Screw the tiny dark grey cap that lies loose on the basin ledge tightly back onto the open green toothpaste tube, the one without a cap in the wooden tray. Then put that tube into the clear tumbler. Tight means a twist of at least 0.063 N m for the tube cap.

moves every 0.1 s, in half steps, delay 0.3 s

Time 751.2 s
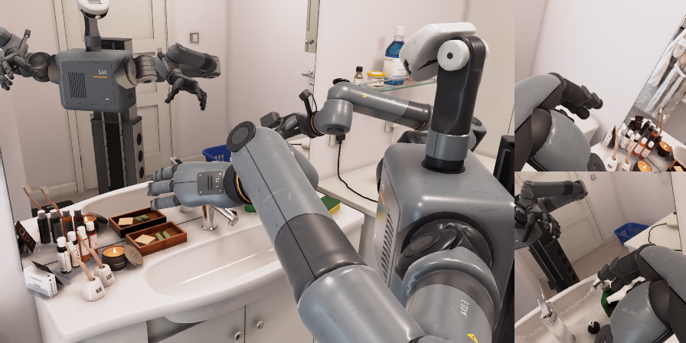C522 R514596565417553517518498598096t517487622i529606624m506607625r482607621e636587543 L476578434478550584597506522096t517513622i529394624m506393625r482393621e535574316

hold
R500496500 L500496500
R500484500e500484500 L500484500e500484500
R500468500e500466500 L500468500e500466500
R500454500e500456500 L500454500e500456500
R501448498e499460502 L501450498e499458502
R500452500e499460502 L500452500e498460499
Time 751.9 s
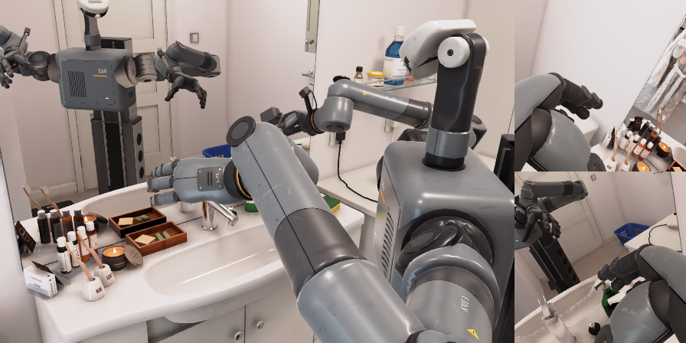C522 R514592565417553517518498598096t517487622i529606624m506607625r482607621e636583543 L476575434478550584597506522096t517513622i529394624m506393625r482393621e535570316

R500456500e500458500 L500456500e499458502
R500460500e500458500 L500458500e500458500
R500460500e501458498 L500458500e500458500
R500458500e501456498 L500458500e500456500
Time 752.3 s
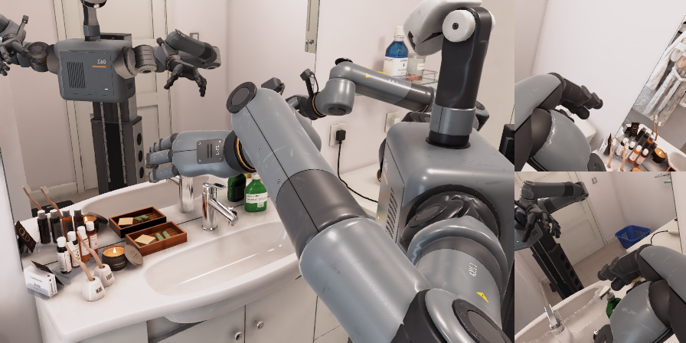C522 R514581565417553517518498598096t517487622i529606624m506607625r482607621e636574543 L476564434478550584597506522096t517513622i529394624m506393625r482393621e535561316

R502462501e501456498 L500464500e503456500
R500474500e502462497 L500474500e504462498
Re503482500
R500498500 L500498500
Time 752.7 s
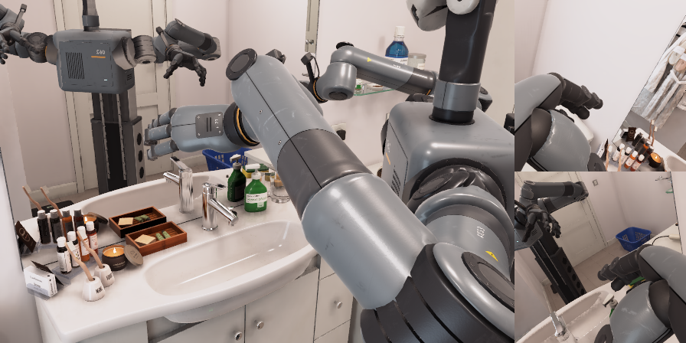C522 R514573565417553517518498598096t517487622i529606624m506607625r482607621e636567543 L476556434478550584597506522096t517513622i529394624m506393625r482393621e535554316

hold
hold
hold
hold
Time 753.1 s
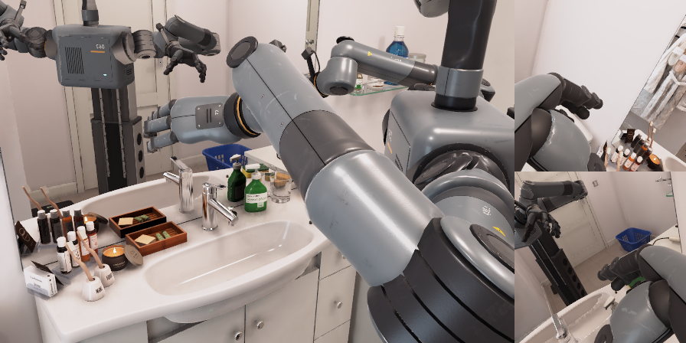C522 R514571565417553517518498598096t517487622i529606623m506607625r482607621e636562543 L476554434478550584597506522096t517513622i529394624m506393625r482393621e535548316

Rm500493500r500499500
Rm500467495r502480501
Rm500444474r504448488
Ri500499500m500447458r505437459
Rm500469460r503455448
Rm500490476r501482458
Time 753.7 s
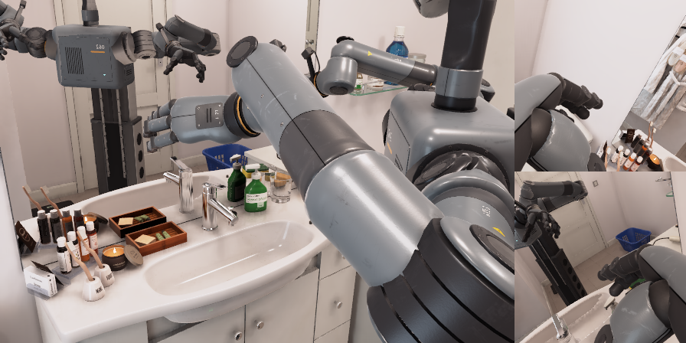C522 R514571565417553517518498598093t517487622i529606623m506587623r483596622e636562543 L476553434478550584597506522096t517513622i529394624m506393625r482393621e535548316

Rm500497491r500498481
Rm500499494r500500493
hold
Rr500500499 Lr500502500
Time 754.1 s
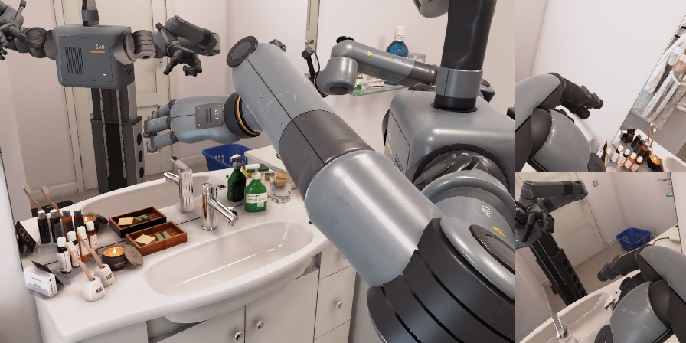C522 R514571565417553517518498598071t517487622i529605624m506544579r487540569e636562543 L476553434478550584597506522096t517513622i529394624m506393625r482393621e535548316

Lr502520501
Lr504551488
Lr505563459
Lr503546449
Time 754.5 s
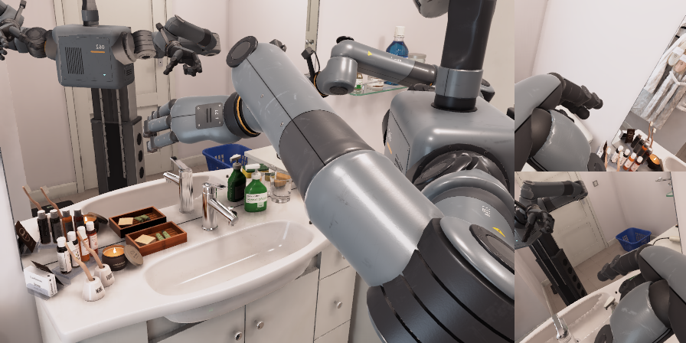C522 R514571565417553517518498598071t517487622i529605624m506544575r487540567e636562543 L476553434478550584597506522096t517513622i529394624m506393625r482398622e535548316

hold
hold
Lr500501494
Rt500503501i499492502 Lt500498501i500502501m500503500r500499496
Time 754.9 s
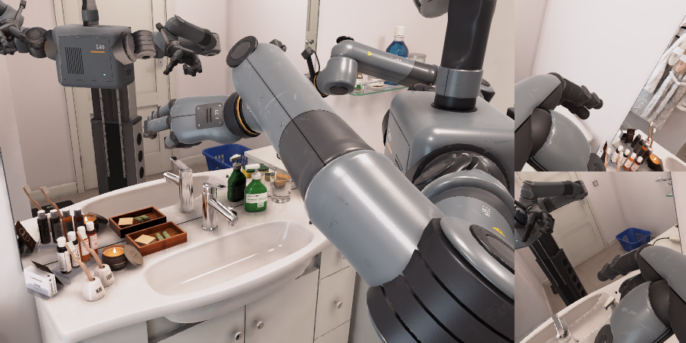C522 R514571565417553517518498598071t517487622i529605624m506544575r487540567e636562543 L476553434478550584597506522096t517513622i529394624m506393625r487460574e535548316

R494502501496500499500t500508502i499487502 L500502500502500497500t500492502i499508501m500508500
R486506502490498500500t500511502i499484501e488514513 L499506502506498492500t500489502i499511501m500512500r500499498
R474512505483496502500t500510501i499488500e476526519 L496514502511496486500t500489501i499511500m500512500
R464518508475496504500t500512500i499490500e466530525 L495518504513496480500t500488500i499511500m500512500
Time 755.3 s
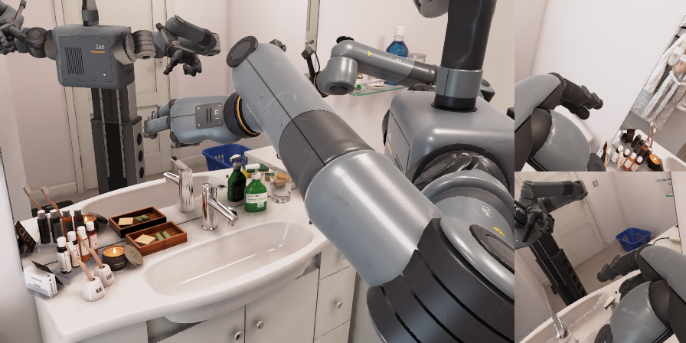C522 R514571565417554516518499598065t517490623i528598625m506544575r487540567e636562543 L476554434479550584598505522096t517511623i529397624m506396625r487460568e535548316

R454522511469494504500t500510500i499489500e457536528 L494522505516496475500t500490500i499512500m500512500
R450524510465492504500t500510500i499489500e450540527 L494526505520496470500t500489500i499512500m500512500
R448526509463494503500t500511500i499489500e454522528 L495528506521494468500t500488500i499512500m500512500
R450526507463494503500t500510500i499488500 L495528506520494470500t500489500i499512500m500512500
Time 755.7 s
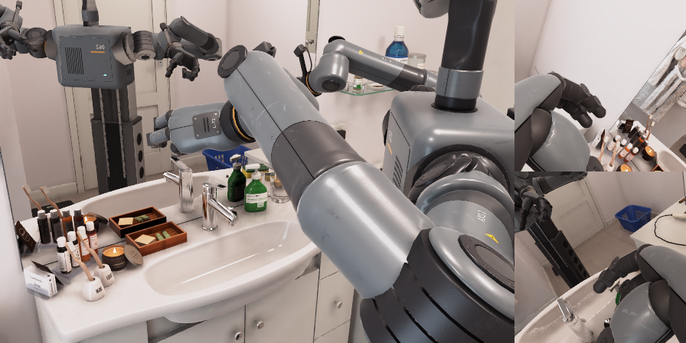C522 R508574566416554506516514598046t517502624i527585625m506544575r487540567e631566547 L476556435482546587597492524071t517498624i528410625m506409625r487460567e534550316

R452526504463496503500t500508500i499487500 L496528505520494470500t500490500i499506500m500510500
R453524503463498503500t500508500i500493500 L498526506520494470500t500492500i500505500m500505500
R454524501463498503500t500508500i500494500 L498526506521492468500t500499500
R456524499463498503500t500510500 L498524506520492470500t500490498i499509499m500506498r500500498
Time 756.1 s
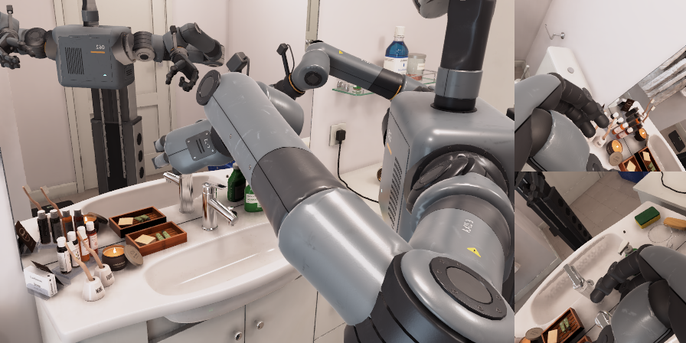C522 R496580567415551487511540591026t517514624i526571625m506544575r487540567e621571553 L475562436488535593591466524043t517485624i526425625m506424625r487460567e532555316

R458522499463500503500t500511500 L498524506520492470500t500498500i500502500m500501500r500500499
R461522499462502501500t500507498i499491497m500500499r500500499 L500524507520494470500t500492498i500504499m500504499
R462520497462504501500t500502500i500499500m500501500r500501500 L500524507520494470500t500502500i500497500m500498501r500500501
R465516497463504503500t500502499i500498499m500501500r500501500 L500524507520492470500t500502500
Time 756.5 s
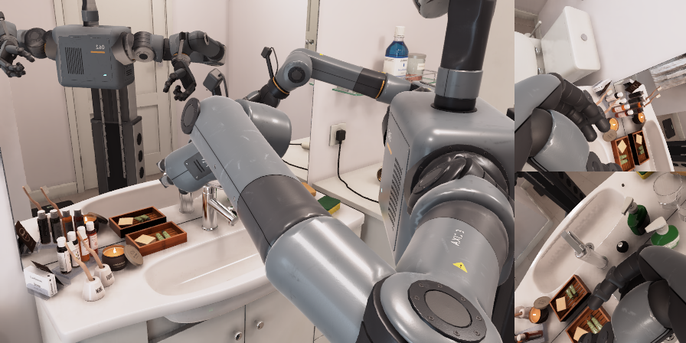C522 R485586567414542472509567574011t517525624i525563625m506544575r487540567e610569558 L474568438489521597576439521028t517476623i525432624m506431624r487460566e530562317

R468514496465504504500t501510498i500494498m500500498r500500498e474492508 L500524507518492469500
R471514496465506504500t500502500i500502500m500499500r500499500e478498506 L500522507518494469500
R476514495464508505500 L500520507518492469500
R479512494465510507500m500500501r500500501 L500520507520492470500
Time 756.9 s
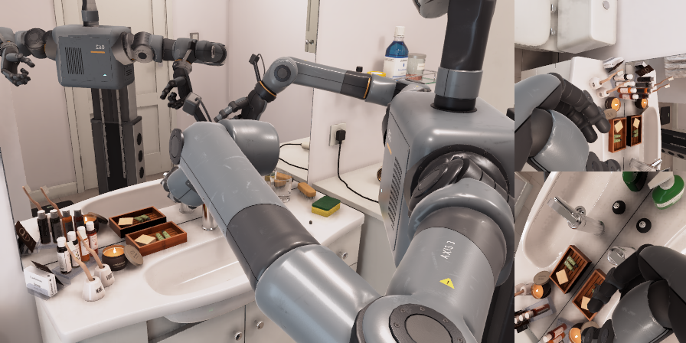C522 R478589566412533465509584554007t517529623i525560624m506544575r487541567e605568560 L474573439488510599561422515030t517477623i526430624m506429624r487460566e530566317

R481512496465510506500 L502522507520492470500
R484512495466510509500 L502520507520492467500
R489512494467514510500 L500520507518492469500
R494514495467514510500 L501520508518492469500
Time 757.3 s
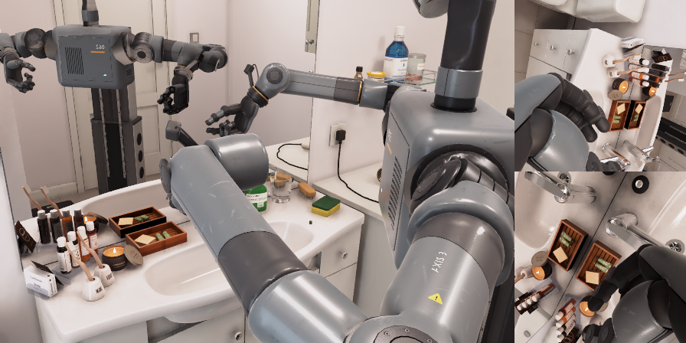C522 R472591565409519464509595529005t517531623i525561624m506543575r487540566e601569561 L473577441483499599540409506032t517477623i526429624m506429625r487460567e529571318

R494514495469516512500 L502520507518492469500
R494514495470518513500 L501518508518492469500
R495514494470518513500 L501518508518492469500
R495514494472518514500 L501518508518492469500
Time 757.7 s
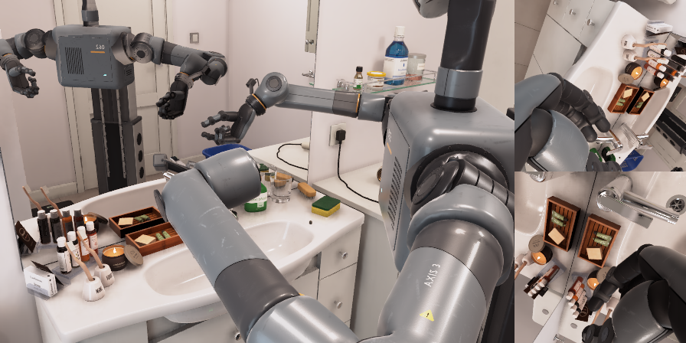C522 R470594565405503470502600504006t517531623i525562625m506544575r487540566e600577560 L473581443476490596517402494032t517477623i526429624m506429625r487460567e529577319

R496516492472520514500 L502518507518492469500
R496516492472522514500 L501518506518492469500
R494514491472522514500 L501516506518492469500
R490514490470522513500 L501516508518492469500
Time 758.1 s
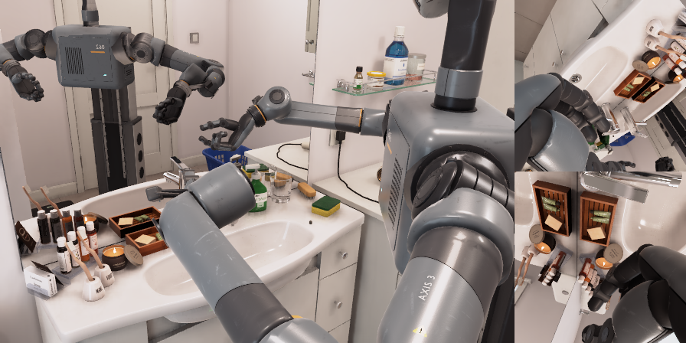C522 R468597564402487487489597480006t517531623i525562625m506544575r487540566e603588556 L473585445465483592491403478032t517477623i526429624m506429625r487460567e530585321

R488514489472522511500 L501516508518492469500
R488514489473522512500 L500516507518492469500
R488512489473522512500 L501516506518492469500
R487510488473522510500 L501516506518492469500
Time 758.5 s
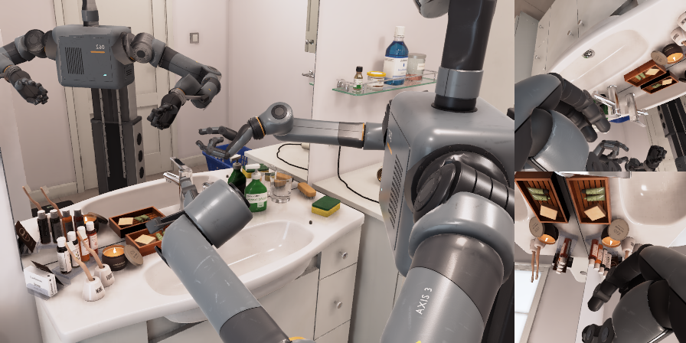C522 R466600563403476508475589462006t517531623i525562625m506544575r487540566e604595553 L473589446455480587470412464032t517477623i526429624m506429625r487460567e532591323

R485510486471522508500 L501514506517494470500
R484512485471522508500e484448528 L500514507518494469500
R484512485470520507500e471408543 L500514507518492469500
R484512485470520507500e456396542 L500514507517492468500
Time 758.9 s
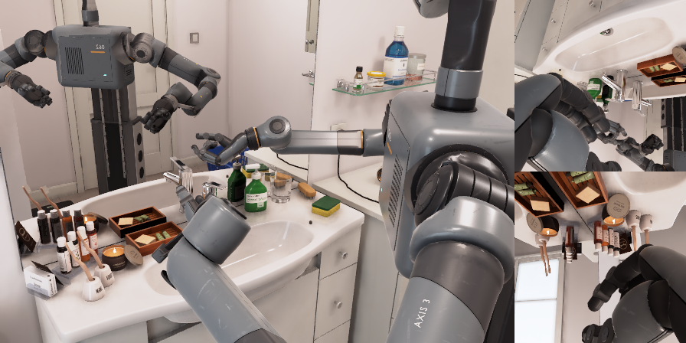C522 R463603561409472530460577450006t517531623i525562625m506544575r487540566e603594553 L473592447445480581453427450032t517477623i526429624m506429625r487460567e534597325

R484514488471522506500e452426527 L501516506517492468500
R484512488469522504500e458466513 L501514506518492469500
R484512488469522504500 L499514504518494469500
R482514487470522503500 L498514506518494469500
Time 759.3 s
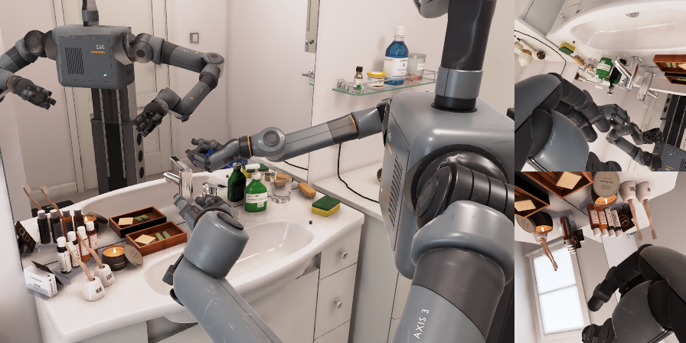C522 R460605559417475550447562443006t517531623i525562625m506544575r487540566e594576561 L472596449436484575440448439032t517477623i526429624m506429625r487460567e536603327

R481514488469520502500 L500514507518492469500
R481514486469520502500 L501514506518492469500
R481516486468520499500 L499514504518494469500
R481516486468518499500 L499514504518494469500
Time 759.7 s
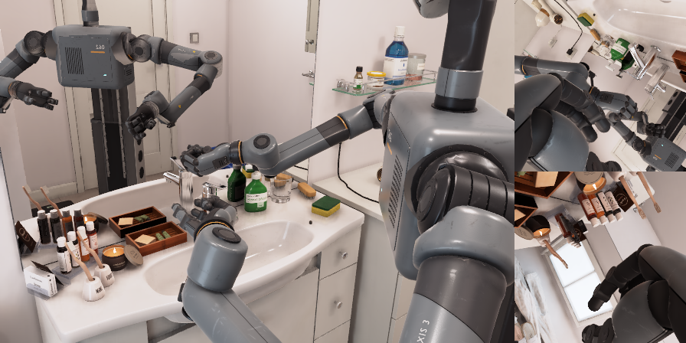C522 R456609557428487568435546440006t517531623i525562625m506544575r487540566e587578562 L472599450429490570434473430032t517477623i526429624m506429625r487460567e540609330

R481518486468518499500 L499514504518492469500
R481520488468518496500 L499514504518494469500
R481522488468518493500 L499514504518494469500
R481522488468516493500 L498514506518494469500
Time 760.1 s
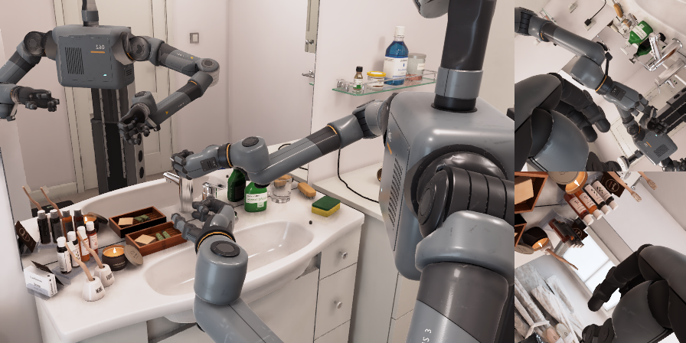C522 R453613555437502578427533440006t517531623i525562625m506544575r487540566e582583560 L471602450425498566434496425032t517477623i526429624m506429625r487460567e543613333

R483522490468516493500 L499514504518494469500
R482524491468516493500 L498514503518492469500
R484526491467516490500 L498514503518492469500
R484526491467514490500 L499514504520494470500
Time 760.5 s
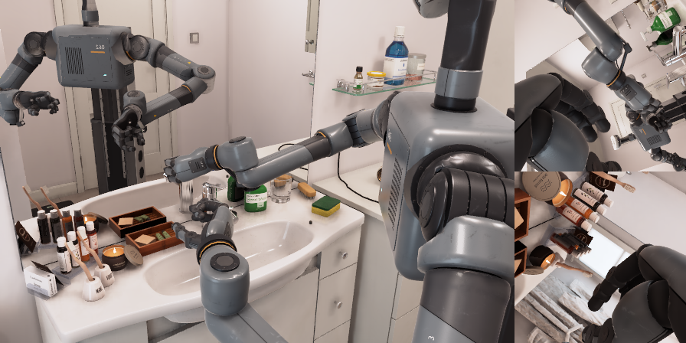C522 R449619553449525582420522444006t517531623i525562625m506544575r487540566e575589558 L471606452423507563440523423032t517477623i526429624m506429625r487460567e547618336

R485524494467514490500 L499514504520494470500
R486524495467512488500 L498516503520494470500
R486524495467512488500 L498516503521494468500
R488526496466512489500 L498516503518494469500
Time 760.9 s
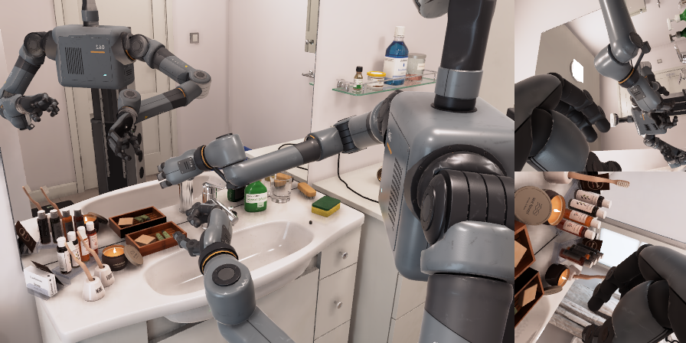C522 R446625551461548579415514449006t517531623i525562625m506544575r487540566e568593556 L470609452422517561452547426032t517477623i526429624m506429625r487460567e553623341

R488524496464510491500 L498514503516494472500
R491522496466510492500 L500512503514496478500
R491518498466510492500 L502508501511498486500
R491516498464508491500 L500504500507498490500
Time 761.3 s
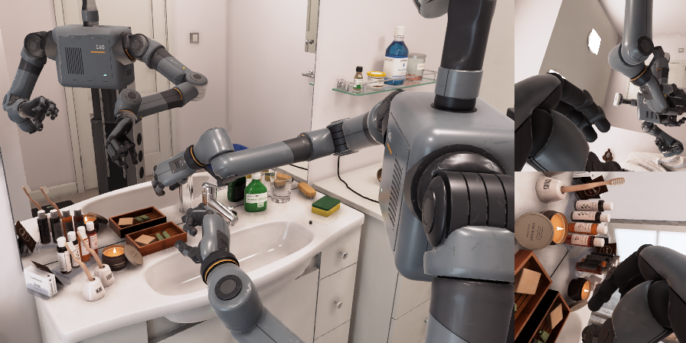C522 R443633550474572564411507455006t517531623i525562625m506544575r487540566e562594553 L470614453425527560471569433032t517477623i526429624m506429625r487460567e559628347

R491514498465506494500 L500502500504498495500
R493516500465506494500 L500500500
R494518501468506493500 L500498500500500500500
R492520501469506494500
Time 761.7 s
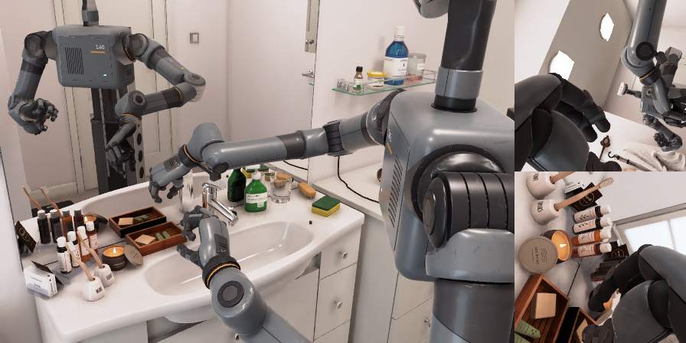C522 R441637549482588544408501460006t517531623i525562625m506544575r487540566e559594552 L470615453426530561478575437032t517477623i526429624m506429625r487460567e562629349

R490532507475506496500 L500500500
R487540510482504497500
R488546513491502498500
R488544513
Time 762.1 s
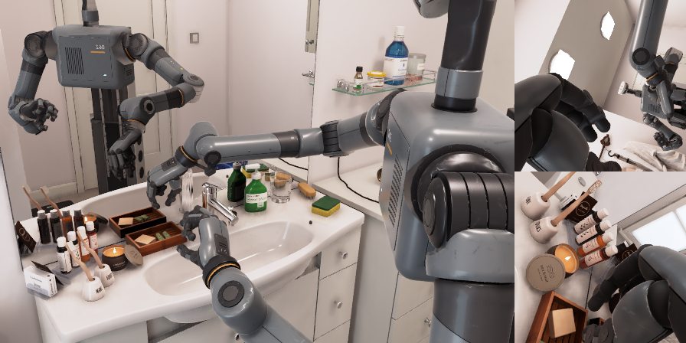C522 R440643549487596523406496465006t517531623i525562625m506544575r487540566e557595551 L470615453426530561478575437032t517477623i526429624m506429625r487460567e562629349

R492534511500500500500
R495522506
R499510502
hold
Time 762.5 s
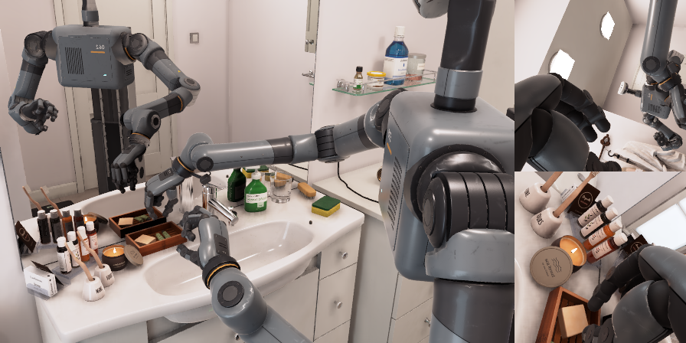C522 R438651551488597519406495466006t517531623i525562625m506544575r487540566e554598549 L470615453426530561478575437032t517477623i526429624m506429625r487460567e562629349

R500500500
hold
R500500500
R499504504
R497508510
R495514516
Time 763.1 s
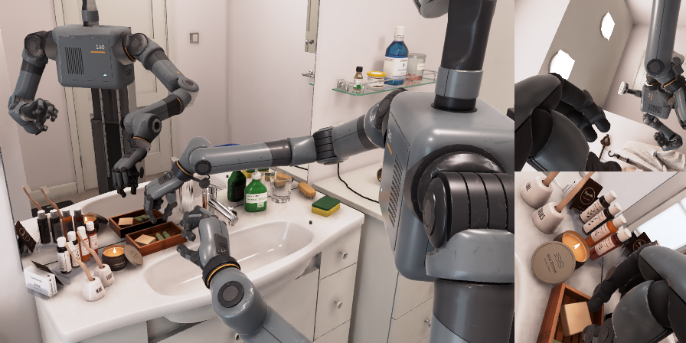C522 R437653552488597519406495466006t517531623i525562625m506544575r487540566e553598548 L470615453426530561478575437032t517477623i526429624m506429625r487460567e562629349

R492520524
R489524532500502500500
R488526536
R489530532
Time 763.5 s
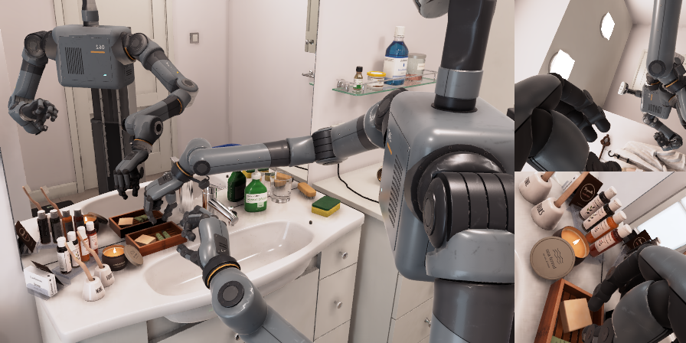C522 R437655554488597519406495466006t517531623i525562625m506544575r487540566e552599547 L470615453426530561478575437032t517477623i526429624m506429625r487460567e562629349

R491528526
R496526519
R496520512
R498514506
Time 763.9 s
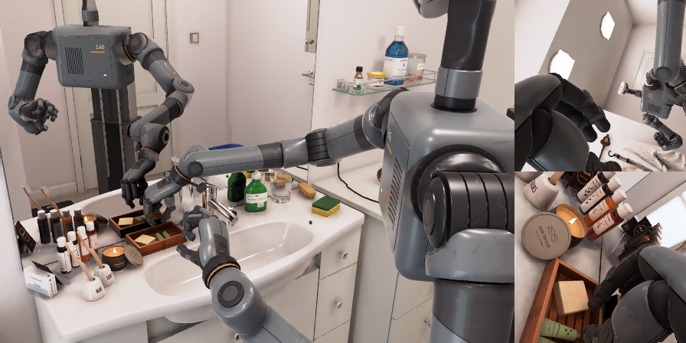C522 R434662562489598519406495467006t517531623i525562625m506544575r487540566e546599544 L470615453426530561478575437032t517477623i526429624m506429625r487460567e562629349

R499508502500502500500
R500504500
hold
hold
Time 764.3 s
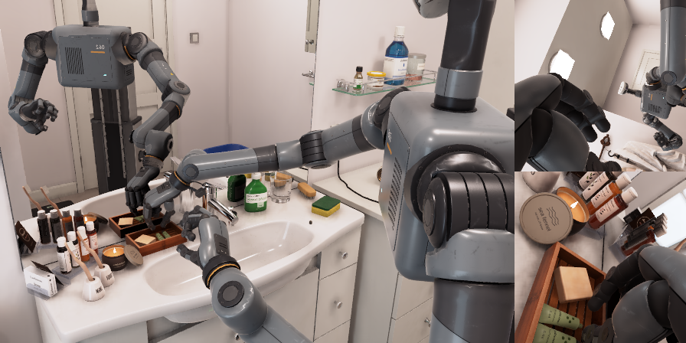C522 R434666564489598519406495467006t517531623i525562625m506544575r487540566e544600542 L470615453426530561478575437032t517477623i526429624m506429625r487460567e562629349

hold
R502508501500498500500
R503516500
R500518497
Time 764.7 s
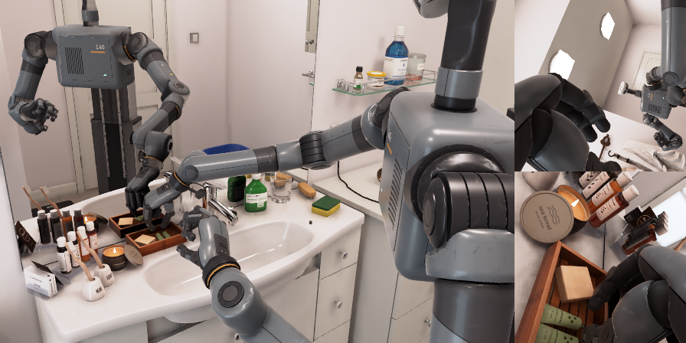C522 R434667564489598519405495468006t517531623i525562625m506544575r487540566e544600542 L470615453426530561478575437032t517477623i526429624m506429625r487460567e562629349

R498516499
R500514500
R501518498
R502518501500500500500
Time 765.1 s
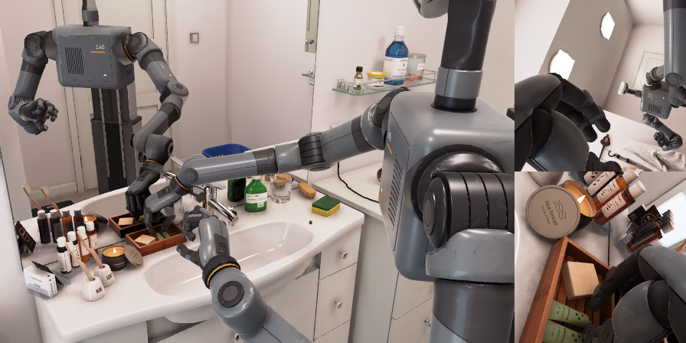C522 R434669564489598519406495467006t517531623i525562625m506544575r487540566e543600540 L470615453426530561478575437032t517477623i526429624m506429625r487460567e562629349

hold
hold
hold
R506508502t502498501
R510502500498502499500
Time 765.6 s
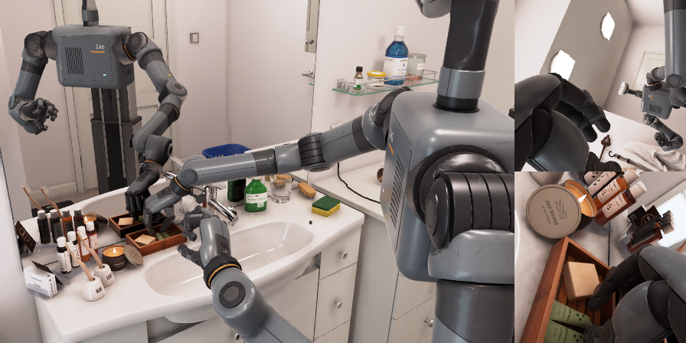C522 R434670564488597519406495467005t516531623i525562625m506544575r487540566e543601540 L470615453426530561478575437032t517477623i526429624m506429625r487460567e562629349

R509498502500504500500
R510498503
R510498503
R506496505
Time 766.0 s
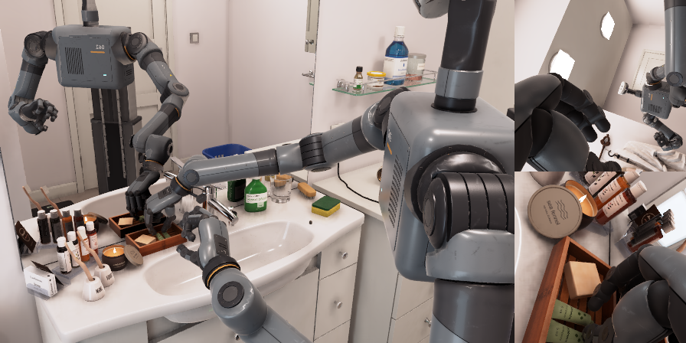C522 R435670564489597520405496468006t517531624i525562625m506544575r487540566e545601541 L470615453426530561478575437032t517477623i526429624m506429625r487460567e562629349

R503496502t499500500
R502496501
R498494499t499501500
R495494496
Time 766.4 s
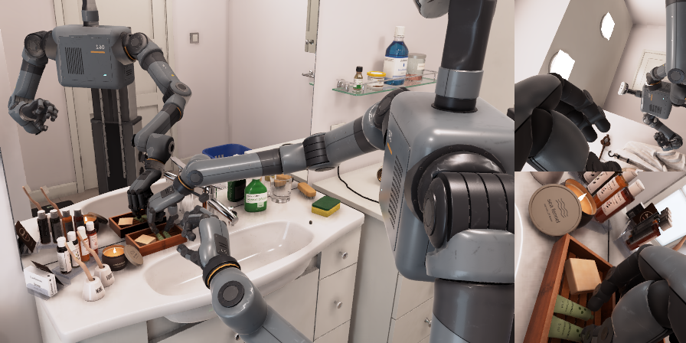C522 R436669565489597520405495469007t518530624i525562625m506544575r487540566e547601543 L470615453426530561478575437032t517477623i526429624m506429625r487460567e562629349

R494498495
R495504494
R495508496
R498510499
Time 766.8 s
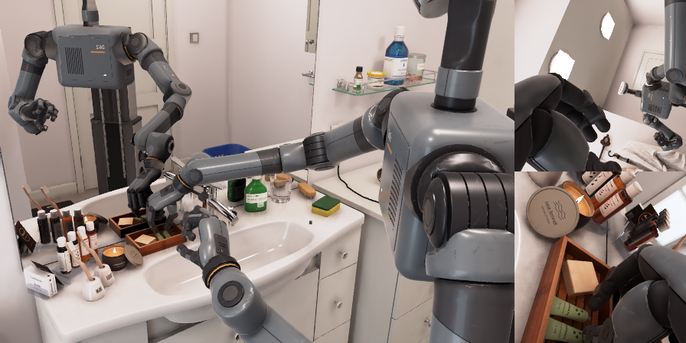C522 R436668564489597520405495469006t517530624i525562625m506544575r487540566e547601543 L470615453426530561478575437032t517477623i526429624m506429625r487460567e562629349

R498510499
R500512500
hold
hold
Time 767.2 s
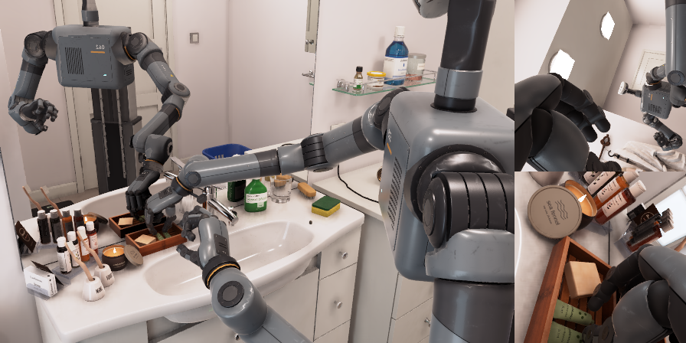C522 R435670564489597520405495469006t516531624i525562625m506544575r487540566e545601542 L470615453426530561478575437032t517477623i526429624m506429625r487460567e562629349

Rt501499500
hold
hold
R500506500t502499500
R500504500
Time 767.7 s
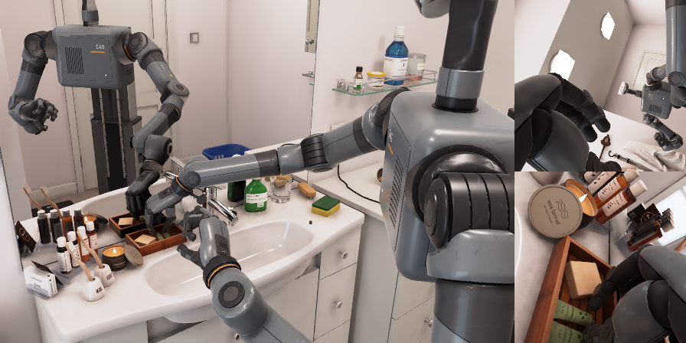C522 R435670564489597520405495469005t516531623i525562625m506544575r487540566e545601541 L470615453426530561478575437032t517477623i526429624m506429625r487460567e562629349

R500500500
R502498501t501499500
R500496500t500499500
R497496500
Rt499500500
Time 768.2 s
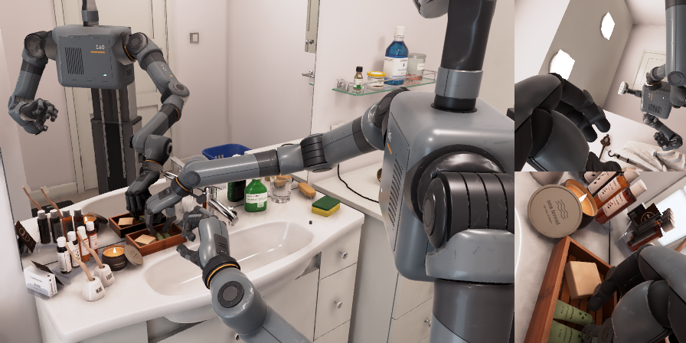C522 R435670564489597520405495469006t518531623i525562625m506544575r487540566e545601541 L470615453426530561478575437032t517477623i526429624m506429625r487460567e562629349

R497502500
hold
R498504499
hold
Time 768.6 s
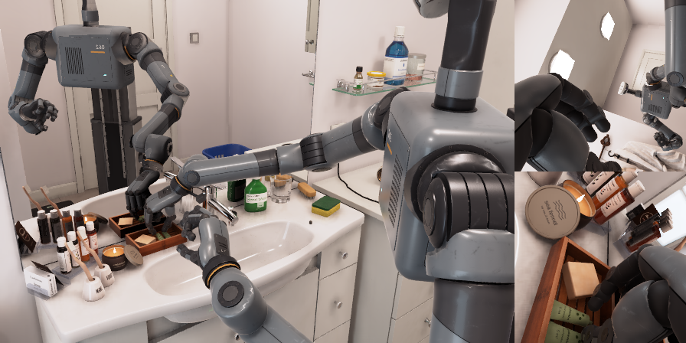C522 R434670564489597520405495469006t517530623i525562625m506544575r487540566e544601541 L470615453426530561478575437032t517477623i526429624m506429625r487460567e562629349

R500506500t500501500
R500506500
hold
hold
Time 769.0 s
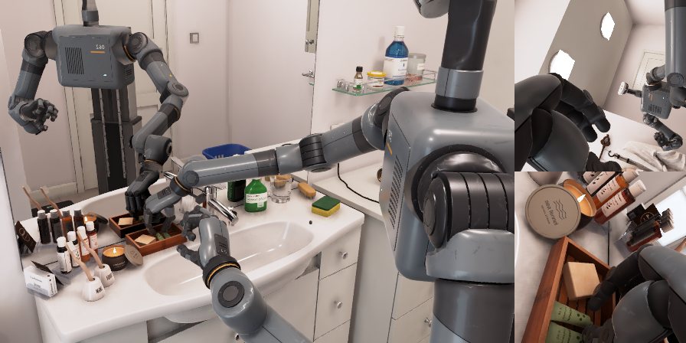C522 R434670564489597520405495469006t517530623i525562625m506544575r487540566e544601540 L470615453426530561478575437032t517477623i526429624m506429625r487460567e562629349

Rt500499501
hold
R502500501
R500496503
R499492502t500498500
R498490499t500499500
R498492496
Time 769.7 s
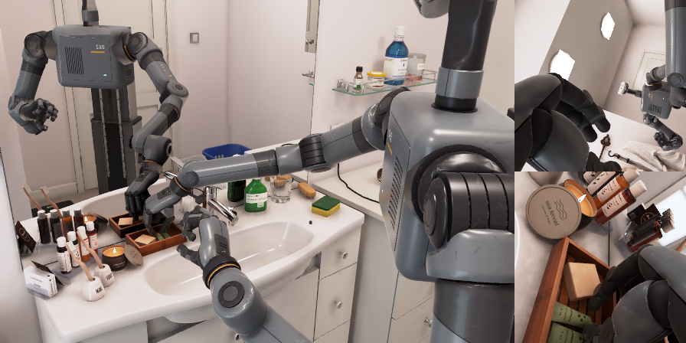C522 R434670563489597520405495469005t517531624i525562625m506544575r487540566e544601541 L470615453426530561478575437032t517477623i526429624m506429625r487460567e562629349

R495496496
R495500496
R497504498
R498506499
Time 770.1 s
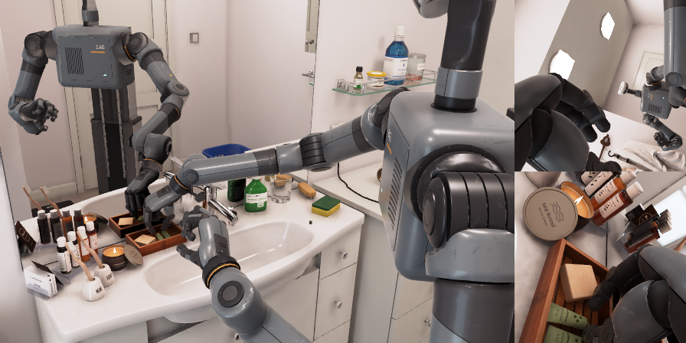C522 R434668563489597520405495469006t517530624i525562625m506544575r487540566e544601541 L470615453426530561478575437032t517477623i526429624m506429625r487460567e562629349

R500506500
R502506501
R502504501
R503502502
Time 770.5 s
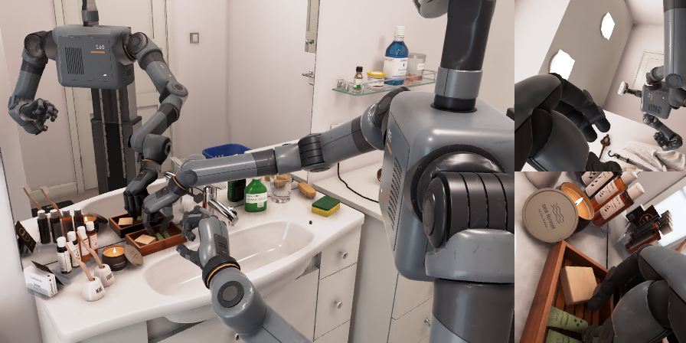C522 R433669563489597520405495469006t517530624i525562625m506544575r487540566e543601540 L470615453426530561478575437032t517477623i526429624m506429625r487460567e562629349

R506500505
R508500506
R506500505
R506500502
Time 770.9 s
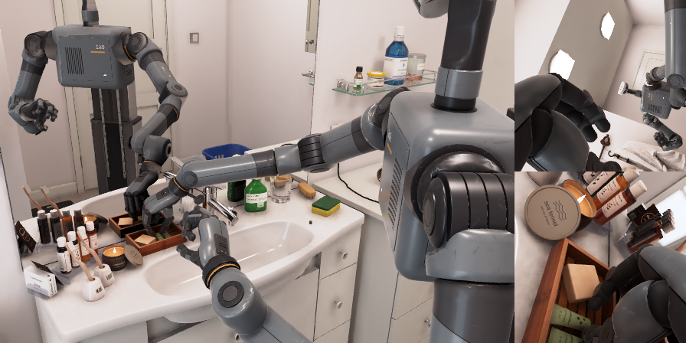C522 R433670563489597520405495469006t517530624i525562625m506544575r487540566e544601540 L470615453426530561478575437032t517477623i526429624m506429625r487460567e562629349

R506500502
hold
R498500499
R495500496
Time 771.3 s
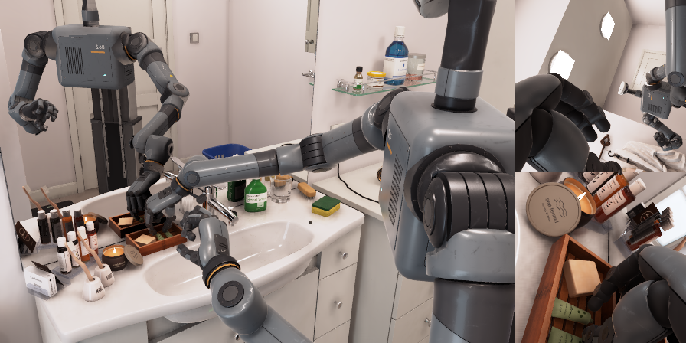C522 R435670564489597520405495469006t517530624i525562625m506544575r487540566e545601541 L470615453426530561478575437032t517477623i526429624m506429625r487460567e562629349

R492500494
hold
R498500499
hold
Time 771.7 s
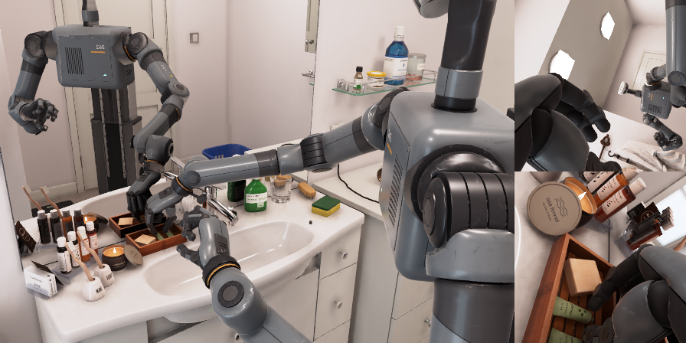C522 R434670564489597520405495469006t517530624i525562625m506544575r487540566e544601541 L470615453426530561478575437032t517477623i526429624m506429625r487460567e562629349

hold
R501502498
R501504498
R503504500
R502504501
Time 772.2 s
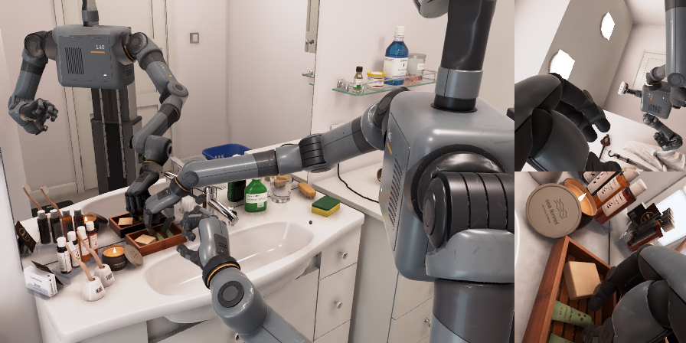C522 R434670564489597520405495469006t517530624i525562625m506544575r487540566e544601540 L470615453426530561478575437032t517477623i526429624m506429625r487460567e562629349

R502504501
R501504498
R501504498
hold
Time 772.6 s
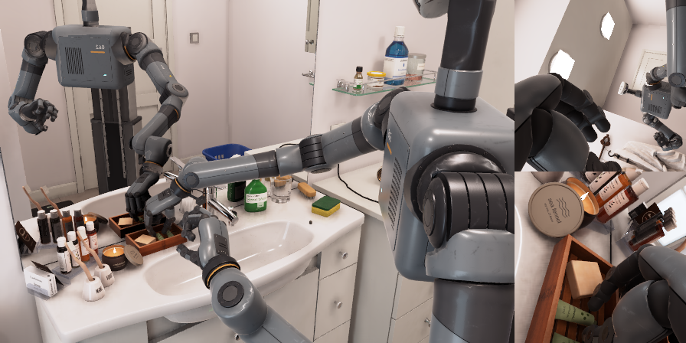C522 R434671564489597520405495469006t517530624i525562625m506544575r487540566e544602540 L470615453426530561478575437032t517477623i526429624m506429625r487460567e562629349

hold
hold
R500502500
R500504500
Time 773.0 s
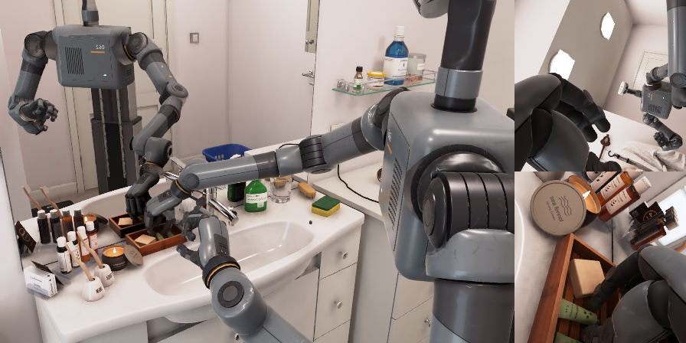C522 R434672563489597520405495469006t517530624i525562625m506544575r487540566e544602540 L470615453426530561478575437032t517477623i526429624m506429625r487460567e562629349

hold
hold
hold
R500504500
R500506500
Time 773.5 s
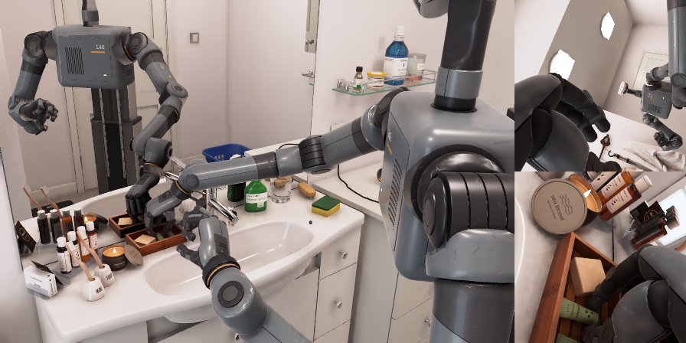C522 R434672563489597520405495469006t517530624i525562625m506544575r487540566e544602540 L470615453426530561478575437032t517477623i526429624m506429625r487460567e562629349

hold
R500506500t500501499
hold
R500506500t501501499
hold
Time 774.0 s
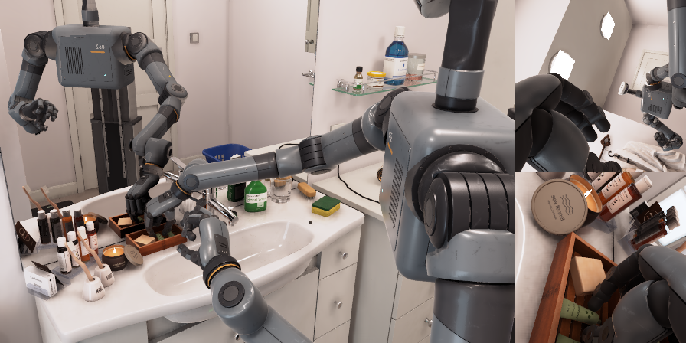C522 R434673563489597520405495469006t516530623i525562624m506544575r487540566e544602540 L470615453426530561478575437032t517477623i526429624m506429625r487460567e562629349

R500500500
R500496500t501504499i500497499m500500499r500500499
R499496502i500496499m500500497r500500497
R498498503t500503500
R499500502t499497501i500503501m500500501r500500501
R499502502t499499500i500501500m500500502r500500502
Rt500501500i500499500m500500499r500501500
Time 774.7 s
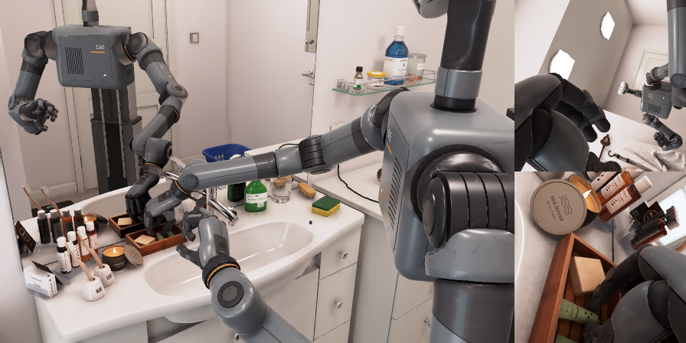C522 R434672564489597520405495469002t518533622i525559624m506544573r487540565e543602540 L470615453426530561478575437032t517477623i526429624m506429625r487460567e562629349

R500500500m500500497r500500497
Rt500500501i500501501m500500501r500500501
hold
Rt500503499i500498499m500500502r500500501
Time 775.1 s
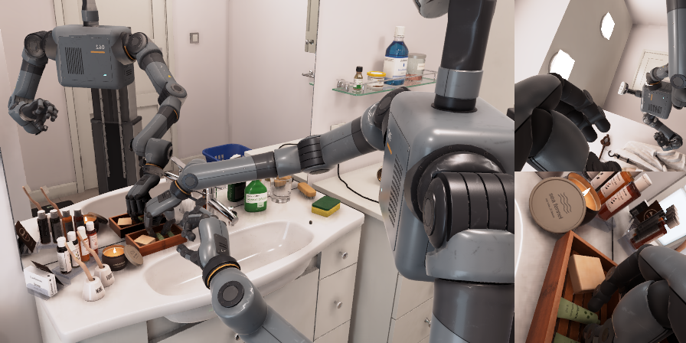C522 R434673564489597520405495469003t517532623i525560624m506544574r487540566e543602539 L470615453426530561478575437032t517477623i526429624m506429625r487460567e562629349

Rt501505499i500495499m500500497r500500497
Rr500500497
Rr500500497
Rt500504499m500500497r500500497
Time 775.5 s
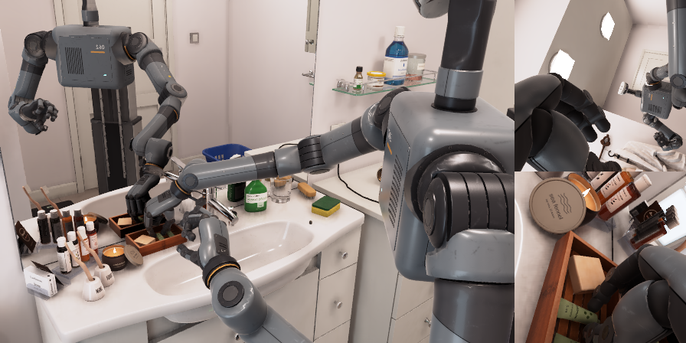C522 R434673564489597520405495469002t517533623i525559624m506544574r487540566e543602539 L470615453426530561478575437032t517477623i526429624m506429625r487460567e562629349

Ri499496499m500500497
Rm500500497r500501498
hold
R500498500 L499500502
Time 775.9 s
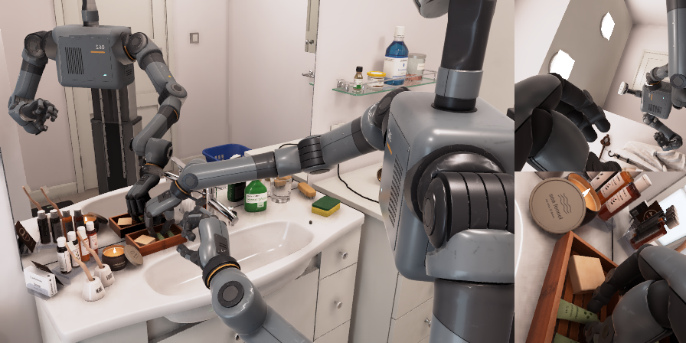C522 R434672564489597520405495469000t517535623i525558625m506544569r487540561e543602539 L470615453426530561478575437032t517477623i526429624m506429625r487460567e562629349

R500496500
R500490500e503492510 L498502503
R500486500e504490511 L496502502
R503478500 L496502502
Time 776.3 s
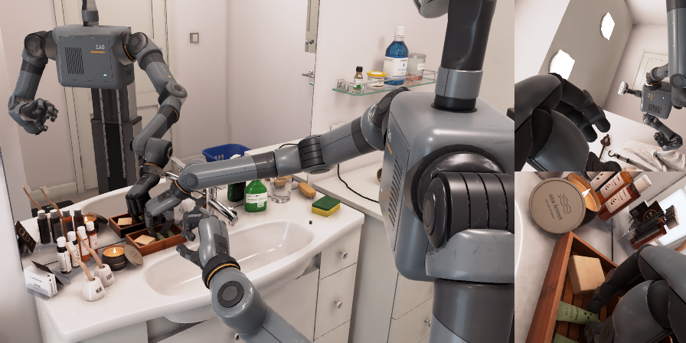C522 R434672564489597520405495469000t516535623i524558625m506544568r487541560e543602540 L470615453426530561478575437032t517477623i526429624m506429625r487460567e561629349

R504472495
R506464495
R510458490
R511450486498500499500
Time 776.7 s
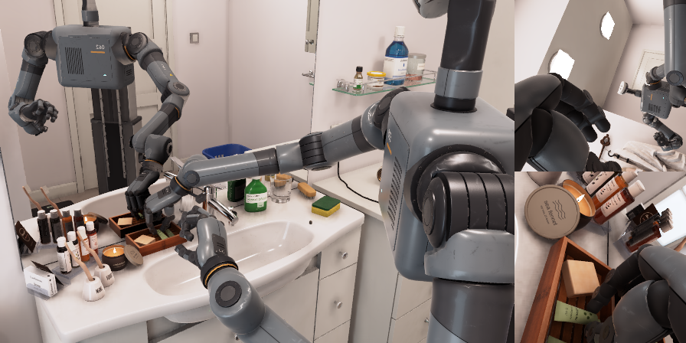C522 R434668564488597520405495469000t516535623i524558625m506544568r487541560e545600542 L469616454426530561478575437032t517477623i526429624m506429625r487460567e561629350

R513446480496502499500
R516448469493506500500
R516456455488512499500
R520462440482516497500
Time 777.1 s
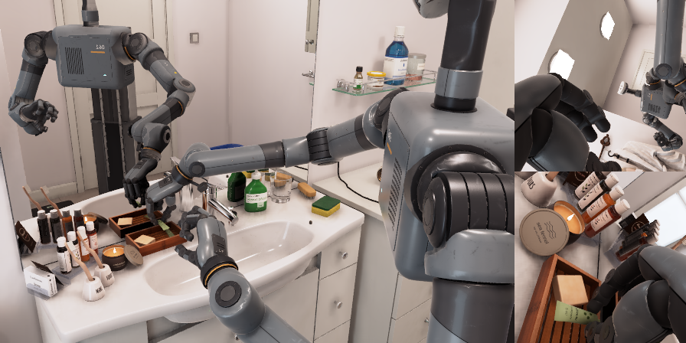C522 R436658561489598519405495469000t516535623i524558625m506544568r487541560e549598546 L469616454426530561478575437032t517477623i526429624m506429625r487460567e561629350

R523466430478520496500 L500500500
R521468421474524495500
R522470417474524495500t502504499i500495498
R523472420474524495500
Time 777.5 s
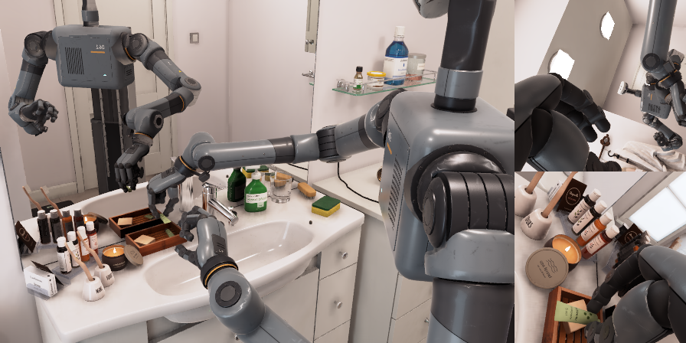C522 R440648547492599508402493481000t516535623i524558625m506544568r487541560e557598549 L469616454426530561478575437032t517477623i526429624m506429625r487460567e561629350

R524472418474526495500
R524470418474526495500
R524470418474524495500
R524472418474524495500
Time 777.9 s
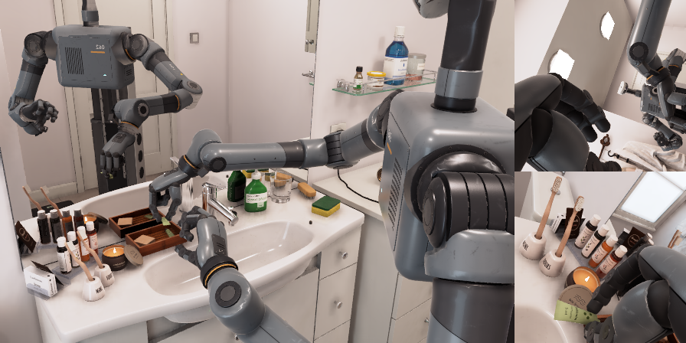C522 R445642528494599489400494502000t517534623i524558624m506544567r487541560e561603548 L469616454426530561478575437032t517477623i526429624m506429625r487460567e561629350

R523472420474524495500e504524481
R524472421474524495500e503524480
R524472418474524495500
R524472418474524495500
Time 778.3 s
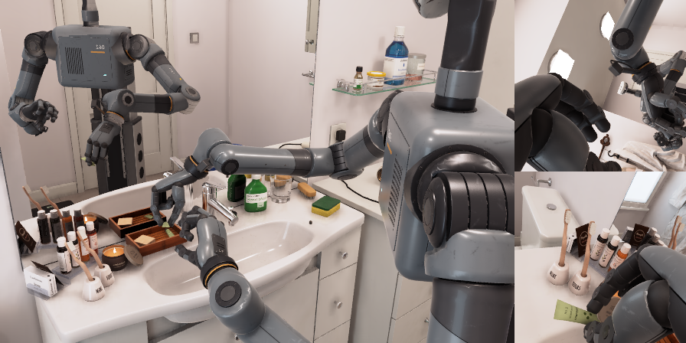C522 R450636510493596471402499522000t517534623i524558624m506544567r487541560e563609544 L469616454426530561478575437032t517477623i526429624m506429625r487460567e561629350

R525472416474524495500
R527472418474524495500
R524472421474524495500
R521476428476522495500
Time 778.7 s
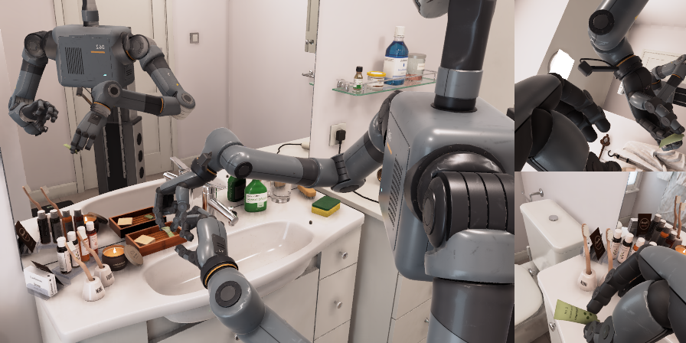C522 R455630491489588455408508539000t517534623i524558624m506544567r487541560e562616537 L469616454426530561478575437032t517477623i526429624m506429625r487460567e561629350

R518480439481518496500
R512484457487512498500
R509490472491508498500
R504496488496504499500
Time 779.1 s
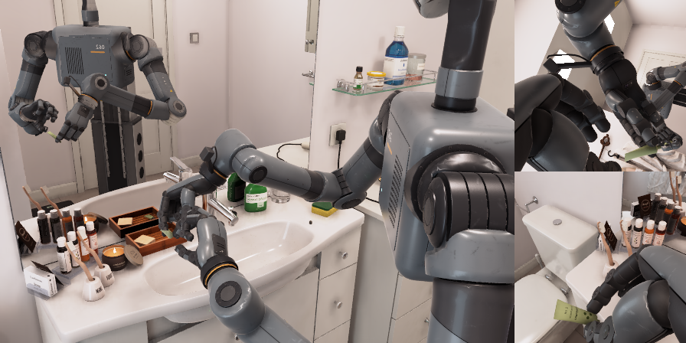C522 R460625474482580442416519552000t517534623i524558624m506544568r487541560e561622528 L469616454426530561478575437032t517477623i526429624m506429625r487460567e561629350

hold
hold
L496500505500498503500
L491502508499494504500
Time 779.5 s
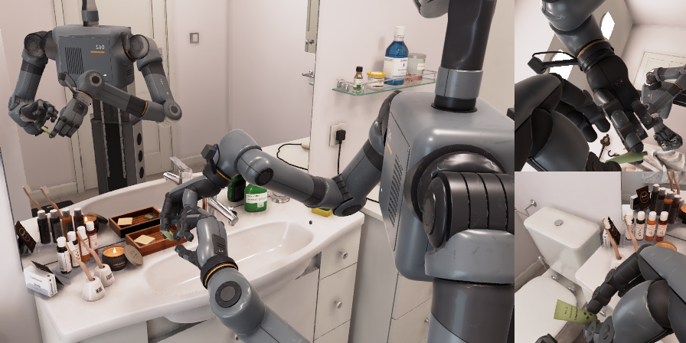C522 R461623470480578440419521554000t517534623i524558624m506544568r487541560e561624525 L469616454426530561478575437032t517477623i526429624m506429625r487460567e561629350

R500500500 L486504515498492509500
L483504520497490510500
L480504520497492508500
L480504517499496504500
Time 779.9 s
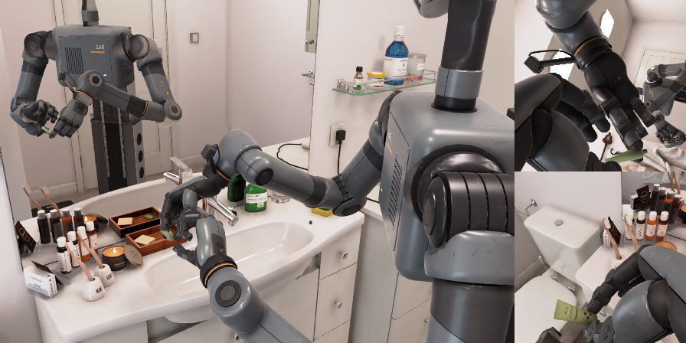C522 R461623470480578440418521554000t517534623i524558624m506544567r487541560e561624525 L467616455424528559478574436032t517477623i526429624m506429625r487460567e561630352

L480506513500498503500
L483506510
L486504509
L490504507i500499501
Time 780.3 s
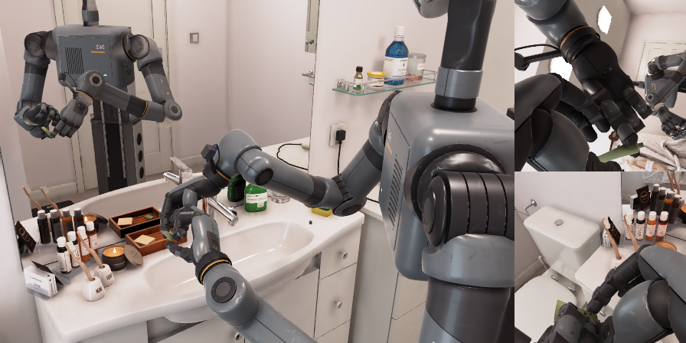C522 R460623470480578440418521554000t517535623i524558624m506544568r487541560e561624525 L463617459420525555477572434032t517477623i526429624m506429625r487460567e561633360

hold
hold
Lt500498500i500503500m500503500
Lt500496500i499507499m500505500
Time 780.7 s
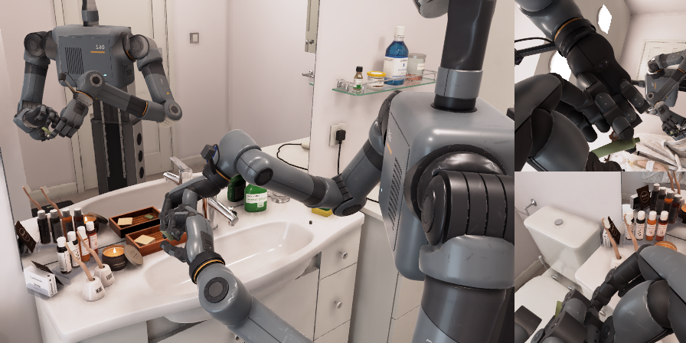C522 R460624471481578440418521554000t516535623i524558624m506544568r487541560e561624525 L460618461420524555477572435032t517478623i526429625m506429625r487460567e558633362

Lm500505500
Lt500496500i499506500m500505500
Lt500497500i500505500m500505500
Lt500497500i500505500m500505500
Lt500497501i499506500m500505500
Lt500497500i499506500m500505500
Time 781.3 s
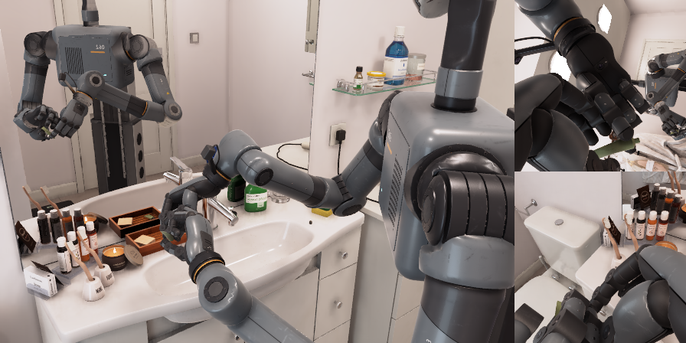C522 R460624470481578440418521554000t516535623i524558624m506544567r487541560e561624525 L460618461420524555477572435022t517473623i525435625m506435625r487460567e558633362

Lt500496500i499506500m500505500
Lt500495500i499507499m500505500
Lt500495500i499507499m500505500
Lt500495500i499506499m500505500
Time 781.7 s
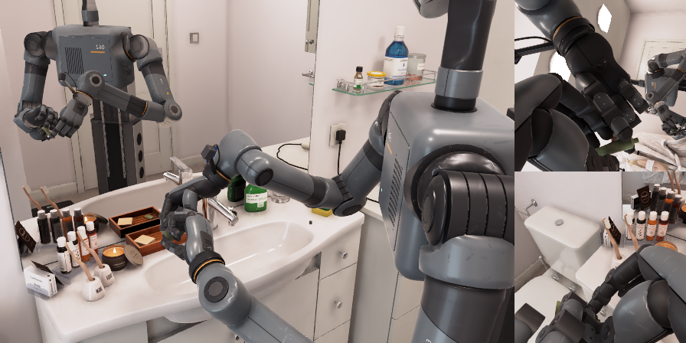C522 R461623470480578440418521554000t516535623i524558624m506544567r487541560e561624525 L460618461420524555477572434014t517470624i525439625m506440625r487460567e558633362

Lt500499500i500501500m500501500
Lt501492497i500505498m500503498r500500499
Lt502484494i499508496m500505496r500500497
Lt501489496i499506497m500504497
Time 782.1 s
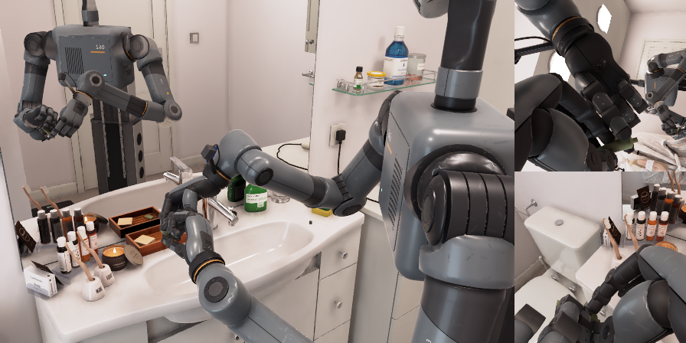C522 R460623470480578440418521554000t517535623i524558624m506544567r487541560e561624525 L460618461420524554477572434004t517466624i524445625m506447625r487460567e558633362

Lt501488496i499507497m500504498r500500497
Lt501488496i499508497m500505498r500500497
Lr500500497
Lr500500497
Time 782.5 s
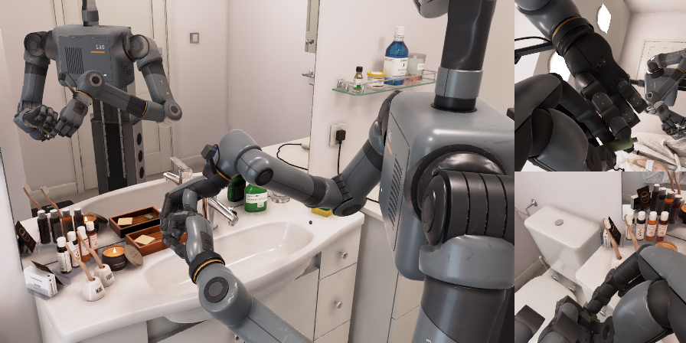C522 R460623470480578440418521554000t516534623i524558624m506544567r487541560e561624525 L460618461420525554477572434001t517464623i524445624m506447624r487460564e558633362

Lr500500497
Rt502503500i500497499
Rt501501500i500499500 Lr500499497
Rt500499500i500501500
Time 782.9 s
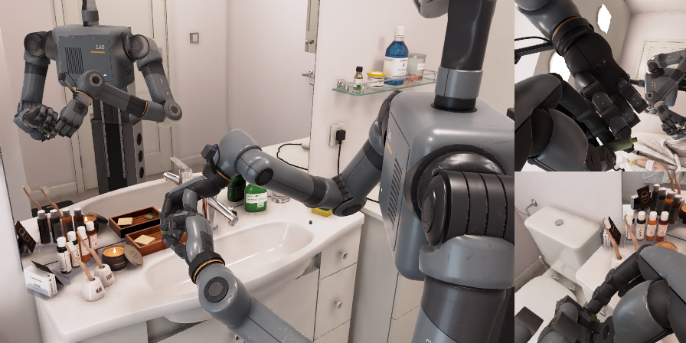C522 R461623470481578440418521554000t517534623i524558624m506544567r487541560e561624525 L460618461420524554477572434001t517464623i524446624m506447624r487460560e558633362

Ri500502500
Rt500498500i500502500
Rt500497500i500503500 Lt502487496r500498499
Rt500493500i500506500m500500501r500500501
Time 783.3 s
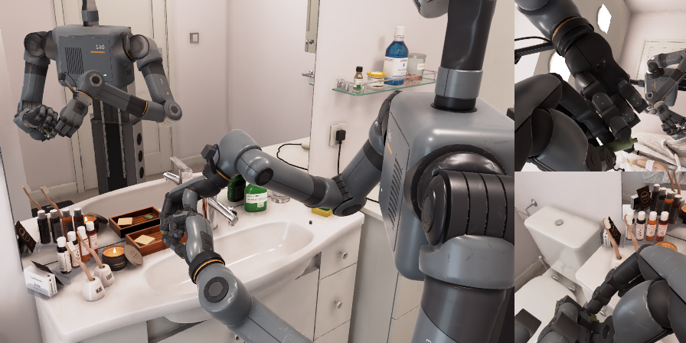C522 R460623470480578440418521554002t516533623i525559624m506544567r487541560e561624525 L460618461420524554477572434001t517464623i524446624m506447624r487459557e558633362

Rt501492500i501506500m500500504r500499504
Rt501492500m500500505r500499505
Rt501494500i500503500m500500505r500499505
Rm500500504
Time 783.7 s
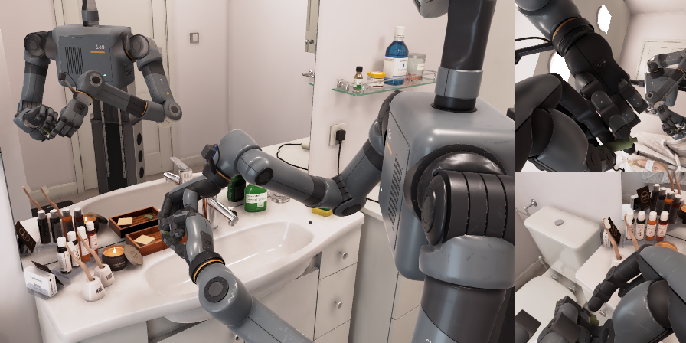C522 R460623470481578440418521554007t516529623i525563624m506544568r487541560e561624525 L460618461420524554477572434001t517464623i524446624m506447624r486457556e558633362

hold
R502498504r500500501
R504494511
R507490520
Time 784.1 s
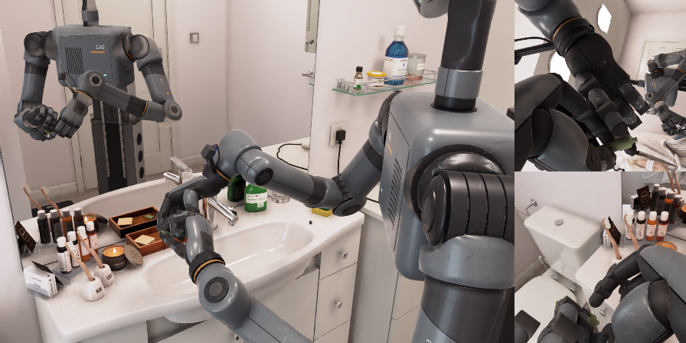C522 R460623470481578440418521554015t517524623i525567624m506543574r487540566e561624525 L460618461420524555477572434001t517464623i524446624m506447624r486457556e558633362

R510484530t500502501
R513482537t500503500e515490524
R513480540t500503500
R511482536
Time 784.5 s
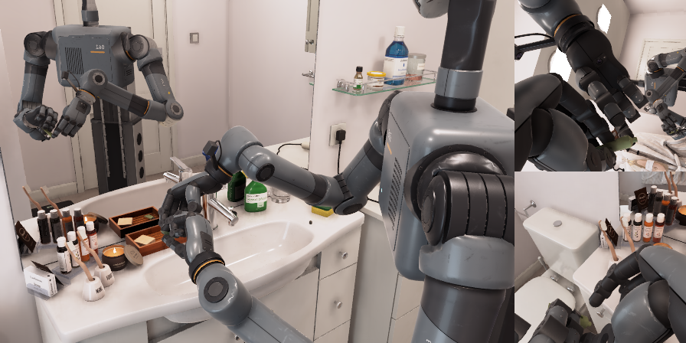C522 R462621474480577440418521554016t517522623i525567624m506544575r487540567e562623527 L460618461420524554477572434001t517464623i524446624m506447624r486457556e558633362

R508488526
R504492515
R502496507
hold
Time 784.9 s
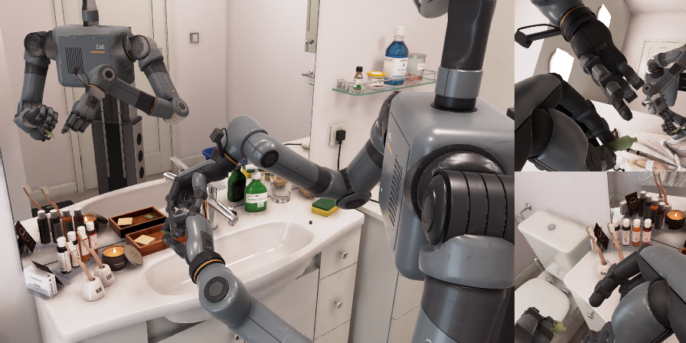C522 R464618481480577440418521554014t517525623i525567624m506544575r487540567e565622531 L460618461420524554477572434001t517464623i524446624m506447624r486457556e558633362

R500500500
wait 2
Rt500496501i501506502
Rt500485502i502518503
Rt500472501i503527502
Rt500468498i503531497
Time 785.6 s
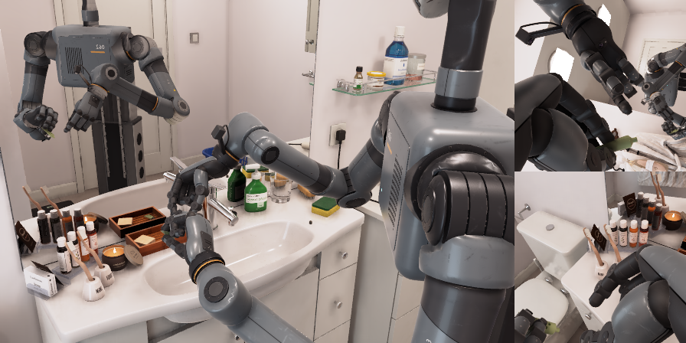C522 R465617483481577440418521554014t517525623i525567624m506544575r487540567e566621532 L460618461420524554477572434001t517464623i524446624m506447624r486457556e558633362

Rt500475496i502522496
hold
hold
hold
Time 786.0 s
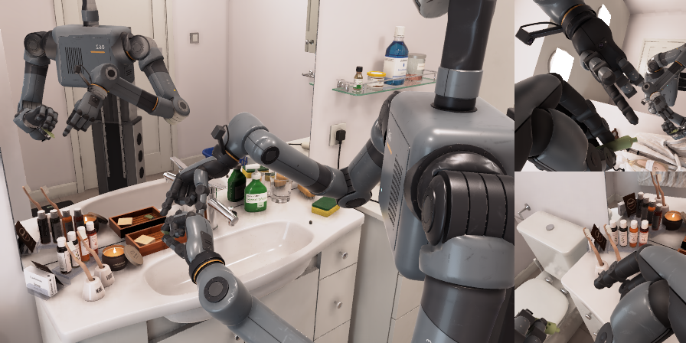C522 R465617483481577440418521554062t517493624i528599626m506544575r487540567e566621532 L460618461420524554477572434001t517464623i524446624m506447624r486457556e558633362

Rt500499500
hold
Rt500505502i500498501
R505502506502498501500t500514502i499493501 L500500500500500497500
R512504517503496502500t500517499i499488501 L501500498500502493500
R523508532506490502500t500510500i499488499 L501502496505504486500
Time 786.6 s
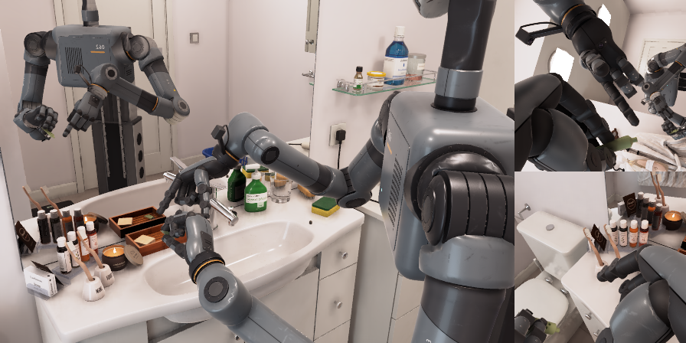C522 R465617483481577440418521554071t517487622i529604624m506544575r487540567e566621532 L460618461420524554477572434001t517464623i524446624m506447624r486457556e558633362

R537512547508484503500t500507496i499490495 L501504496506504479500
R548518563512480504500t500508491i499489489 L501506496506506475500
R555520573514478505500t500512485i499488485 L500506493507508470500
R560522577514476505500t500511487i499489488 L500506490510510467500i499509497m500504498
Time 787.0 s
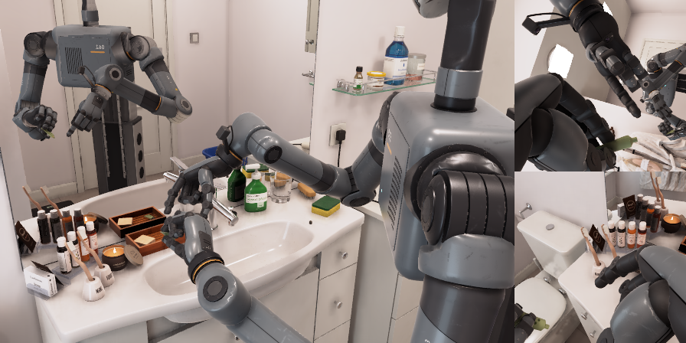C522 R468618488483579441415518550048t517503623i528591625m506544575r487540567e574620535 L460618460423529556482575436001t517464623i524446624m506447624r486457556e556632359

R561524578515476504500t500510493i499490494 L500508490508510466500
R559522579515476504500t500510498i499490499 L499508492508508466500
R557522577514474505500t500505500i499495500 L500508493509508467500
R559524579514474505500i499495500 L499508492509508467500
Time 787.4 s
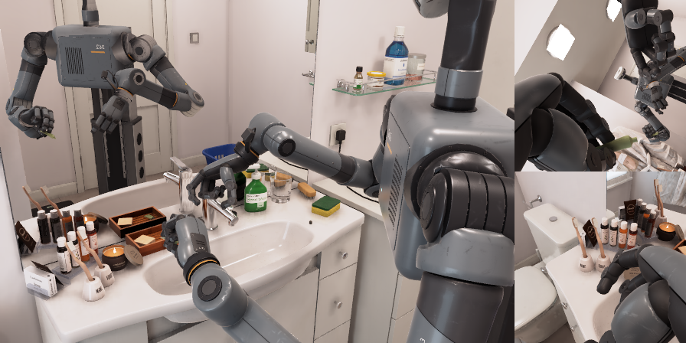C522 R481623504490584447407511535028t517516609i527576609m506544575r487540567e594615541 L461620459435542563496581442001t517464623i524446625m506447624r486457556e550628351

R560524580515476504500t500500499 L499508492508508466500
R560524580516476505500t500501500 L499508492508508466500
R560524577516474505500t500503500 L499508492510510467500
R560524577515474504500t500504500 L499510492510510467500
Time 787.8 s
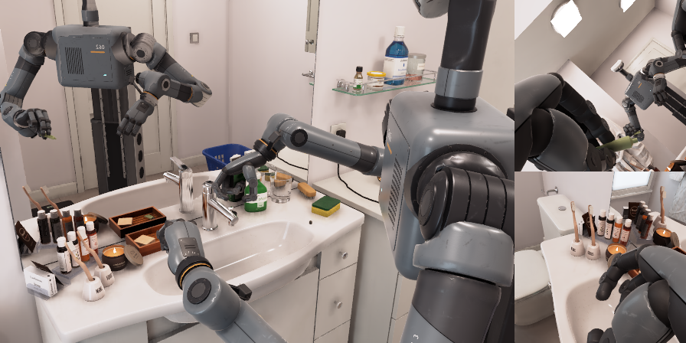C522 R495628522496589454402505518017t517522608i526568609m506544575r487540567e610608541 L461622457452552570514584447001t517464623i524446625m506447624r486457556e544623345

R560524580515474504500t500501499i500497499 L499510492507508468500
R560524580515474504500i500499500 L499508492507508468500
R560524577515476504500t500500499i500499499 L499510492510508467500
R560522577515476504500t500502500i500501500 L499510492510508467500
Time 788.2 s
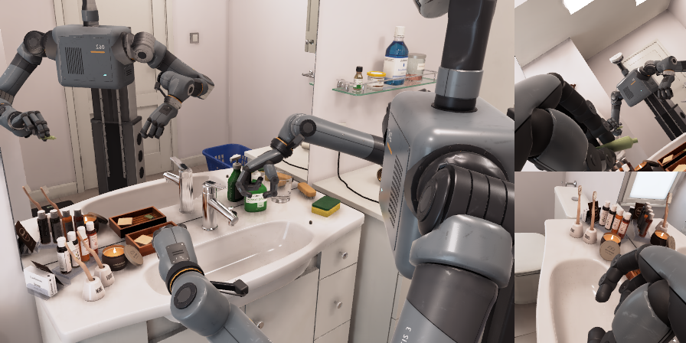C522 R508633539500593464400500499014t517525608i526567609m506544575r487540567e620604539 L462625456471557577532581451001t517464623i524446625m506447624r486457556e538616340

R561522578515474504500 L498510493508510466500
R561524578515474504500 L498510493508510466500
R560524580516474505500 L499512492508508469500
R560524580516474505500 L499512492508508469500
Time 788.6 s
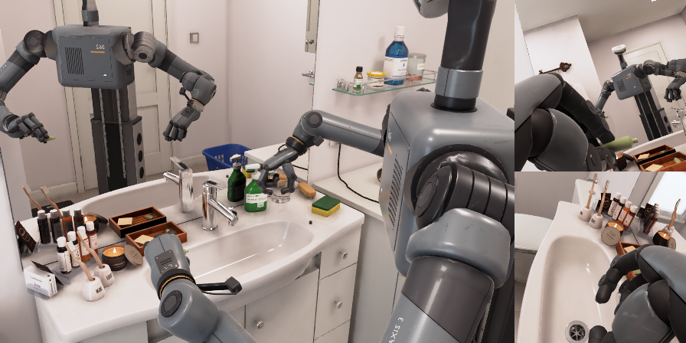C522 R522638557503597475402497480012t517526607i526565608m506544575r487540567e624601538 L462627454491557582548574454001t517464623i524446625m506447624r486457556e532610337

R561524578515474504500 L499512492508508466500
R561524575515474504500 L498510493508508466500
R560522577515474504500 L498510493510510467500e480484503
R558526573513476502500 L499512492508510469500
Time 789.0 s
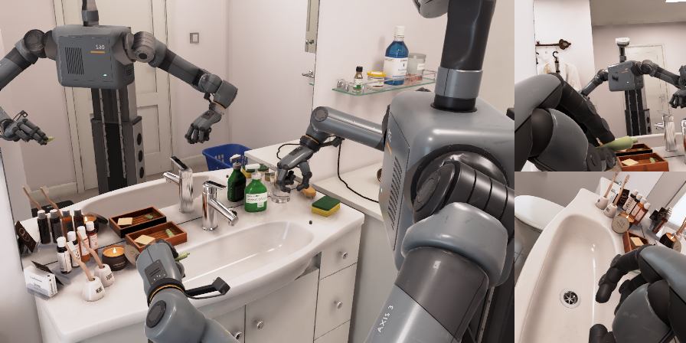C522 R534642572503599485407497463012t517527607i526566609m506544575r487540567e625600538 L463629453508552585561565455001t517464623i524446625m506447624r486457556e529606335

R551532563512480504500 L500514493507508468500
R540542550510486503500 L498512493508508466500
R529548534507490500500 L499512494510508467500t503487496i499509496m500503499
R517552520503494500500 L500514493510508467500
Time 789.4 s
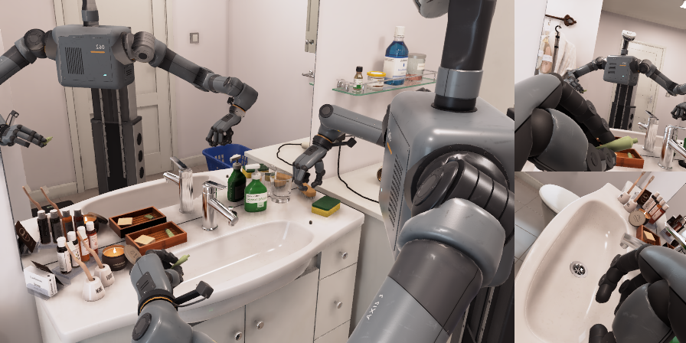C522 R549648591501600496417499444012t517527607i526566609m506544575r487540567e622598541 L463631451528540587574549453001t517464623i524446625m506447624r486457556e523601336

R510552510 L500514493508510466500
R505540504 L499512494507510468500
R503526502 L500512493508508469500
R502512501 L500512493507508470500
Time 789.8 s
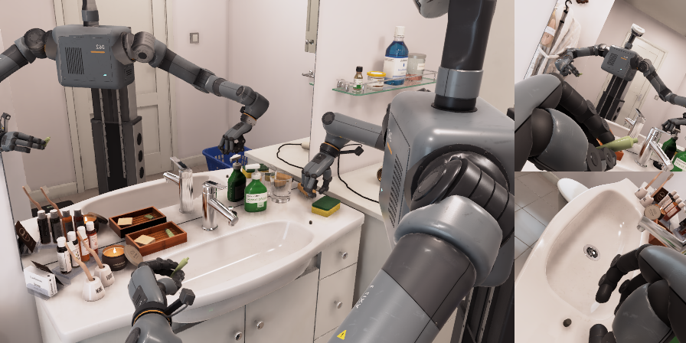C522 R554659598500600499421500439012t517527607i526566609m506544575r487540567e618601542 L463634450542525587581532451001t517464623i524446624m506447624r486457556e519599338

L501510496508506473500
L502508497506504479500
L501506498502504487500
L500502500502502494500
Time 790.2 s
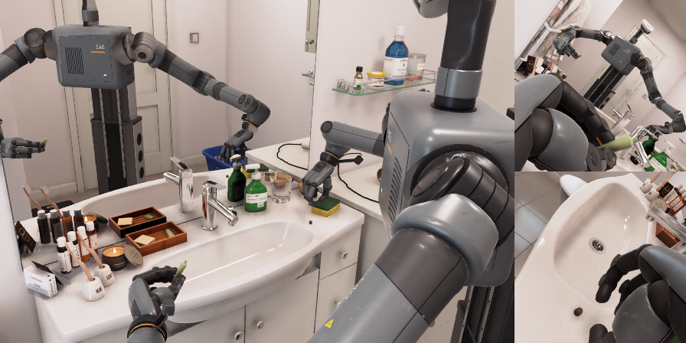C522 R555664598500600500421500439012t517527607i526566609m506544575r487540567e617602542 L464635449551511585583517448001t517464623i524446624m506447624r486457556e517599341

L500500500
L501500498
hold
hold
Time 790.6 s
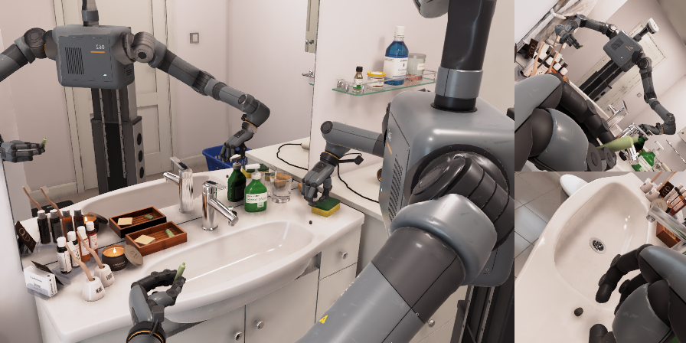C522 R555664598500600500421500439012t517527607i526566609m506544575r487540567e618602542 L464636448554502584584509446001t517464623i524446624m506447624r486457556e516599342

R498504499
R495508496
R490516493
R484522488
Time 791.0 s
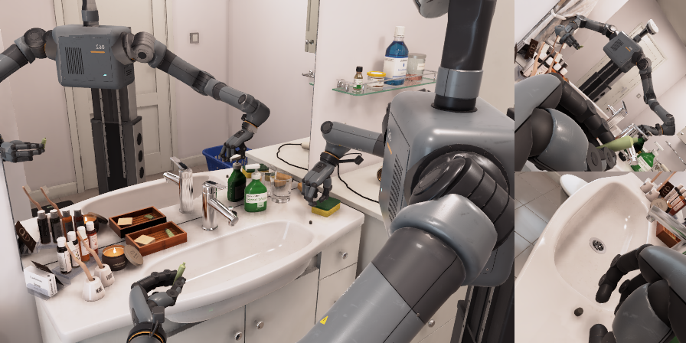C522 R555664598500600500421500439012t517527607i526566609m506544575r487540567e618602542 L464636448554502584584509446001t517464623i524446624m506447624r486457556e516599342

R484528485
R484532485
R487530490
R492524494
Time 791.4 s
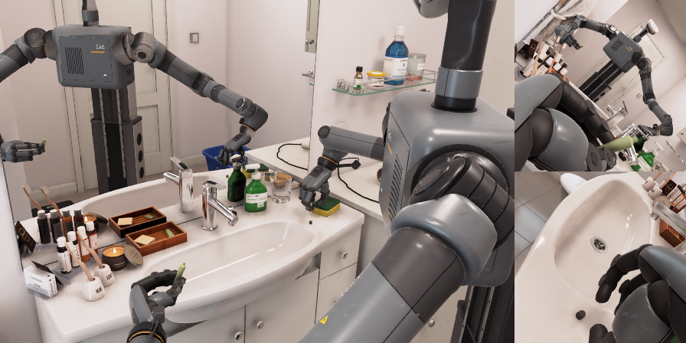C522 R552669596500600500421500439012t517527607i526566609m506544575r487540567e616604541 L464636448554502584584509446001t517464623i524446624m506447624r486457556e516599342

R495516496
R500510497 L500500500
R501506498
R500502500
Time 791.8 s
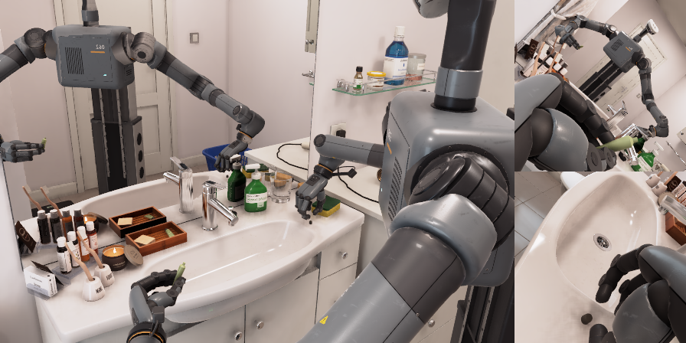C522 R550675595500600500421500439012t517527607i526566609m506544575r487540567e614606541 L464636448554502584584509446001t517464623i524446624m506447624r486457556e516599342

hold
hold
R500504500
R501508498
R501514498
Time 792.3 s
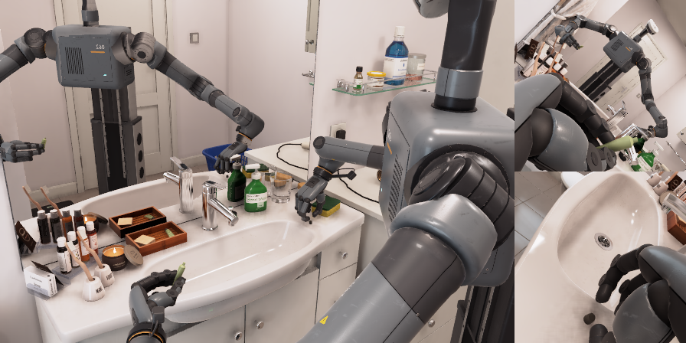C522 R550675594500600500421500439012t517527607i526566609m506544575r487540567e614606541 L464636448554502584584509446001t517464623i524446624m506447624r486457556e516599342

R500518500
R500518500
R500514500
R500512500
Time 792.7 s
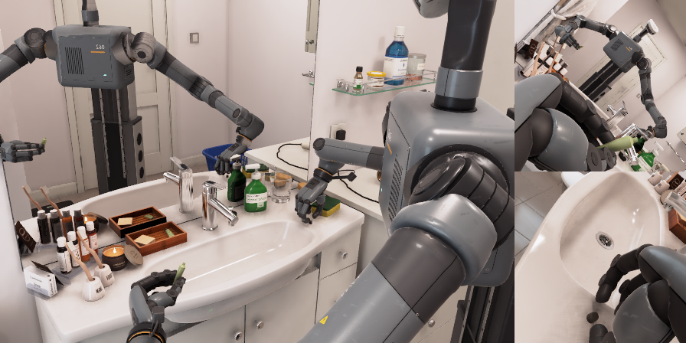C522 R550678594500600500421500439012t517527607i526566609m506544575r487540567e613607541 L464636448554502584584510446001t517464623i524446624m506447624r486457556e516599342

R500510500
hold
Rt500500501i500501501
hold
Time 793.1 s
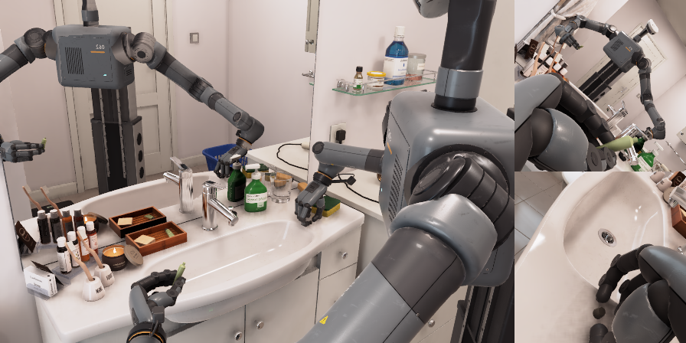C522 R550680594500600500421500439011t517527607i526566608m506544575r487540567e612608541 L464636448554502584584510446001t517464623i524446624m506447624r486457556e516599342

hold
R500506500t500499502i500501502
R500502500t500502501i500499501
Rt500504501i500496501
Ri500495500
Rt500503500i500495500
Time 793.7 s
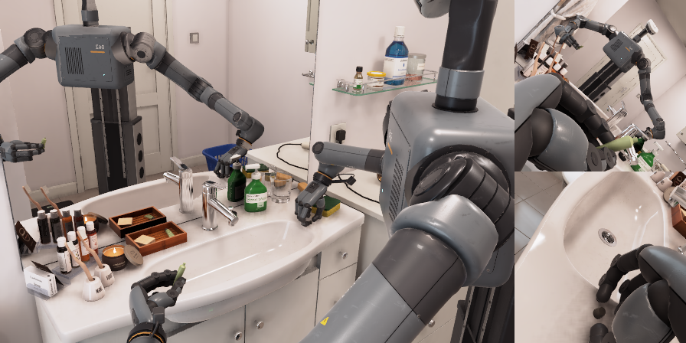C522 R550680594500600500421500439011t517527607i526566609m506544575r487540567e612608541 L464636448554502584584510446001t517464623i524446624m506447624r486457556e516599342

Rt500502500i500495500
Ri500495500
Rt500502500i500495500
Rt500502500i500496500
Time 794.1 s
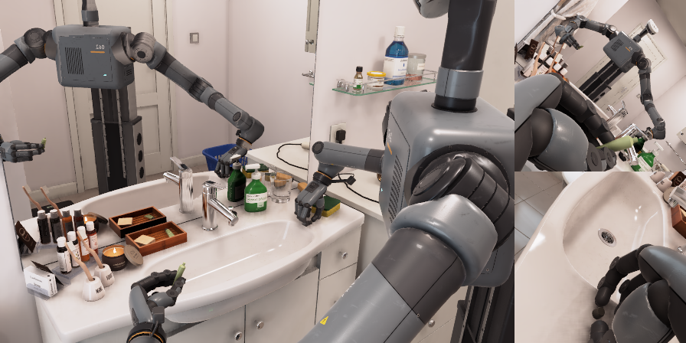C522 R550680594500600500421500439005t517530607i525561609m506544575r487540567e612608541 L464636448554502584584510446001t517464623i524446624m506447624r486457556e516599342

R501502498t500503500i500496500
Rt500499500i500499500
Rt500501499i500498499m500500498r500500498
Rm500500497r500500497
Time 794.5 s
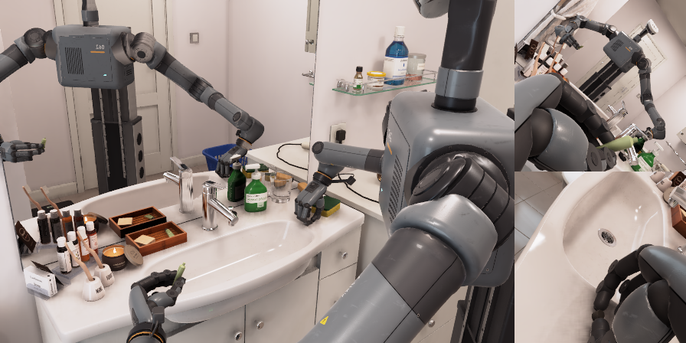C522 R550680594500600500421500439000t518533607i525555609m506544575r487540567e612608541 L464636448554502584584510446001t517464623i524446624m506447624r486457556e516599342

Rt500504499i500497499
Rm500500497r500500497
Lt501488496
Rt501503500m500500497r500500497
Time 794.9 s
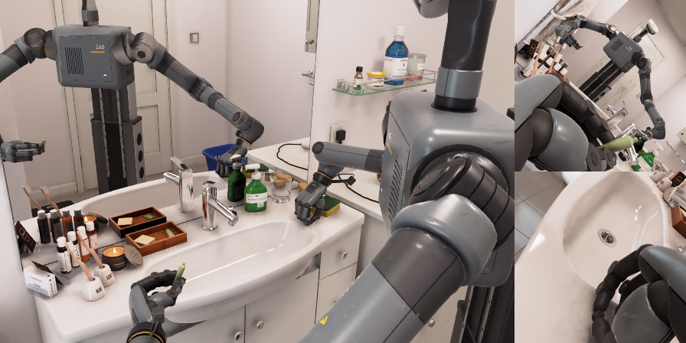C522 R550680594500600500421500439000t517532607i525555608m506544572r487540564e612608540 L464636448554502584584509446001t517464623i524446624m506447624r486457556e516599342

hold
hold
R500500500m500501498r500501499
R500498500
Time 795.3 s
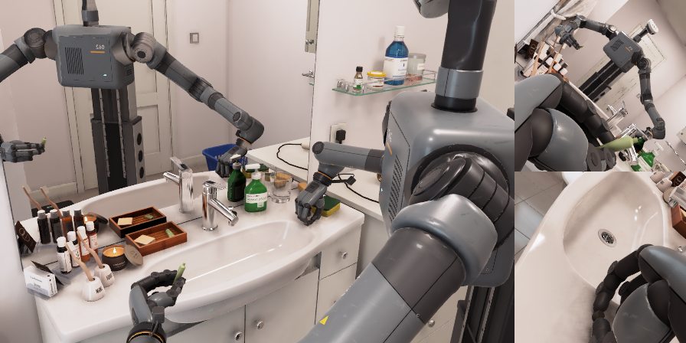C522 R550680594500600500421500439000t517533607i525555609m506544570r487540562e612608540 L464636448554502584584510446001t517464623i524446624m506447624r486457556e516599342

R500494500
R500486500
R500474500
R498464499
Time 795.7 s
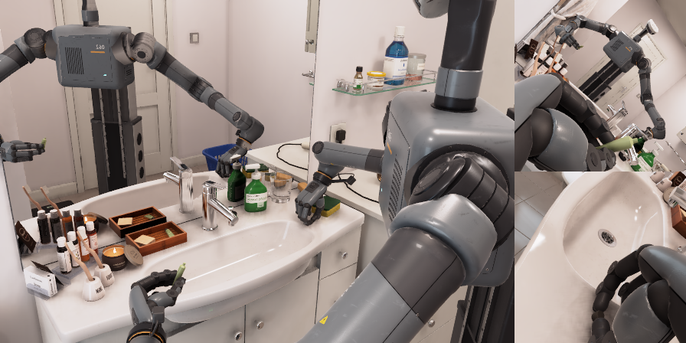C522 R550680594500600500421500439000t517533608i525555609m506545567r487541560e612608540 L464636448554502584584509446001t517464623i524446624m506447624r486457556e516599342

R495452496
R496444495
R493440490502498501500e522478504
R489440482502494501500
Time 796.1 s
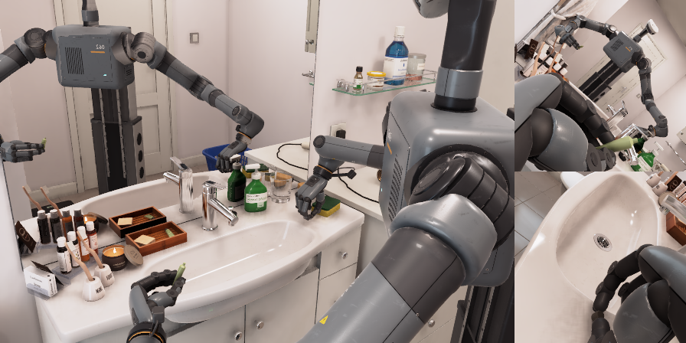C522 R550672594500600500421500439000t517533608i525555609m506545567r487541560e615606541 L464636448554502584584509446001t517464623i524446624m506447624r486457556e516599342

R483448470502488504500
R476458455502480504500
R471466441504472505500
R466472432507468508500
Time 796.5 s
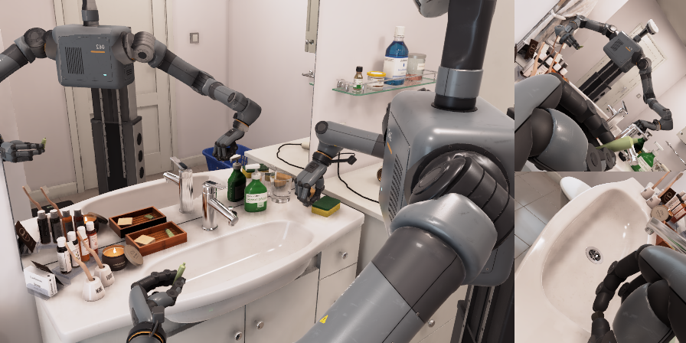C522 R547660591499600502423501437000t517533608i525555609m506545567r487541560e619602541 L464636448554502584584510446001t517464623i524446624m506447624r486457556e516599342

R463478425507466508500
R462480424507464508500
R463480425507464508500 Lt503488496m500504498
R463478425507466508500
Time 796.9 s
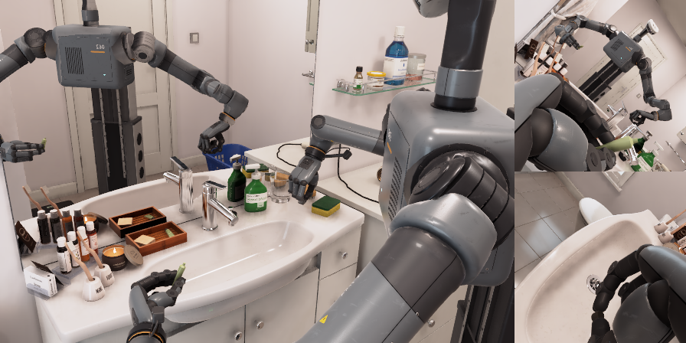C522 R539653576493600506441501419000t517533608i525555609m506545567r487541560e622601539 L464636448554502584584509446001t517464623i524446624m506447624r486457556e516599342

R463478425505466506500
R462478427505464506500
R462478427507464508500
R465480426506466509500
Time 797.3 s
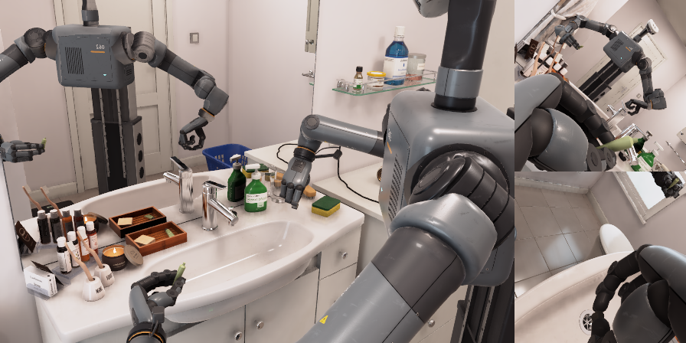C522 R531648559487599508464503407000t517533608i525555609m506545567r487541560e621602540 L464636448554502584584509446001t517464623i524446624m506447624r486457556e516599342

R465480426506466509500
R463478425507464508500e469492524
R465478427507466508500
R464478428507466508500
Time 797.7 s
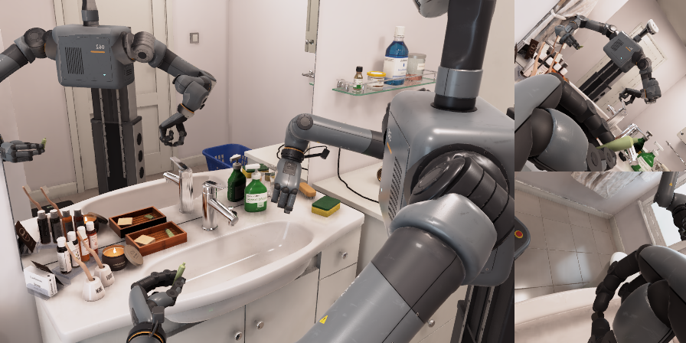C522 R522644543478597509490507401000t517533608i525555609m506545567r487541560e616602543 L464636448554502584584509446001t517464623i524446624m506447624r486457556e516599342

R462480427505464506500
R463480425505464506500
R465478427506466509500
R464478428506466509500
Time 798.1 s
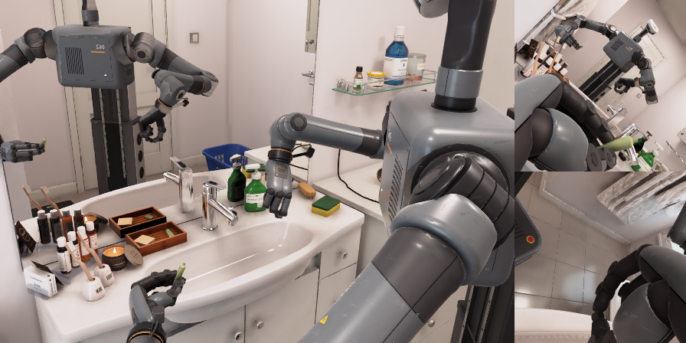C522 R515640529472596508513513402000t517533608i525555609m506545567r487541560e610600547 L464636448554502584584509446001t517464623i524446624m506447624r486457556e516599342

R465478426507464508500
R464480428507464508500
R462478427507464508500
R464478428507466508500
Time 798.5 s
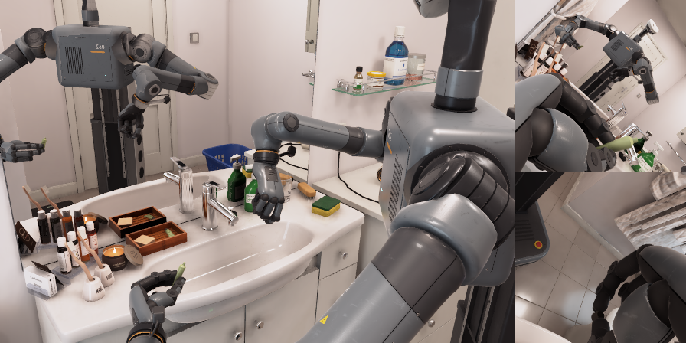C522 R506635512465594505538519410000t517533608i525555609m506545567r487541560e596599552 L464636448554502584584509446001t517464623i524446624m506447624r486457556e516599342

R465478427504466508500
R464480428504464508500e410512477
R464480428507464508500e407512471
R462478427507466508500
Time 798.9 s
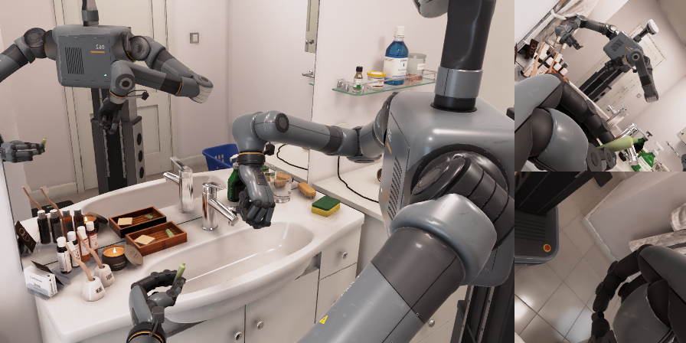C522 R496630494459591499562527426000t517533608i525555609m506545567r487541560e571599553 L464636448554502584584509446001t517464623i524446624m506447624r486457556e516599342

R462478427507466508500
R465478427506464509500
R465478427506464509500e416468465
R465480429507466508500e419462462
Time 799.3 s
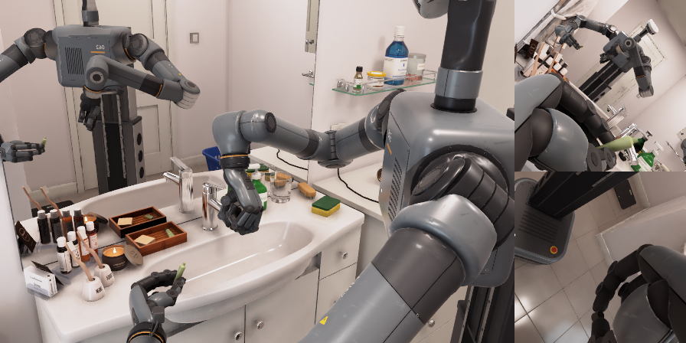C522 R489626480456590493576533444000t517533608i525555609m506545567r487541560e556601547 L464636448554502584584509446001t517464623i524446624m506447624r486457556e516599342

R465484437507470508500e428468459
R469492442505472506500e439464465
R472502457504480505500e456472472
R477510470500488503500e474490475
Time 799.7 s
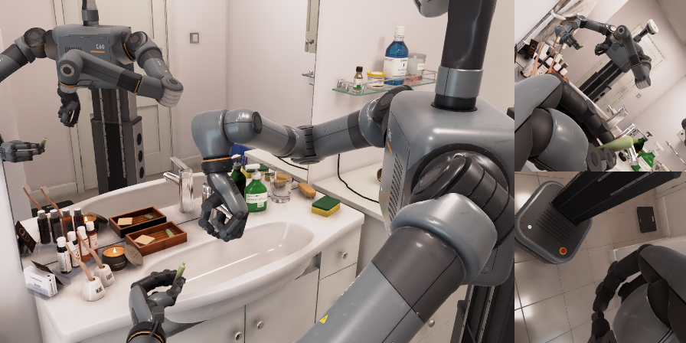C522 R479621462454587486586541470000t517533608i525555609m506545567r487541560e533594536 L464636448554502584584509446001t517464623i524446624m506447624r486457556e516599342

R482516484499494502500
R489518492
R492516497
R494510498
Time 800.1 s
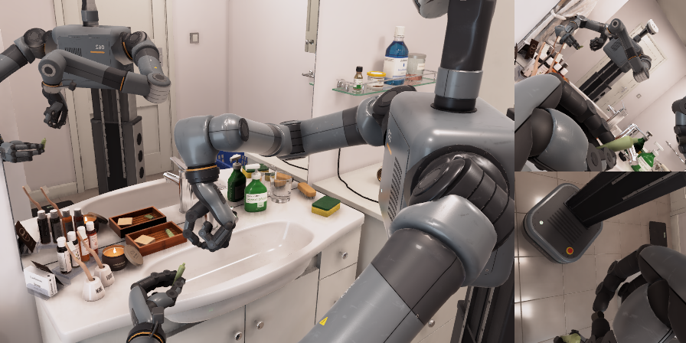C522 R474623455454587482588543481000t517533608i525555609m506545567r487541560e526590531 L464636448554502584584509446001t517464623i524446624m506447624r486457556e516599342

hold
hold
hold
R498502499
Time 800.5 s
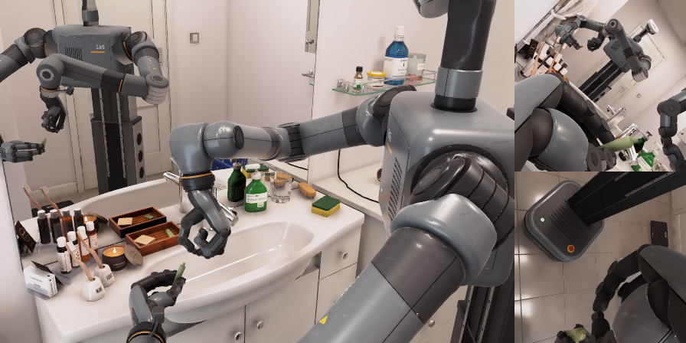C522 R472625454453587482588543481000t517533608i525555609m506545567r487541560e526591530 L464636448554502584584509446001t517464623i524446624m506447624r486457556e516599342

R495504496501498498500
R489508494501498496500
R488510493
R488510493500500497500
R489508494
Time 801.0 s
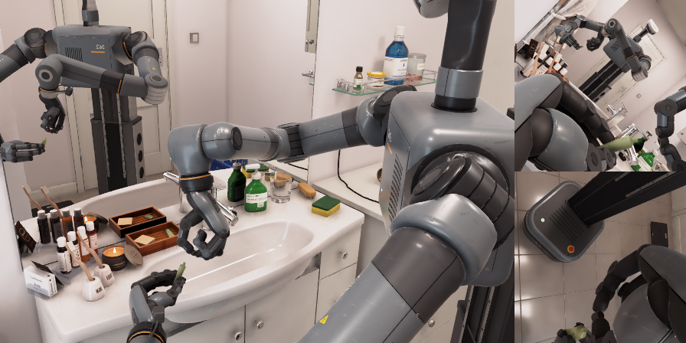C522 R471626454455587482589542482000t517533608i525555609m506545567r487541560e525591529 L464636448554502584584510446001t517464623i524446624m506447624r486457556e516599342

R494506498
R498504499
R500502500
hold
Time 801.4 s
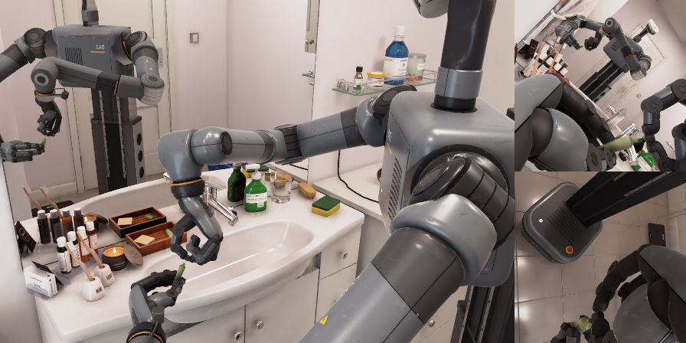C522 R469628452456588481589541481000t517533608i525555609m506545567r487541560e523591527 L464636448554502584584509446001t517464623i524446624m506447624r486457556e516599342

hold
R500502500
R498502499
R498504499
R497504498
R497506498
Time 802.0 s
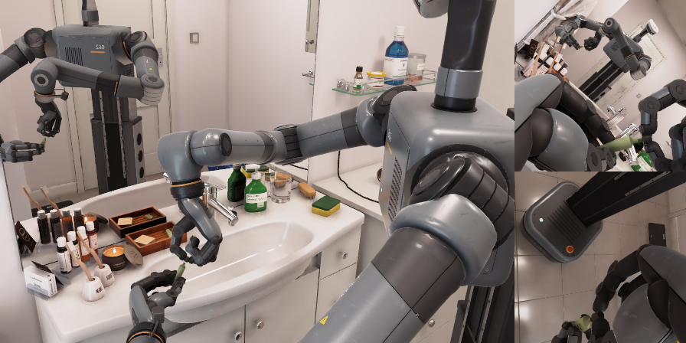C522 R469629452456588481589541481000t517533608i525555609m506545567r487541560e523592526 L464636448554502584584509446001t517464623i524446624m506447624r486457556e516599342

R498506499
R498504499
hold
hold
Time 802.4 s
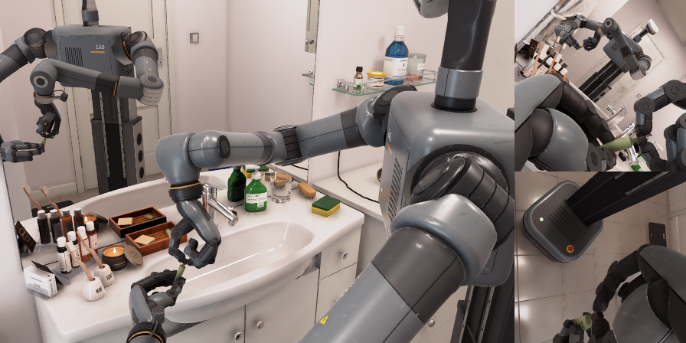C522 R468630452456588481589541481000t517533608i525555609m506545567r487541560e523592526 L464636448554502584584509446001t517464623i524446624m506447624r486457556e516599342

R499502502
hold
hold
R498500499494514495500 Lt502486495i499510496m500504498
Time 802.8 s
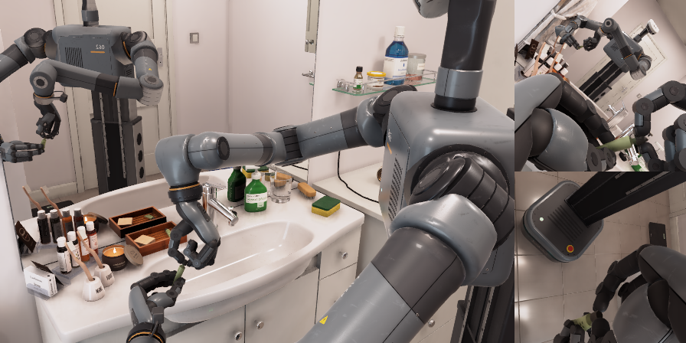C522 R468630452456588481589541481000t517533608i525554609m506545567r487541560e523592526 L464637448554502584584509446001t517464623i524446624m506447624r486457556e516599342

R498500499484530491500 Lt502484494i499511495m500505497
R497500498476548489500 Lt502486495i499510496m500504498
R496498499468562486500 Lt503484494i499511495m500505497
R496498502466568485500 Lt503486495i499510496m500505498
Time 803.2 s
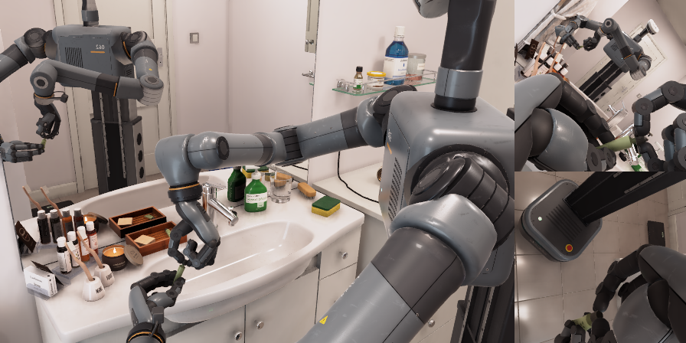C522 R468630452457588482589538474000t517533608i525555609m506545567r487541560e525594527 L464637448554502584584509446001t517464623i524446624m506447624r486457556e516599342

R496498502465570484500 Lt502489496i499509496m500504498
R496496499464570485500
R494496501464570485500
R496498502465570484500
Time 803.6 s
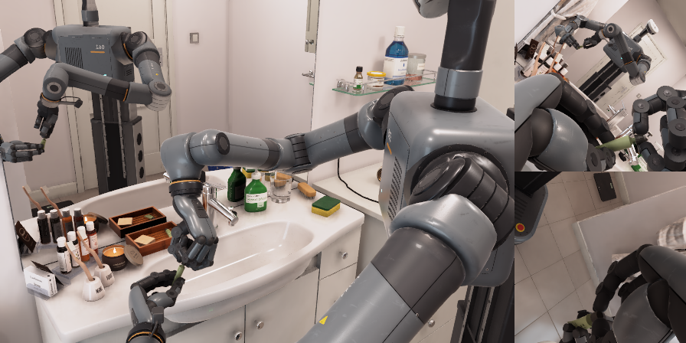C522 R467630452457588482569519430000t517533608i525555609m506545567r487541560e534602532 L464636448554502584584509446001t517464623i524446624m506447624r486457556e516599342

R498498503466566485500
R498496503473554490500
R496496502480540493500
R497498500490520497500
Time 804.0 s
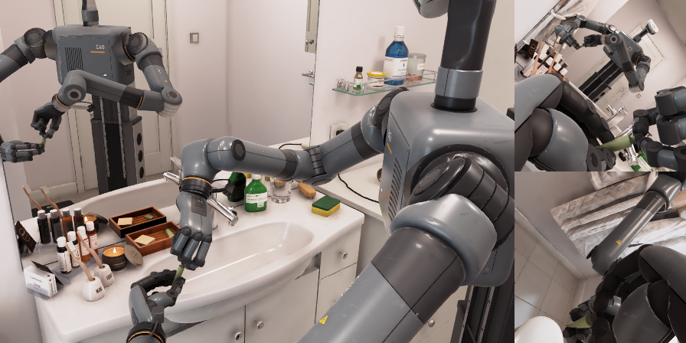C522 R466630452457589481524491403000t517533608i525555609m506545567r487541560e548611535 L464636448554502584584509446001t517464623i524446624m506447624r486457556e516599342

R500500500496506499500
Ri500499499
R500500500m500499501
R500500500500502500500r500500501
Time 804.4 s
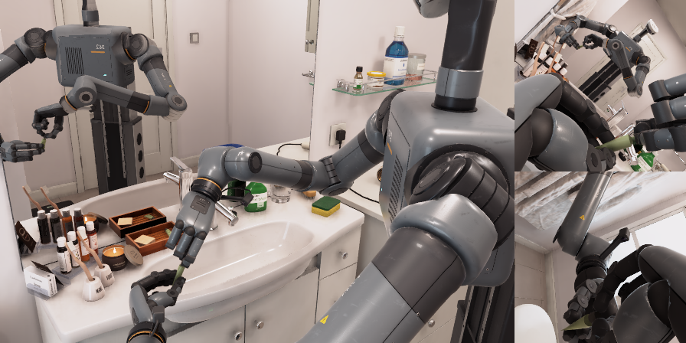C522 R466629453457588481499479402000t517533608i525554609m506545567r487541560e554615534 L464636448554502584584509446001t517464623i524446624m506447624r486457556e516599342

R500502500495512496500t501503498i500497499
R498504499489522494500
R497502500485528494500
R498500503483536492500
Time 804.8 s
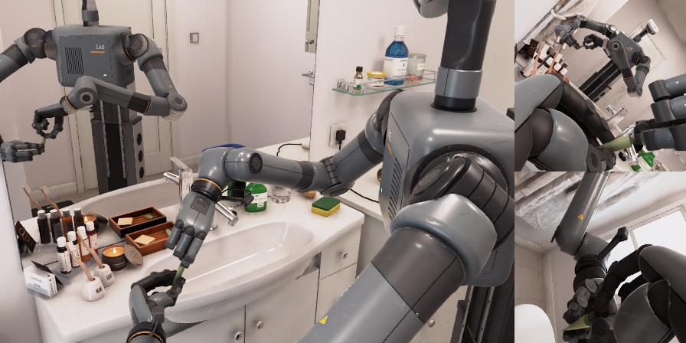C522 R466630453457588481498478402000t517533608i525555609m506544568r487541560e554615534 L464636448554502584584509446001t517464623i524446624m506447624r486457556e516599342

R498500503476550489500e555548456
R498498506468562486500
R498498506465568486500
R498498506466570485500t501503500
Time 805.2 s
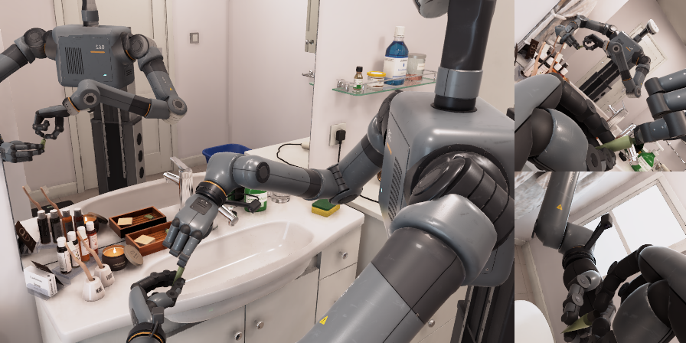C522 R466630453457588481477469408000t517533607i525554609m506544568r487541561e560620531 L464637448554502584584509446001t517464623i524446624m506447624r486457556e516599342

R500498507466572485500t500502500i500498499r500500499
R501500506466570485500m500500499e555526396
R502502504466570485500t500502500i500498500e533512432 Lt503488497i499509497
R500502503466570485500e517506450
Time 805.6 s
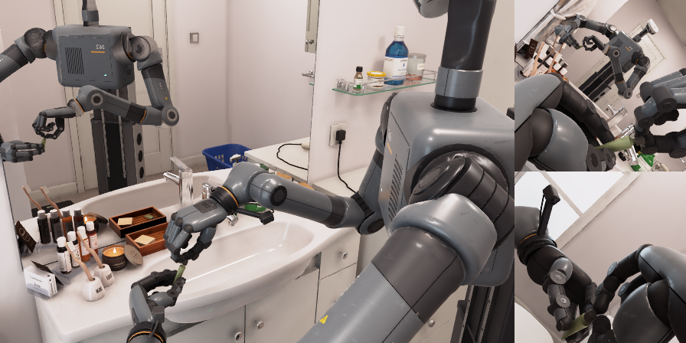C522 R465630454457588481430454446000t518536606i524552608m506544568r487541561e579634505 L464636448554502584584510446001t517464623i524446624m506447624r486457556e516599342

R500504503465570484500t500502500e503502460
R503502500466566485500i500498500e488500473
R502502497472554487500i500498499e477500490
R502502497482536491500t500502499e476500499
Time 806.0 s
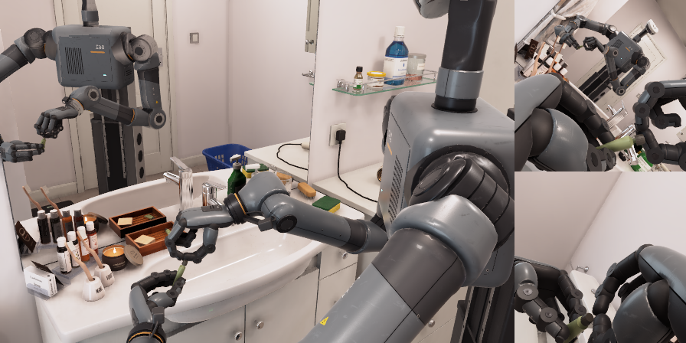C522 R466631455457588481410456502000t518537607i524550608m506544567r487541560e583636493 L464636448554502584584509446001t517464623i524446624m506447624r486457556e516599342

R501502498494516495500i500498499
Rt501501500i500499500
R500500500500500500500t501501500m500500501
Rr500500501
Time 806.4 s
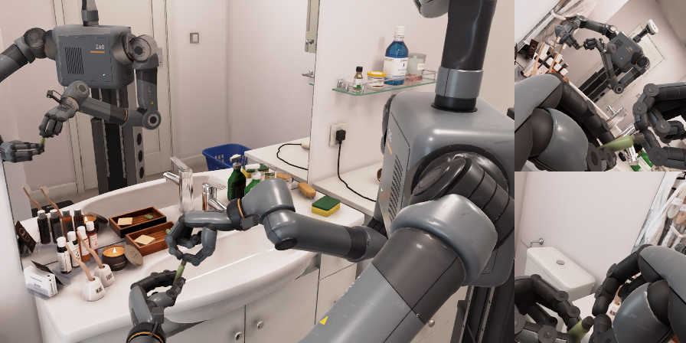C522 R467631455457588481415467540000t517538607i524550608m506544567r487541560e580636492 L464636448554502584584510446001t517464623i524446624m506447624r486457556e516599342

R500500500t501502500
R503496500 L500500500
R506488502e493500512
R510484500503502500500i500498499e486498519
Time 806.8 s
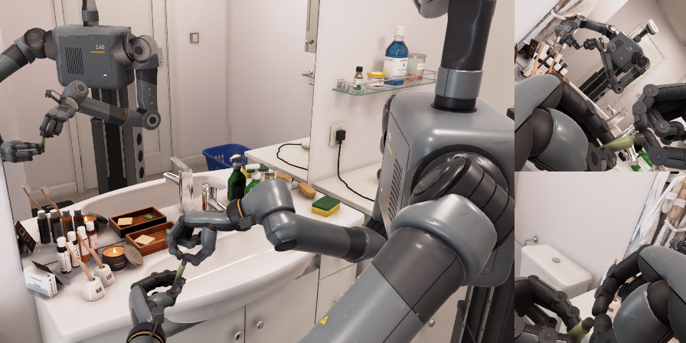C522 R467631455457588481415467540000t517538607i524550608m506544568r487541560e580636492 L464636448554502584584509446001t517465623i524447624m506447624r486457556e516599342

R512486494508504499500e482498514
R512488487514506498500m500500501e474498511
R513490482515506496500e465496514
R513492480517506498500e458494516
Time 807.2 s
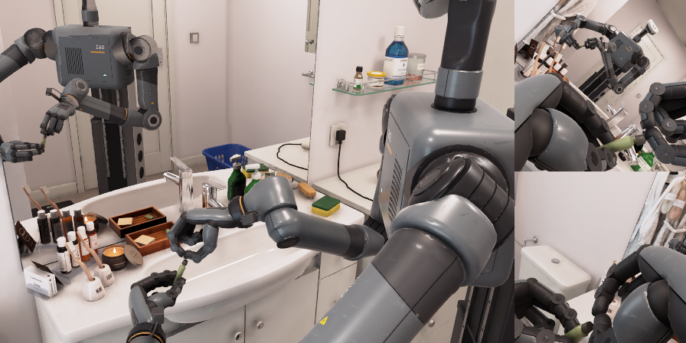C522 R468629455457588482415466540000t517538607i524550608m506544568r487541561e578636494 L464636448554502584584510446001t517465623i524446624m506447624r486457556e516599342

R512494481517508498500e455492514
R510494487512506497500e464492508 Lt502487495m500503499
hold
hold
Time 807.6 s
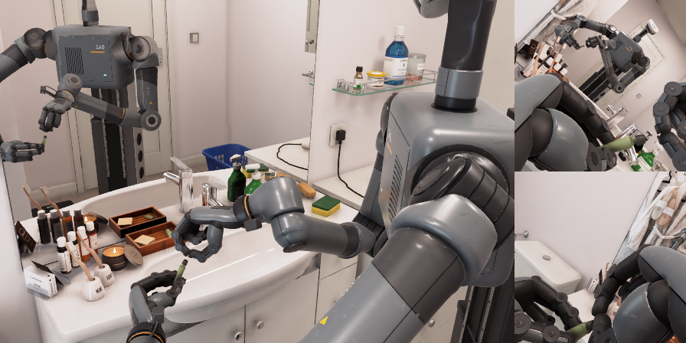C522 R470627452457590494416463540000t517538607i524549608m506544569r487541561e571635497 L464636448554502584584510446001t517465623i524446624m506447624r486457556e516599342

R502500501500500500500
hold
hold
Rt500501501i500501502m500500501
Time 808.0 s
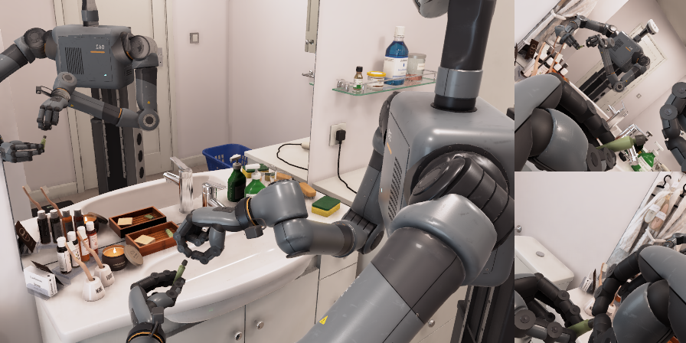C522 R472626451458591501417461540000t517538607i524549608m506544569r487541561e567634498 L464636448554502584584509446001t517464623i524446624m506447624r486457556e516599342

Rt499492509i501514512m500499512r500500501
R500500500t497473516i502531518m500510536r500500502
Rt499459514i504544514m500538552r500499504
Rt501462507i504541504m500561543r500499505
R500500500t502472500m500554521
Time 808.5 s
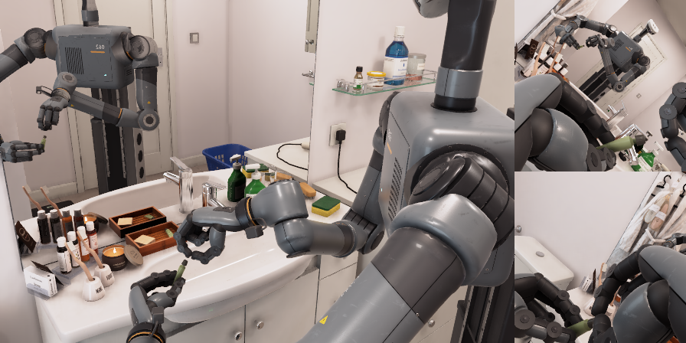C522 R472626451458591501417461540000t517535612i525556616m506542575r487541561e567634498 L464637448554502584584509446001t517464623i524446624m506447624r486457556e516599342

hold
Ri501506498m500512499
Rt500497499
R500500500504492501500t500510502i499493501m500494500e492496521
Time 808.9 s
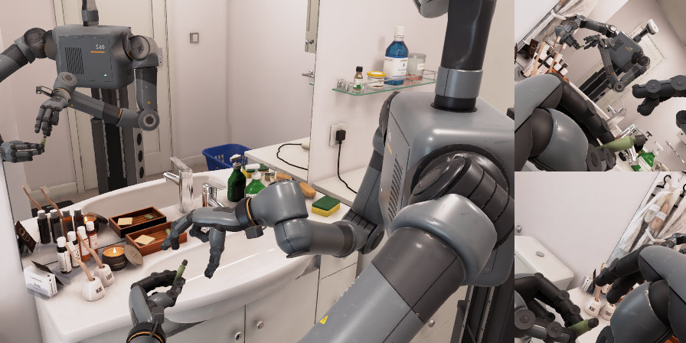C522 R472626451458591501417461540093t517491623i529602625m506600625r487540566e567634498 L464636448554502584584509446001t517464623i524446624m506447624r486457556e516599342

R500500500512476501500t500516501i499485501m500488500
R500498503520458500500t500516501i499485501e494486565
R502498504527440500500t500511500i499489500m500488500
R503498502532430501500t500510500i499490500m500488500
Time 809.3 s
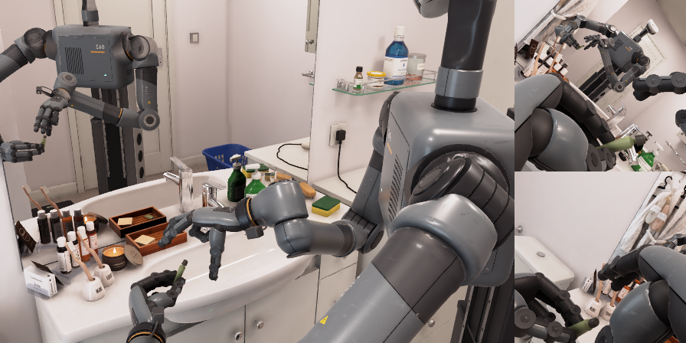C522 R472626451458591501415460535094t517492623i529601625m506603625r487540567e566633503 L464636448554502584584510446001t517464623i524446624m506447624r486457556e516599342

R502498501534428501500t500513500i499489500m500488500e483454600
R502498501534426501500t500513500i499489500m500488500
R502498501534426501500t500511500i499489500m500488500
R502498501534426501500t500509500i499488500m500488500
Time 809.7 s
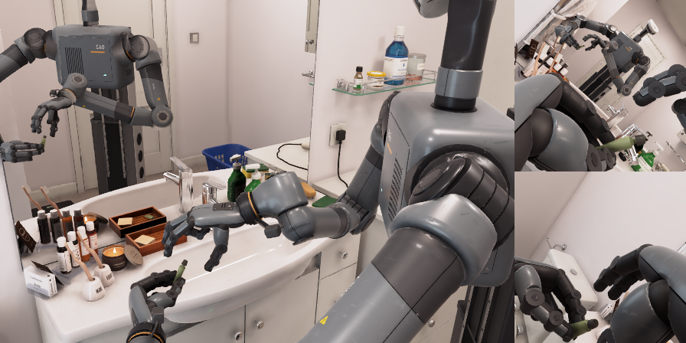C522 R472626451458591501410459486061t517508624i527585625m506587625r487540567e564626522 L464636448554502584584509446001t517464623i524446624m506447624r486457556e516599342

R502498501533426500500t500508500i499494500m500489500
R502500501533426500500t500502500i499495500m500494500
R500500500533426500500t500503500m500496500
R499502502533426500500t500502499i500496499m500498499r500500499
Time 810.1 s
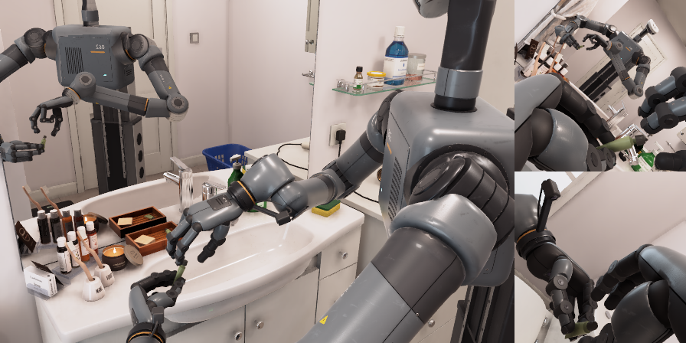C522 R471625452458591502429468437037t517520624i526573625m506574625r487540567e558614537 L464637448554502584584509446001t517464623i524446624m506447624r486457556e516599342

R498502503534426501500t500502500i500499500m500499500r500501500
R496504502536426499500r500500501
R494504501534428498500r500500501
R493504500533426500500
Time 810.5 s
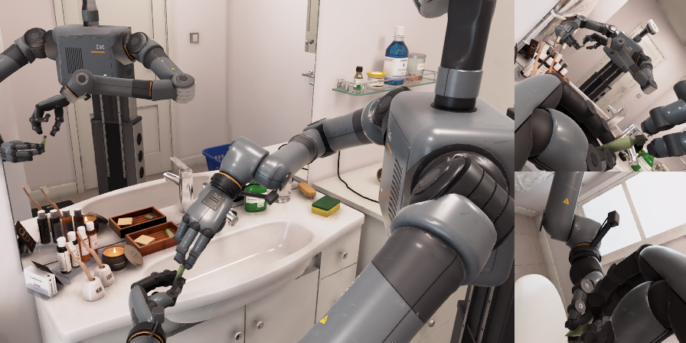C522 R471625453457590501482492402025t517525623i525567625m506567624r487540566e543585549 L464636448554502584584509446001t517464623i524446624m506447624r486457556e516599342

R496506499533426500500
R496506499536428499500
R493504500536426499500
R493504500534426501500
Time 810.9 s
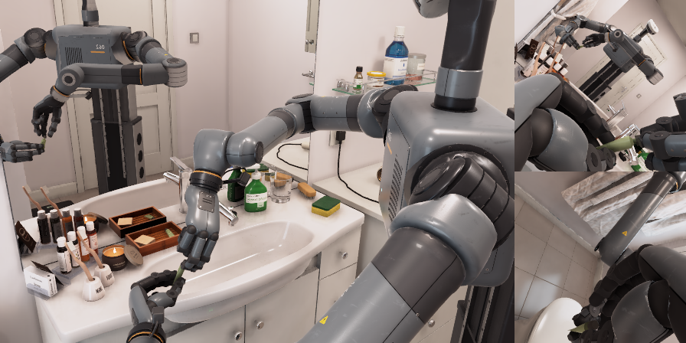C522 R469626453457590500536517408025t517526624i525568625m506567625r487540567e530574543 L464637448554502584584509446001t517464623i524446624m506447624r486457556e516599342

R494504498534428501500
R496504499532436501500
R496502499524450501500
R498502499514470501500
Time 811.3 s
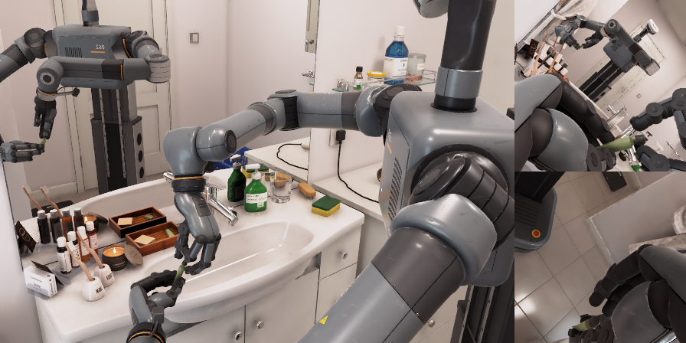C522 R468627453458591500577536448025t517526624i525568625m506567625r487540567e519570531 L464637448554502584584509446001t517464623i524446624m506447624r486457556e516599342

hold
R500500500502498501500
R499500502500500500500
hold
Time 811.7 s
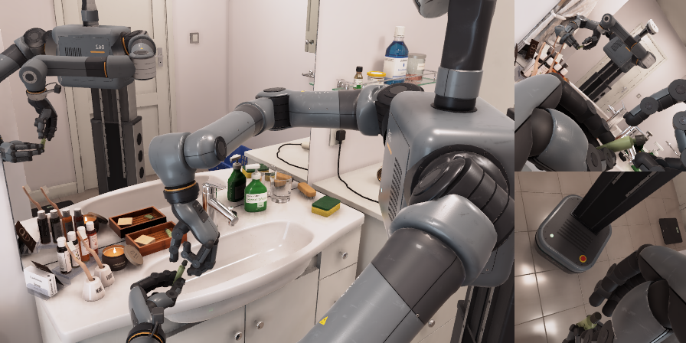C522 R468627452458591501589541481025t517526624i525568625m506567625r487540567e515569524 L464637448554502584584509446001t517464623i524446624m506447624r486457556e516599342

hold
hold
R502498504490496507500 Lt503488496
R504498508482492514500
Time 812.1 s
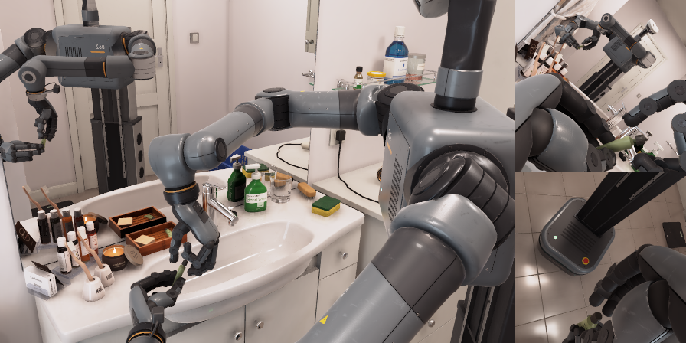C522 R468627453458591501589541481025t517526624i525568625m506567625r487540567e514569524 L464636448554502584584509446001t517464623i524446624m506447624r486457556e516599342

R506500509486494509500
Rt500504500i500496500m500497500
Rt500506500i499494500m500494500
Ri499494500
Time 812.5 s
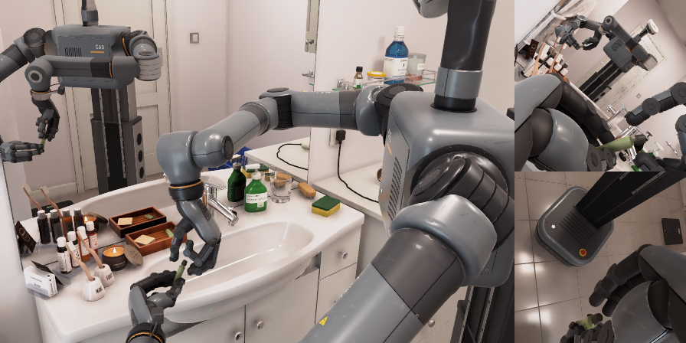C522 R468627453452588492587545481025t517526624i525568625m506567625r487540567e517569529 L464637448554502584584509446001t517464623i524446624m506447624r486457556e516599342

Rt500505500i499493500m500494500
Rt500505500i499493500m500494500
R502498501t500505500i499493500m500494500
Rt500505500i499493500m500494500
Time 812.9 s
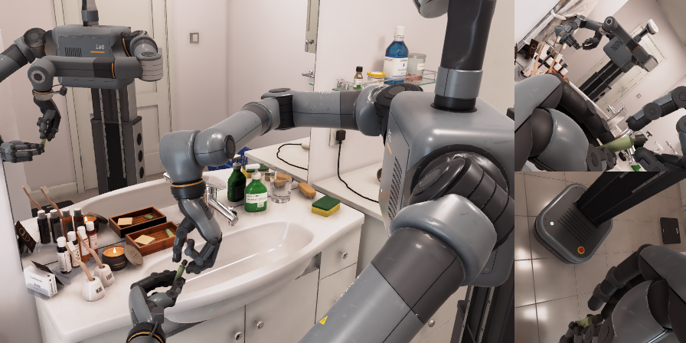C522 R468627453452587491587545481013t517531624i525561625m506561625r487540567e518570530 L464637448554502584584509446001t517464623i524446624m506447624r486457556e516599342

Rt500501499i500497499m500494499
Rt500503499i500496498m500499499
Rt501508497i500495497m500499498r500500498
R500500500499502502500r500500497
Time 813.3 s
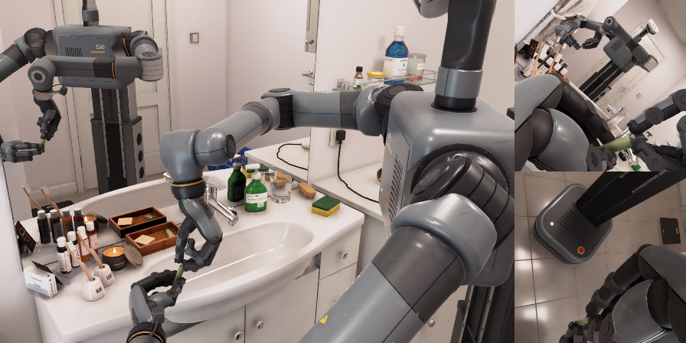C522 R468627453452587491587545481004t517535624i524555626m506555625r487540567e518570530 L464636448554502584584509446001t517464623i524446624m506447624r486457556e516599342

R502500501493514500500i500496499m500498499
R502500501485528496500r500500497
R503502502475544494500r500500497
R503502502468556493500r500500497
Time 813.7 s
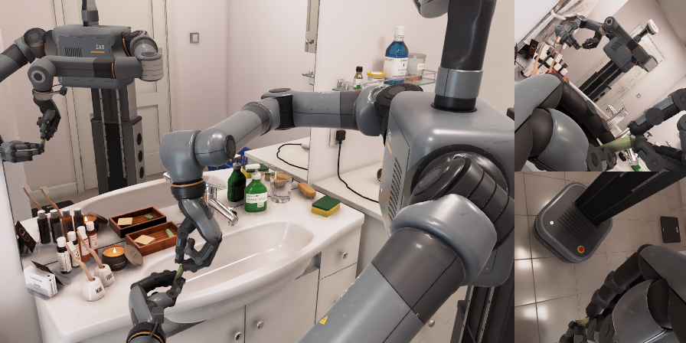C522 R468627453452587491586545476002t517536623i524555625m506555624r487540565e519570531 L464636448554502584584510446001t517464623i524446624m506447624r486457556e516599342

R503502502466562492500
R504502501466562492500r500500497e548516546
R503502500466562492500t501507498i500496498m500497498
R503502500465562494500t501508498i500495498m500496498r500501497
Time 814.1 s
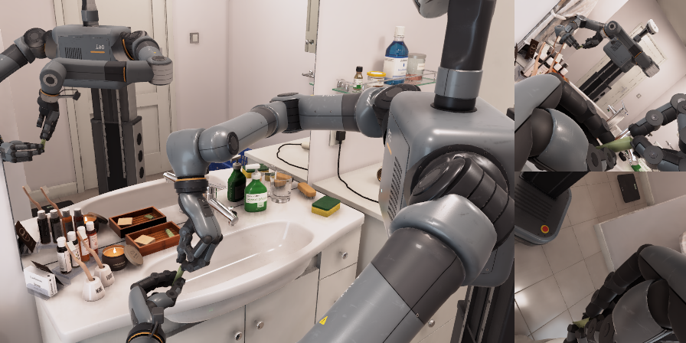C522 R468627454452587491573534441002t517536623i524554625m506555624r487540562e524574537 L464637448554502584584509446001t517464623i524446624m506447624r486457556e516599342

R504502498465562494500
R503502500466562492500t501509498r500501498
R503502500466562492500r500501499
R504500498465564494500r500501499
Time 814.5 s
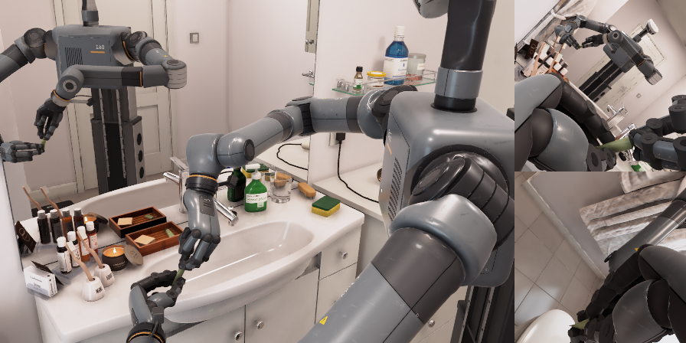C522 R469628454452587491532508406002t517536623i524554624m506555624r487541558e538579547 L464637448554502584584510446001t517464623i524446624m506447624r486457556e516599342

R502500497465562494500
R501500496465562494500
R500500497465564494500
R500498500465564494500
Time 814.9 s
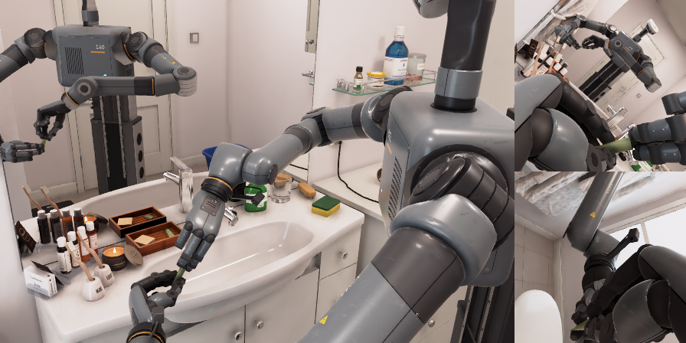C522 R469629454453588491491485402001t517537624i524554625m506555624r487542557e546586551 L464636448554502584583510446001t517464623i524446624m506447624r486457556e516599342

R499498502465566494500
R497498500466566495500
R497500500466566495500 Lt502486495i499510495m500504498
R497500500468566493500 Lt502488496i499509496m500503499
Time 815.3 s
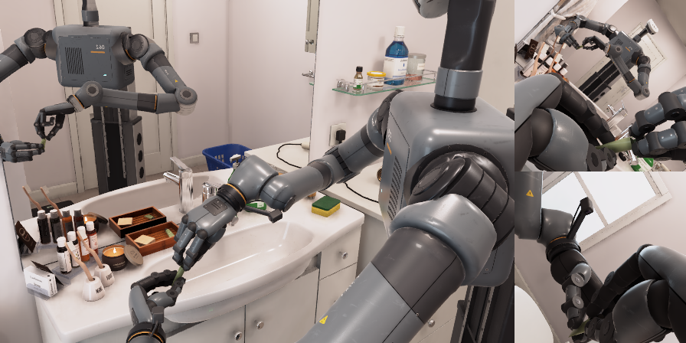C522 R470629453453588490442461428001t517537624i524554625m506555624r487542557e565615539 L464636448554502584584510446001t517464623i524446624m506447624r486457556e516599342

R498500503466566492500
R499500502466564492500
R498502499466564492500e522522404 Lt502486495i499511495m500504498
R500502497466564492500t501507498i500496499r500501499e489508447 Lt501488496i499510496m500502499
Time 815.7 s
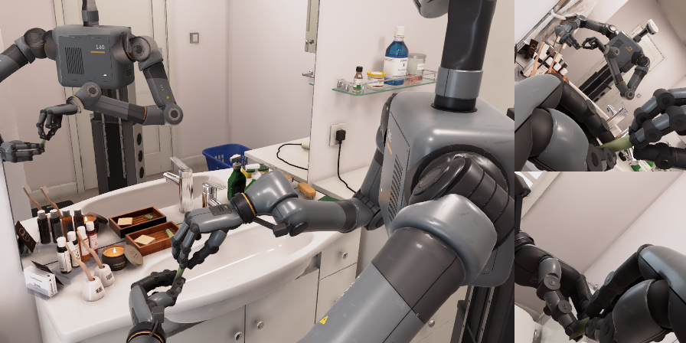C522 R470630453453587490416452475001t517537624i524554625m506555624r487542557e580633513 L464636448554502584584509446001t518464623i524446624m506447624r486457556e516599342

R500504497466564492500t501506498i500497499m500497499e469504467
R500504497466562492500i500496499e456502472
R499504494466562492500t501507497i500495498m500496498e449498472
R499504494466560492500t501508497e444494471
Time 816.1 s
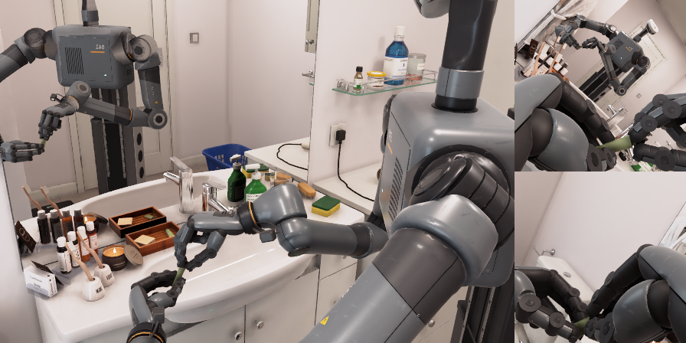C522 R470630452452587491413455523001t517537624i524554625m506555624r486543556e582636499 L464637448554502584584509446001t517464623i524446624m506447624r486457556e516599342

R501504496473548492500m500495497e452494474
R501504496482534494500e464494481
R500502497490518497500m500494497
R500502500
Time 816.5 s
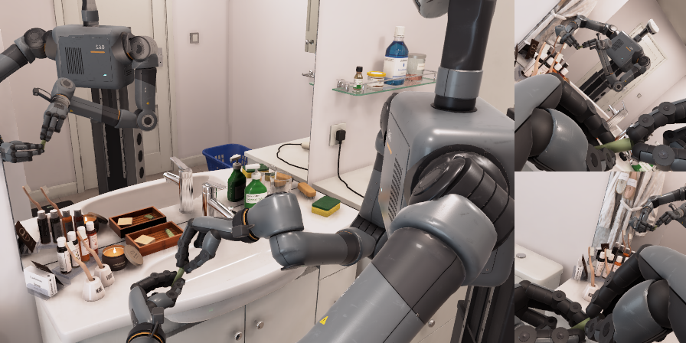C522 R470630451451587491434470568001t517537623i524554624m506556625r486543556e571635493 L464637448554502584584509446001t517464623i524446624m506447624r486457556e516599342

R500502500498500499500 Lt504488496m500504498
hold
Rt501506498i500498499m500495498
R500502500t500502500i500499500m500498500
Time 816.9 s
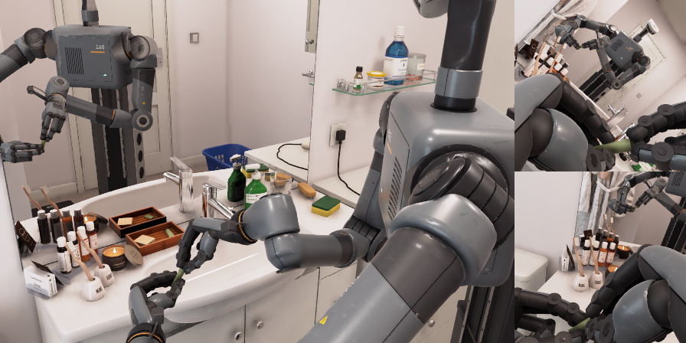C522 R470630451452587491442476578001t517537623i524553624m506557625r486543556e567635490 L464637448554502584584509446001t516464623i524447624m506446624r486457556e516599342

R499500502t500499500i500501500m500501500
R500498503t500498500i500501500
R500498503t500498500i500502500m500503500
Rt500498500i500502500m500503500
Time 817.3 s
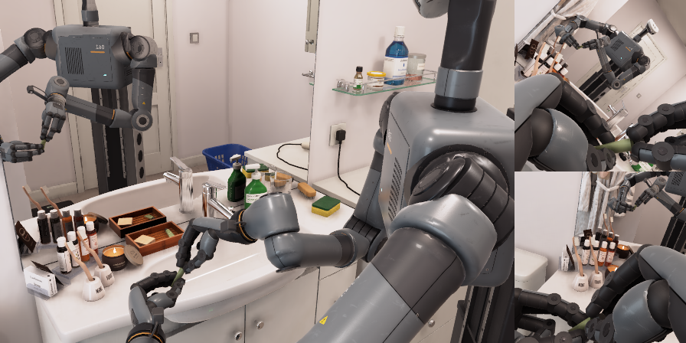C522 R470630451452587491442476578003t517536623i524554625m506557625r486543556e567635490 L464637448554502584584510446001t517464623i524447624m506446624r486457556e516599342

R500500500503496500500t500495500i501508500m500507500r500499502
R500500500510482503500t500491500i501511499m500509500r500498506e493498537
R500500500519464504500i501515499r500497506e492494571
R500498503532442507500i501508500r500498507
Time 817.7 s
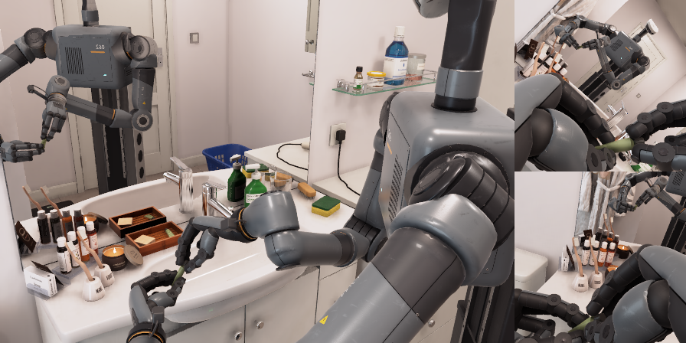C522 R470630452452587491441475577009t516534623i524557625m506561625r486543556e567635491 L464636448554502584584510446001t517464623i524446624m506447624r486457556e516599342

R503498502541424508500i500503501r500499505
R503500502544418511500i500498501r500500504e500458630
R504500501544416511500
R503498500544416511500i500499500
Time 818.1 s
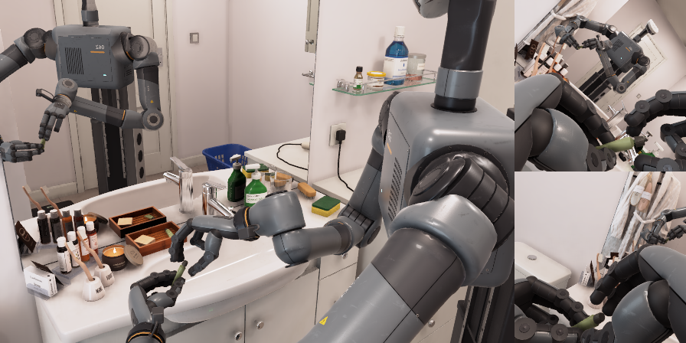C522 R470630452453588492418459540026t516526623i526570624m506568625r487540564e566632510 L464636448554502584584510446001t517464623i524446624m506447624r486457556e516599342

R503498500546416512500e472406618
R503500500546416509500
R503502500546414509500
R501500498546414509500
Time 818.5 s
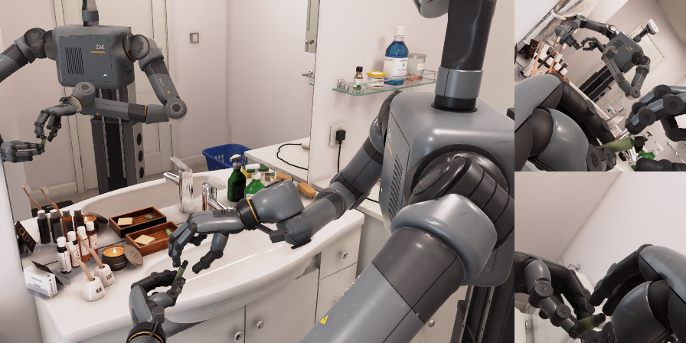C522 R470630453452587492418452470026t516526623i525568625m506568625r487540566e563616537 L464637448554502584584510446001t517464623i524446624m506447624r486457556e516599342

R502500501544418508500
R499498504540426507500e442366524
R498498503532436507500e450392503
R502500501531440506500
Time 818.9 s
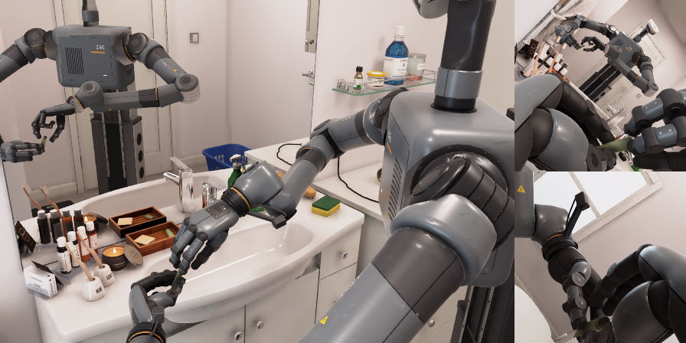C522 R470630453452587492458469415026t516526623i525568625m506568625r487540566e549586552 L464636448554502584584509446001t517464623i524446624m506447624r486457556e516599342

R500500503531444506500e442374477 Le501500498
R498502506531448506500
R496502505532446504500e453420460
R498498503536436505500
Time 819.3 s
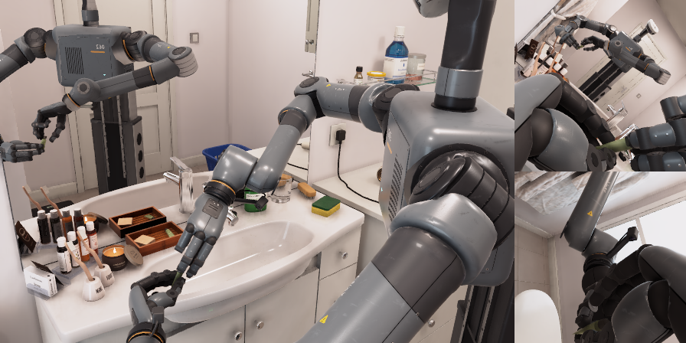C522 R469629454451587491502491400026t516526623i525568625m506568625r487540566e538561551 L464637448554502584584509446001t517464623i524446624m506447624r486457556e516599342

R501496498541424505500
R500494497544418508500
R498496499546416509500
R496496499546416509500e449486437
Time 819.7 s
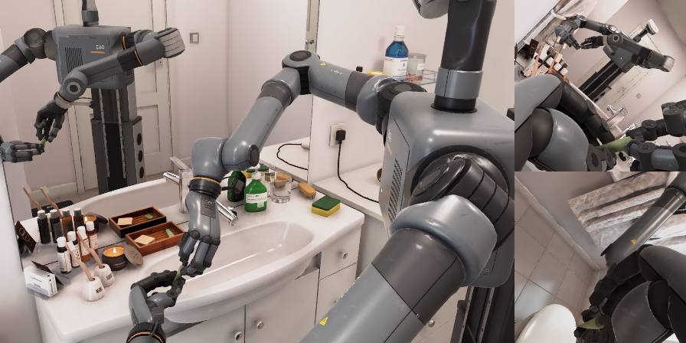C522 R468628454451587491541514410026t516526623i525568625m506568625r487540566e531550545 L464637448554502584584509446001t517464623i524446624m506447624r486457556e516599342

R497496498546418509500
R497496498540432507500
R498498499529452504500
R500498500516474502500
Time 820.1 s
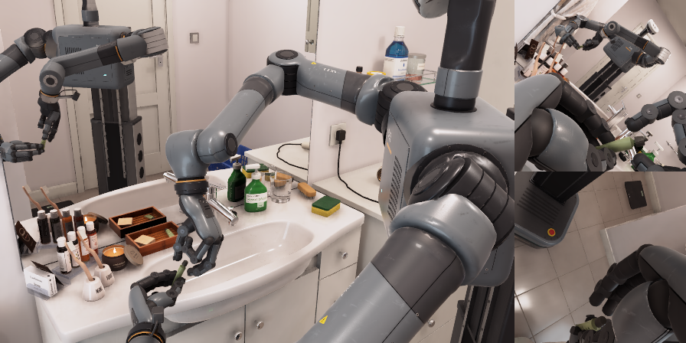C522 R468627454452587490582541460026t516526623i525568625m506568625r487540566e521548533 L464636448554502584584509446001t517464623i524446624m506447624r486457556e516599342

hold
R499500502502498501500
hold
Lt502488497i499509497
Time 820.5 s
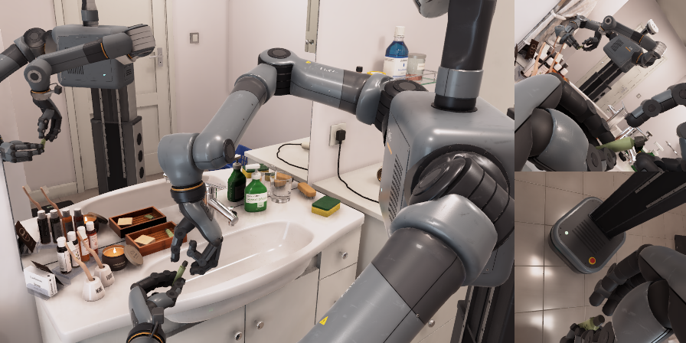C522 R468627453453588491588547494026t516526623i525568625m506568625r487540566e515547524 L464637448554502584584509446001t517464623i524446624m506447624r486457556e516599342

R501498498496500502500
R501498498494498505500t500501501i500498500m500497500
Rt500504501i500495500m500494500
R502498501498500503500t500504500
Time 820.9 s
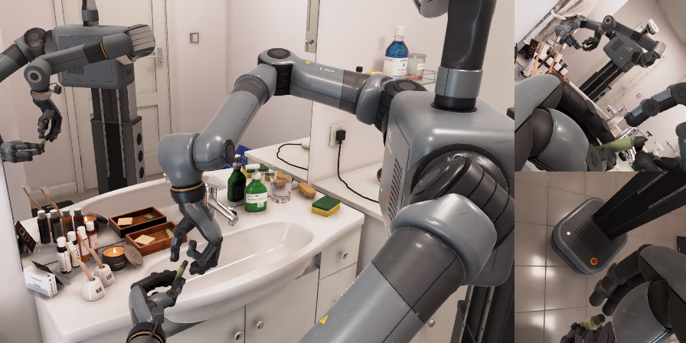C522 R468627453452587491588548495026t516526623i525568625m506568625r487540566e515547524 L464637448554502584584509446001t517464623i524446624m506447624r486457556e516599342

R500498500t500506500i499495500m500494500
Rt500506500i499495500m500494500
Ri499495500m500494500
Rt500505500i499494500m500494500
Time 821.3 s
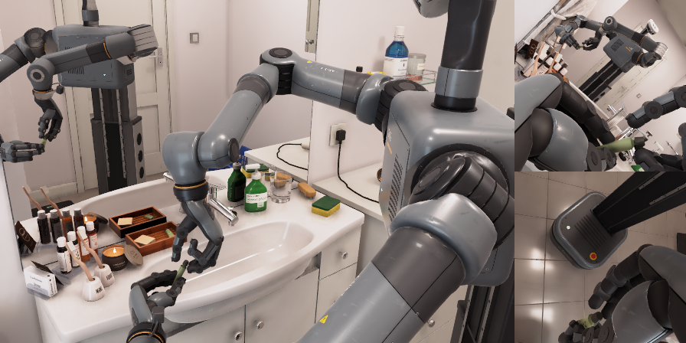C522 R468626453449585488586550494017t516530624i525563625m506562625r487540566e516547526 L464636448554502584584509446001t517464623i524446625m506447624r486457556e516599342

Rt500506500i499494500m500494500
Rt500506500i499494500m500494500
Rt500502499i500498499m500498499
Rt501506498i500496498m500497498r500500499
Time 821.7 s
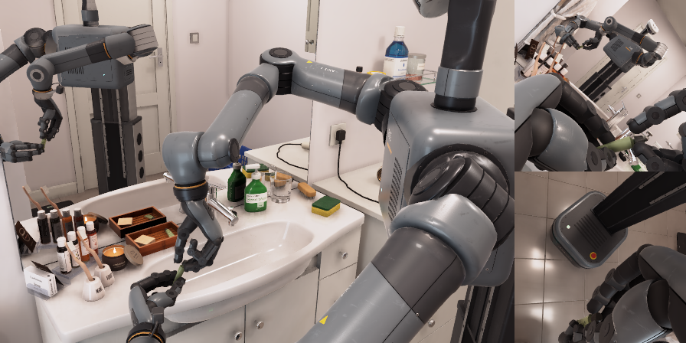C522 R467626453449585488586550494006t516535624i524558625m506556625r487540566e516547526 L464636448554502584584509446001t517464623i524446625m506447624r486457556e516599342

Rt502510496i500495497m500496497r500500497
R500500500498502499500
R500500500492512497500t501510497i499493498m500495498r500500497e505496506
R500500500485524496500r500500497
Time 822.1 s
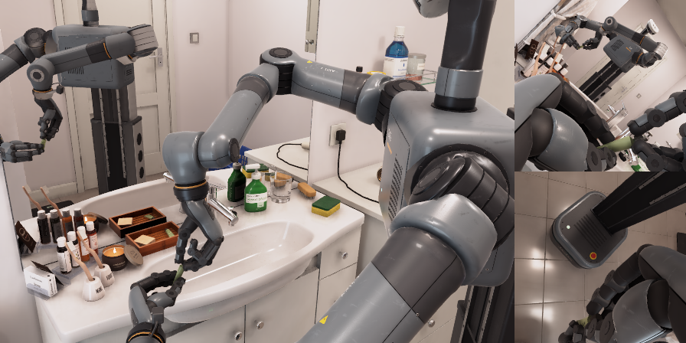C522 R468626453449585488586550494002t516536624i524557625m506554625r487540565e516547526 L464636448554502584584509446001t517464623i524446625m506447624r486457556e516599342

R502500501476542495500
R500500503469556492500m500497498r500500497
R502502504464560491500t501508498i500494498m500498499r500500497
R503502502463560490500t502507498i500495498e537512548
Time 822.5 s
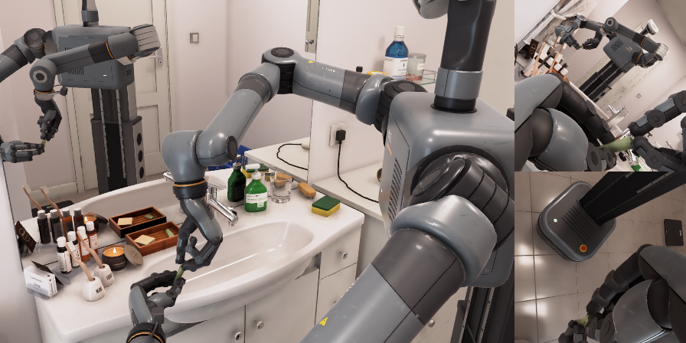C522 R467626453449585488584546472000t516538623i524556625m506552624r487540561e518547530 L464636448554502584584509446001t517464623i524447625m506446624r486457556e516599342

R502502501464560491500t502508498r500501498
R501502498464560491500t503509497m500497498
R501502498464562491500t502508498m500497499r500501499e537502535
R502502501464562491500t502509497r500501499
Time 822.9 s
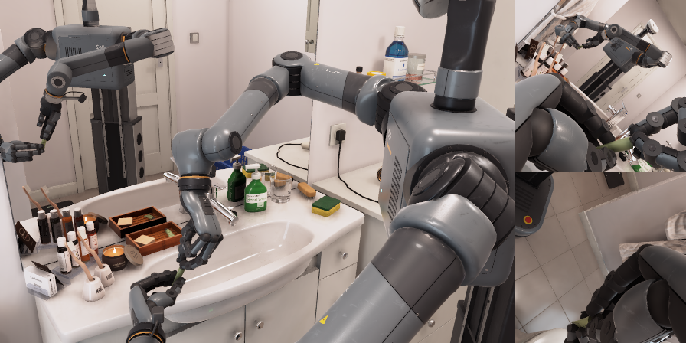C522 R468627454450586488563527427000t516537624i524555625m506553625r487541559e526550540 L464637448554502584584509446001t517464623i524446625m506447624r486457556e516599342

R500502503466556492500m500497499r500501499
R500502500469550492500r500501499e534532531
R502502497469550492500
R502502497469550492500t503509497
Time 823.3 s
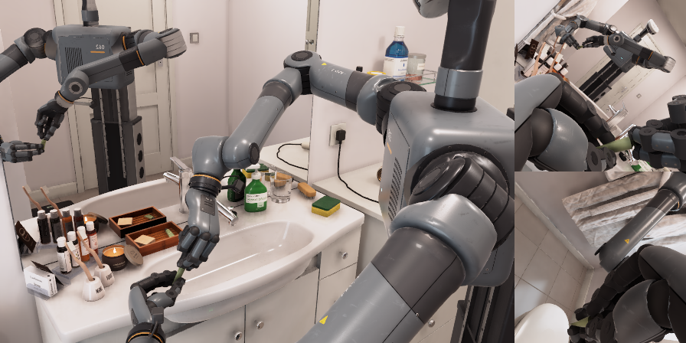C522 R468627454450586488524501403000t516538623i524556625m506553625r487542557e534551547 L464637448554502584584509446001t517464623i524446625m506447624r486457556e516599342

R500500500470552493500e555620523
R500502500468556493500e560630510
R500502500465562494500
R500502500463564492500e574648475
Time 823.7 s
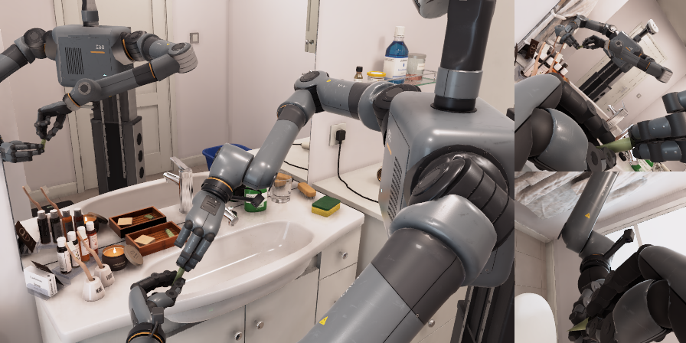C522 R468628454451586488491481402000t516538623i524556625m506553624r486543557e541564552 L464637448554502584584509446001t517464623i524446625m506446624r486457556e516599342

R497500500463564493500
R496500502463566493500
R496502502464566491500
R498502503464566491500e558608409
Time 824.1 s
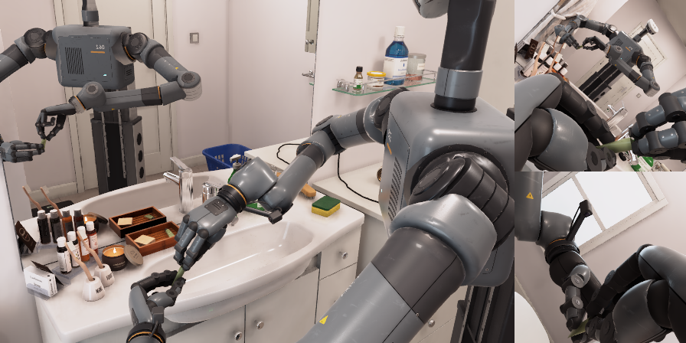C522 R469629454451586487445458428000t516538623i524556625m506553624r486543557e558599549 L464636448554502584583510446001t517464623i524446625m506446624r486457556e516599342

R498502503464566491500
R499502502464564491500
R497502500464564491500e532562390
R497502500464564488500
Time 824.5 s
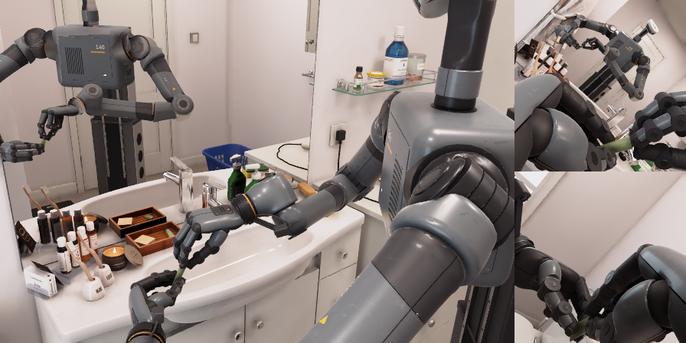C522 R470630453450586487418448475000t516538623i524556625m506553624r486543557e571623531 L464636448554502584584509446001t517464623i524446625m506447624r486457556e516599342

R499502502464564488500
R499502502464564488500e495522406
R500502497466562489500e465508439
R500504497472550491500e457500463
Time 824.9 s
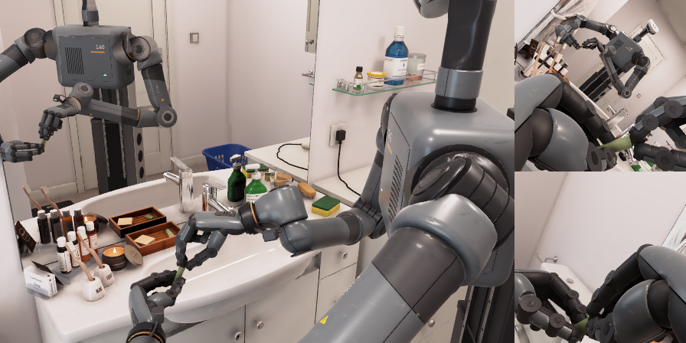C522 R470630453450585487415455528000t516538623i524556625m506553624r486543557e577634507 L464636448554502584584509446001t517464623i524446625m506447624r486457556e516599342

R500504500480536493500e465498477 Lt502488496
R500502500489520494500
hold
hold
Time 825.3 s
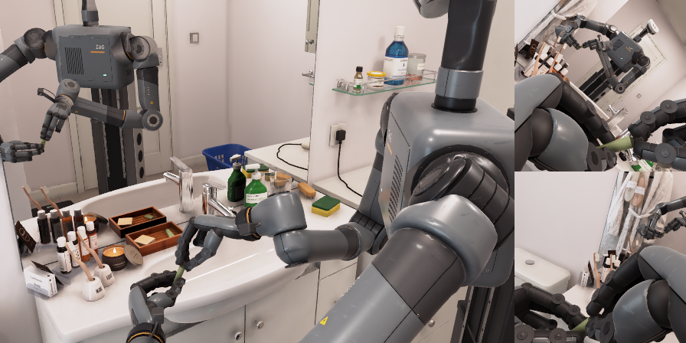C522 R470630452449585487430467563000t516538623i524556625m506553624r486543557e572635499 L464637448554502584584509446001t517464623i524446625m506447624r486457556e516599342

R500502500495510496500e483496500
R500502500488520496500e472496494
R498502499482530494500
R500502497476538492500
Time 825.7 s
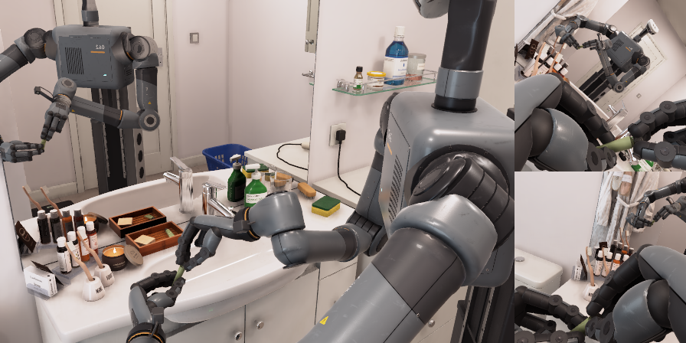C522 R470630452449585488434471569000t517538623i524556625m506553624r486543557e570635497 L464637448554502584584509446001t517464623i524446625m506447624r486457556e516599342

R500500497474542491500e489496434 Lt502487496i499510496m500503499
R500502497476542492500e479490452
R500502497479536494500e472490474 Lt502485494i499511495m500504498
R500504500486524495500e473492490 Lt502487495i499510495m500504498
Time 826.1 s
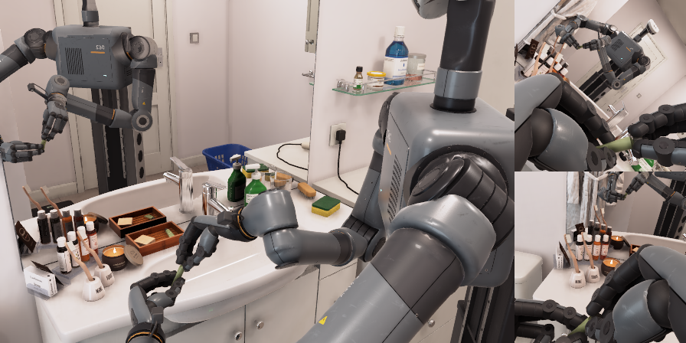C522 R470630452450586487455487588000t517538623i524556625m506553624r486543557e565634487 L464637448554502584584509446001t517464623i524446625m506447624r486457556e516599342

R500502500492512497500 Lt503485495i499511495m500505498
Lt503488496i499510496m500504499
Lt503489496i499509496
hold
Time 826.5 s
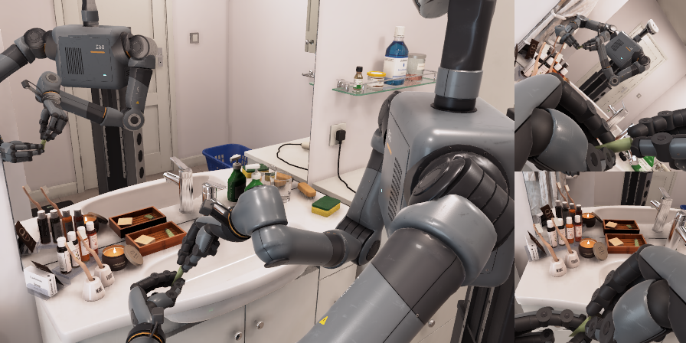C522 R470630452450585488473498596000t517538623i524556625m506552624r486543557e560633484 L464637448554502584584509446001t517464623i524446624m506447624r486457556e516599342

Rt501507498m500499500
Rt500502499i500498499
Rt500499500i500501500m500501500
Rt500499500i500502500m500502500
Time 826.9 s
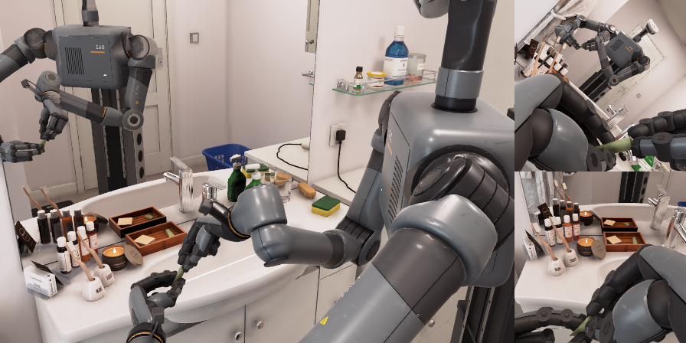C522 R470630452450586488473498596000t517538623i524556625m506552624r486543557e560633483 L464637448554502584584510446001t517464623i524446624m506447625r486457556e516599342

Rt501499500i500502500m500503500
Rt501498500i500503500m500504501
Rt500494500i501506500m500509501r500499502
Rt500490500i501512500m500516501r500499505
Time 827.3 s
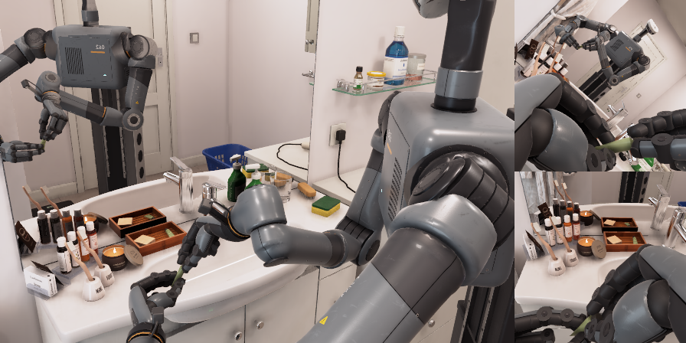C522 R470630452450586488473498596003t516536624i524558625m506553623r486543557e560633483 L464637448554502584584510446001t517465623i524447624m506447625r486457556e516599342

Ri501512500m500518501r500499505
R500500500i501506500m500509501r500499506
Rt500498500i500501500m500501500r500499505
Ri500498500r500499504
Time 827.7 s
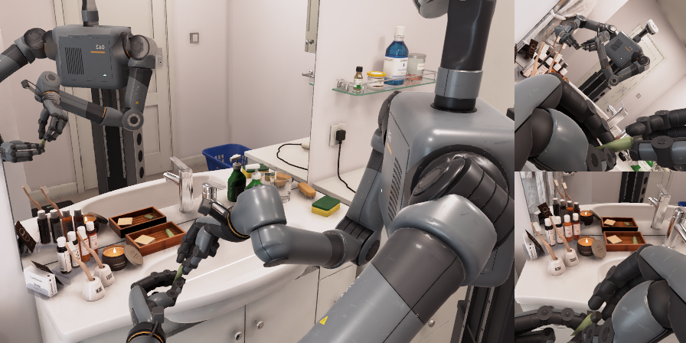C522 R470630452450586488473498596024t517527624i525568625m506567624r487541561e560633483 L464636448554502584584510446001t517465623i524447624m506447625r486457556e516599342

Rm500498500
Rr500500501
Rr500500501
hold
hold
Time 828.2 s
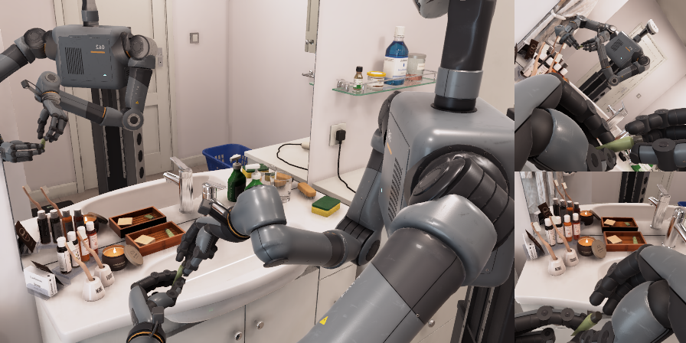C522 R470630452450586488473498596026t517525624i525568625m506568625r487540567e560633483 L464636448554502584584509446001t517465623i524447624m506447625r486457556e516599342

Rt500499500i500502500m500499500
Rt500491501i501511502m500493496
Rt500478501i502521502m500479478
Rt500469500i503531500m500477462
Rt501473498i503527497m500486460
Rt501480497m500495472
Rt500490497
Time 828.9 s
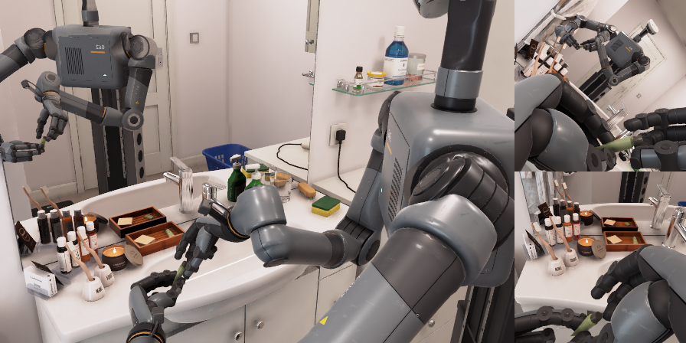C522 R470630452450586488473498596045t517507625i527589627m506549604r487540567e560633483 L464636448554502584584509446001t517465623i524447624m506447625r486457556e516599342

Rm500499494
hold
R499500502500498500500t500507502i500496500 Li499508497m500504497
R498498503497492500500t500513502i499491500
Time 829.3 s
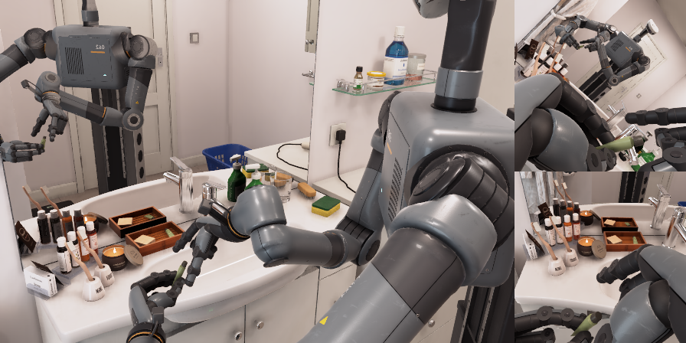C522 R470630452450586488473498596069t517487622i529602625m506544577r487540567e560633483 L464636448554502584584509446001t517465623i524447624m506447625r486457556e516599342

R498498506496482502500t500515502i499490500
R500498507495472504500i499493499
R501500508494464505500i499493499e524506555
R501500506492456507500i499490500e523502577
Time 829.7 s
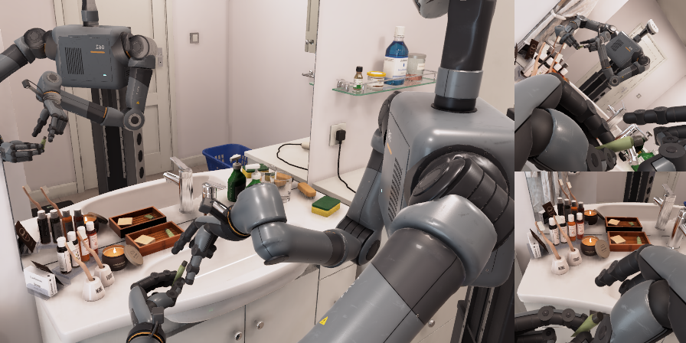C522 R469630452450585483467499594055t517497623i528593626m506544575r487540567e562633486 L464637448554502584584509446001t517465623i524446624m506447624r486457556e516599342

R500502507492452507500t500487498i499489500
R500502507492452507500i499489500e531496573
R498502506491452508500i499489500
R496500505490450507500t500497499i499488500
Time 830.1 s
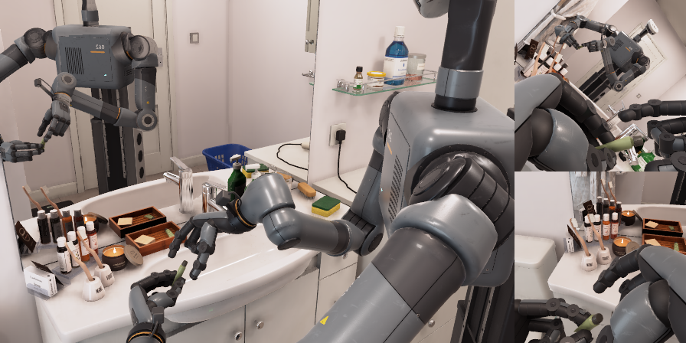C522 R470630453455582466442502582044t517503624i527584625m506544575r487540567e565634496 L464636448554502584584510446001t517465623i524446624m506447624r486457556e516599342

R496502505491450506500t500506501i500497499
R496502505492450507500t500504501i500498500
R495502506492450507500t500510501i500497500e502470571
R495502506491450506500t500511500e492464574
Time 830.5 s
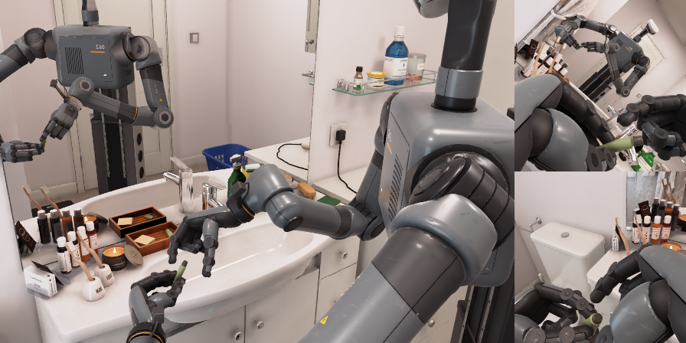C522 R469630453470577444414504551048t517492623i526570625m506544575r487540567e572631514 L464636448554502584584510446001t517465623i524446624m506447624r486457556e516599342

R494500505490452507500e484458568
R493500502492452507500t500508499e474452565
R493502502492450507500t500509500
R493504502491450506500t500510500
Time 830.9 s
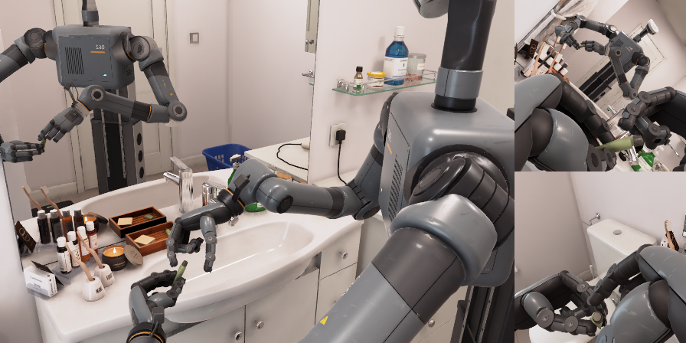C522 R469630454490572431401502515034t517505624i525567625m506544575r487540567e571624529 L464637448554502584584509446001t517465623i524446624m506447624r486457556e516599342

R490502503491450506500t500512500
R490500503492450504500t500512500e445462517
R490500503494452505500t500501499i500498499
R491500498492450507500t500504499i500494498m500500499r500500499
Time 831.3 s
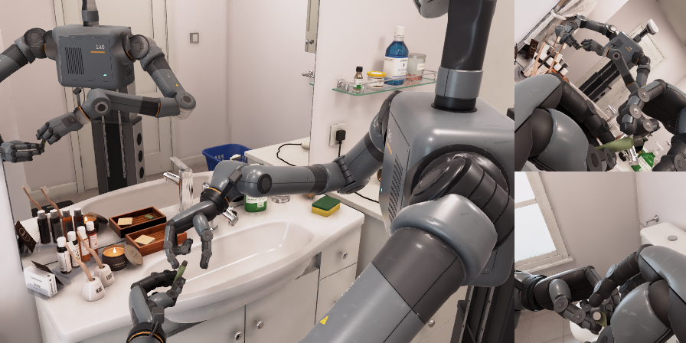C522 R468630454514567427402497478024t517515624i525567625m506544575r487540567e562612541 L464636448554502584584509446001t517465623i524446624m506447624r486457556e516599342

R492500497491450506500t500504500i500501500m500500501r500500501
R494500495491450506500t500503500i500499500m500499500r500500499
R495500496492454507500t500506499i500497499m500500498r500500498
R495498496494460505500t499502500i500502500m500501500r500500501
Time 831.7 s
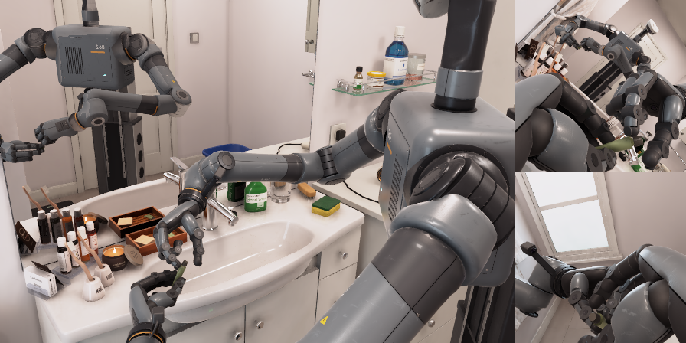C522 R467630455535564431415491449017t517520623i525564624m506544574r487540566e553609539 L464636448554502584584509446001t517465623i524446624m506447624r486457556e516599342

R497498498495468504500t500503500i500500501m500501500r500500501
R498500499498478503500t500505500i500498500m500500499r500500499
R500500500499486502500t500500501i500502500m500500501r500500501
Rt500499500i500503500r500500501 Lt501488497m500503499
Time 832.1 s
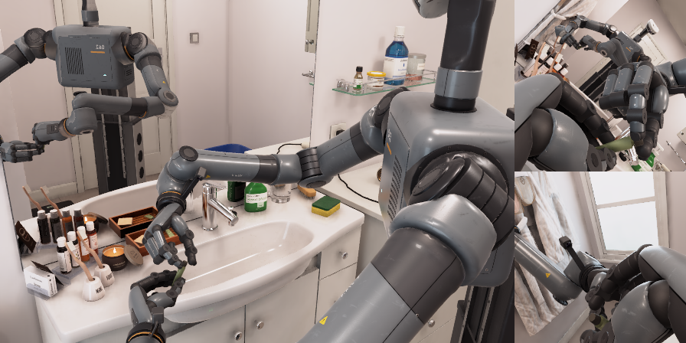C522 R467630454553561442436484425012t517526623i525564624m506544574r487540566e540608531 L464637448554502584584509446001t517465623i524446624m506447624r486457556e516599342

R500500500r500500501
hold
hold
Rt500505500i500496500
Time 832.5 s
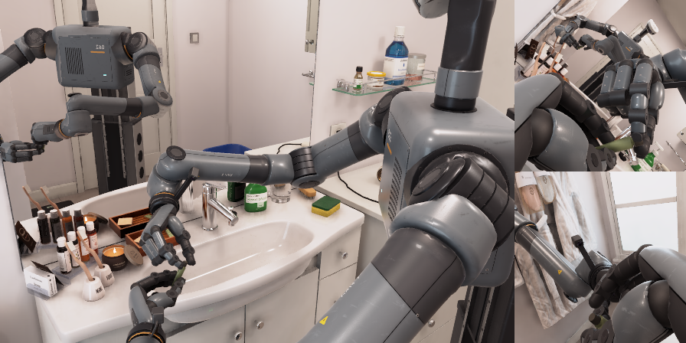C522 R467629454558561446443483420012t517526624i525566624m506544575r487540567e535607527 L464637448554502584584509446001t517464623i524446624m506447624r486457556e516599342

hold
Ri500496500
Rt500504500i500496500
Rt500503500i500496500
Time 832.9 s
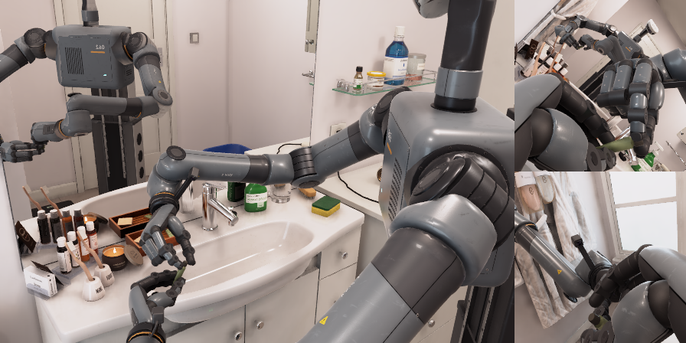C522 R467630454558561446443483420011t517528623i525565625m506544575r487540567e535607527 L464636448554502584584509446001t517464623i524446624m506447624r486457556e516599342

Rt500503500i500496500
Rt500503500i500495500
Rt500504500i500496500
Ri500495500
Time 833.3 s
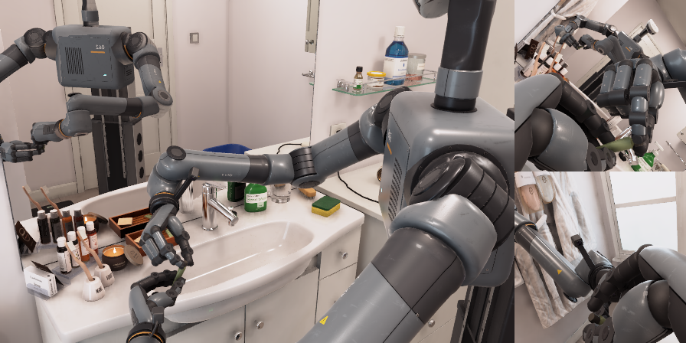C522 R467630454558561446443483420003t517532623i525561625m506544575r487540567e535607528 L464636448554502584584509446001t517464623i524446624m506447624r486457556e516599342

Rt501504499i500496498m500500499
Rt501510496i499489495m500499497r500500497
Rt502518493i499483492
Rt502518493m500500497r500500497
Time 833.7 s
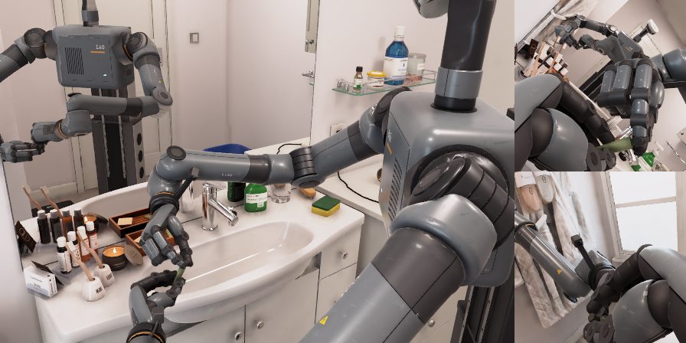C522 R467629454558561446443483420000t517534624i524557625m506544575r487540567e535607528 L464637448554502584584509446001t516464623i524446624m506447625r486457556e516599342

Ri499484493m500500497r500500497
Rt504516494i499484493m500500497r500500497
Rm500500497r500500497
Rm500500497r500500497
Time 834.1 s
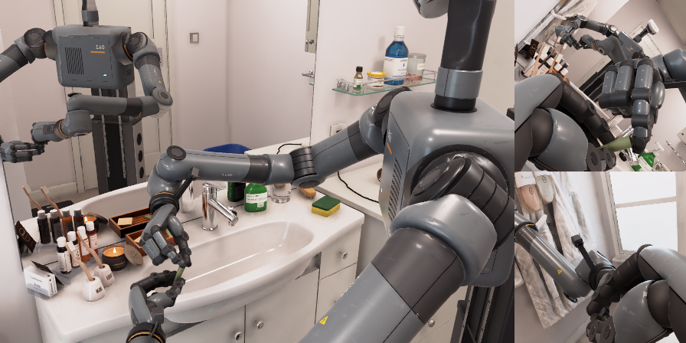C522 R467629454558561446443483420000t515537622i524555624m506544572r487540564e535607528 L464637448554502584584509446001t516464623i524446624m506447624r486457556e516599342

R500500500497502500500
R502500501496508499500m500500497r500501497
R503502502491514498500
R502502504488520499500 Lt503488496m500504498
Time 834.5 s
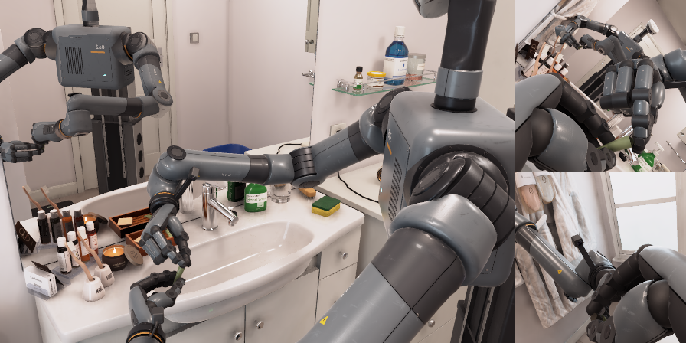C522 R467629454557561445442482420000t515537622i524556624m506544568r487540560e536607528 L464637448554502584584509446001t516464623i524446624m506447624r486457556e516599342

R502502504487522498500t505515494m500501498r500501499
R503502502485522496500
R503504502485524496500 Lt502486495i499509496m500505498
R503504502485524496500 Lt502488496i499508497m500504498
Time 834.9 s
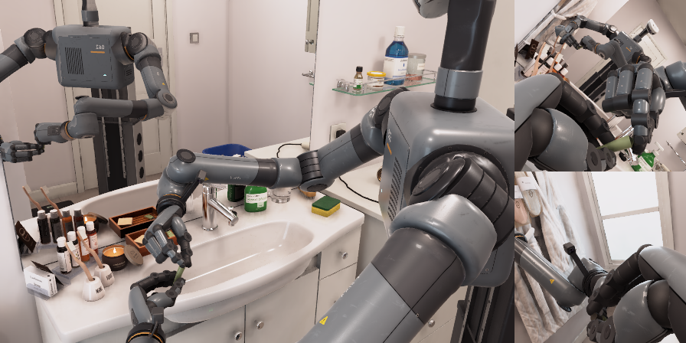C522 R467630455550556433432477430000t515537622i524556624m506544565r487541557e543611530 L464637448554502584584509446001t517464623i524446624m506447624r486457556e516599342

R503502502485522496500
R503502502485524496500
R504504501485524496500
R506504502485522496500 Lt502487496i499510496
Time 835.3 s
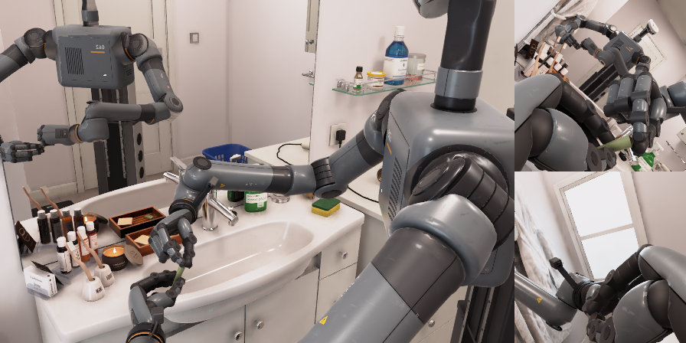C522 R467630455540548422422473444000t516537622i524556624m506545564r487542557e550615531 L464637448554502584584509446001t517464623i524446624m506447624r486457556e516599342

R504502501485522496500 Lt502489496i499509496m500503498
R504502501485524496500t505515495i498482492m500500499r500501499e543514499
R503502502487522498500
R502502501490516497500
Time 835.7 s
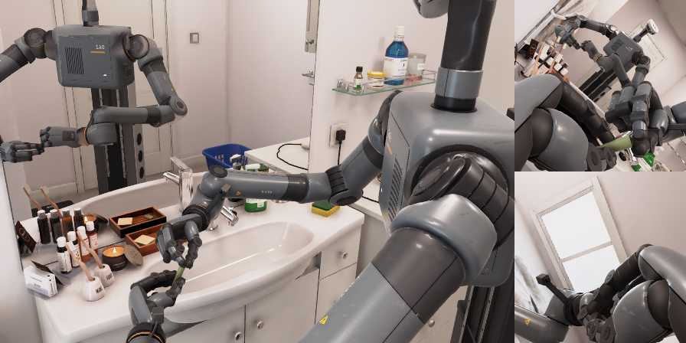C522 R468631455524537410412470464000t516538622i524556624m506545564r487542557e562621531 L464637448554502584584509446001t517464623i524446625m506447624r486457556e516599342

R501502498494510498500
hold
R500500500
R500500500
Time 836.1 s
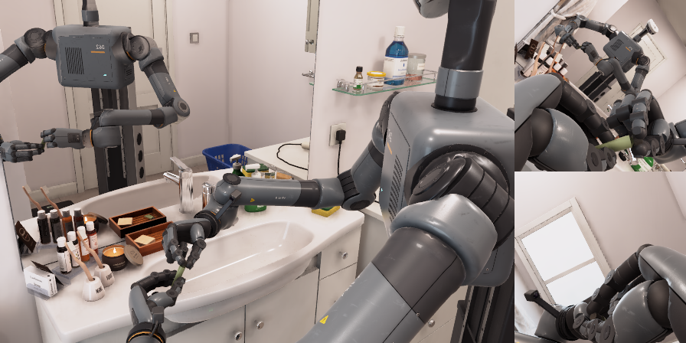C522 R468631455513530405407469478000t516537622i524556624m506545563r486543556e569623531 L464636448554502584584509446001t517464623i524445624m506447624r486457556e516599342

hold
R501500498497502500500
R503500500496508499500
R503502500491514498500
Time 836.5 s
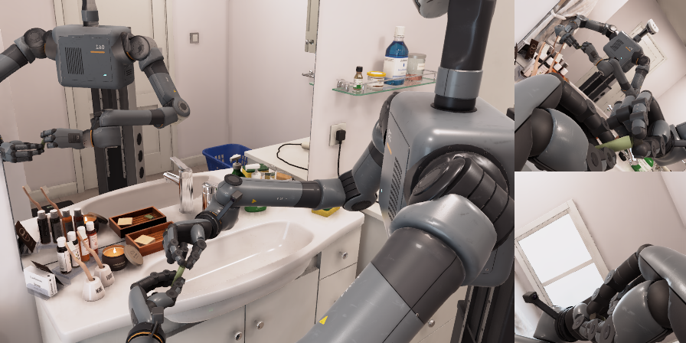C522 R468631455513529405407469478000t516537622i524556624m506545563r486543556e569623531 L464637448554502584584509446001t517464623i524445624m506447624r486457556e516599342

R504502501487520498500
R506502499485522496500
R506502499485524496500
R504502498485524496500
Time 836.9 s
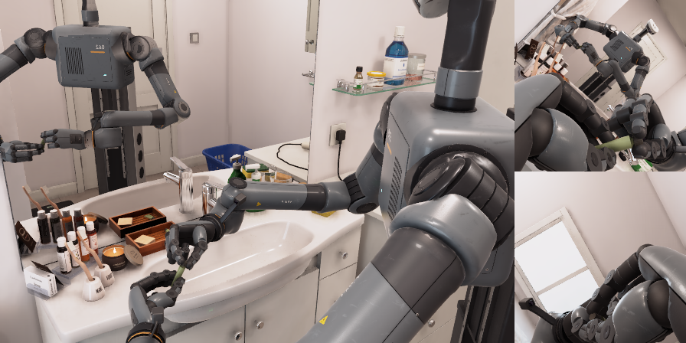C522 R468631455504523403405469489000t516537622i524556624m506545563r486543556e574625529 L464637448554502584584509446001t517464623i524445624m506447624r486457556e516599342

R503504500485524496500
R503504500487520498500
R503502500491516498500
R503500500494510498500t506515495
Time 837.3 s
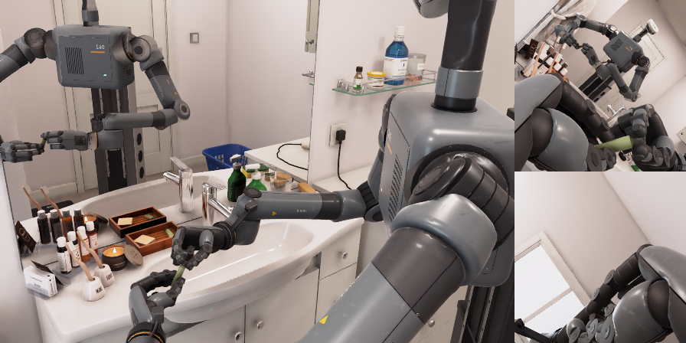C522 R469632454487513402405472509000t516537622i524556625m506545563r486543556e583628524 L464636448554502584584509446001t518463623i524445625m506447624r486457556e516599342

hold
R500500500499502502500
hold
R501500498500500500500 Lt500490497i499511496
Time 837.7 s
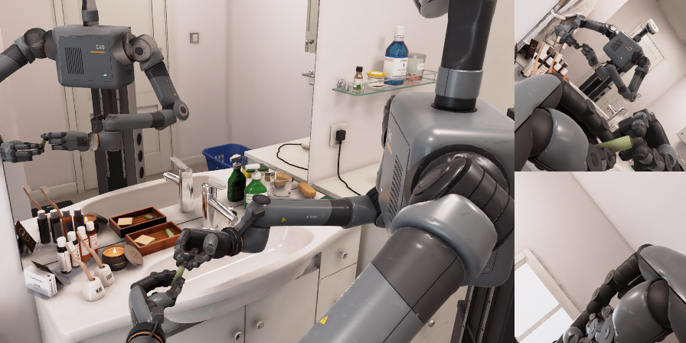C522 R469632454479509403405474518000t517537622i524556625m506545563r486543556e587629521 L464636448554502584583509446001t518463623i524445625m506447624r486457556e516599342

hold
R500500500
R500500500498502499500
R500500500496506499500
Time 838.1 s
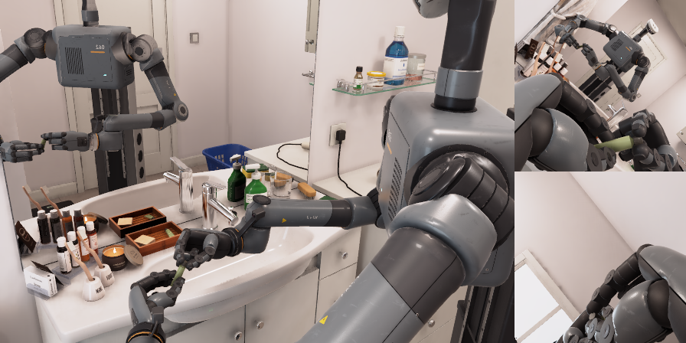C522 R469632454479509403405473518000t517537622i524556625m506545563r486543556e587629521 L464636448554502584583509446001t517463623i524445625m506447624r486457556e516599342

R501502498493512500500
R502502497491518498500
R504502498490518497500 Lt501489497
R503500500491514498500 Lt501490497
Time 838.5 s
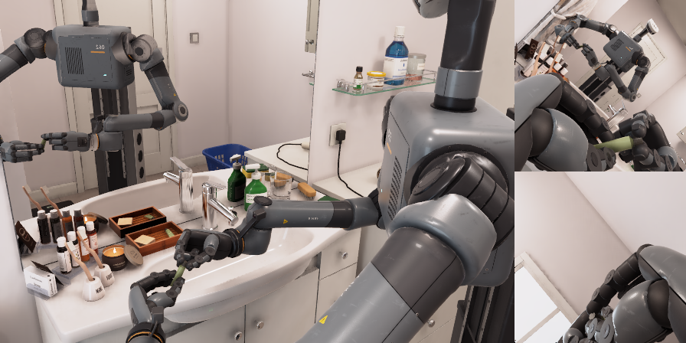C522 R469632454475506403406474523000t517537622i524556625m506545563r486543556e589630519 L464637448554502584584509446001t517463623i524445625m506447624r486457556e516599342

R500500500494508498500
Rt505514495i498481490
R500500500 Lt501489496i499513494m500504498
Lt501487495i499514494m500505497
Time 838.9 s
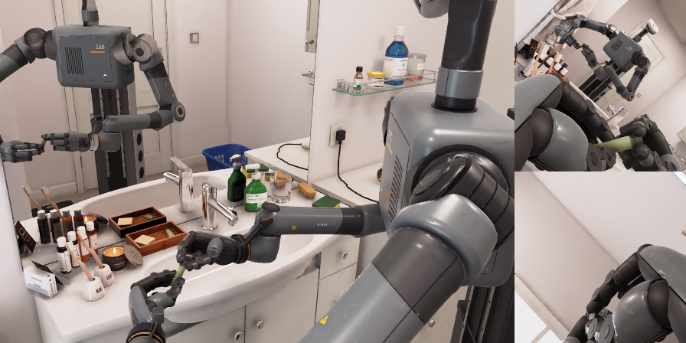C522 R469632454465501406409477534000t517537622i524556625m506545563r486543556e593631515 L464636448554502584583509446001t517463623i524444625m506447624r486457556e516599342

Lt501489496i499513494m500504498
R501500498499504502500 Lt501491498i499511496m500503499
R501500498497506500500
R501502498494510498500
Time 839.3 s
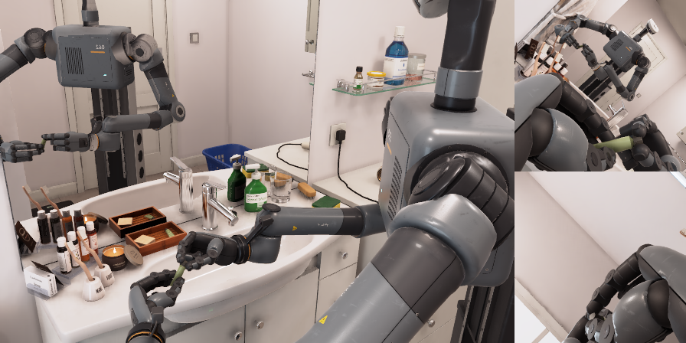C522 R469632454465501406409478534000t517537622i524556624m506545563r486543556e593631515 L464636448554502584583509446001t517463622i524444625m506447624r486457556e516599342

R501502498490516497500 Lt501491497i499512495m500504498
R503500500491516498500
R504500498493512500500
R501500498496508499500 Lt501489497i499514495m500505498
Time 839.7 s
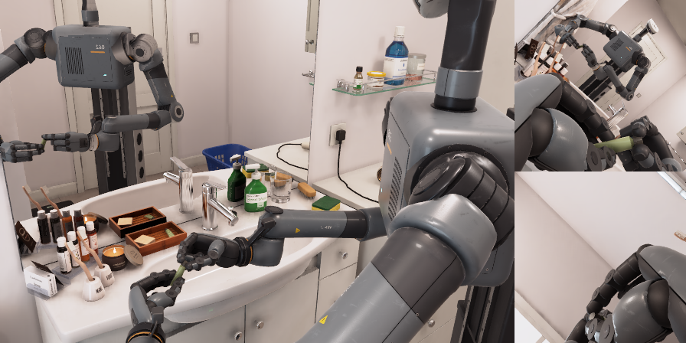C522 R470633454458497409411480542000t517537622i524556624m506545563r486543556e596632510 L464637448554502584583509446001t517463623i524444625m506446625r486457556e516599342

Lt501491497i499512495m500504498
Lt501490497i499513495
Lt501488496i499514494m500505497
Lt501486495i499515494m500506497
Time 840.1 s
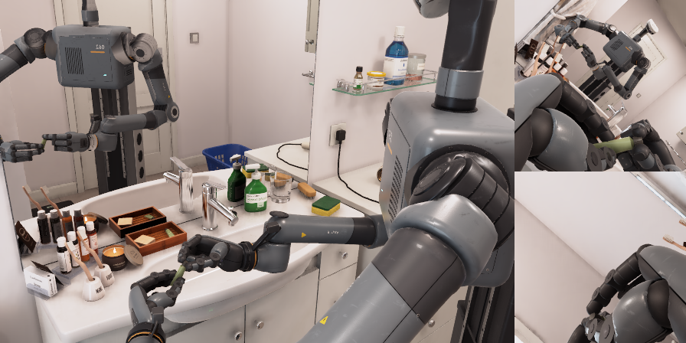C522 R470633453452495412414482548000t517537622i524556624m506545563r486543556e599633505 L464636448554502584583509446001t517463623i524444625m506446625r486457556e516599342

Rt505513496i499490496m500500501 Lt501485495m500507497
Rt503500501i500500501m500497511r500500501 Li499515493
Rt501481504i502525504m500507539r500499503 Li499516493
Rt498464503i503535502m500540558r500499505
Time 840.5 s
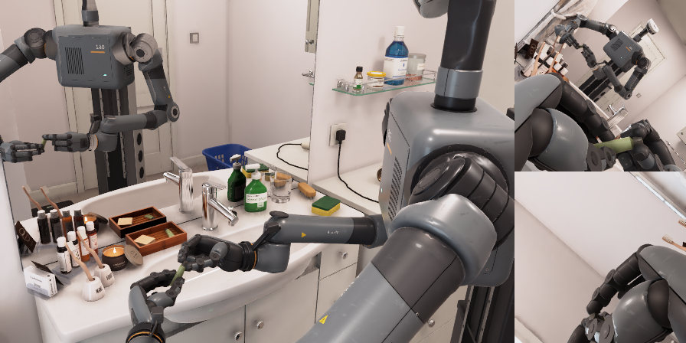C522 R470633454453495412414482548000t517537622i524556624m506545563r486543556e599633505 L464636448554502584583509446001t517463623i524444625m506447624r486457556e516599342

Rt499459500i504542498m500557550r500497507
Rt500468497m500553524r500498507 Lt503483494i499511495m500505497
Rt500479496i502516496r500499506
Rt500489497i501507498m500515499
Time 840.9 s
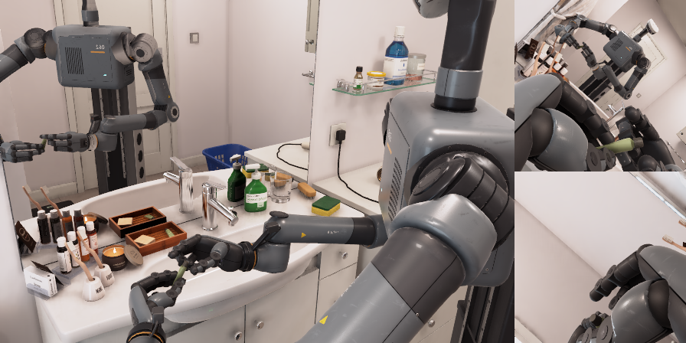C522 R470633453452495412414482548041t517515626i527583628m506560613r487542560e599633505 L464637448554502584584509446000t516464623i524447624m506448624r486457556e516599342

hold
Lt503488496i499508497m500503499
Re504504481
hold
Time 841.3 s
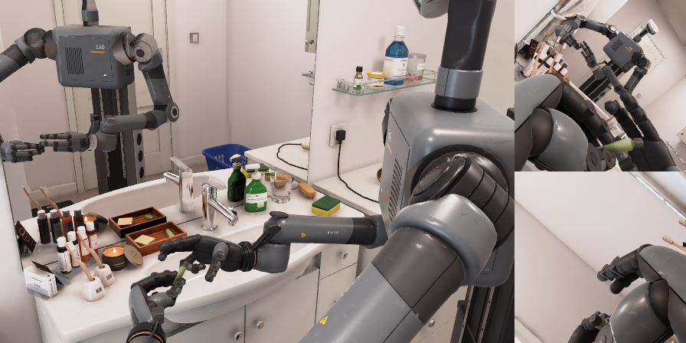C522 R470633453452495412414482548096t517488622i529606623m506605625r487540567e599633505 L464636448554502584584509446001t516464623i524447624m506448624r486457556e516599342

Rt500504501i500496501m500496500e503502482 Lm500503498
R500498500507494500500t500509502i499491502m500490500
R500496500514488501500t500511502i499489501m500488500e473486577
R500494500518484499500t500514501i499488500m500489500
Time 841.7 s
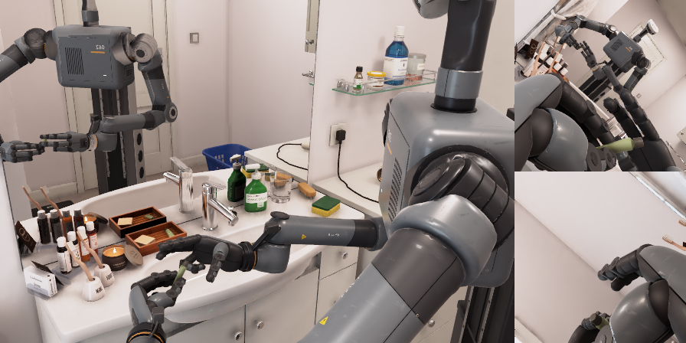C522 R470633453453495412414482548096t517488622i529605624m506606625r487541567e600634502 L464636448554502584584509446001t517465623i524447624m506447625r486457556e516599342

R499490502522482501500t500512500i499490500m500488500e474486558
R499490504527482500500t500510500i499490500m500488500e504510475
R500494500533484500500t500510500i499489500m500488500e502510474
R501492498534486501500t500512500i499490500m500488500
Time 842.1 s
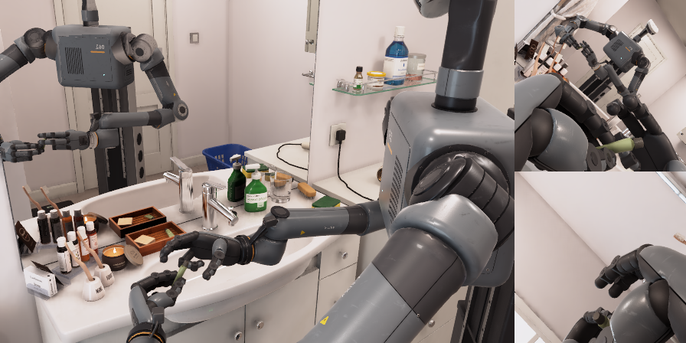C522 R470632454461505408410477537075t517501624i528592625m506594625r487541567e594630518 L464636448554502584584509446001t517465623i524447624m506447624r486457556e516599342

R499492502534488501500i499489500m500488500
R499492502535488503500t500509500i499489500m500489500
R500492500535490504500t500509500i499494500m500494500
R502492497536492505500t500499500m500499500
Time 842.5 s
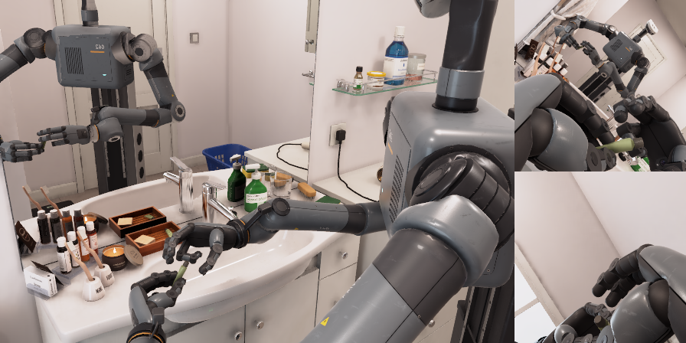C522 R470631454474530408406470517046t517515624i526578625m506577625r487541567e592631516 L464636448554502584584510446001t517465623i524447624m506447624r486457556e516599342

R502492494538494506500t500505499i500495499m500496499r500500499
R504492495537498507500t500502500i500498500m500499500r500499500
R502494497534500508500t500507499i500496499m500497499r500500499
R502494497534504508500t499500500i500501500m500501500r500500501
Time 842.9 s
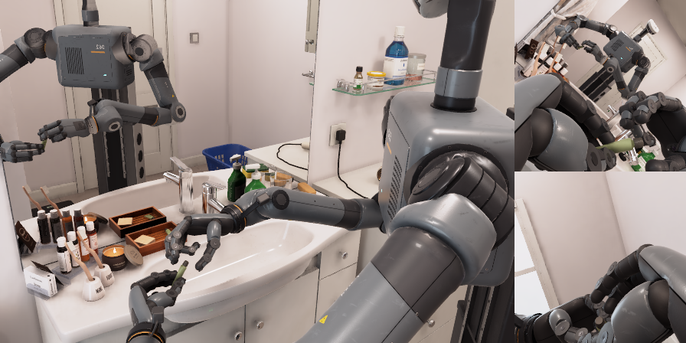C522 R470630454478551417406465503035t517520624i526572625m506571625r487541567e589631517 L464636448554502584584509446001t517465623i524447624m506447624r486457556e516599342

R502496494536506509500t500501500
R502496494534510511500t500499500
R502498494533512510500
R502500494533516510500
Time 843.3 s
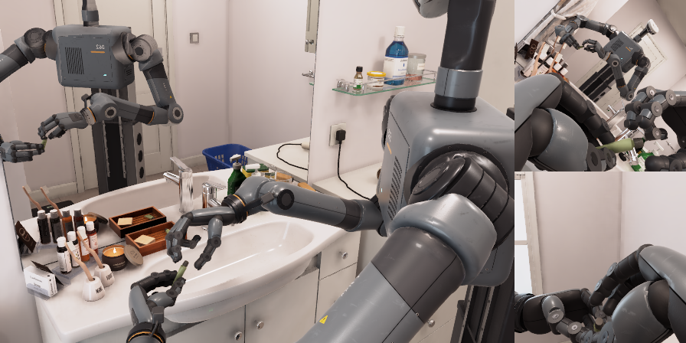C522 R471629454473572436409459493029t517524623i526569624m506569624r487540567e586632514 L464637448554502584584509446001t517465623i524447624m506447624r486457556e516599342

R502500494530520510500
R502500494527524510500e512508457
R502502494526526509500e504504478
R502502494522524507500e497502488
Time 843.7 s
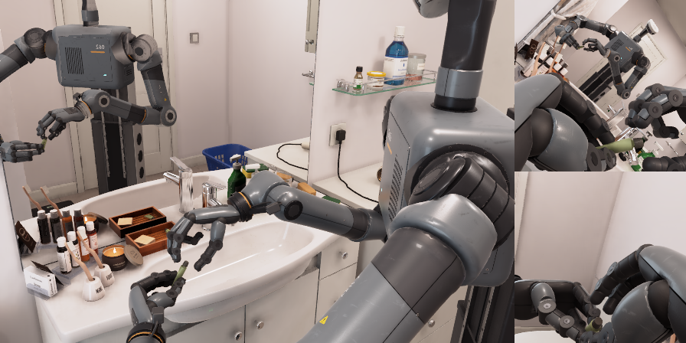C522 R471630453461583459411455492030t517524623i526570625m506570624r487540567e588635504 L464637448554502584584509446001t517465623i524447624m506447624r486457556e516599342

R502502494521522506500e494502488
R501502496515518504500e493502492
R501502496509512502500e492502497
R500502497504506501500
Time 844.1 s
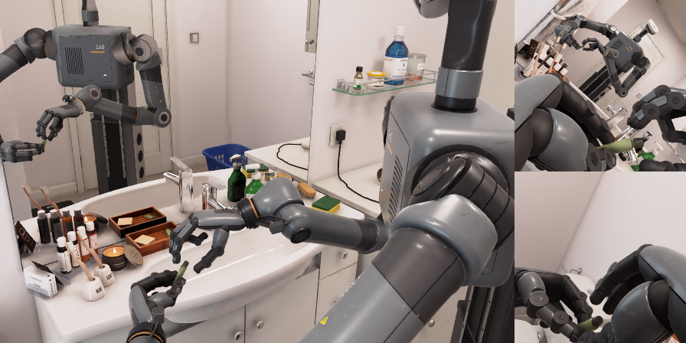C522 R471630452452585479413451499030t517524623i526570625m506570624r487540567e589635500 L464636448554502584584510446001t517465623i524447624m506447624r486457556e516599342

R500500500502502501500
hold
hold
R497506500
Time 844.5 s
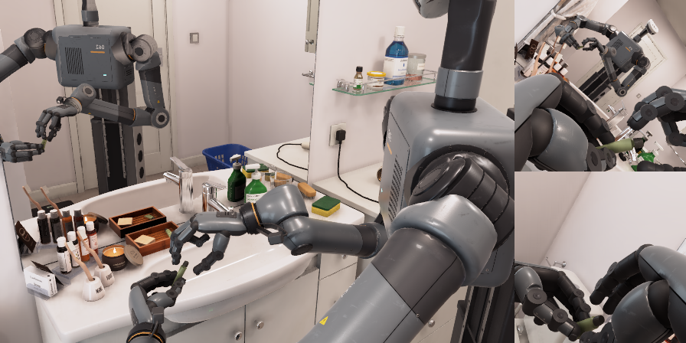C522 R471631452450586489414450502030t517524623i526570625m506570624r487540567e587636499 L464636448554502584584509446001t517465623i524447624m506447624r486457556e516599342

R493510502
R493510502
R493510502
R494508501
R497506500
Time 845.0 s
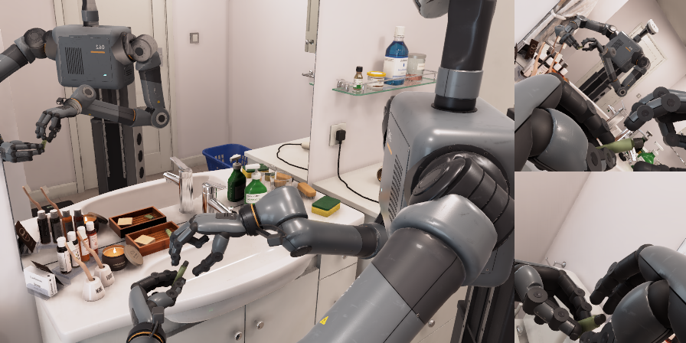C522 R470632452449585488414449502030t517524623i526570625m506570624r487540567e587636499 L464636448554502584584509446001t517465623i524447624m506447624r486457556e516599342

hold
hold
R500500500t500503500i500498500m500498500
Rt500505500i500496500m500496500
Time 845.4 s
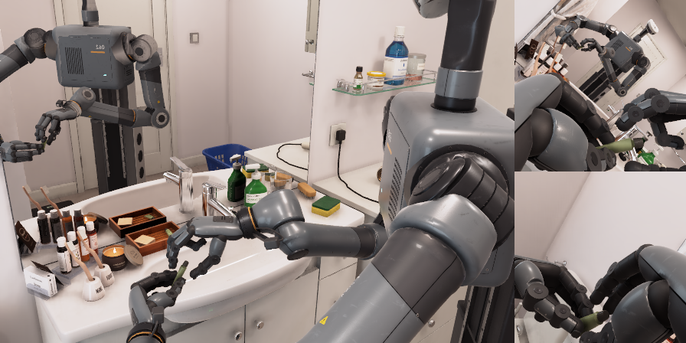C522 R469633452449585488414449502030t517524623i526570625m506570624r487540567e587636499 L464636448554502584584509446001t517465623i524447624m506447624r486457556e516599342

Ri500496500m500495500
Rt500504500i500496500m500495500
Rt500503500i500495500m500495500
Rt500503500m500495500
Rt500503500i500495500m500495500
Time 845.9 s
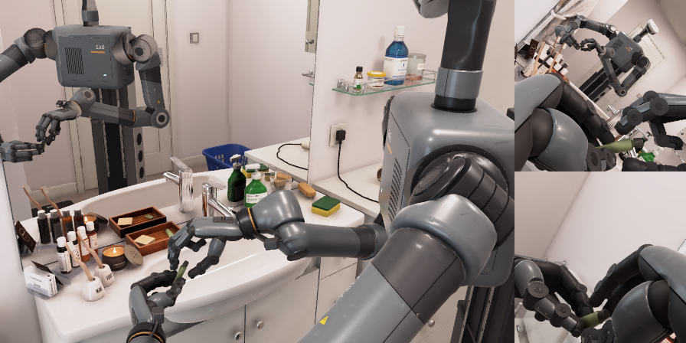C522 R469633452449585488414449502021t517528623i525566625m506566624r487540567e587636499 L464636448554502584584509446001t517465623i524447624m506447624r486457556e516599342

Rt500504500i500495500m500495500
Rt500504500i500495500m500495500
Rt500504500i500495500m500495500
Rt500504500i500499500m500495500
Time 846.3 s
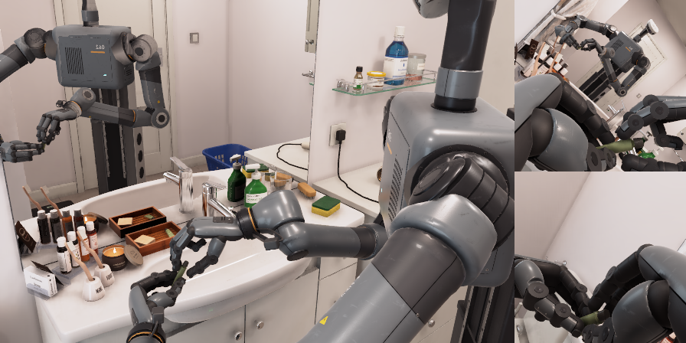C522 R469633452449585488414449502011t517532623i525560625m506559624r487540567e587636499 L464636448554502584584509446001t517465623i524447624m506447624r486457556e516599342

Rt500499500m500495500
Rt500504499i500497499m500499499r500500499
Rt501507497i500494498m500499498r500500497
Rt500507498i500495499
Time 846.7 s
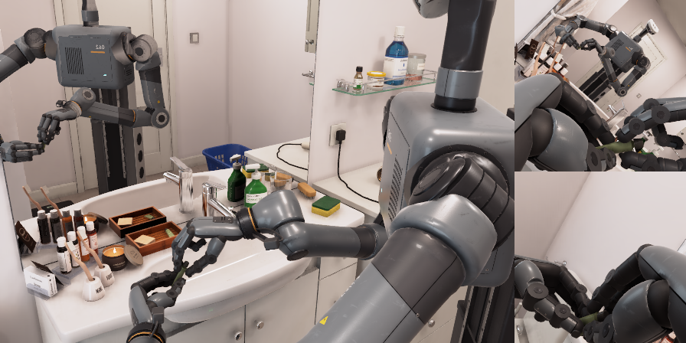C522 R469633452449585488414449502007t517534624i525559625m506555625r487540567e587636499 L464637448554502584584509446001t517465623i524447624m506447624r486457556e516599342

Rm500498499r500500497
Ri500495499r500500497 Lt504487496i499508497
Rr500500497
Rr500500497
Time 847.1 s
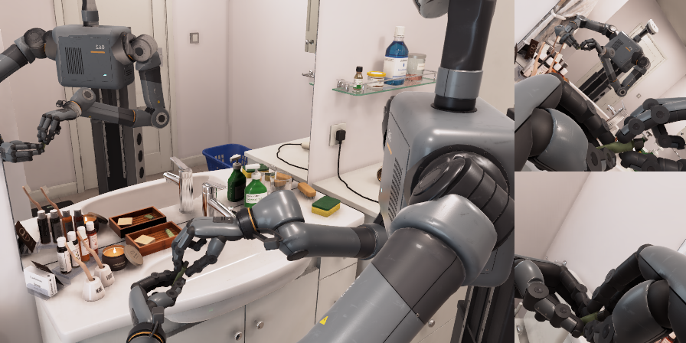C522 R469633452449585488414449502005t517535623i524558625m506555624r487540564e587636499 L464636448554502584584510446001t517465623i524447624m506447624r486457556e516599342

Lt503490497i500506498m500502499
Lt501497499i500502499m500501500
Rt501506499r500501499 Lt500501500i500499500m500499500
Lt500501500i500499500m500499500
Lt500502500i500498500m500498500
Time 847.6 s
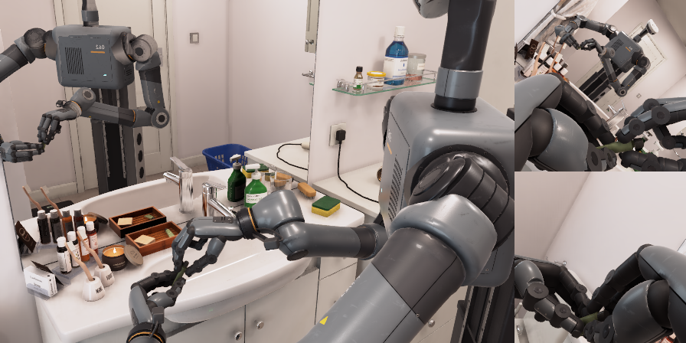C522 R469633452449585488414449502005t517535623i524558625m506555624r487540561e587636499 L464637448554502584584510446001t517465623i524446624m506447624r486457556e516599342

Lt500502500i500498500m500497500
Lt500505500i501492500m500493500r500501502
Lt500510500i501487500m500487500r500501505
Lt500514500i502483500m500483500r500501505
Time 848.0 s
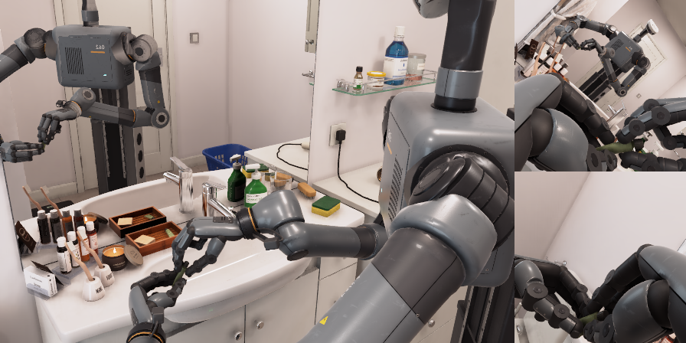C522 R469633452449585488414449502005t517535624i524558625m506555624r487541560e587636499 L464637448554502584584510446005t517467624i524445625m506445625r486457556e516599342

Li501487500m500486500r500501505
Lt500506500i501492500r500501505
Lr500501504
Lr500501504
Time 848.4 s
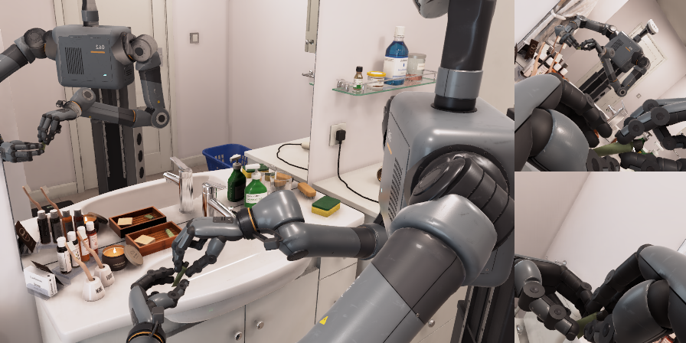C522 R469633452449585488414449502005t517534624i524558625m506555624r487541560e587636499 L464636448554502584584510446031t517478624i526430625m506430624r487458561e516599342

hold
hold
hold
hold
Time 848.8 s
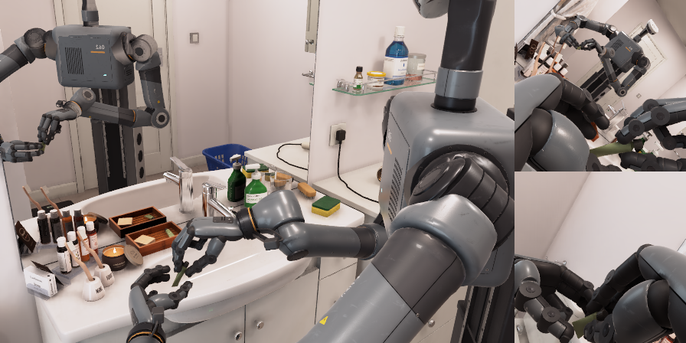C522 R469633452449585488414449502005t517534624i524558625m506555624r487541560e587636499 L464636448554502584584509446040t517482624i526425625m506425624r487460566e516599342

hold
L498500499
R502498501 L494498491
R504498505 L489498482
R508496513 L480500470
R510494523 L475500459
R511494538503502500500e511494528 L472500454
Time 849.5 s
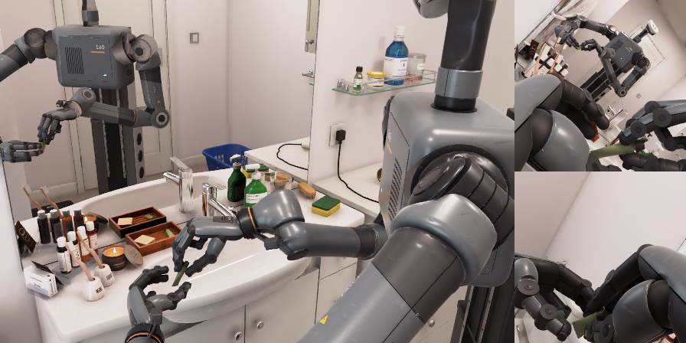C522 R469633452449585488414449502005t517534624i524558625m506555624r487541560e587636499 L463636447554502584584510446040t517482624i526425625m506425624r487460567e516599342

R512492551504502498500 L470500453
R511494566508504496500 L471498456
R509494579509504494500 L474498461
R507494590510504493500 L480500470
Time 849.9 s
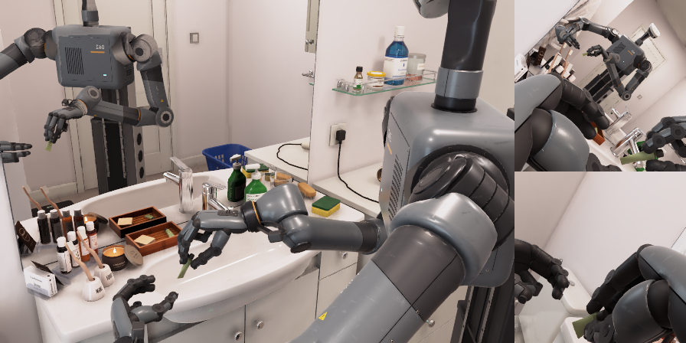C522 R472632459449586490414449502005t517534624i524558625m506555624r487541560e589635503 L457636437554502584584509446040t517482624i526425625m506425624r487460567e515597341

R507494595513506492500 L487500480
R504494598513506492500r500500499 L494500491
R504494598513506492500t502507498i500495498e511474556
R511494598513508492500e517470555
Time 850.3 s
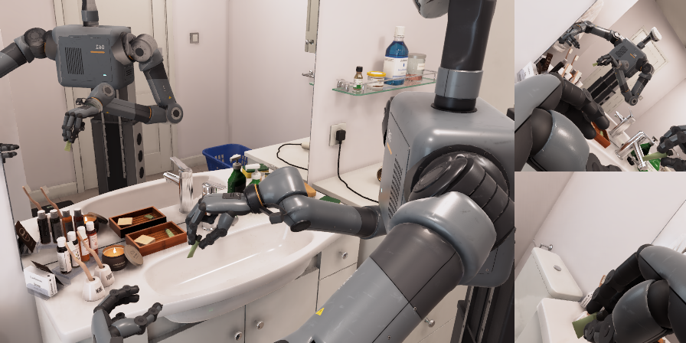C522 R474630480454589499411454502005t517534624i524558625m506555624r487541560e593631515 L452636429554502584584509446040t517482624i526425625m506425624r487460567e514596341

R519494599510508493500t502508498r500501499e528470546
R525494596506506492500i499494498
R531492598505508494500t501508497r500501498 L500498500
R537492597503508492500
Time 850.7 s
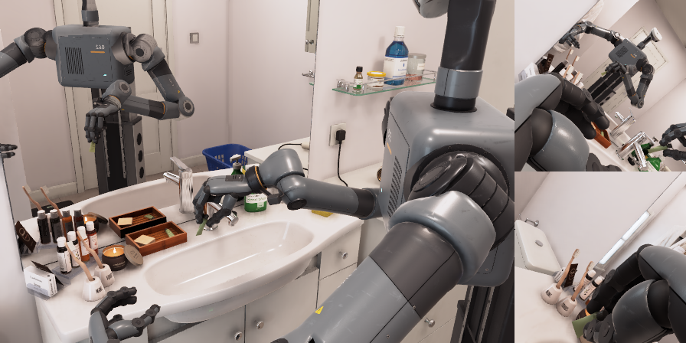C522 R476629503459591509409459502005t517535624i524558625m506555624r487542559e598625526 L452636429554502584584509446040t517482624i526425625m506425624r487460567e514596342

R541492595500508493500
R544492595500508493500t501508498
R545492596502508494500
R545494596502508494500
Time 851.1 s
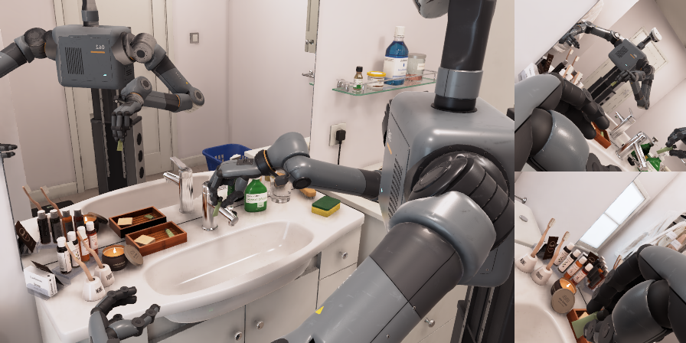C522 R484627524465593512407464507005t517535623i524558625m506555624r486543557e609616533 L452636429554502584584509446040t517482624i526425625m506425624r487460567e513595342

R547496595500510493500
R548496596500510493500
R549498594500508493500
R552502591500506493500
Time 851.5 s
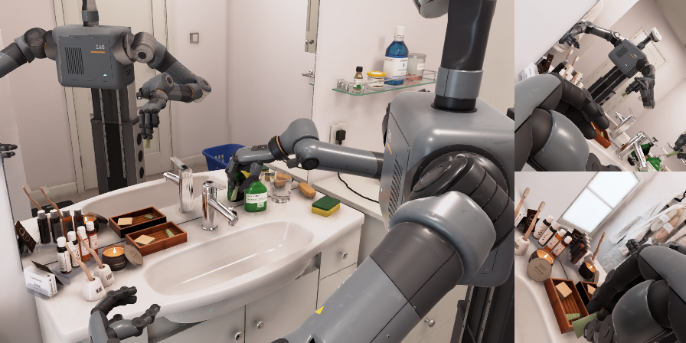C522 R495625545470594514406468513005t517535623i524558625m506555624r486543557e620607536 L452636429554502584584509446040t517482624i526425625m506425624r487460567e513595342

R555504591500508493500
R556504592500508493500
R556504592499508492500
R557504590499508492500
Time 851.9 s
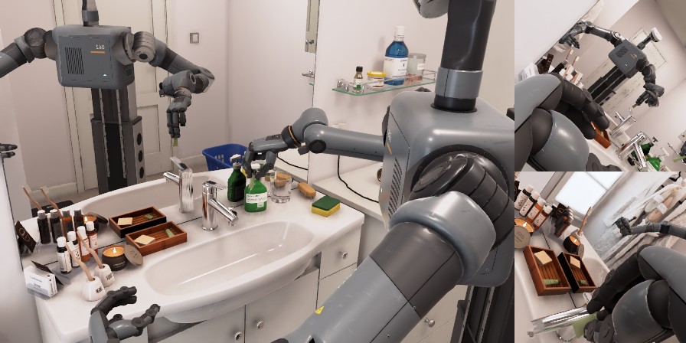C522 R507625566475596515405473518005t517535624i524558625m506555624r486543557e629598537 L452636429554502584584509446040t517482624i526425625m506425624r487460567e513595342

R556504589500508493500
R551506588500508493500
R547508587500506493500t501507498e497486510
R541512585499506492500t501508498e486508509
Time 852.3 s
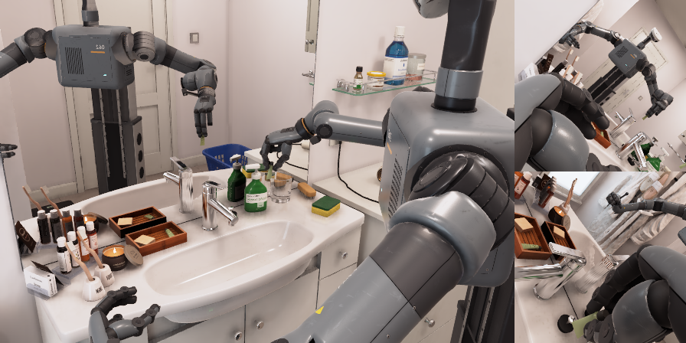C522 R520625586481597515405478524005t517535624i524558625m506555624r486543557e633590537 L452636429554502584584509446040t517482624i526425625m506425624r487460567e513595342

R536514582499506492500
R529520579499506492500
R523522577498504493500
R521522573498504493500
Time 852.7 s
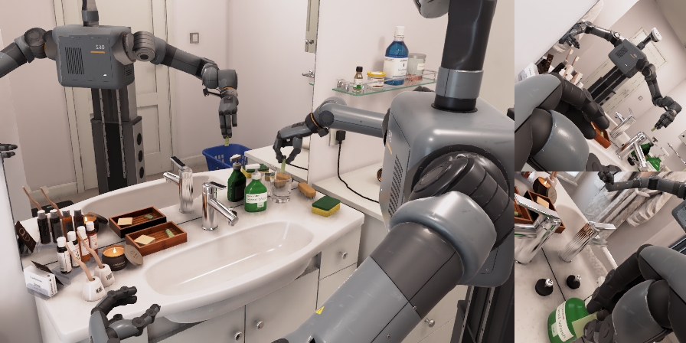C522 R529628605487598515405484528005t517535624i524558625m506555624r486543557e631589540 L452636429554502584584509446040t517482624i526425625m506425624r487460567e513595341

R517520568498504493500
R514518558498504496500
R513514547498504496500
R509510532
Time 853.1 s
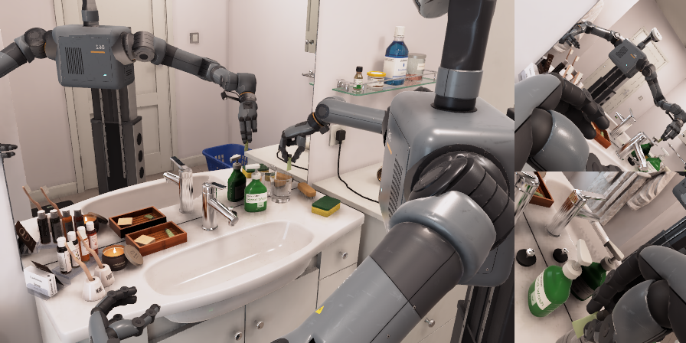C522 R534632619492599513406488531005t517535624i524558625m506555624r486543557e626588544 L452636429554502584584509446040t517482624i526425625m506425624r487460567e513595341

R504506521501502498500t501507498
R503502510t501506498
Ri500495498r500500501
Rm500499500
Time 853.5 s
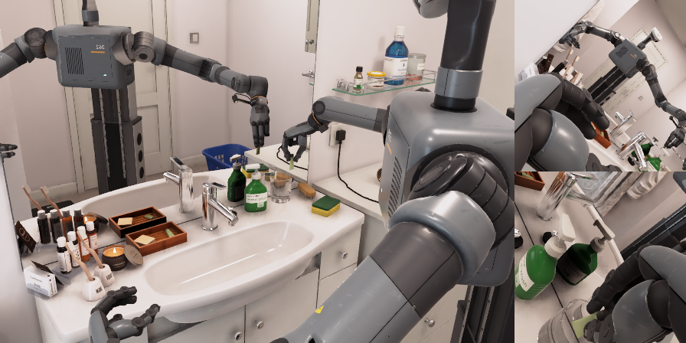C522 R536635629495599512406491533005t517535624i524558625m506555624r486543557e620588549 L452636429554502584584509446040t517482624i526425625m506425624r487460567e513595342

Rr500499502
R500500500
R496502502
R492506507
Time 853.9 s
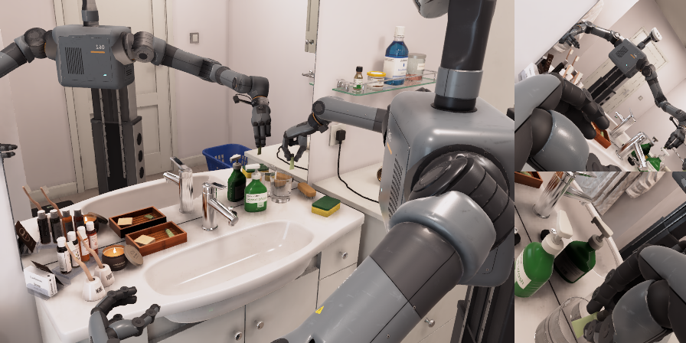C522 R536635629495599512406491534005t517535623i524558625m506555625r487542558e620588549 L452636429554502584584509446040t517482624i526425625m506425624r487460567e513595342

R486510515
R480514520
R479520522502500501500
R480526520
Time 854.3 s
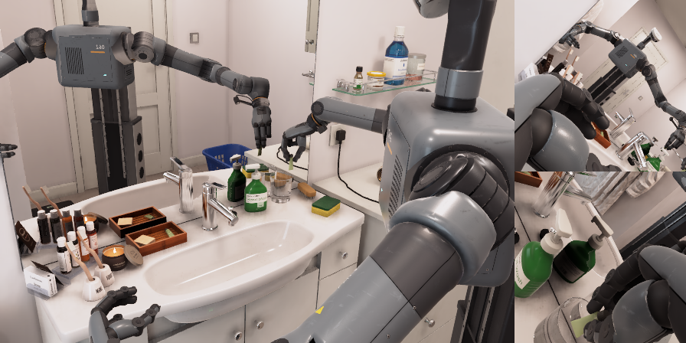C522 R535636630495599512406491534005t517535623i524558625m506555625r487542559e619588549 L452636429554502584584510446040t517482624i526425625m506425624r487460567e513595342

R484532515
R489536512
R494540505
R496544502
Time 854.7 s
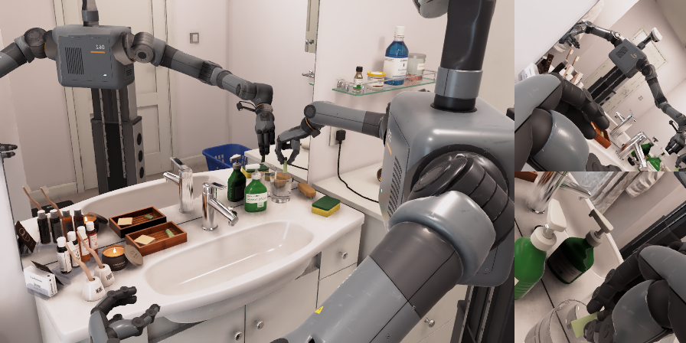C522 R531641635495599513406491534005t517535623i524558625m506555625r487542559e612589552 L452636429554502584584509446040t517482624i526425625m506425624r487460567e513595342

R498540503
R499536502
R500532500e493506500
R498526499
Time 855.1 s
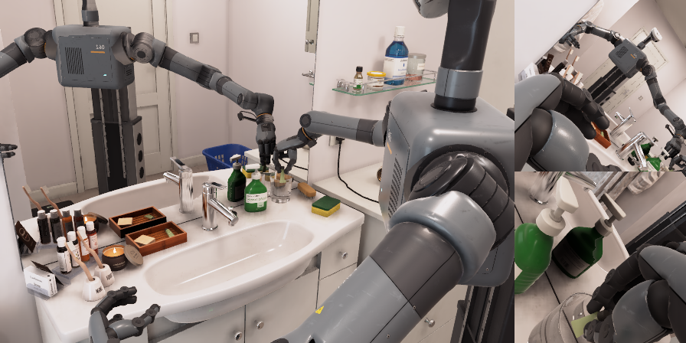C522 R530651637495599513406490534005t517535623i524558625m506555625r487542559e607594552 L452636429554502584584509446040t517482624i526425625m506425624r487460567e513595341

R500518500
R500514500
R500512500
hold
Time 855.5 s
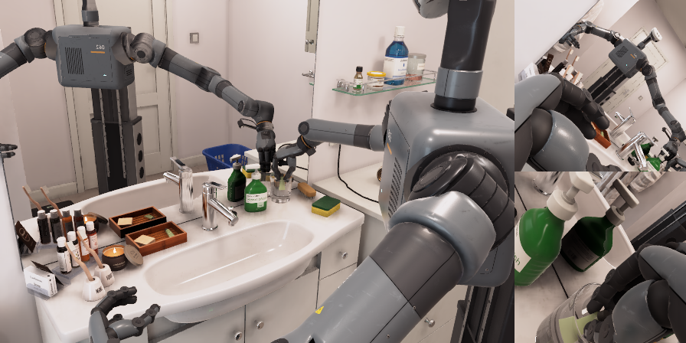C522 R529657637495599513406490534005t517535623i524558625m506555625r487542559e605595552 L452636429554502584584509446040t517482624i526425625m506425624r487460567e513595341

R500504500
Rm500498499
R501500498
hold
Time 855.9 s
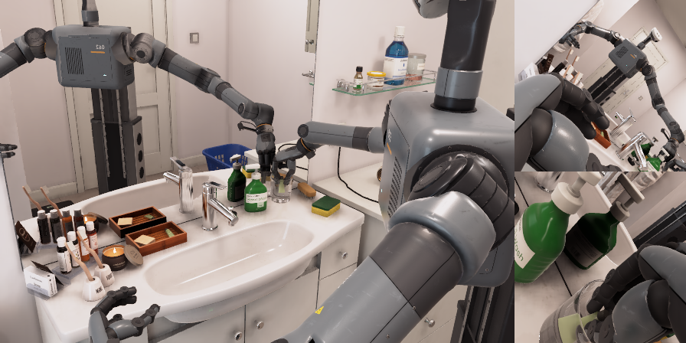C522 R529658637495599513406491534005t517535623i524558625m506555625r487542559e604596552 L452636429554502584584509446040t517482624i526425625m506425624r487460567e513595341

Rt500504499i500496499
Rt500501500i500499500m500499500
Rt500499500i500501500m500501500
Rt500499500i500501500m500502500
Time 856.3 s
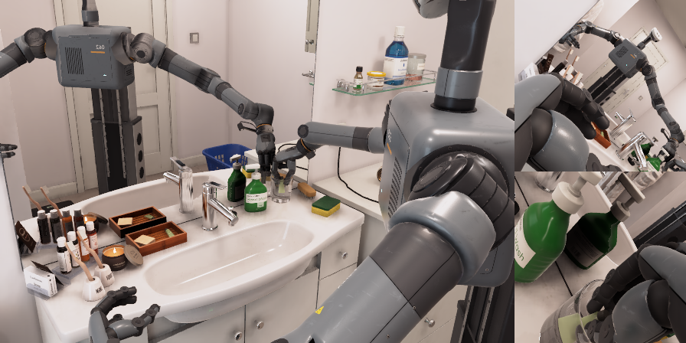C522 R529659637495599513406491534005t517535623i524558625m506555625r487542559e604596552 L452636429554502584584509446040t517482624i526425625m506425624r487460567e513595341

Rt500498500i500502500m500502500
Rt500497500i500502500m500503500
Rt500496500i500503500m500503500
Rm500503500
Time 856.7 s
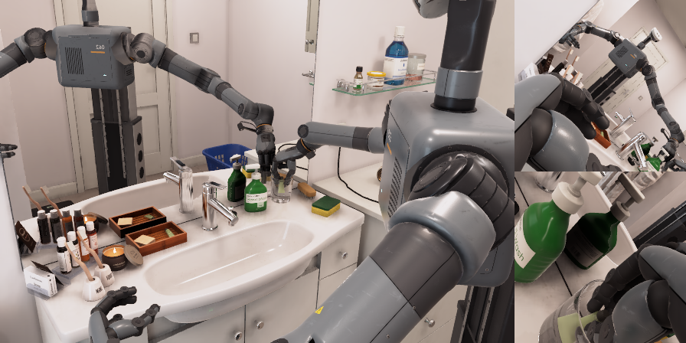C522 R529659637495599513406491534008t517534624i525560625m506557625r487542559e604596552 L452636429554502584584509446040t517482624i526425625m506425624r487460567e513595342

Rt500495500
Rm500503500
Rt501494501m500504501
Rt501494501
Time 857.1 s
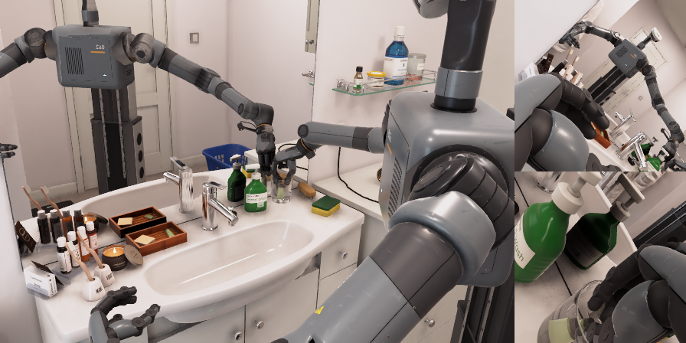C522 R529658637495599513406490534011t517533623i525563625m506558624r487542559e604596552 L452636429554502584584509446040t517482624i526425625m506425624r487460567e513595342

hold
Rt500493501m500505502
hold
Rt500492501m500506502
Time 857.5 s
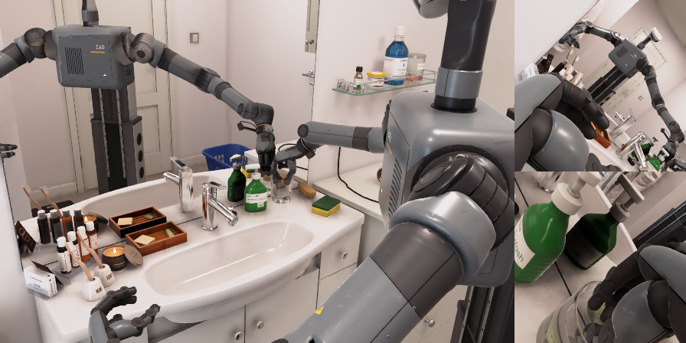C522 R529658637495599513406490534011t517532623i525563625m506558624r487542559e604596552 L452636429554502584584509446040t517482624i526425625m506425624r487460567e513595341

R502500501
R502494501t500491501
R501486498m500507502
R501474498
R504464498t500496501
R506452495t500504500m500500499r500499502
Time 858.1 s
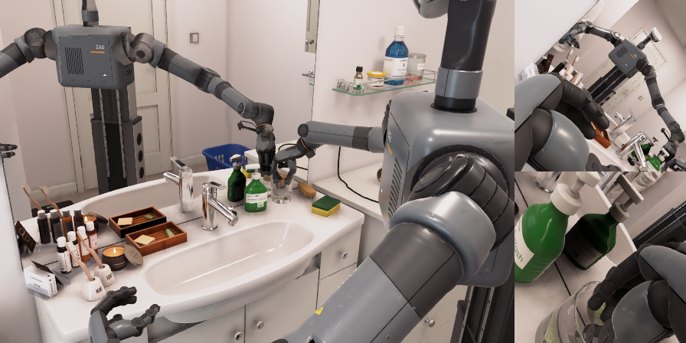C522 R529657637495599513406491534016t517529623i525563625m506560625r487542559e605595552 L452636429554502584584509446040t517482624i526425625m506425624r487460567e513596342

R511448488502498501500t500507500m500498499r500499505
R517444478503500502500r500499505
R526442469505500504500t499500500i500504500m500503500r500500505
R534444458506500505500t500492500i501509500m500509500
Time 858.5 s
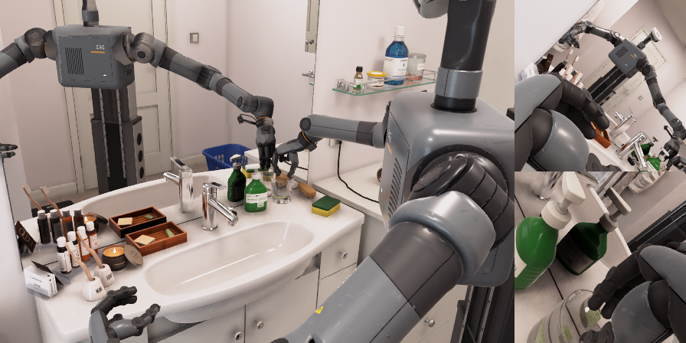C522 R530650636495599513406490534023t517524624i525563625m506565626r487541559e608593552 L452636429554502584584509446040t517482624i526425625m506425624r487460567e513596342

R540448450508500506500t500488500i501512500m500512500r500500502
R545448443508500509500t500491500
R545450443508500509500r500500501
R540456450510500507500e551518441
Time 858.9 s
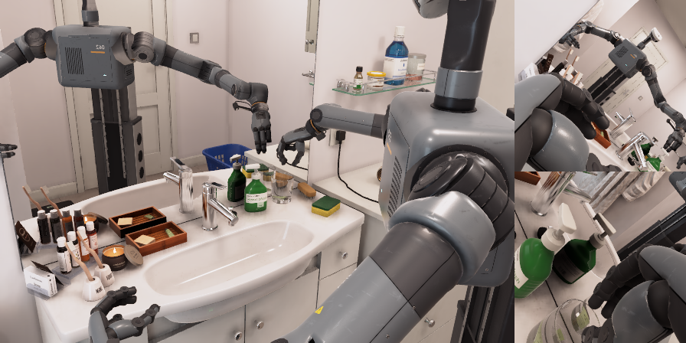C522 R536637628492598518407486533026t517526624i525568625m506568625r487541565e625589545 L452636429554502584584509446040t517482624i526425625m506425624r487460567e513596342

R532466457508500506500e535530443
R524476468504500505500e521526458
R514486481502500504500e510518473
R506494492e504510488
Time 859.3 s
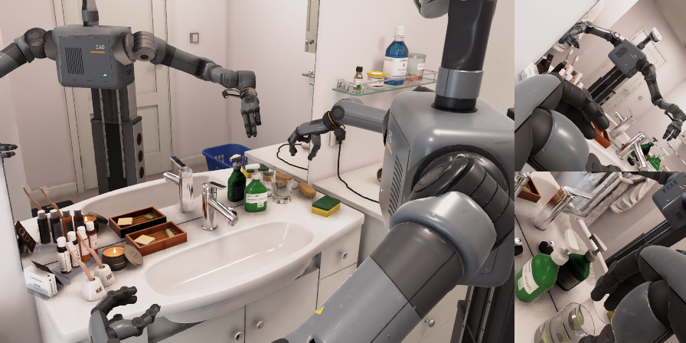C522 R545626616486596525408478531040t517519624i526575625m506575625r487541566e637592532 L452636429554502584584510446040t517482624i526425625m506425624r487460567e513595342

Re500504497
hold
hold
hold
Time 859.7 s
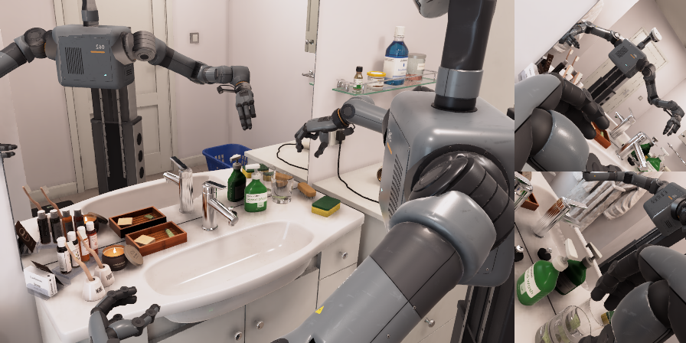C522 R548623613484595527408475531040t517519624i526575625m506575625r487541566e638595529 L452636429554502584584509446040t517482624i526425625m506425624r487460567e513596341

hold
hold
hold
hold
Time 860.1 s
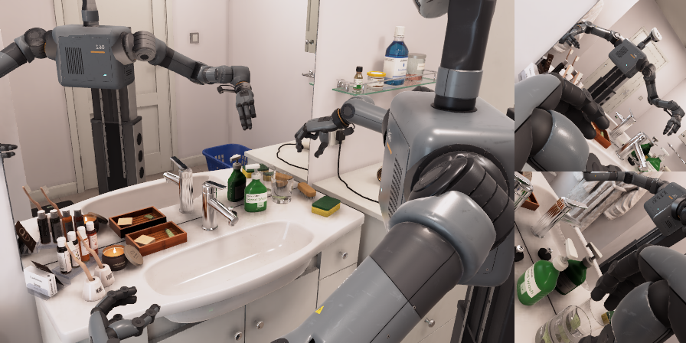C522 R548623613484595527408475531040t517519624i526575625m506575625r487541566e638595529 L452636429554502584584509446040t517482624i526425625m506425624r487460567e513595342

hold
hold
hold
hold
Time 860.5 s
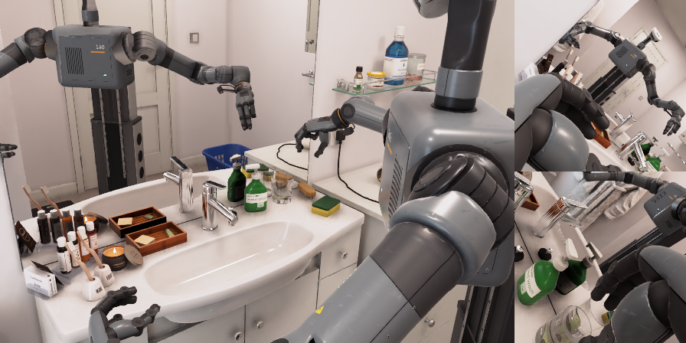C522 R548623613484595527408475531040t517519624i526575625m506575625r487541566e638595529 L452636429554502584584509446040t517482624i526425625m506425624r487460567e513595342

done
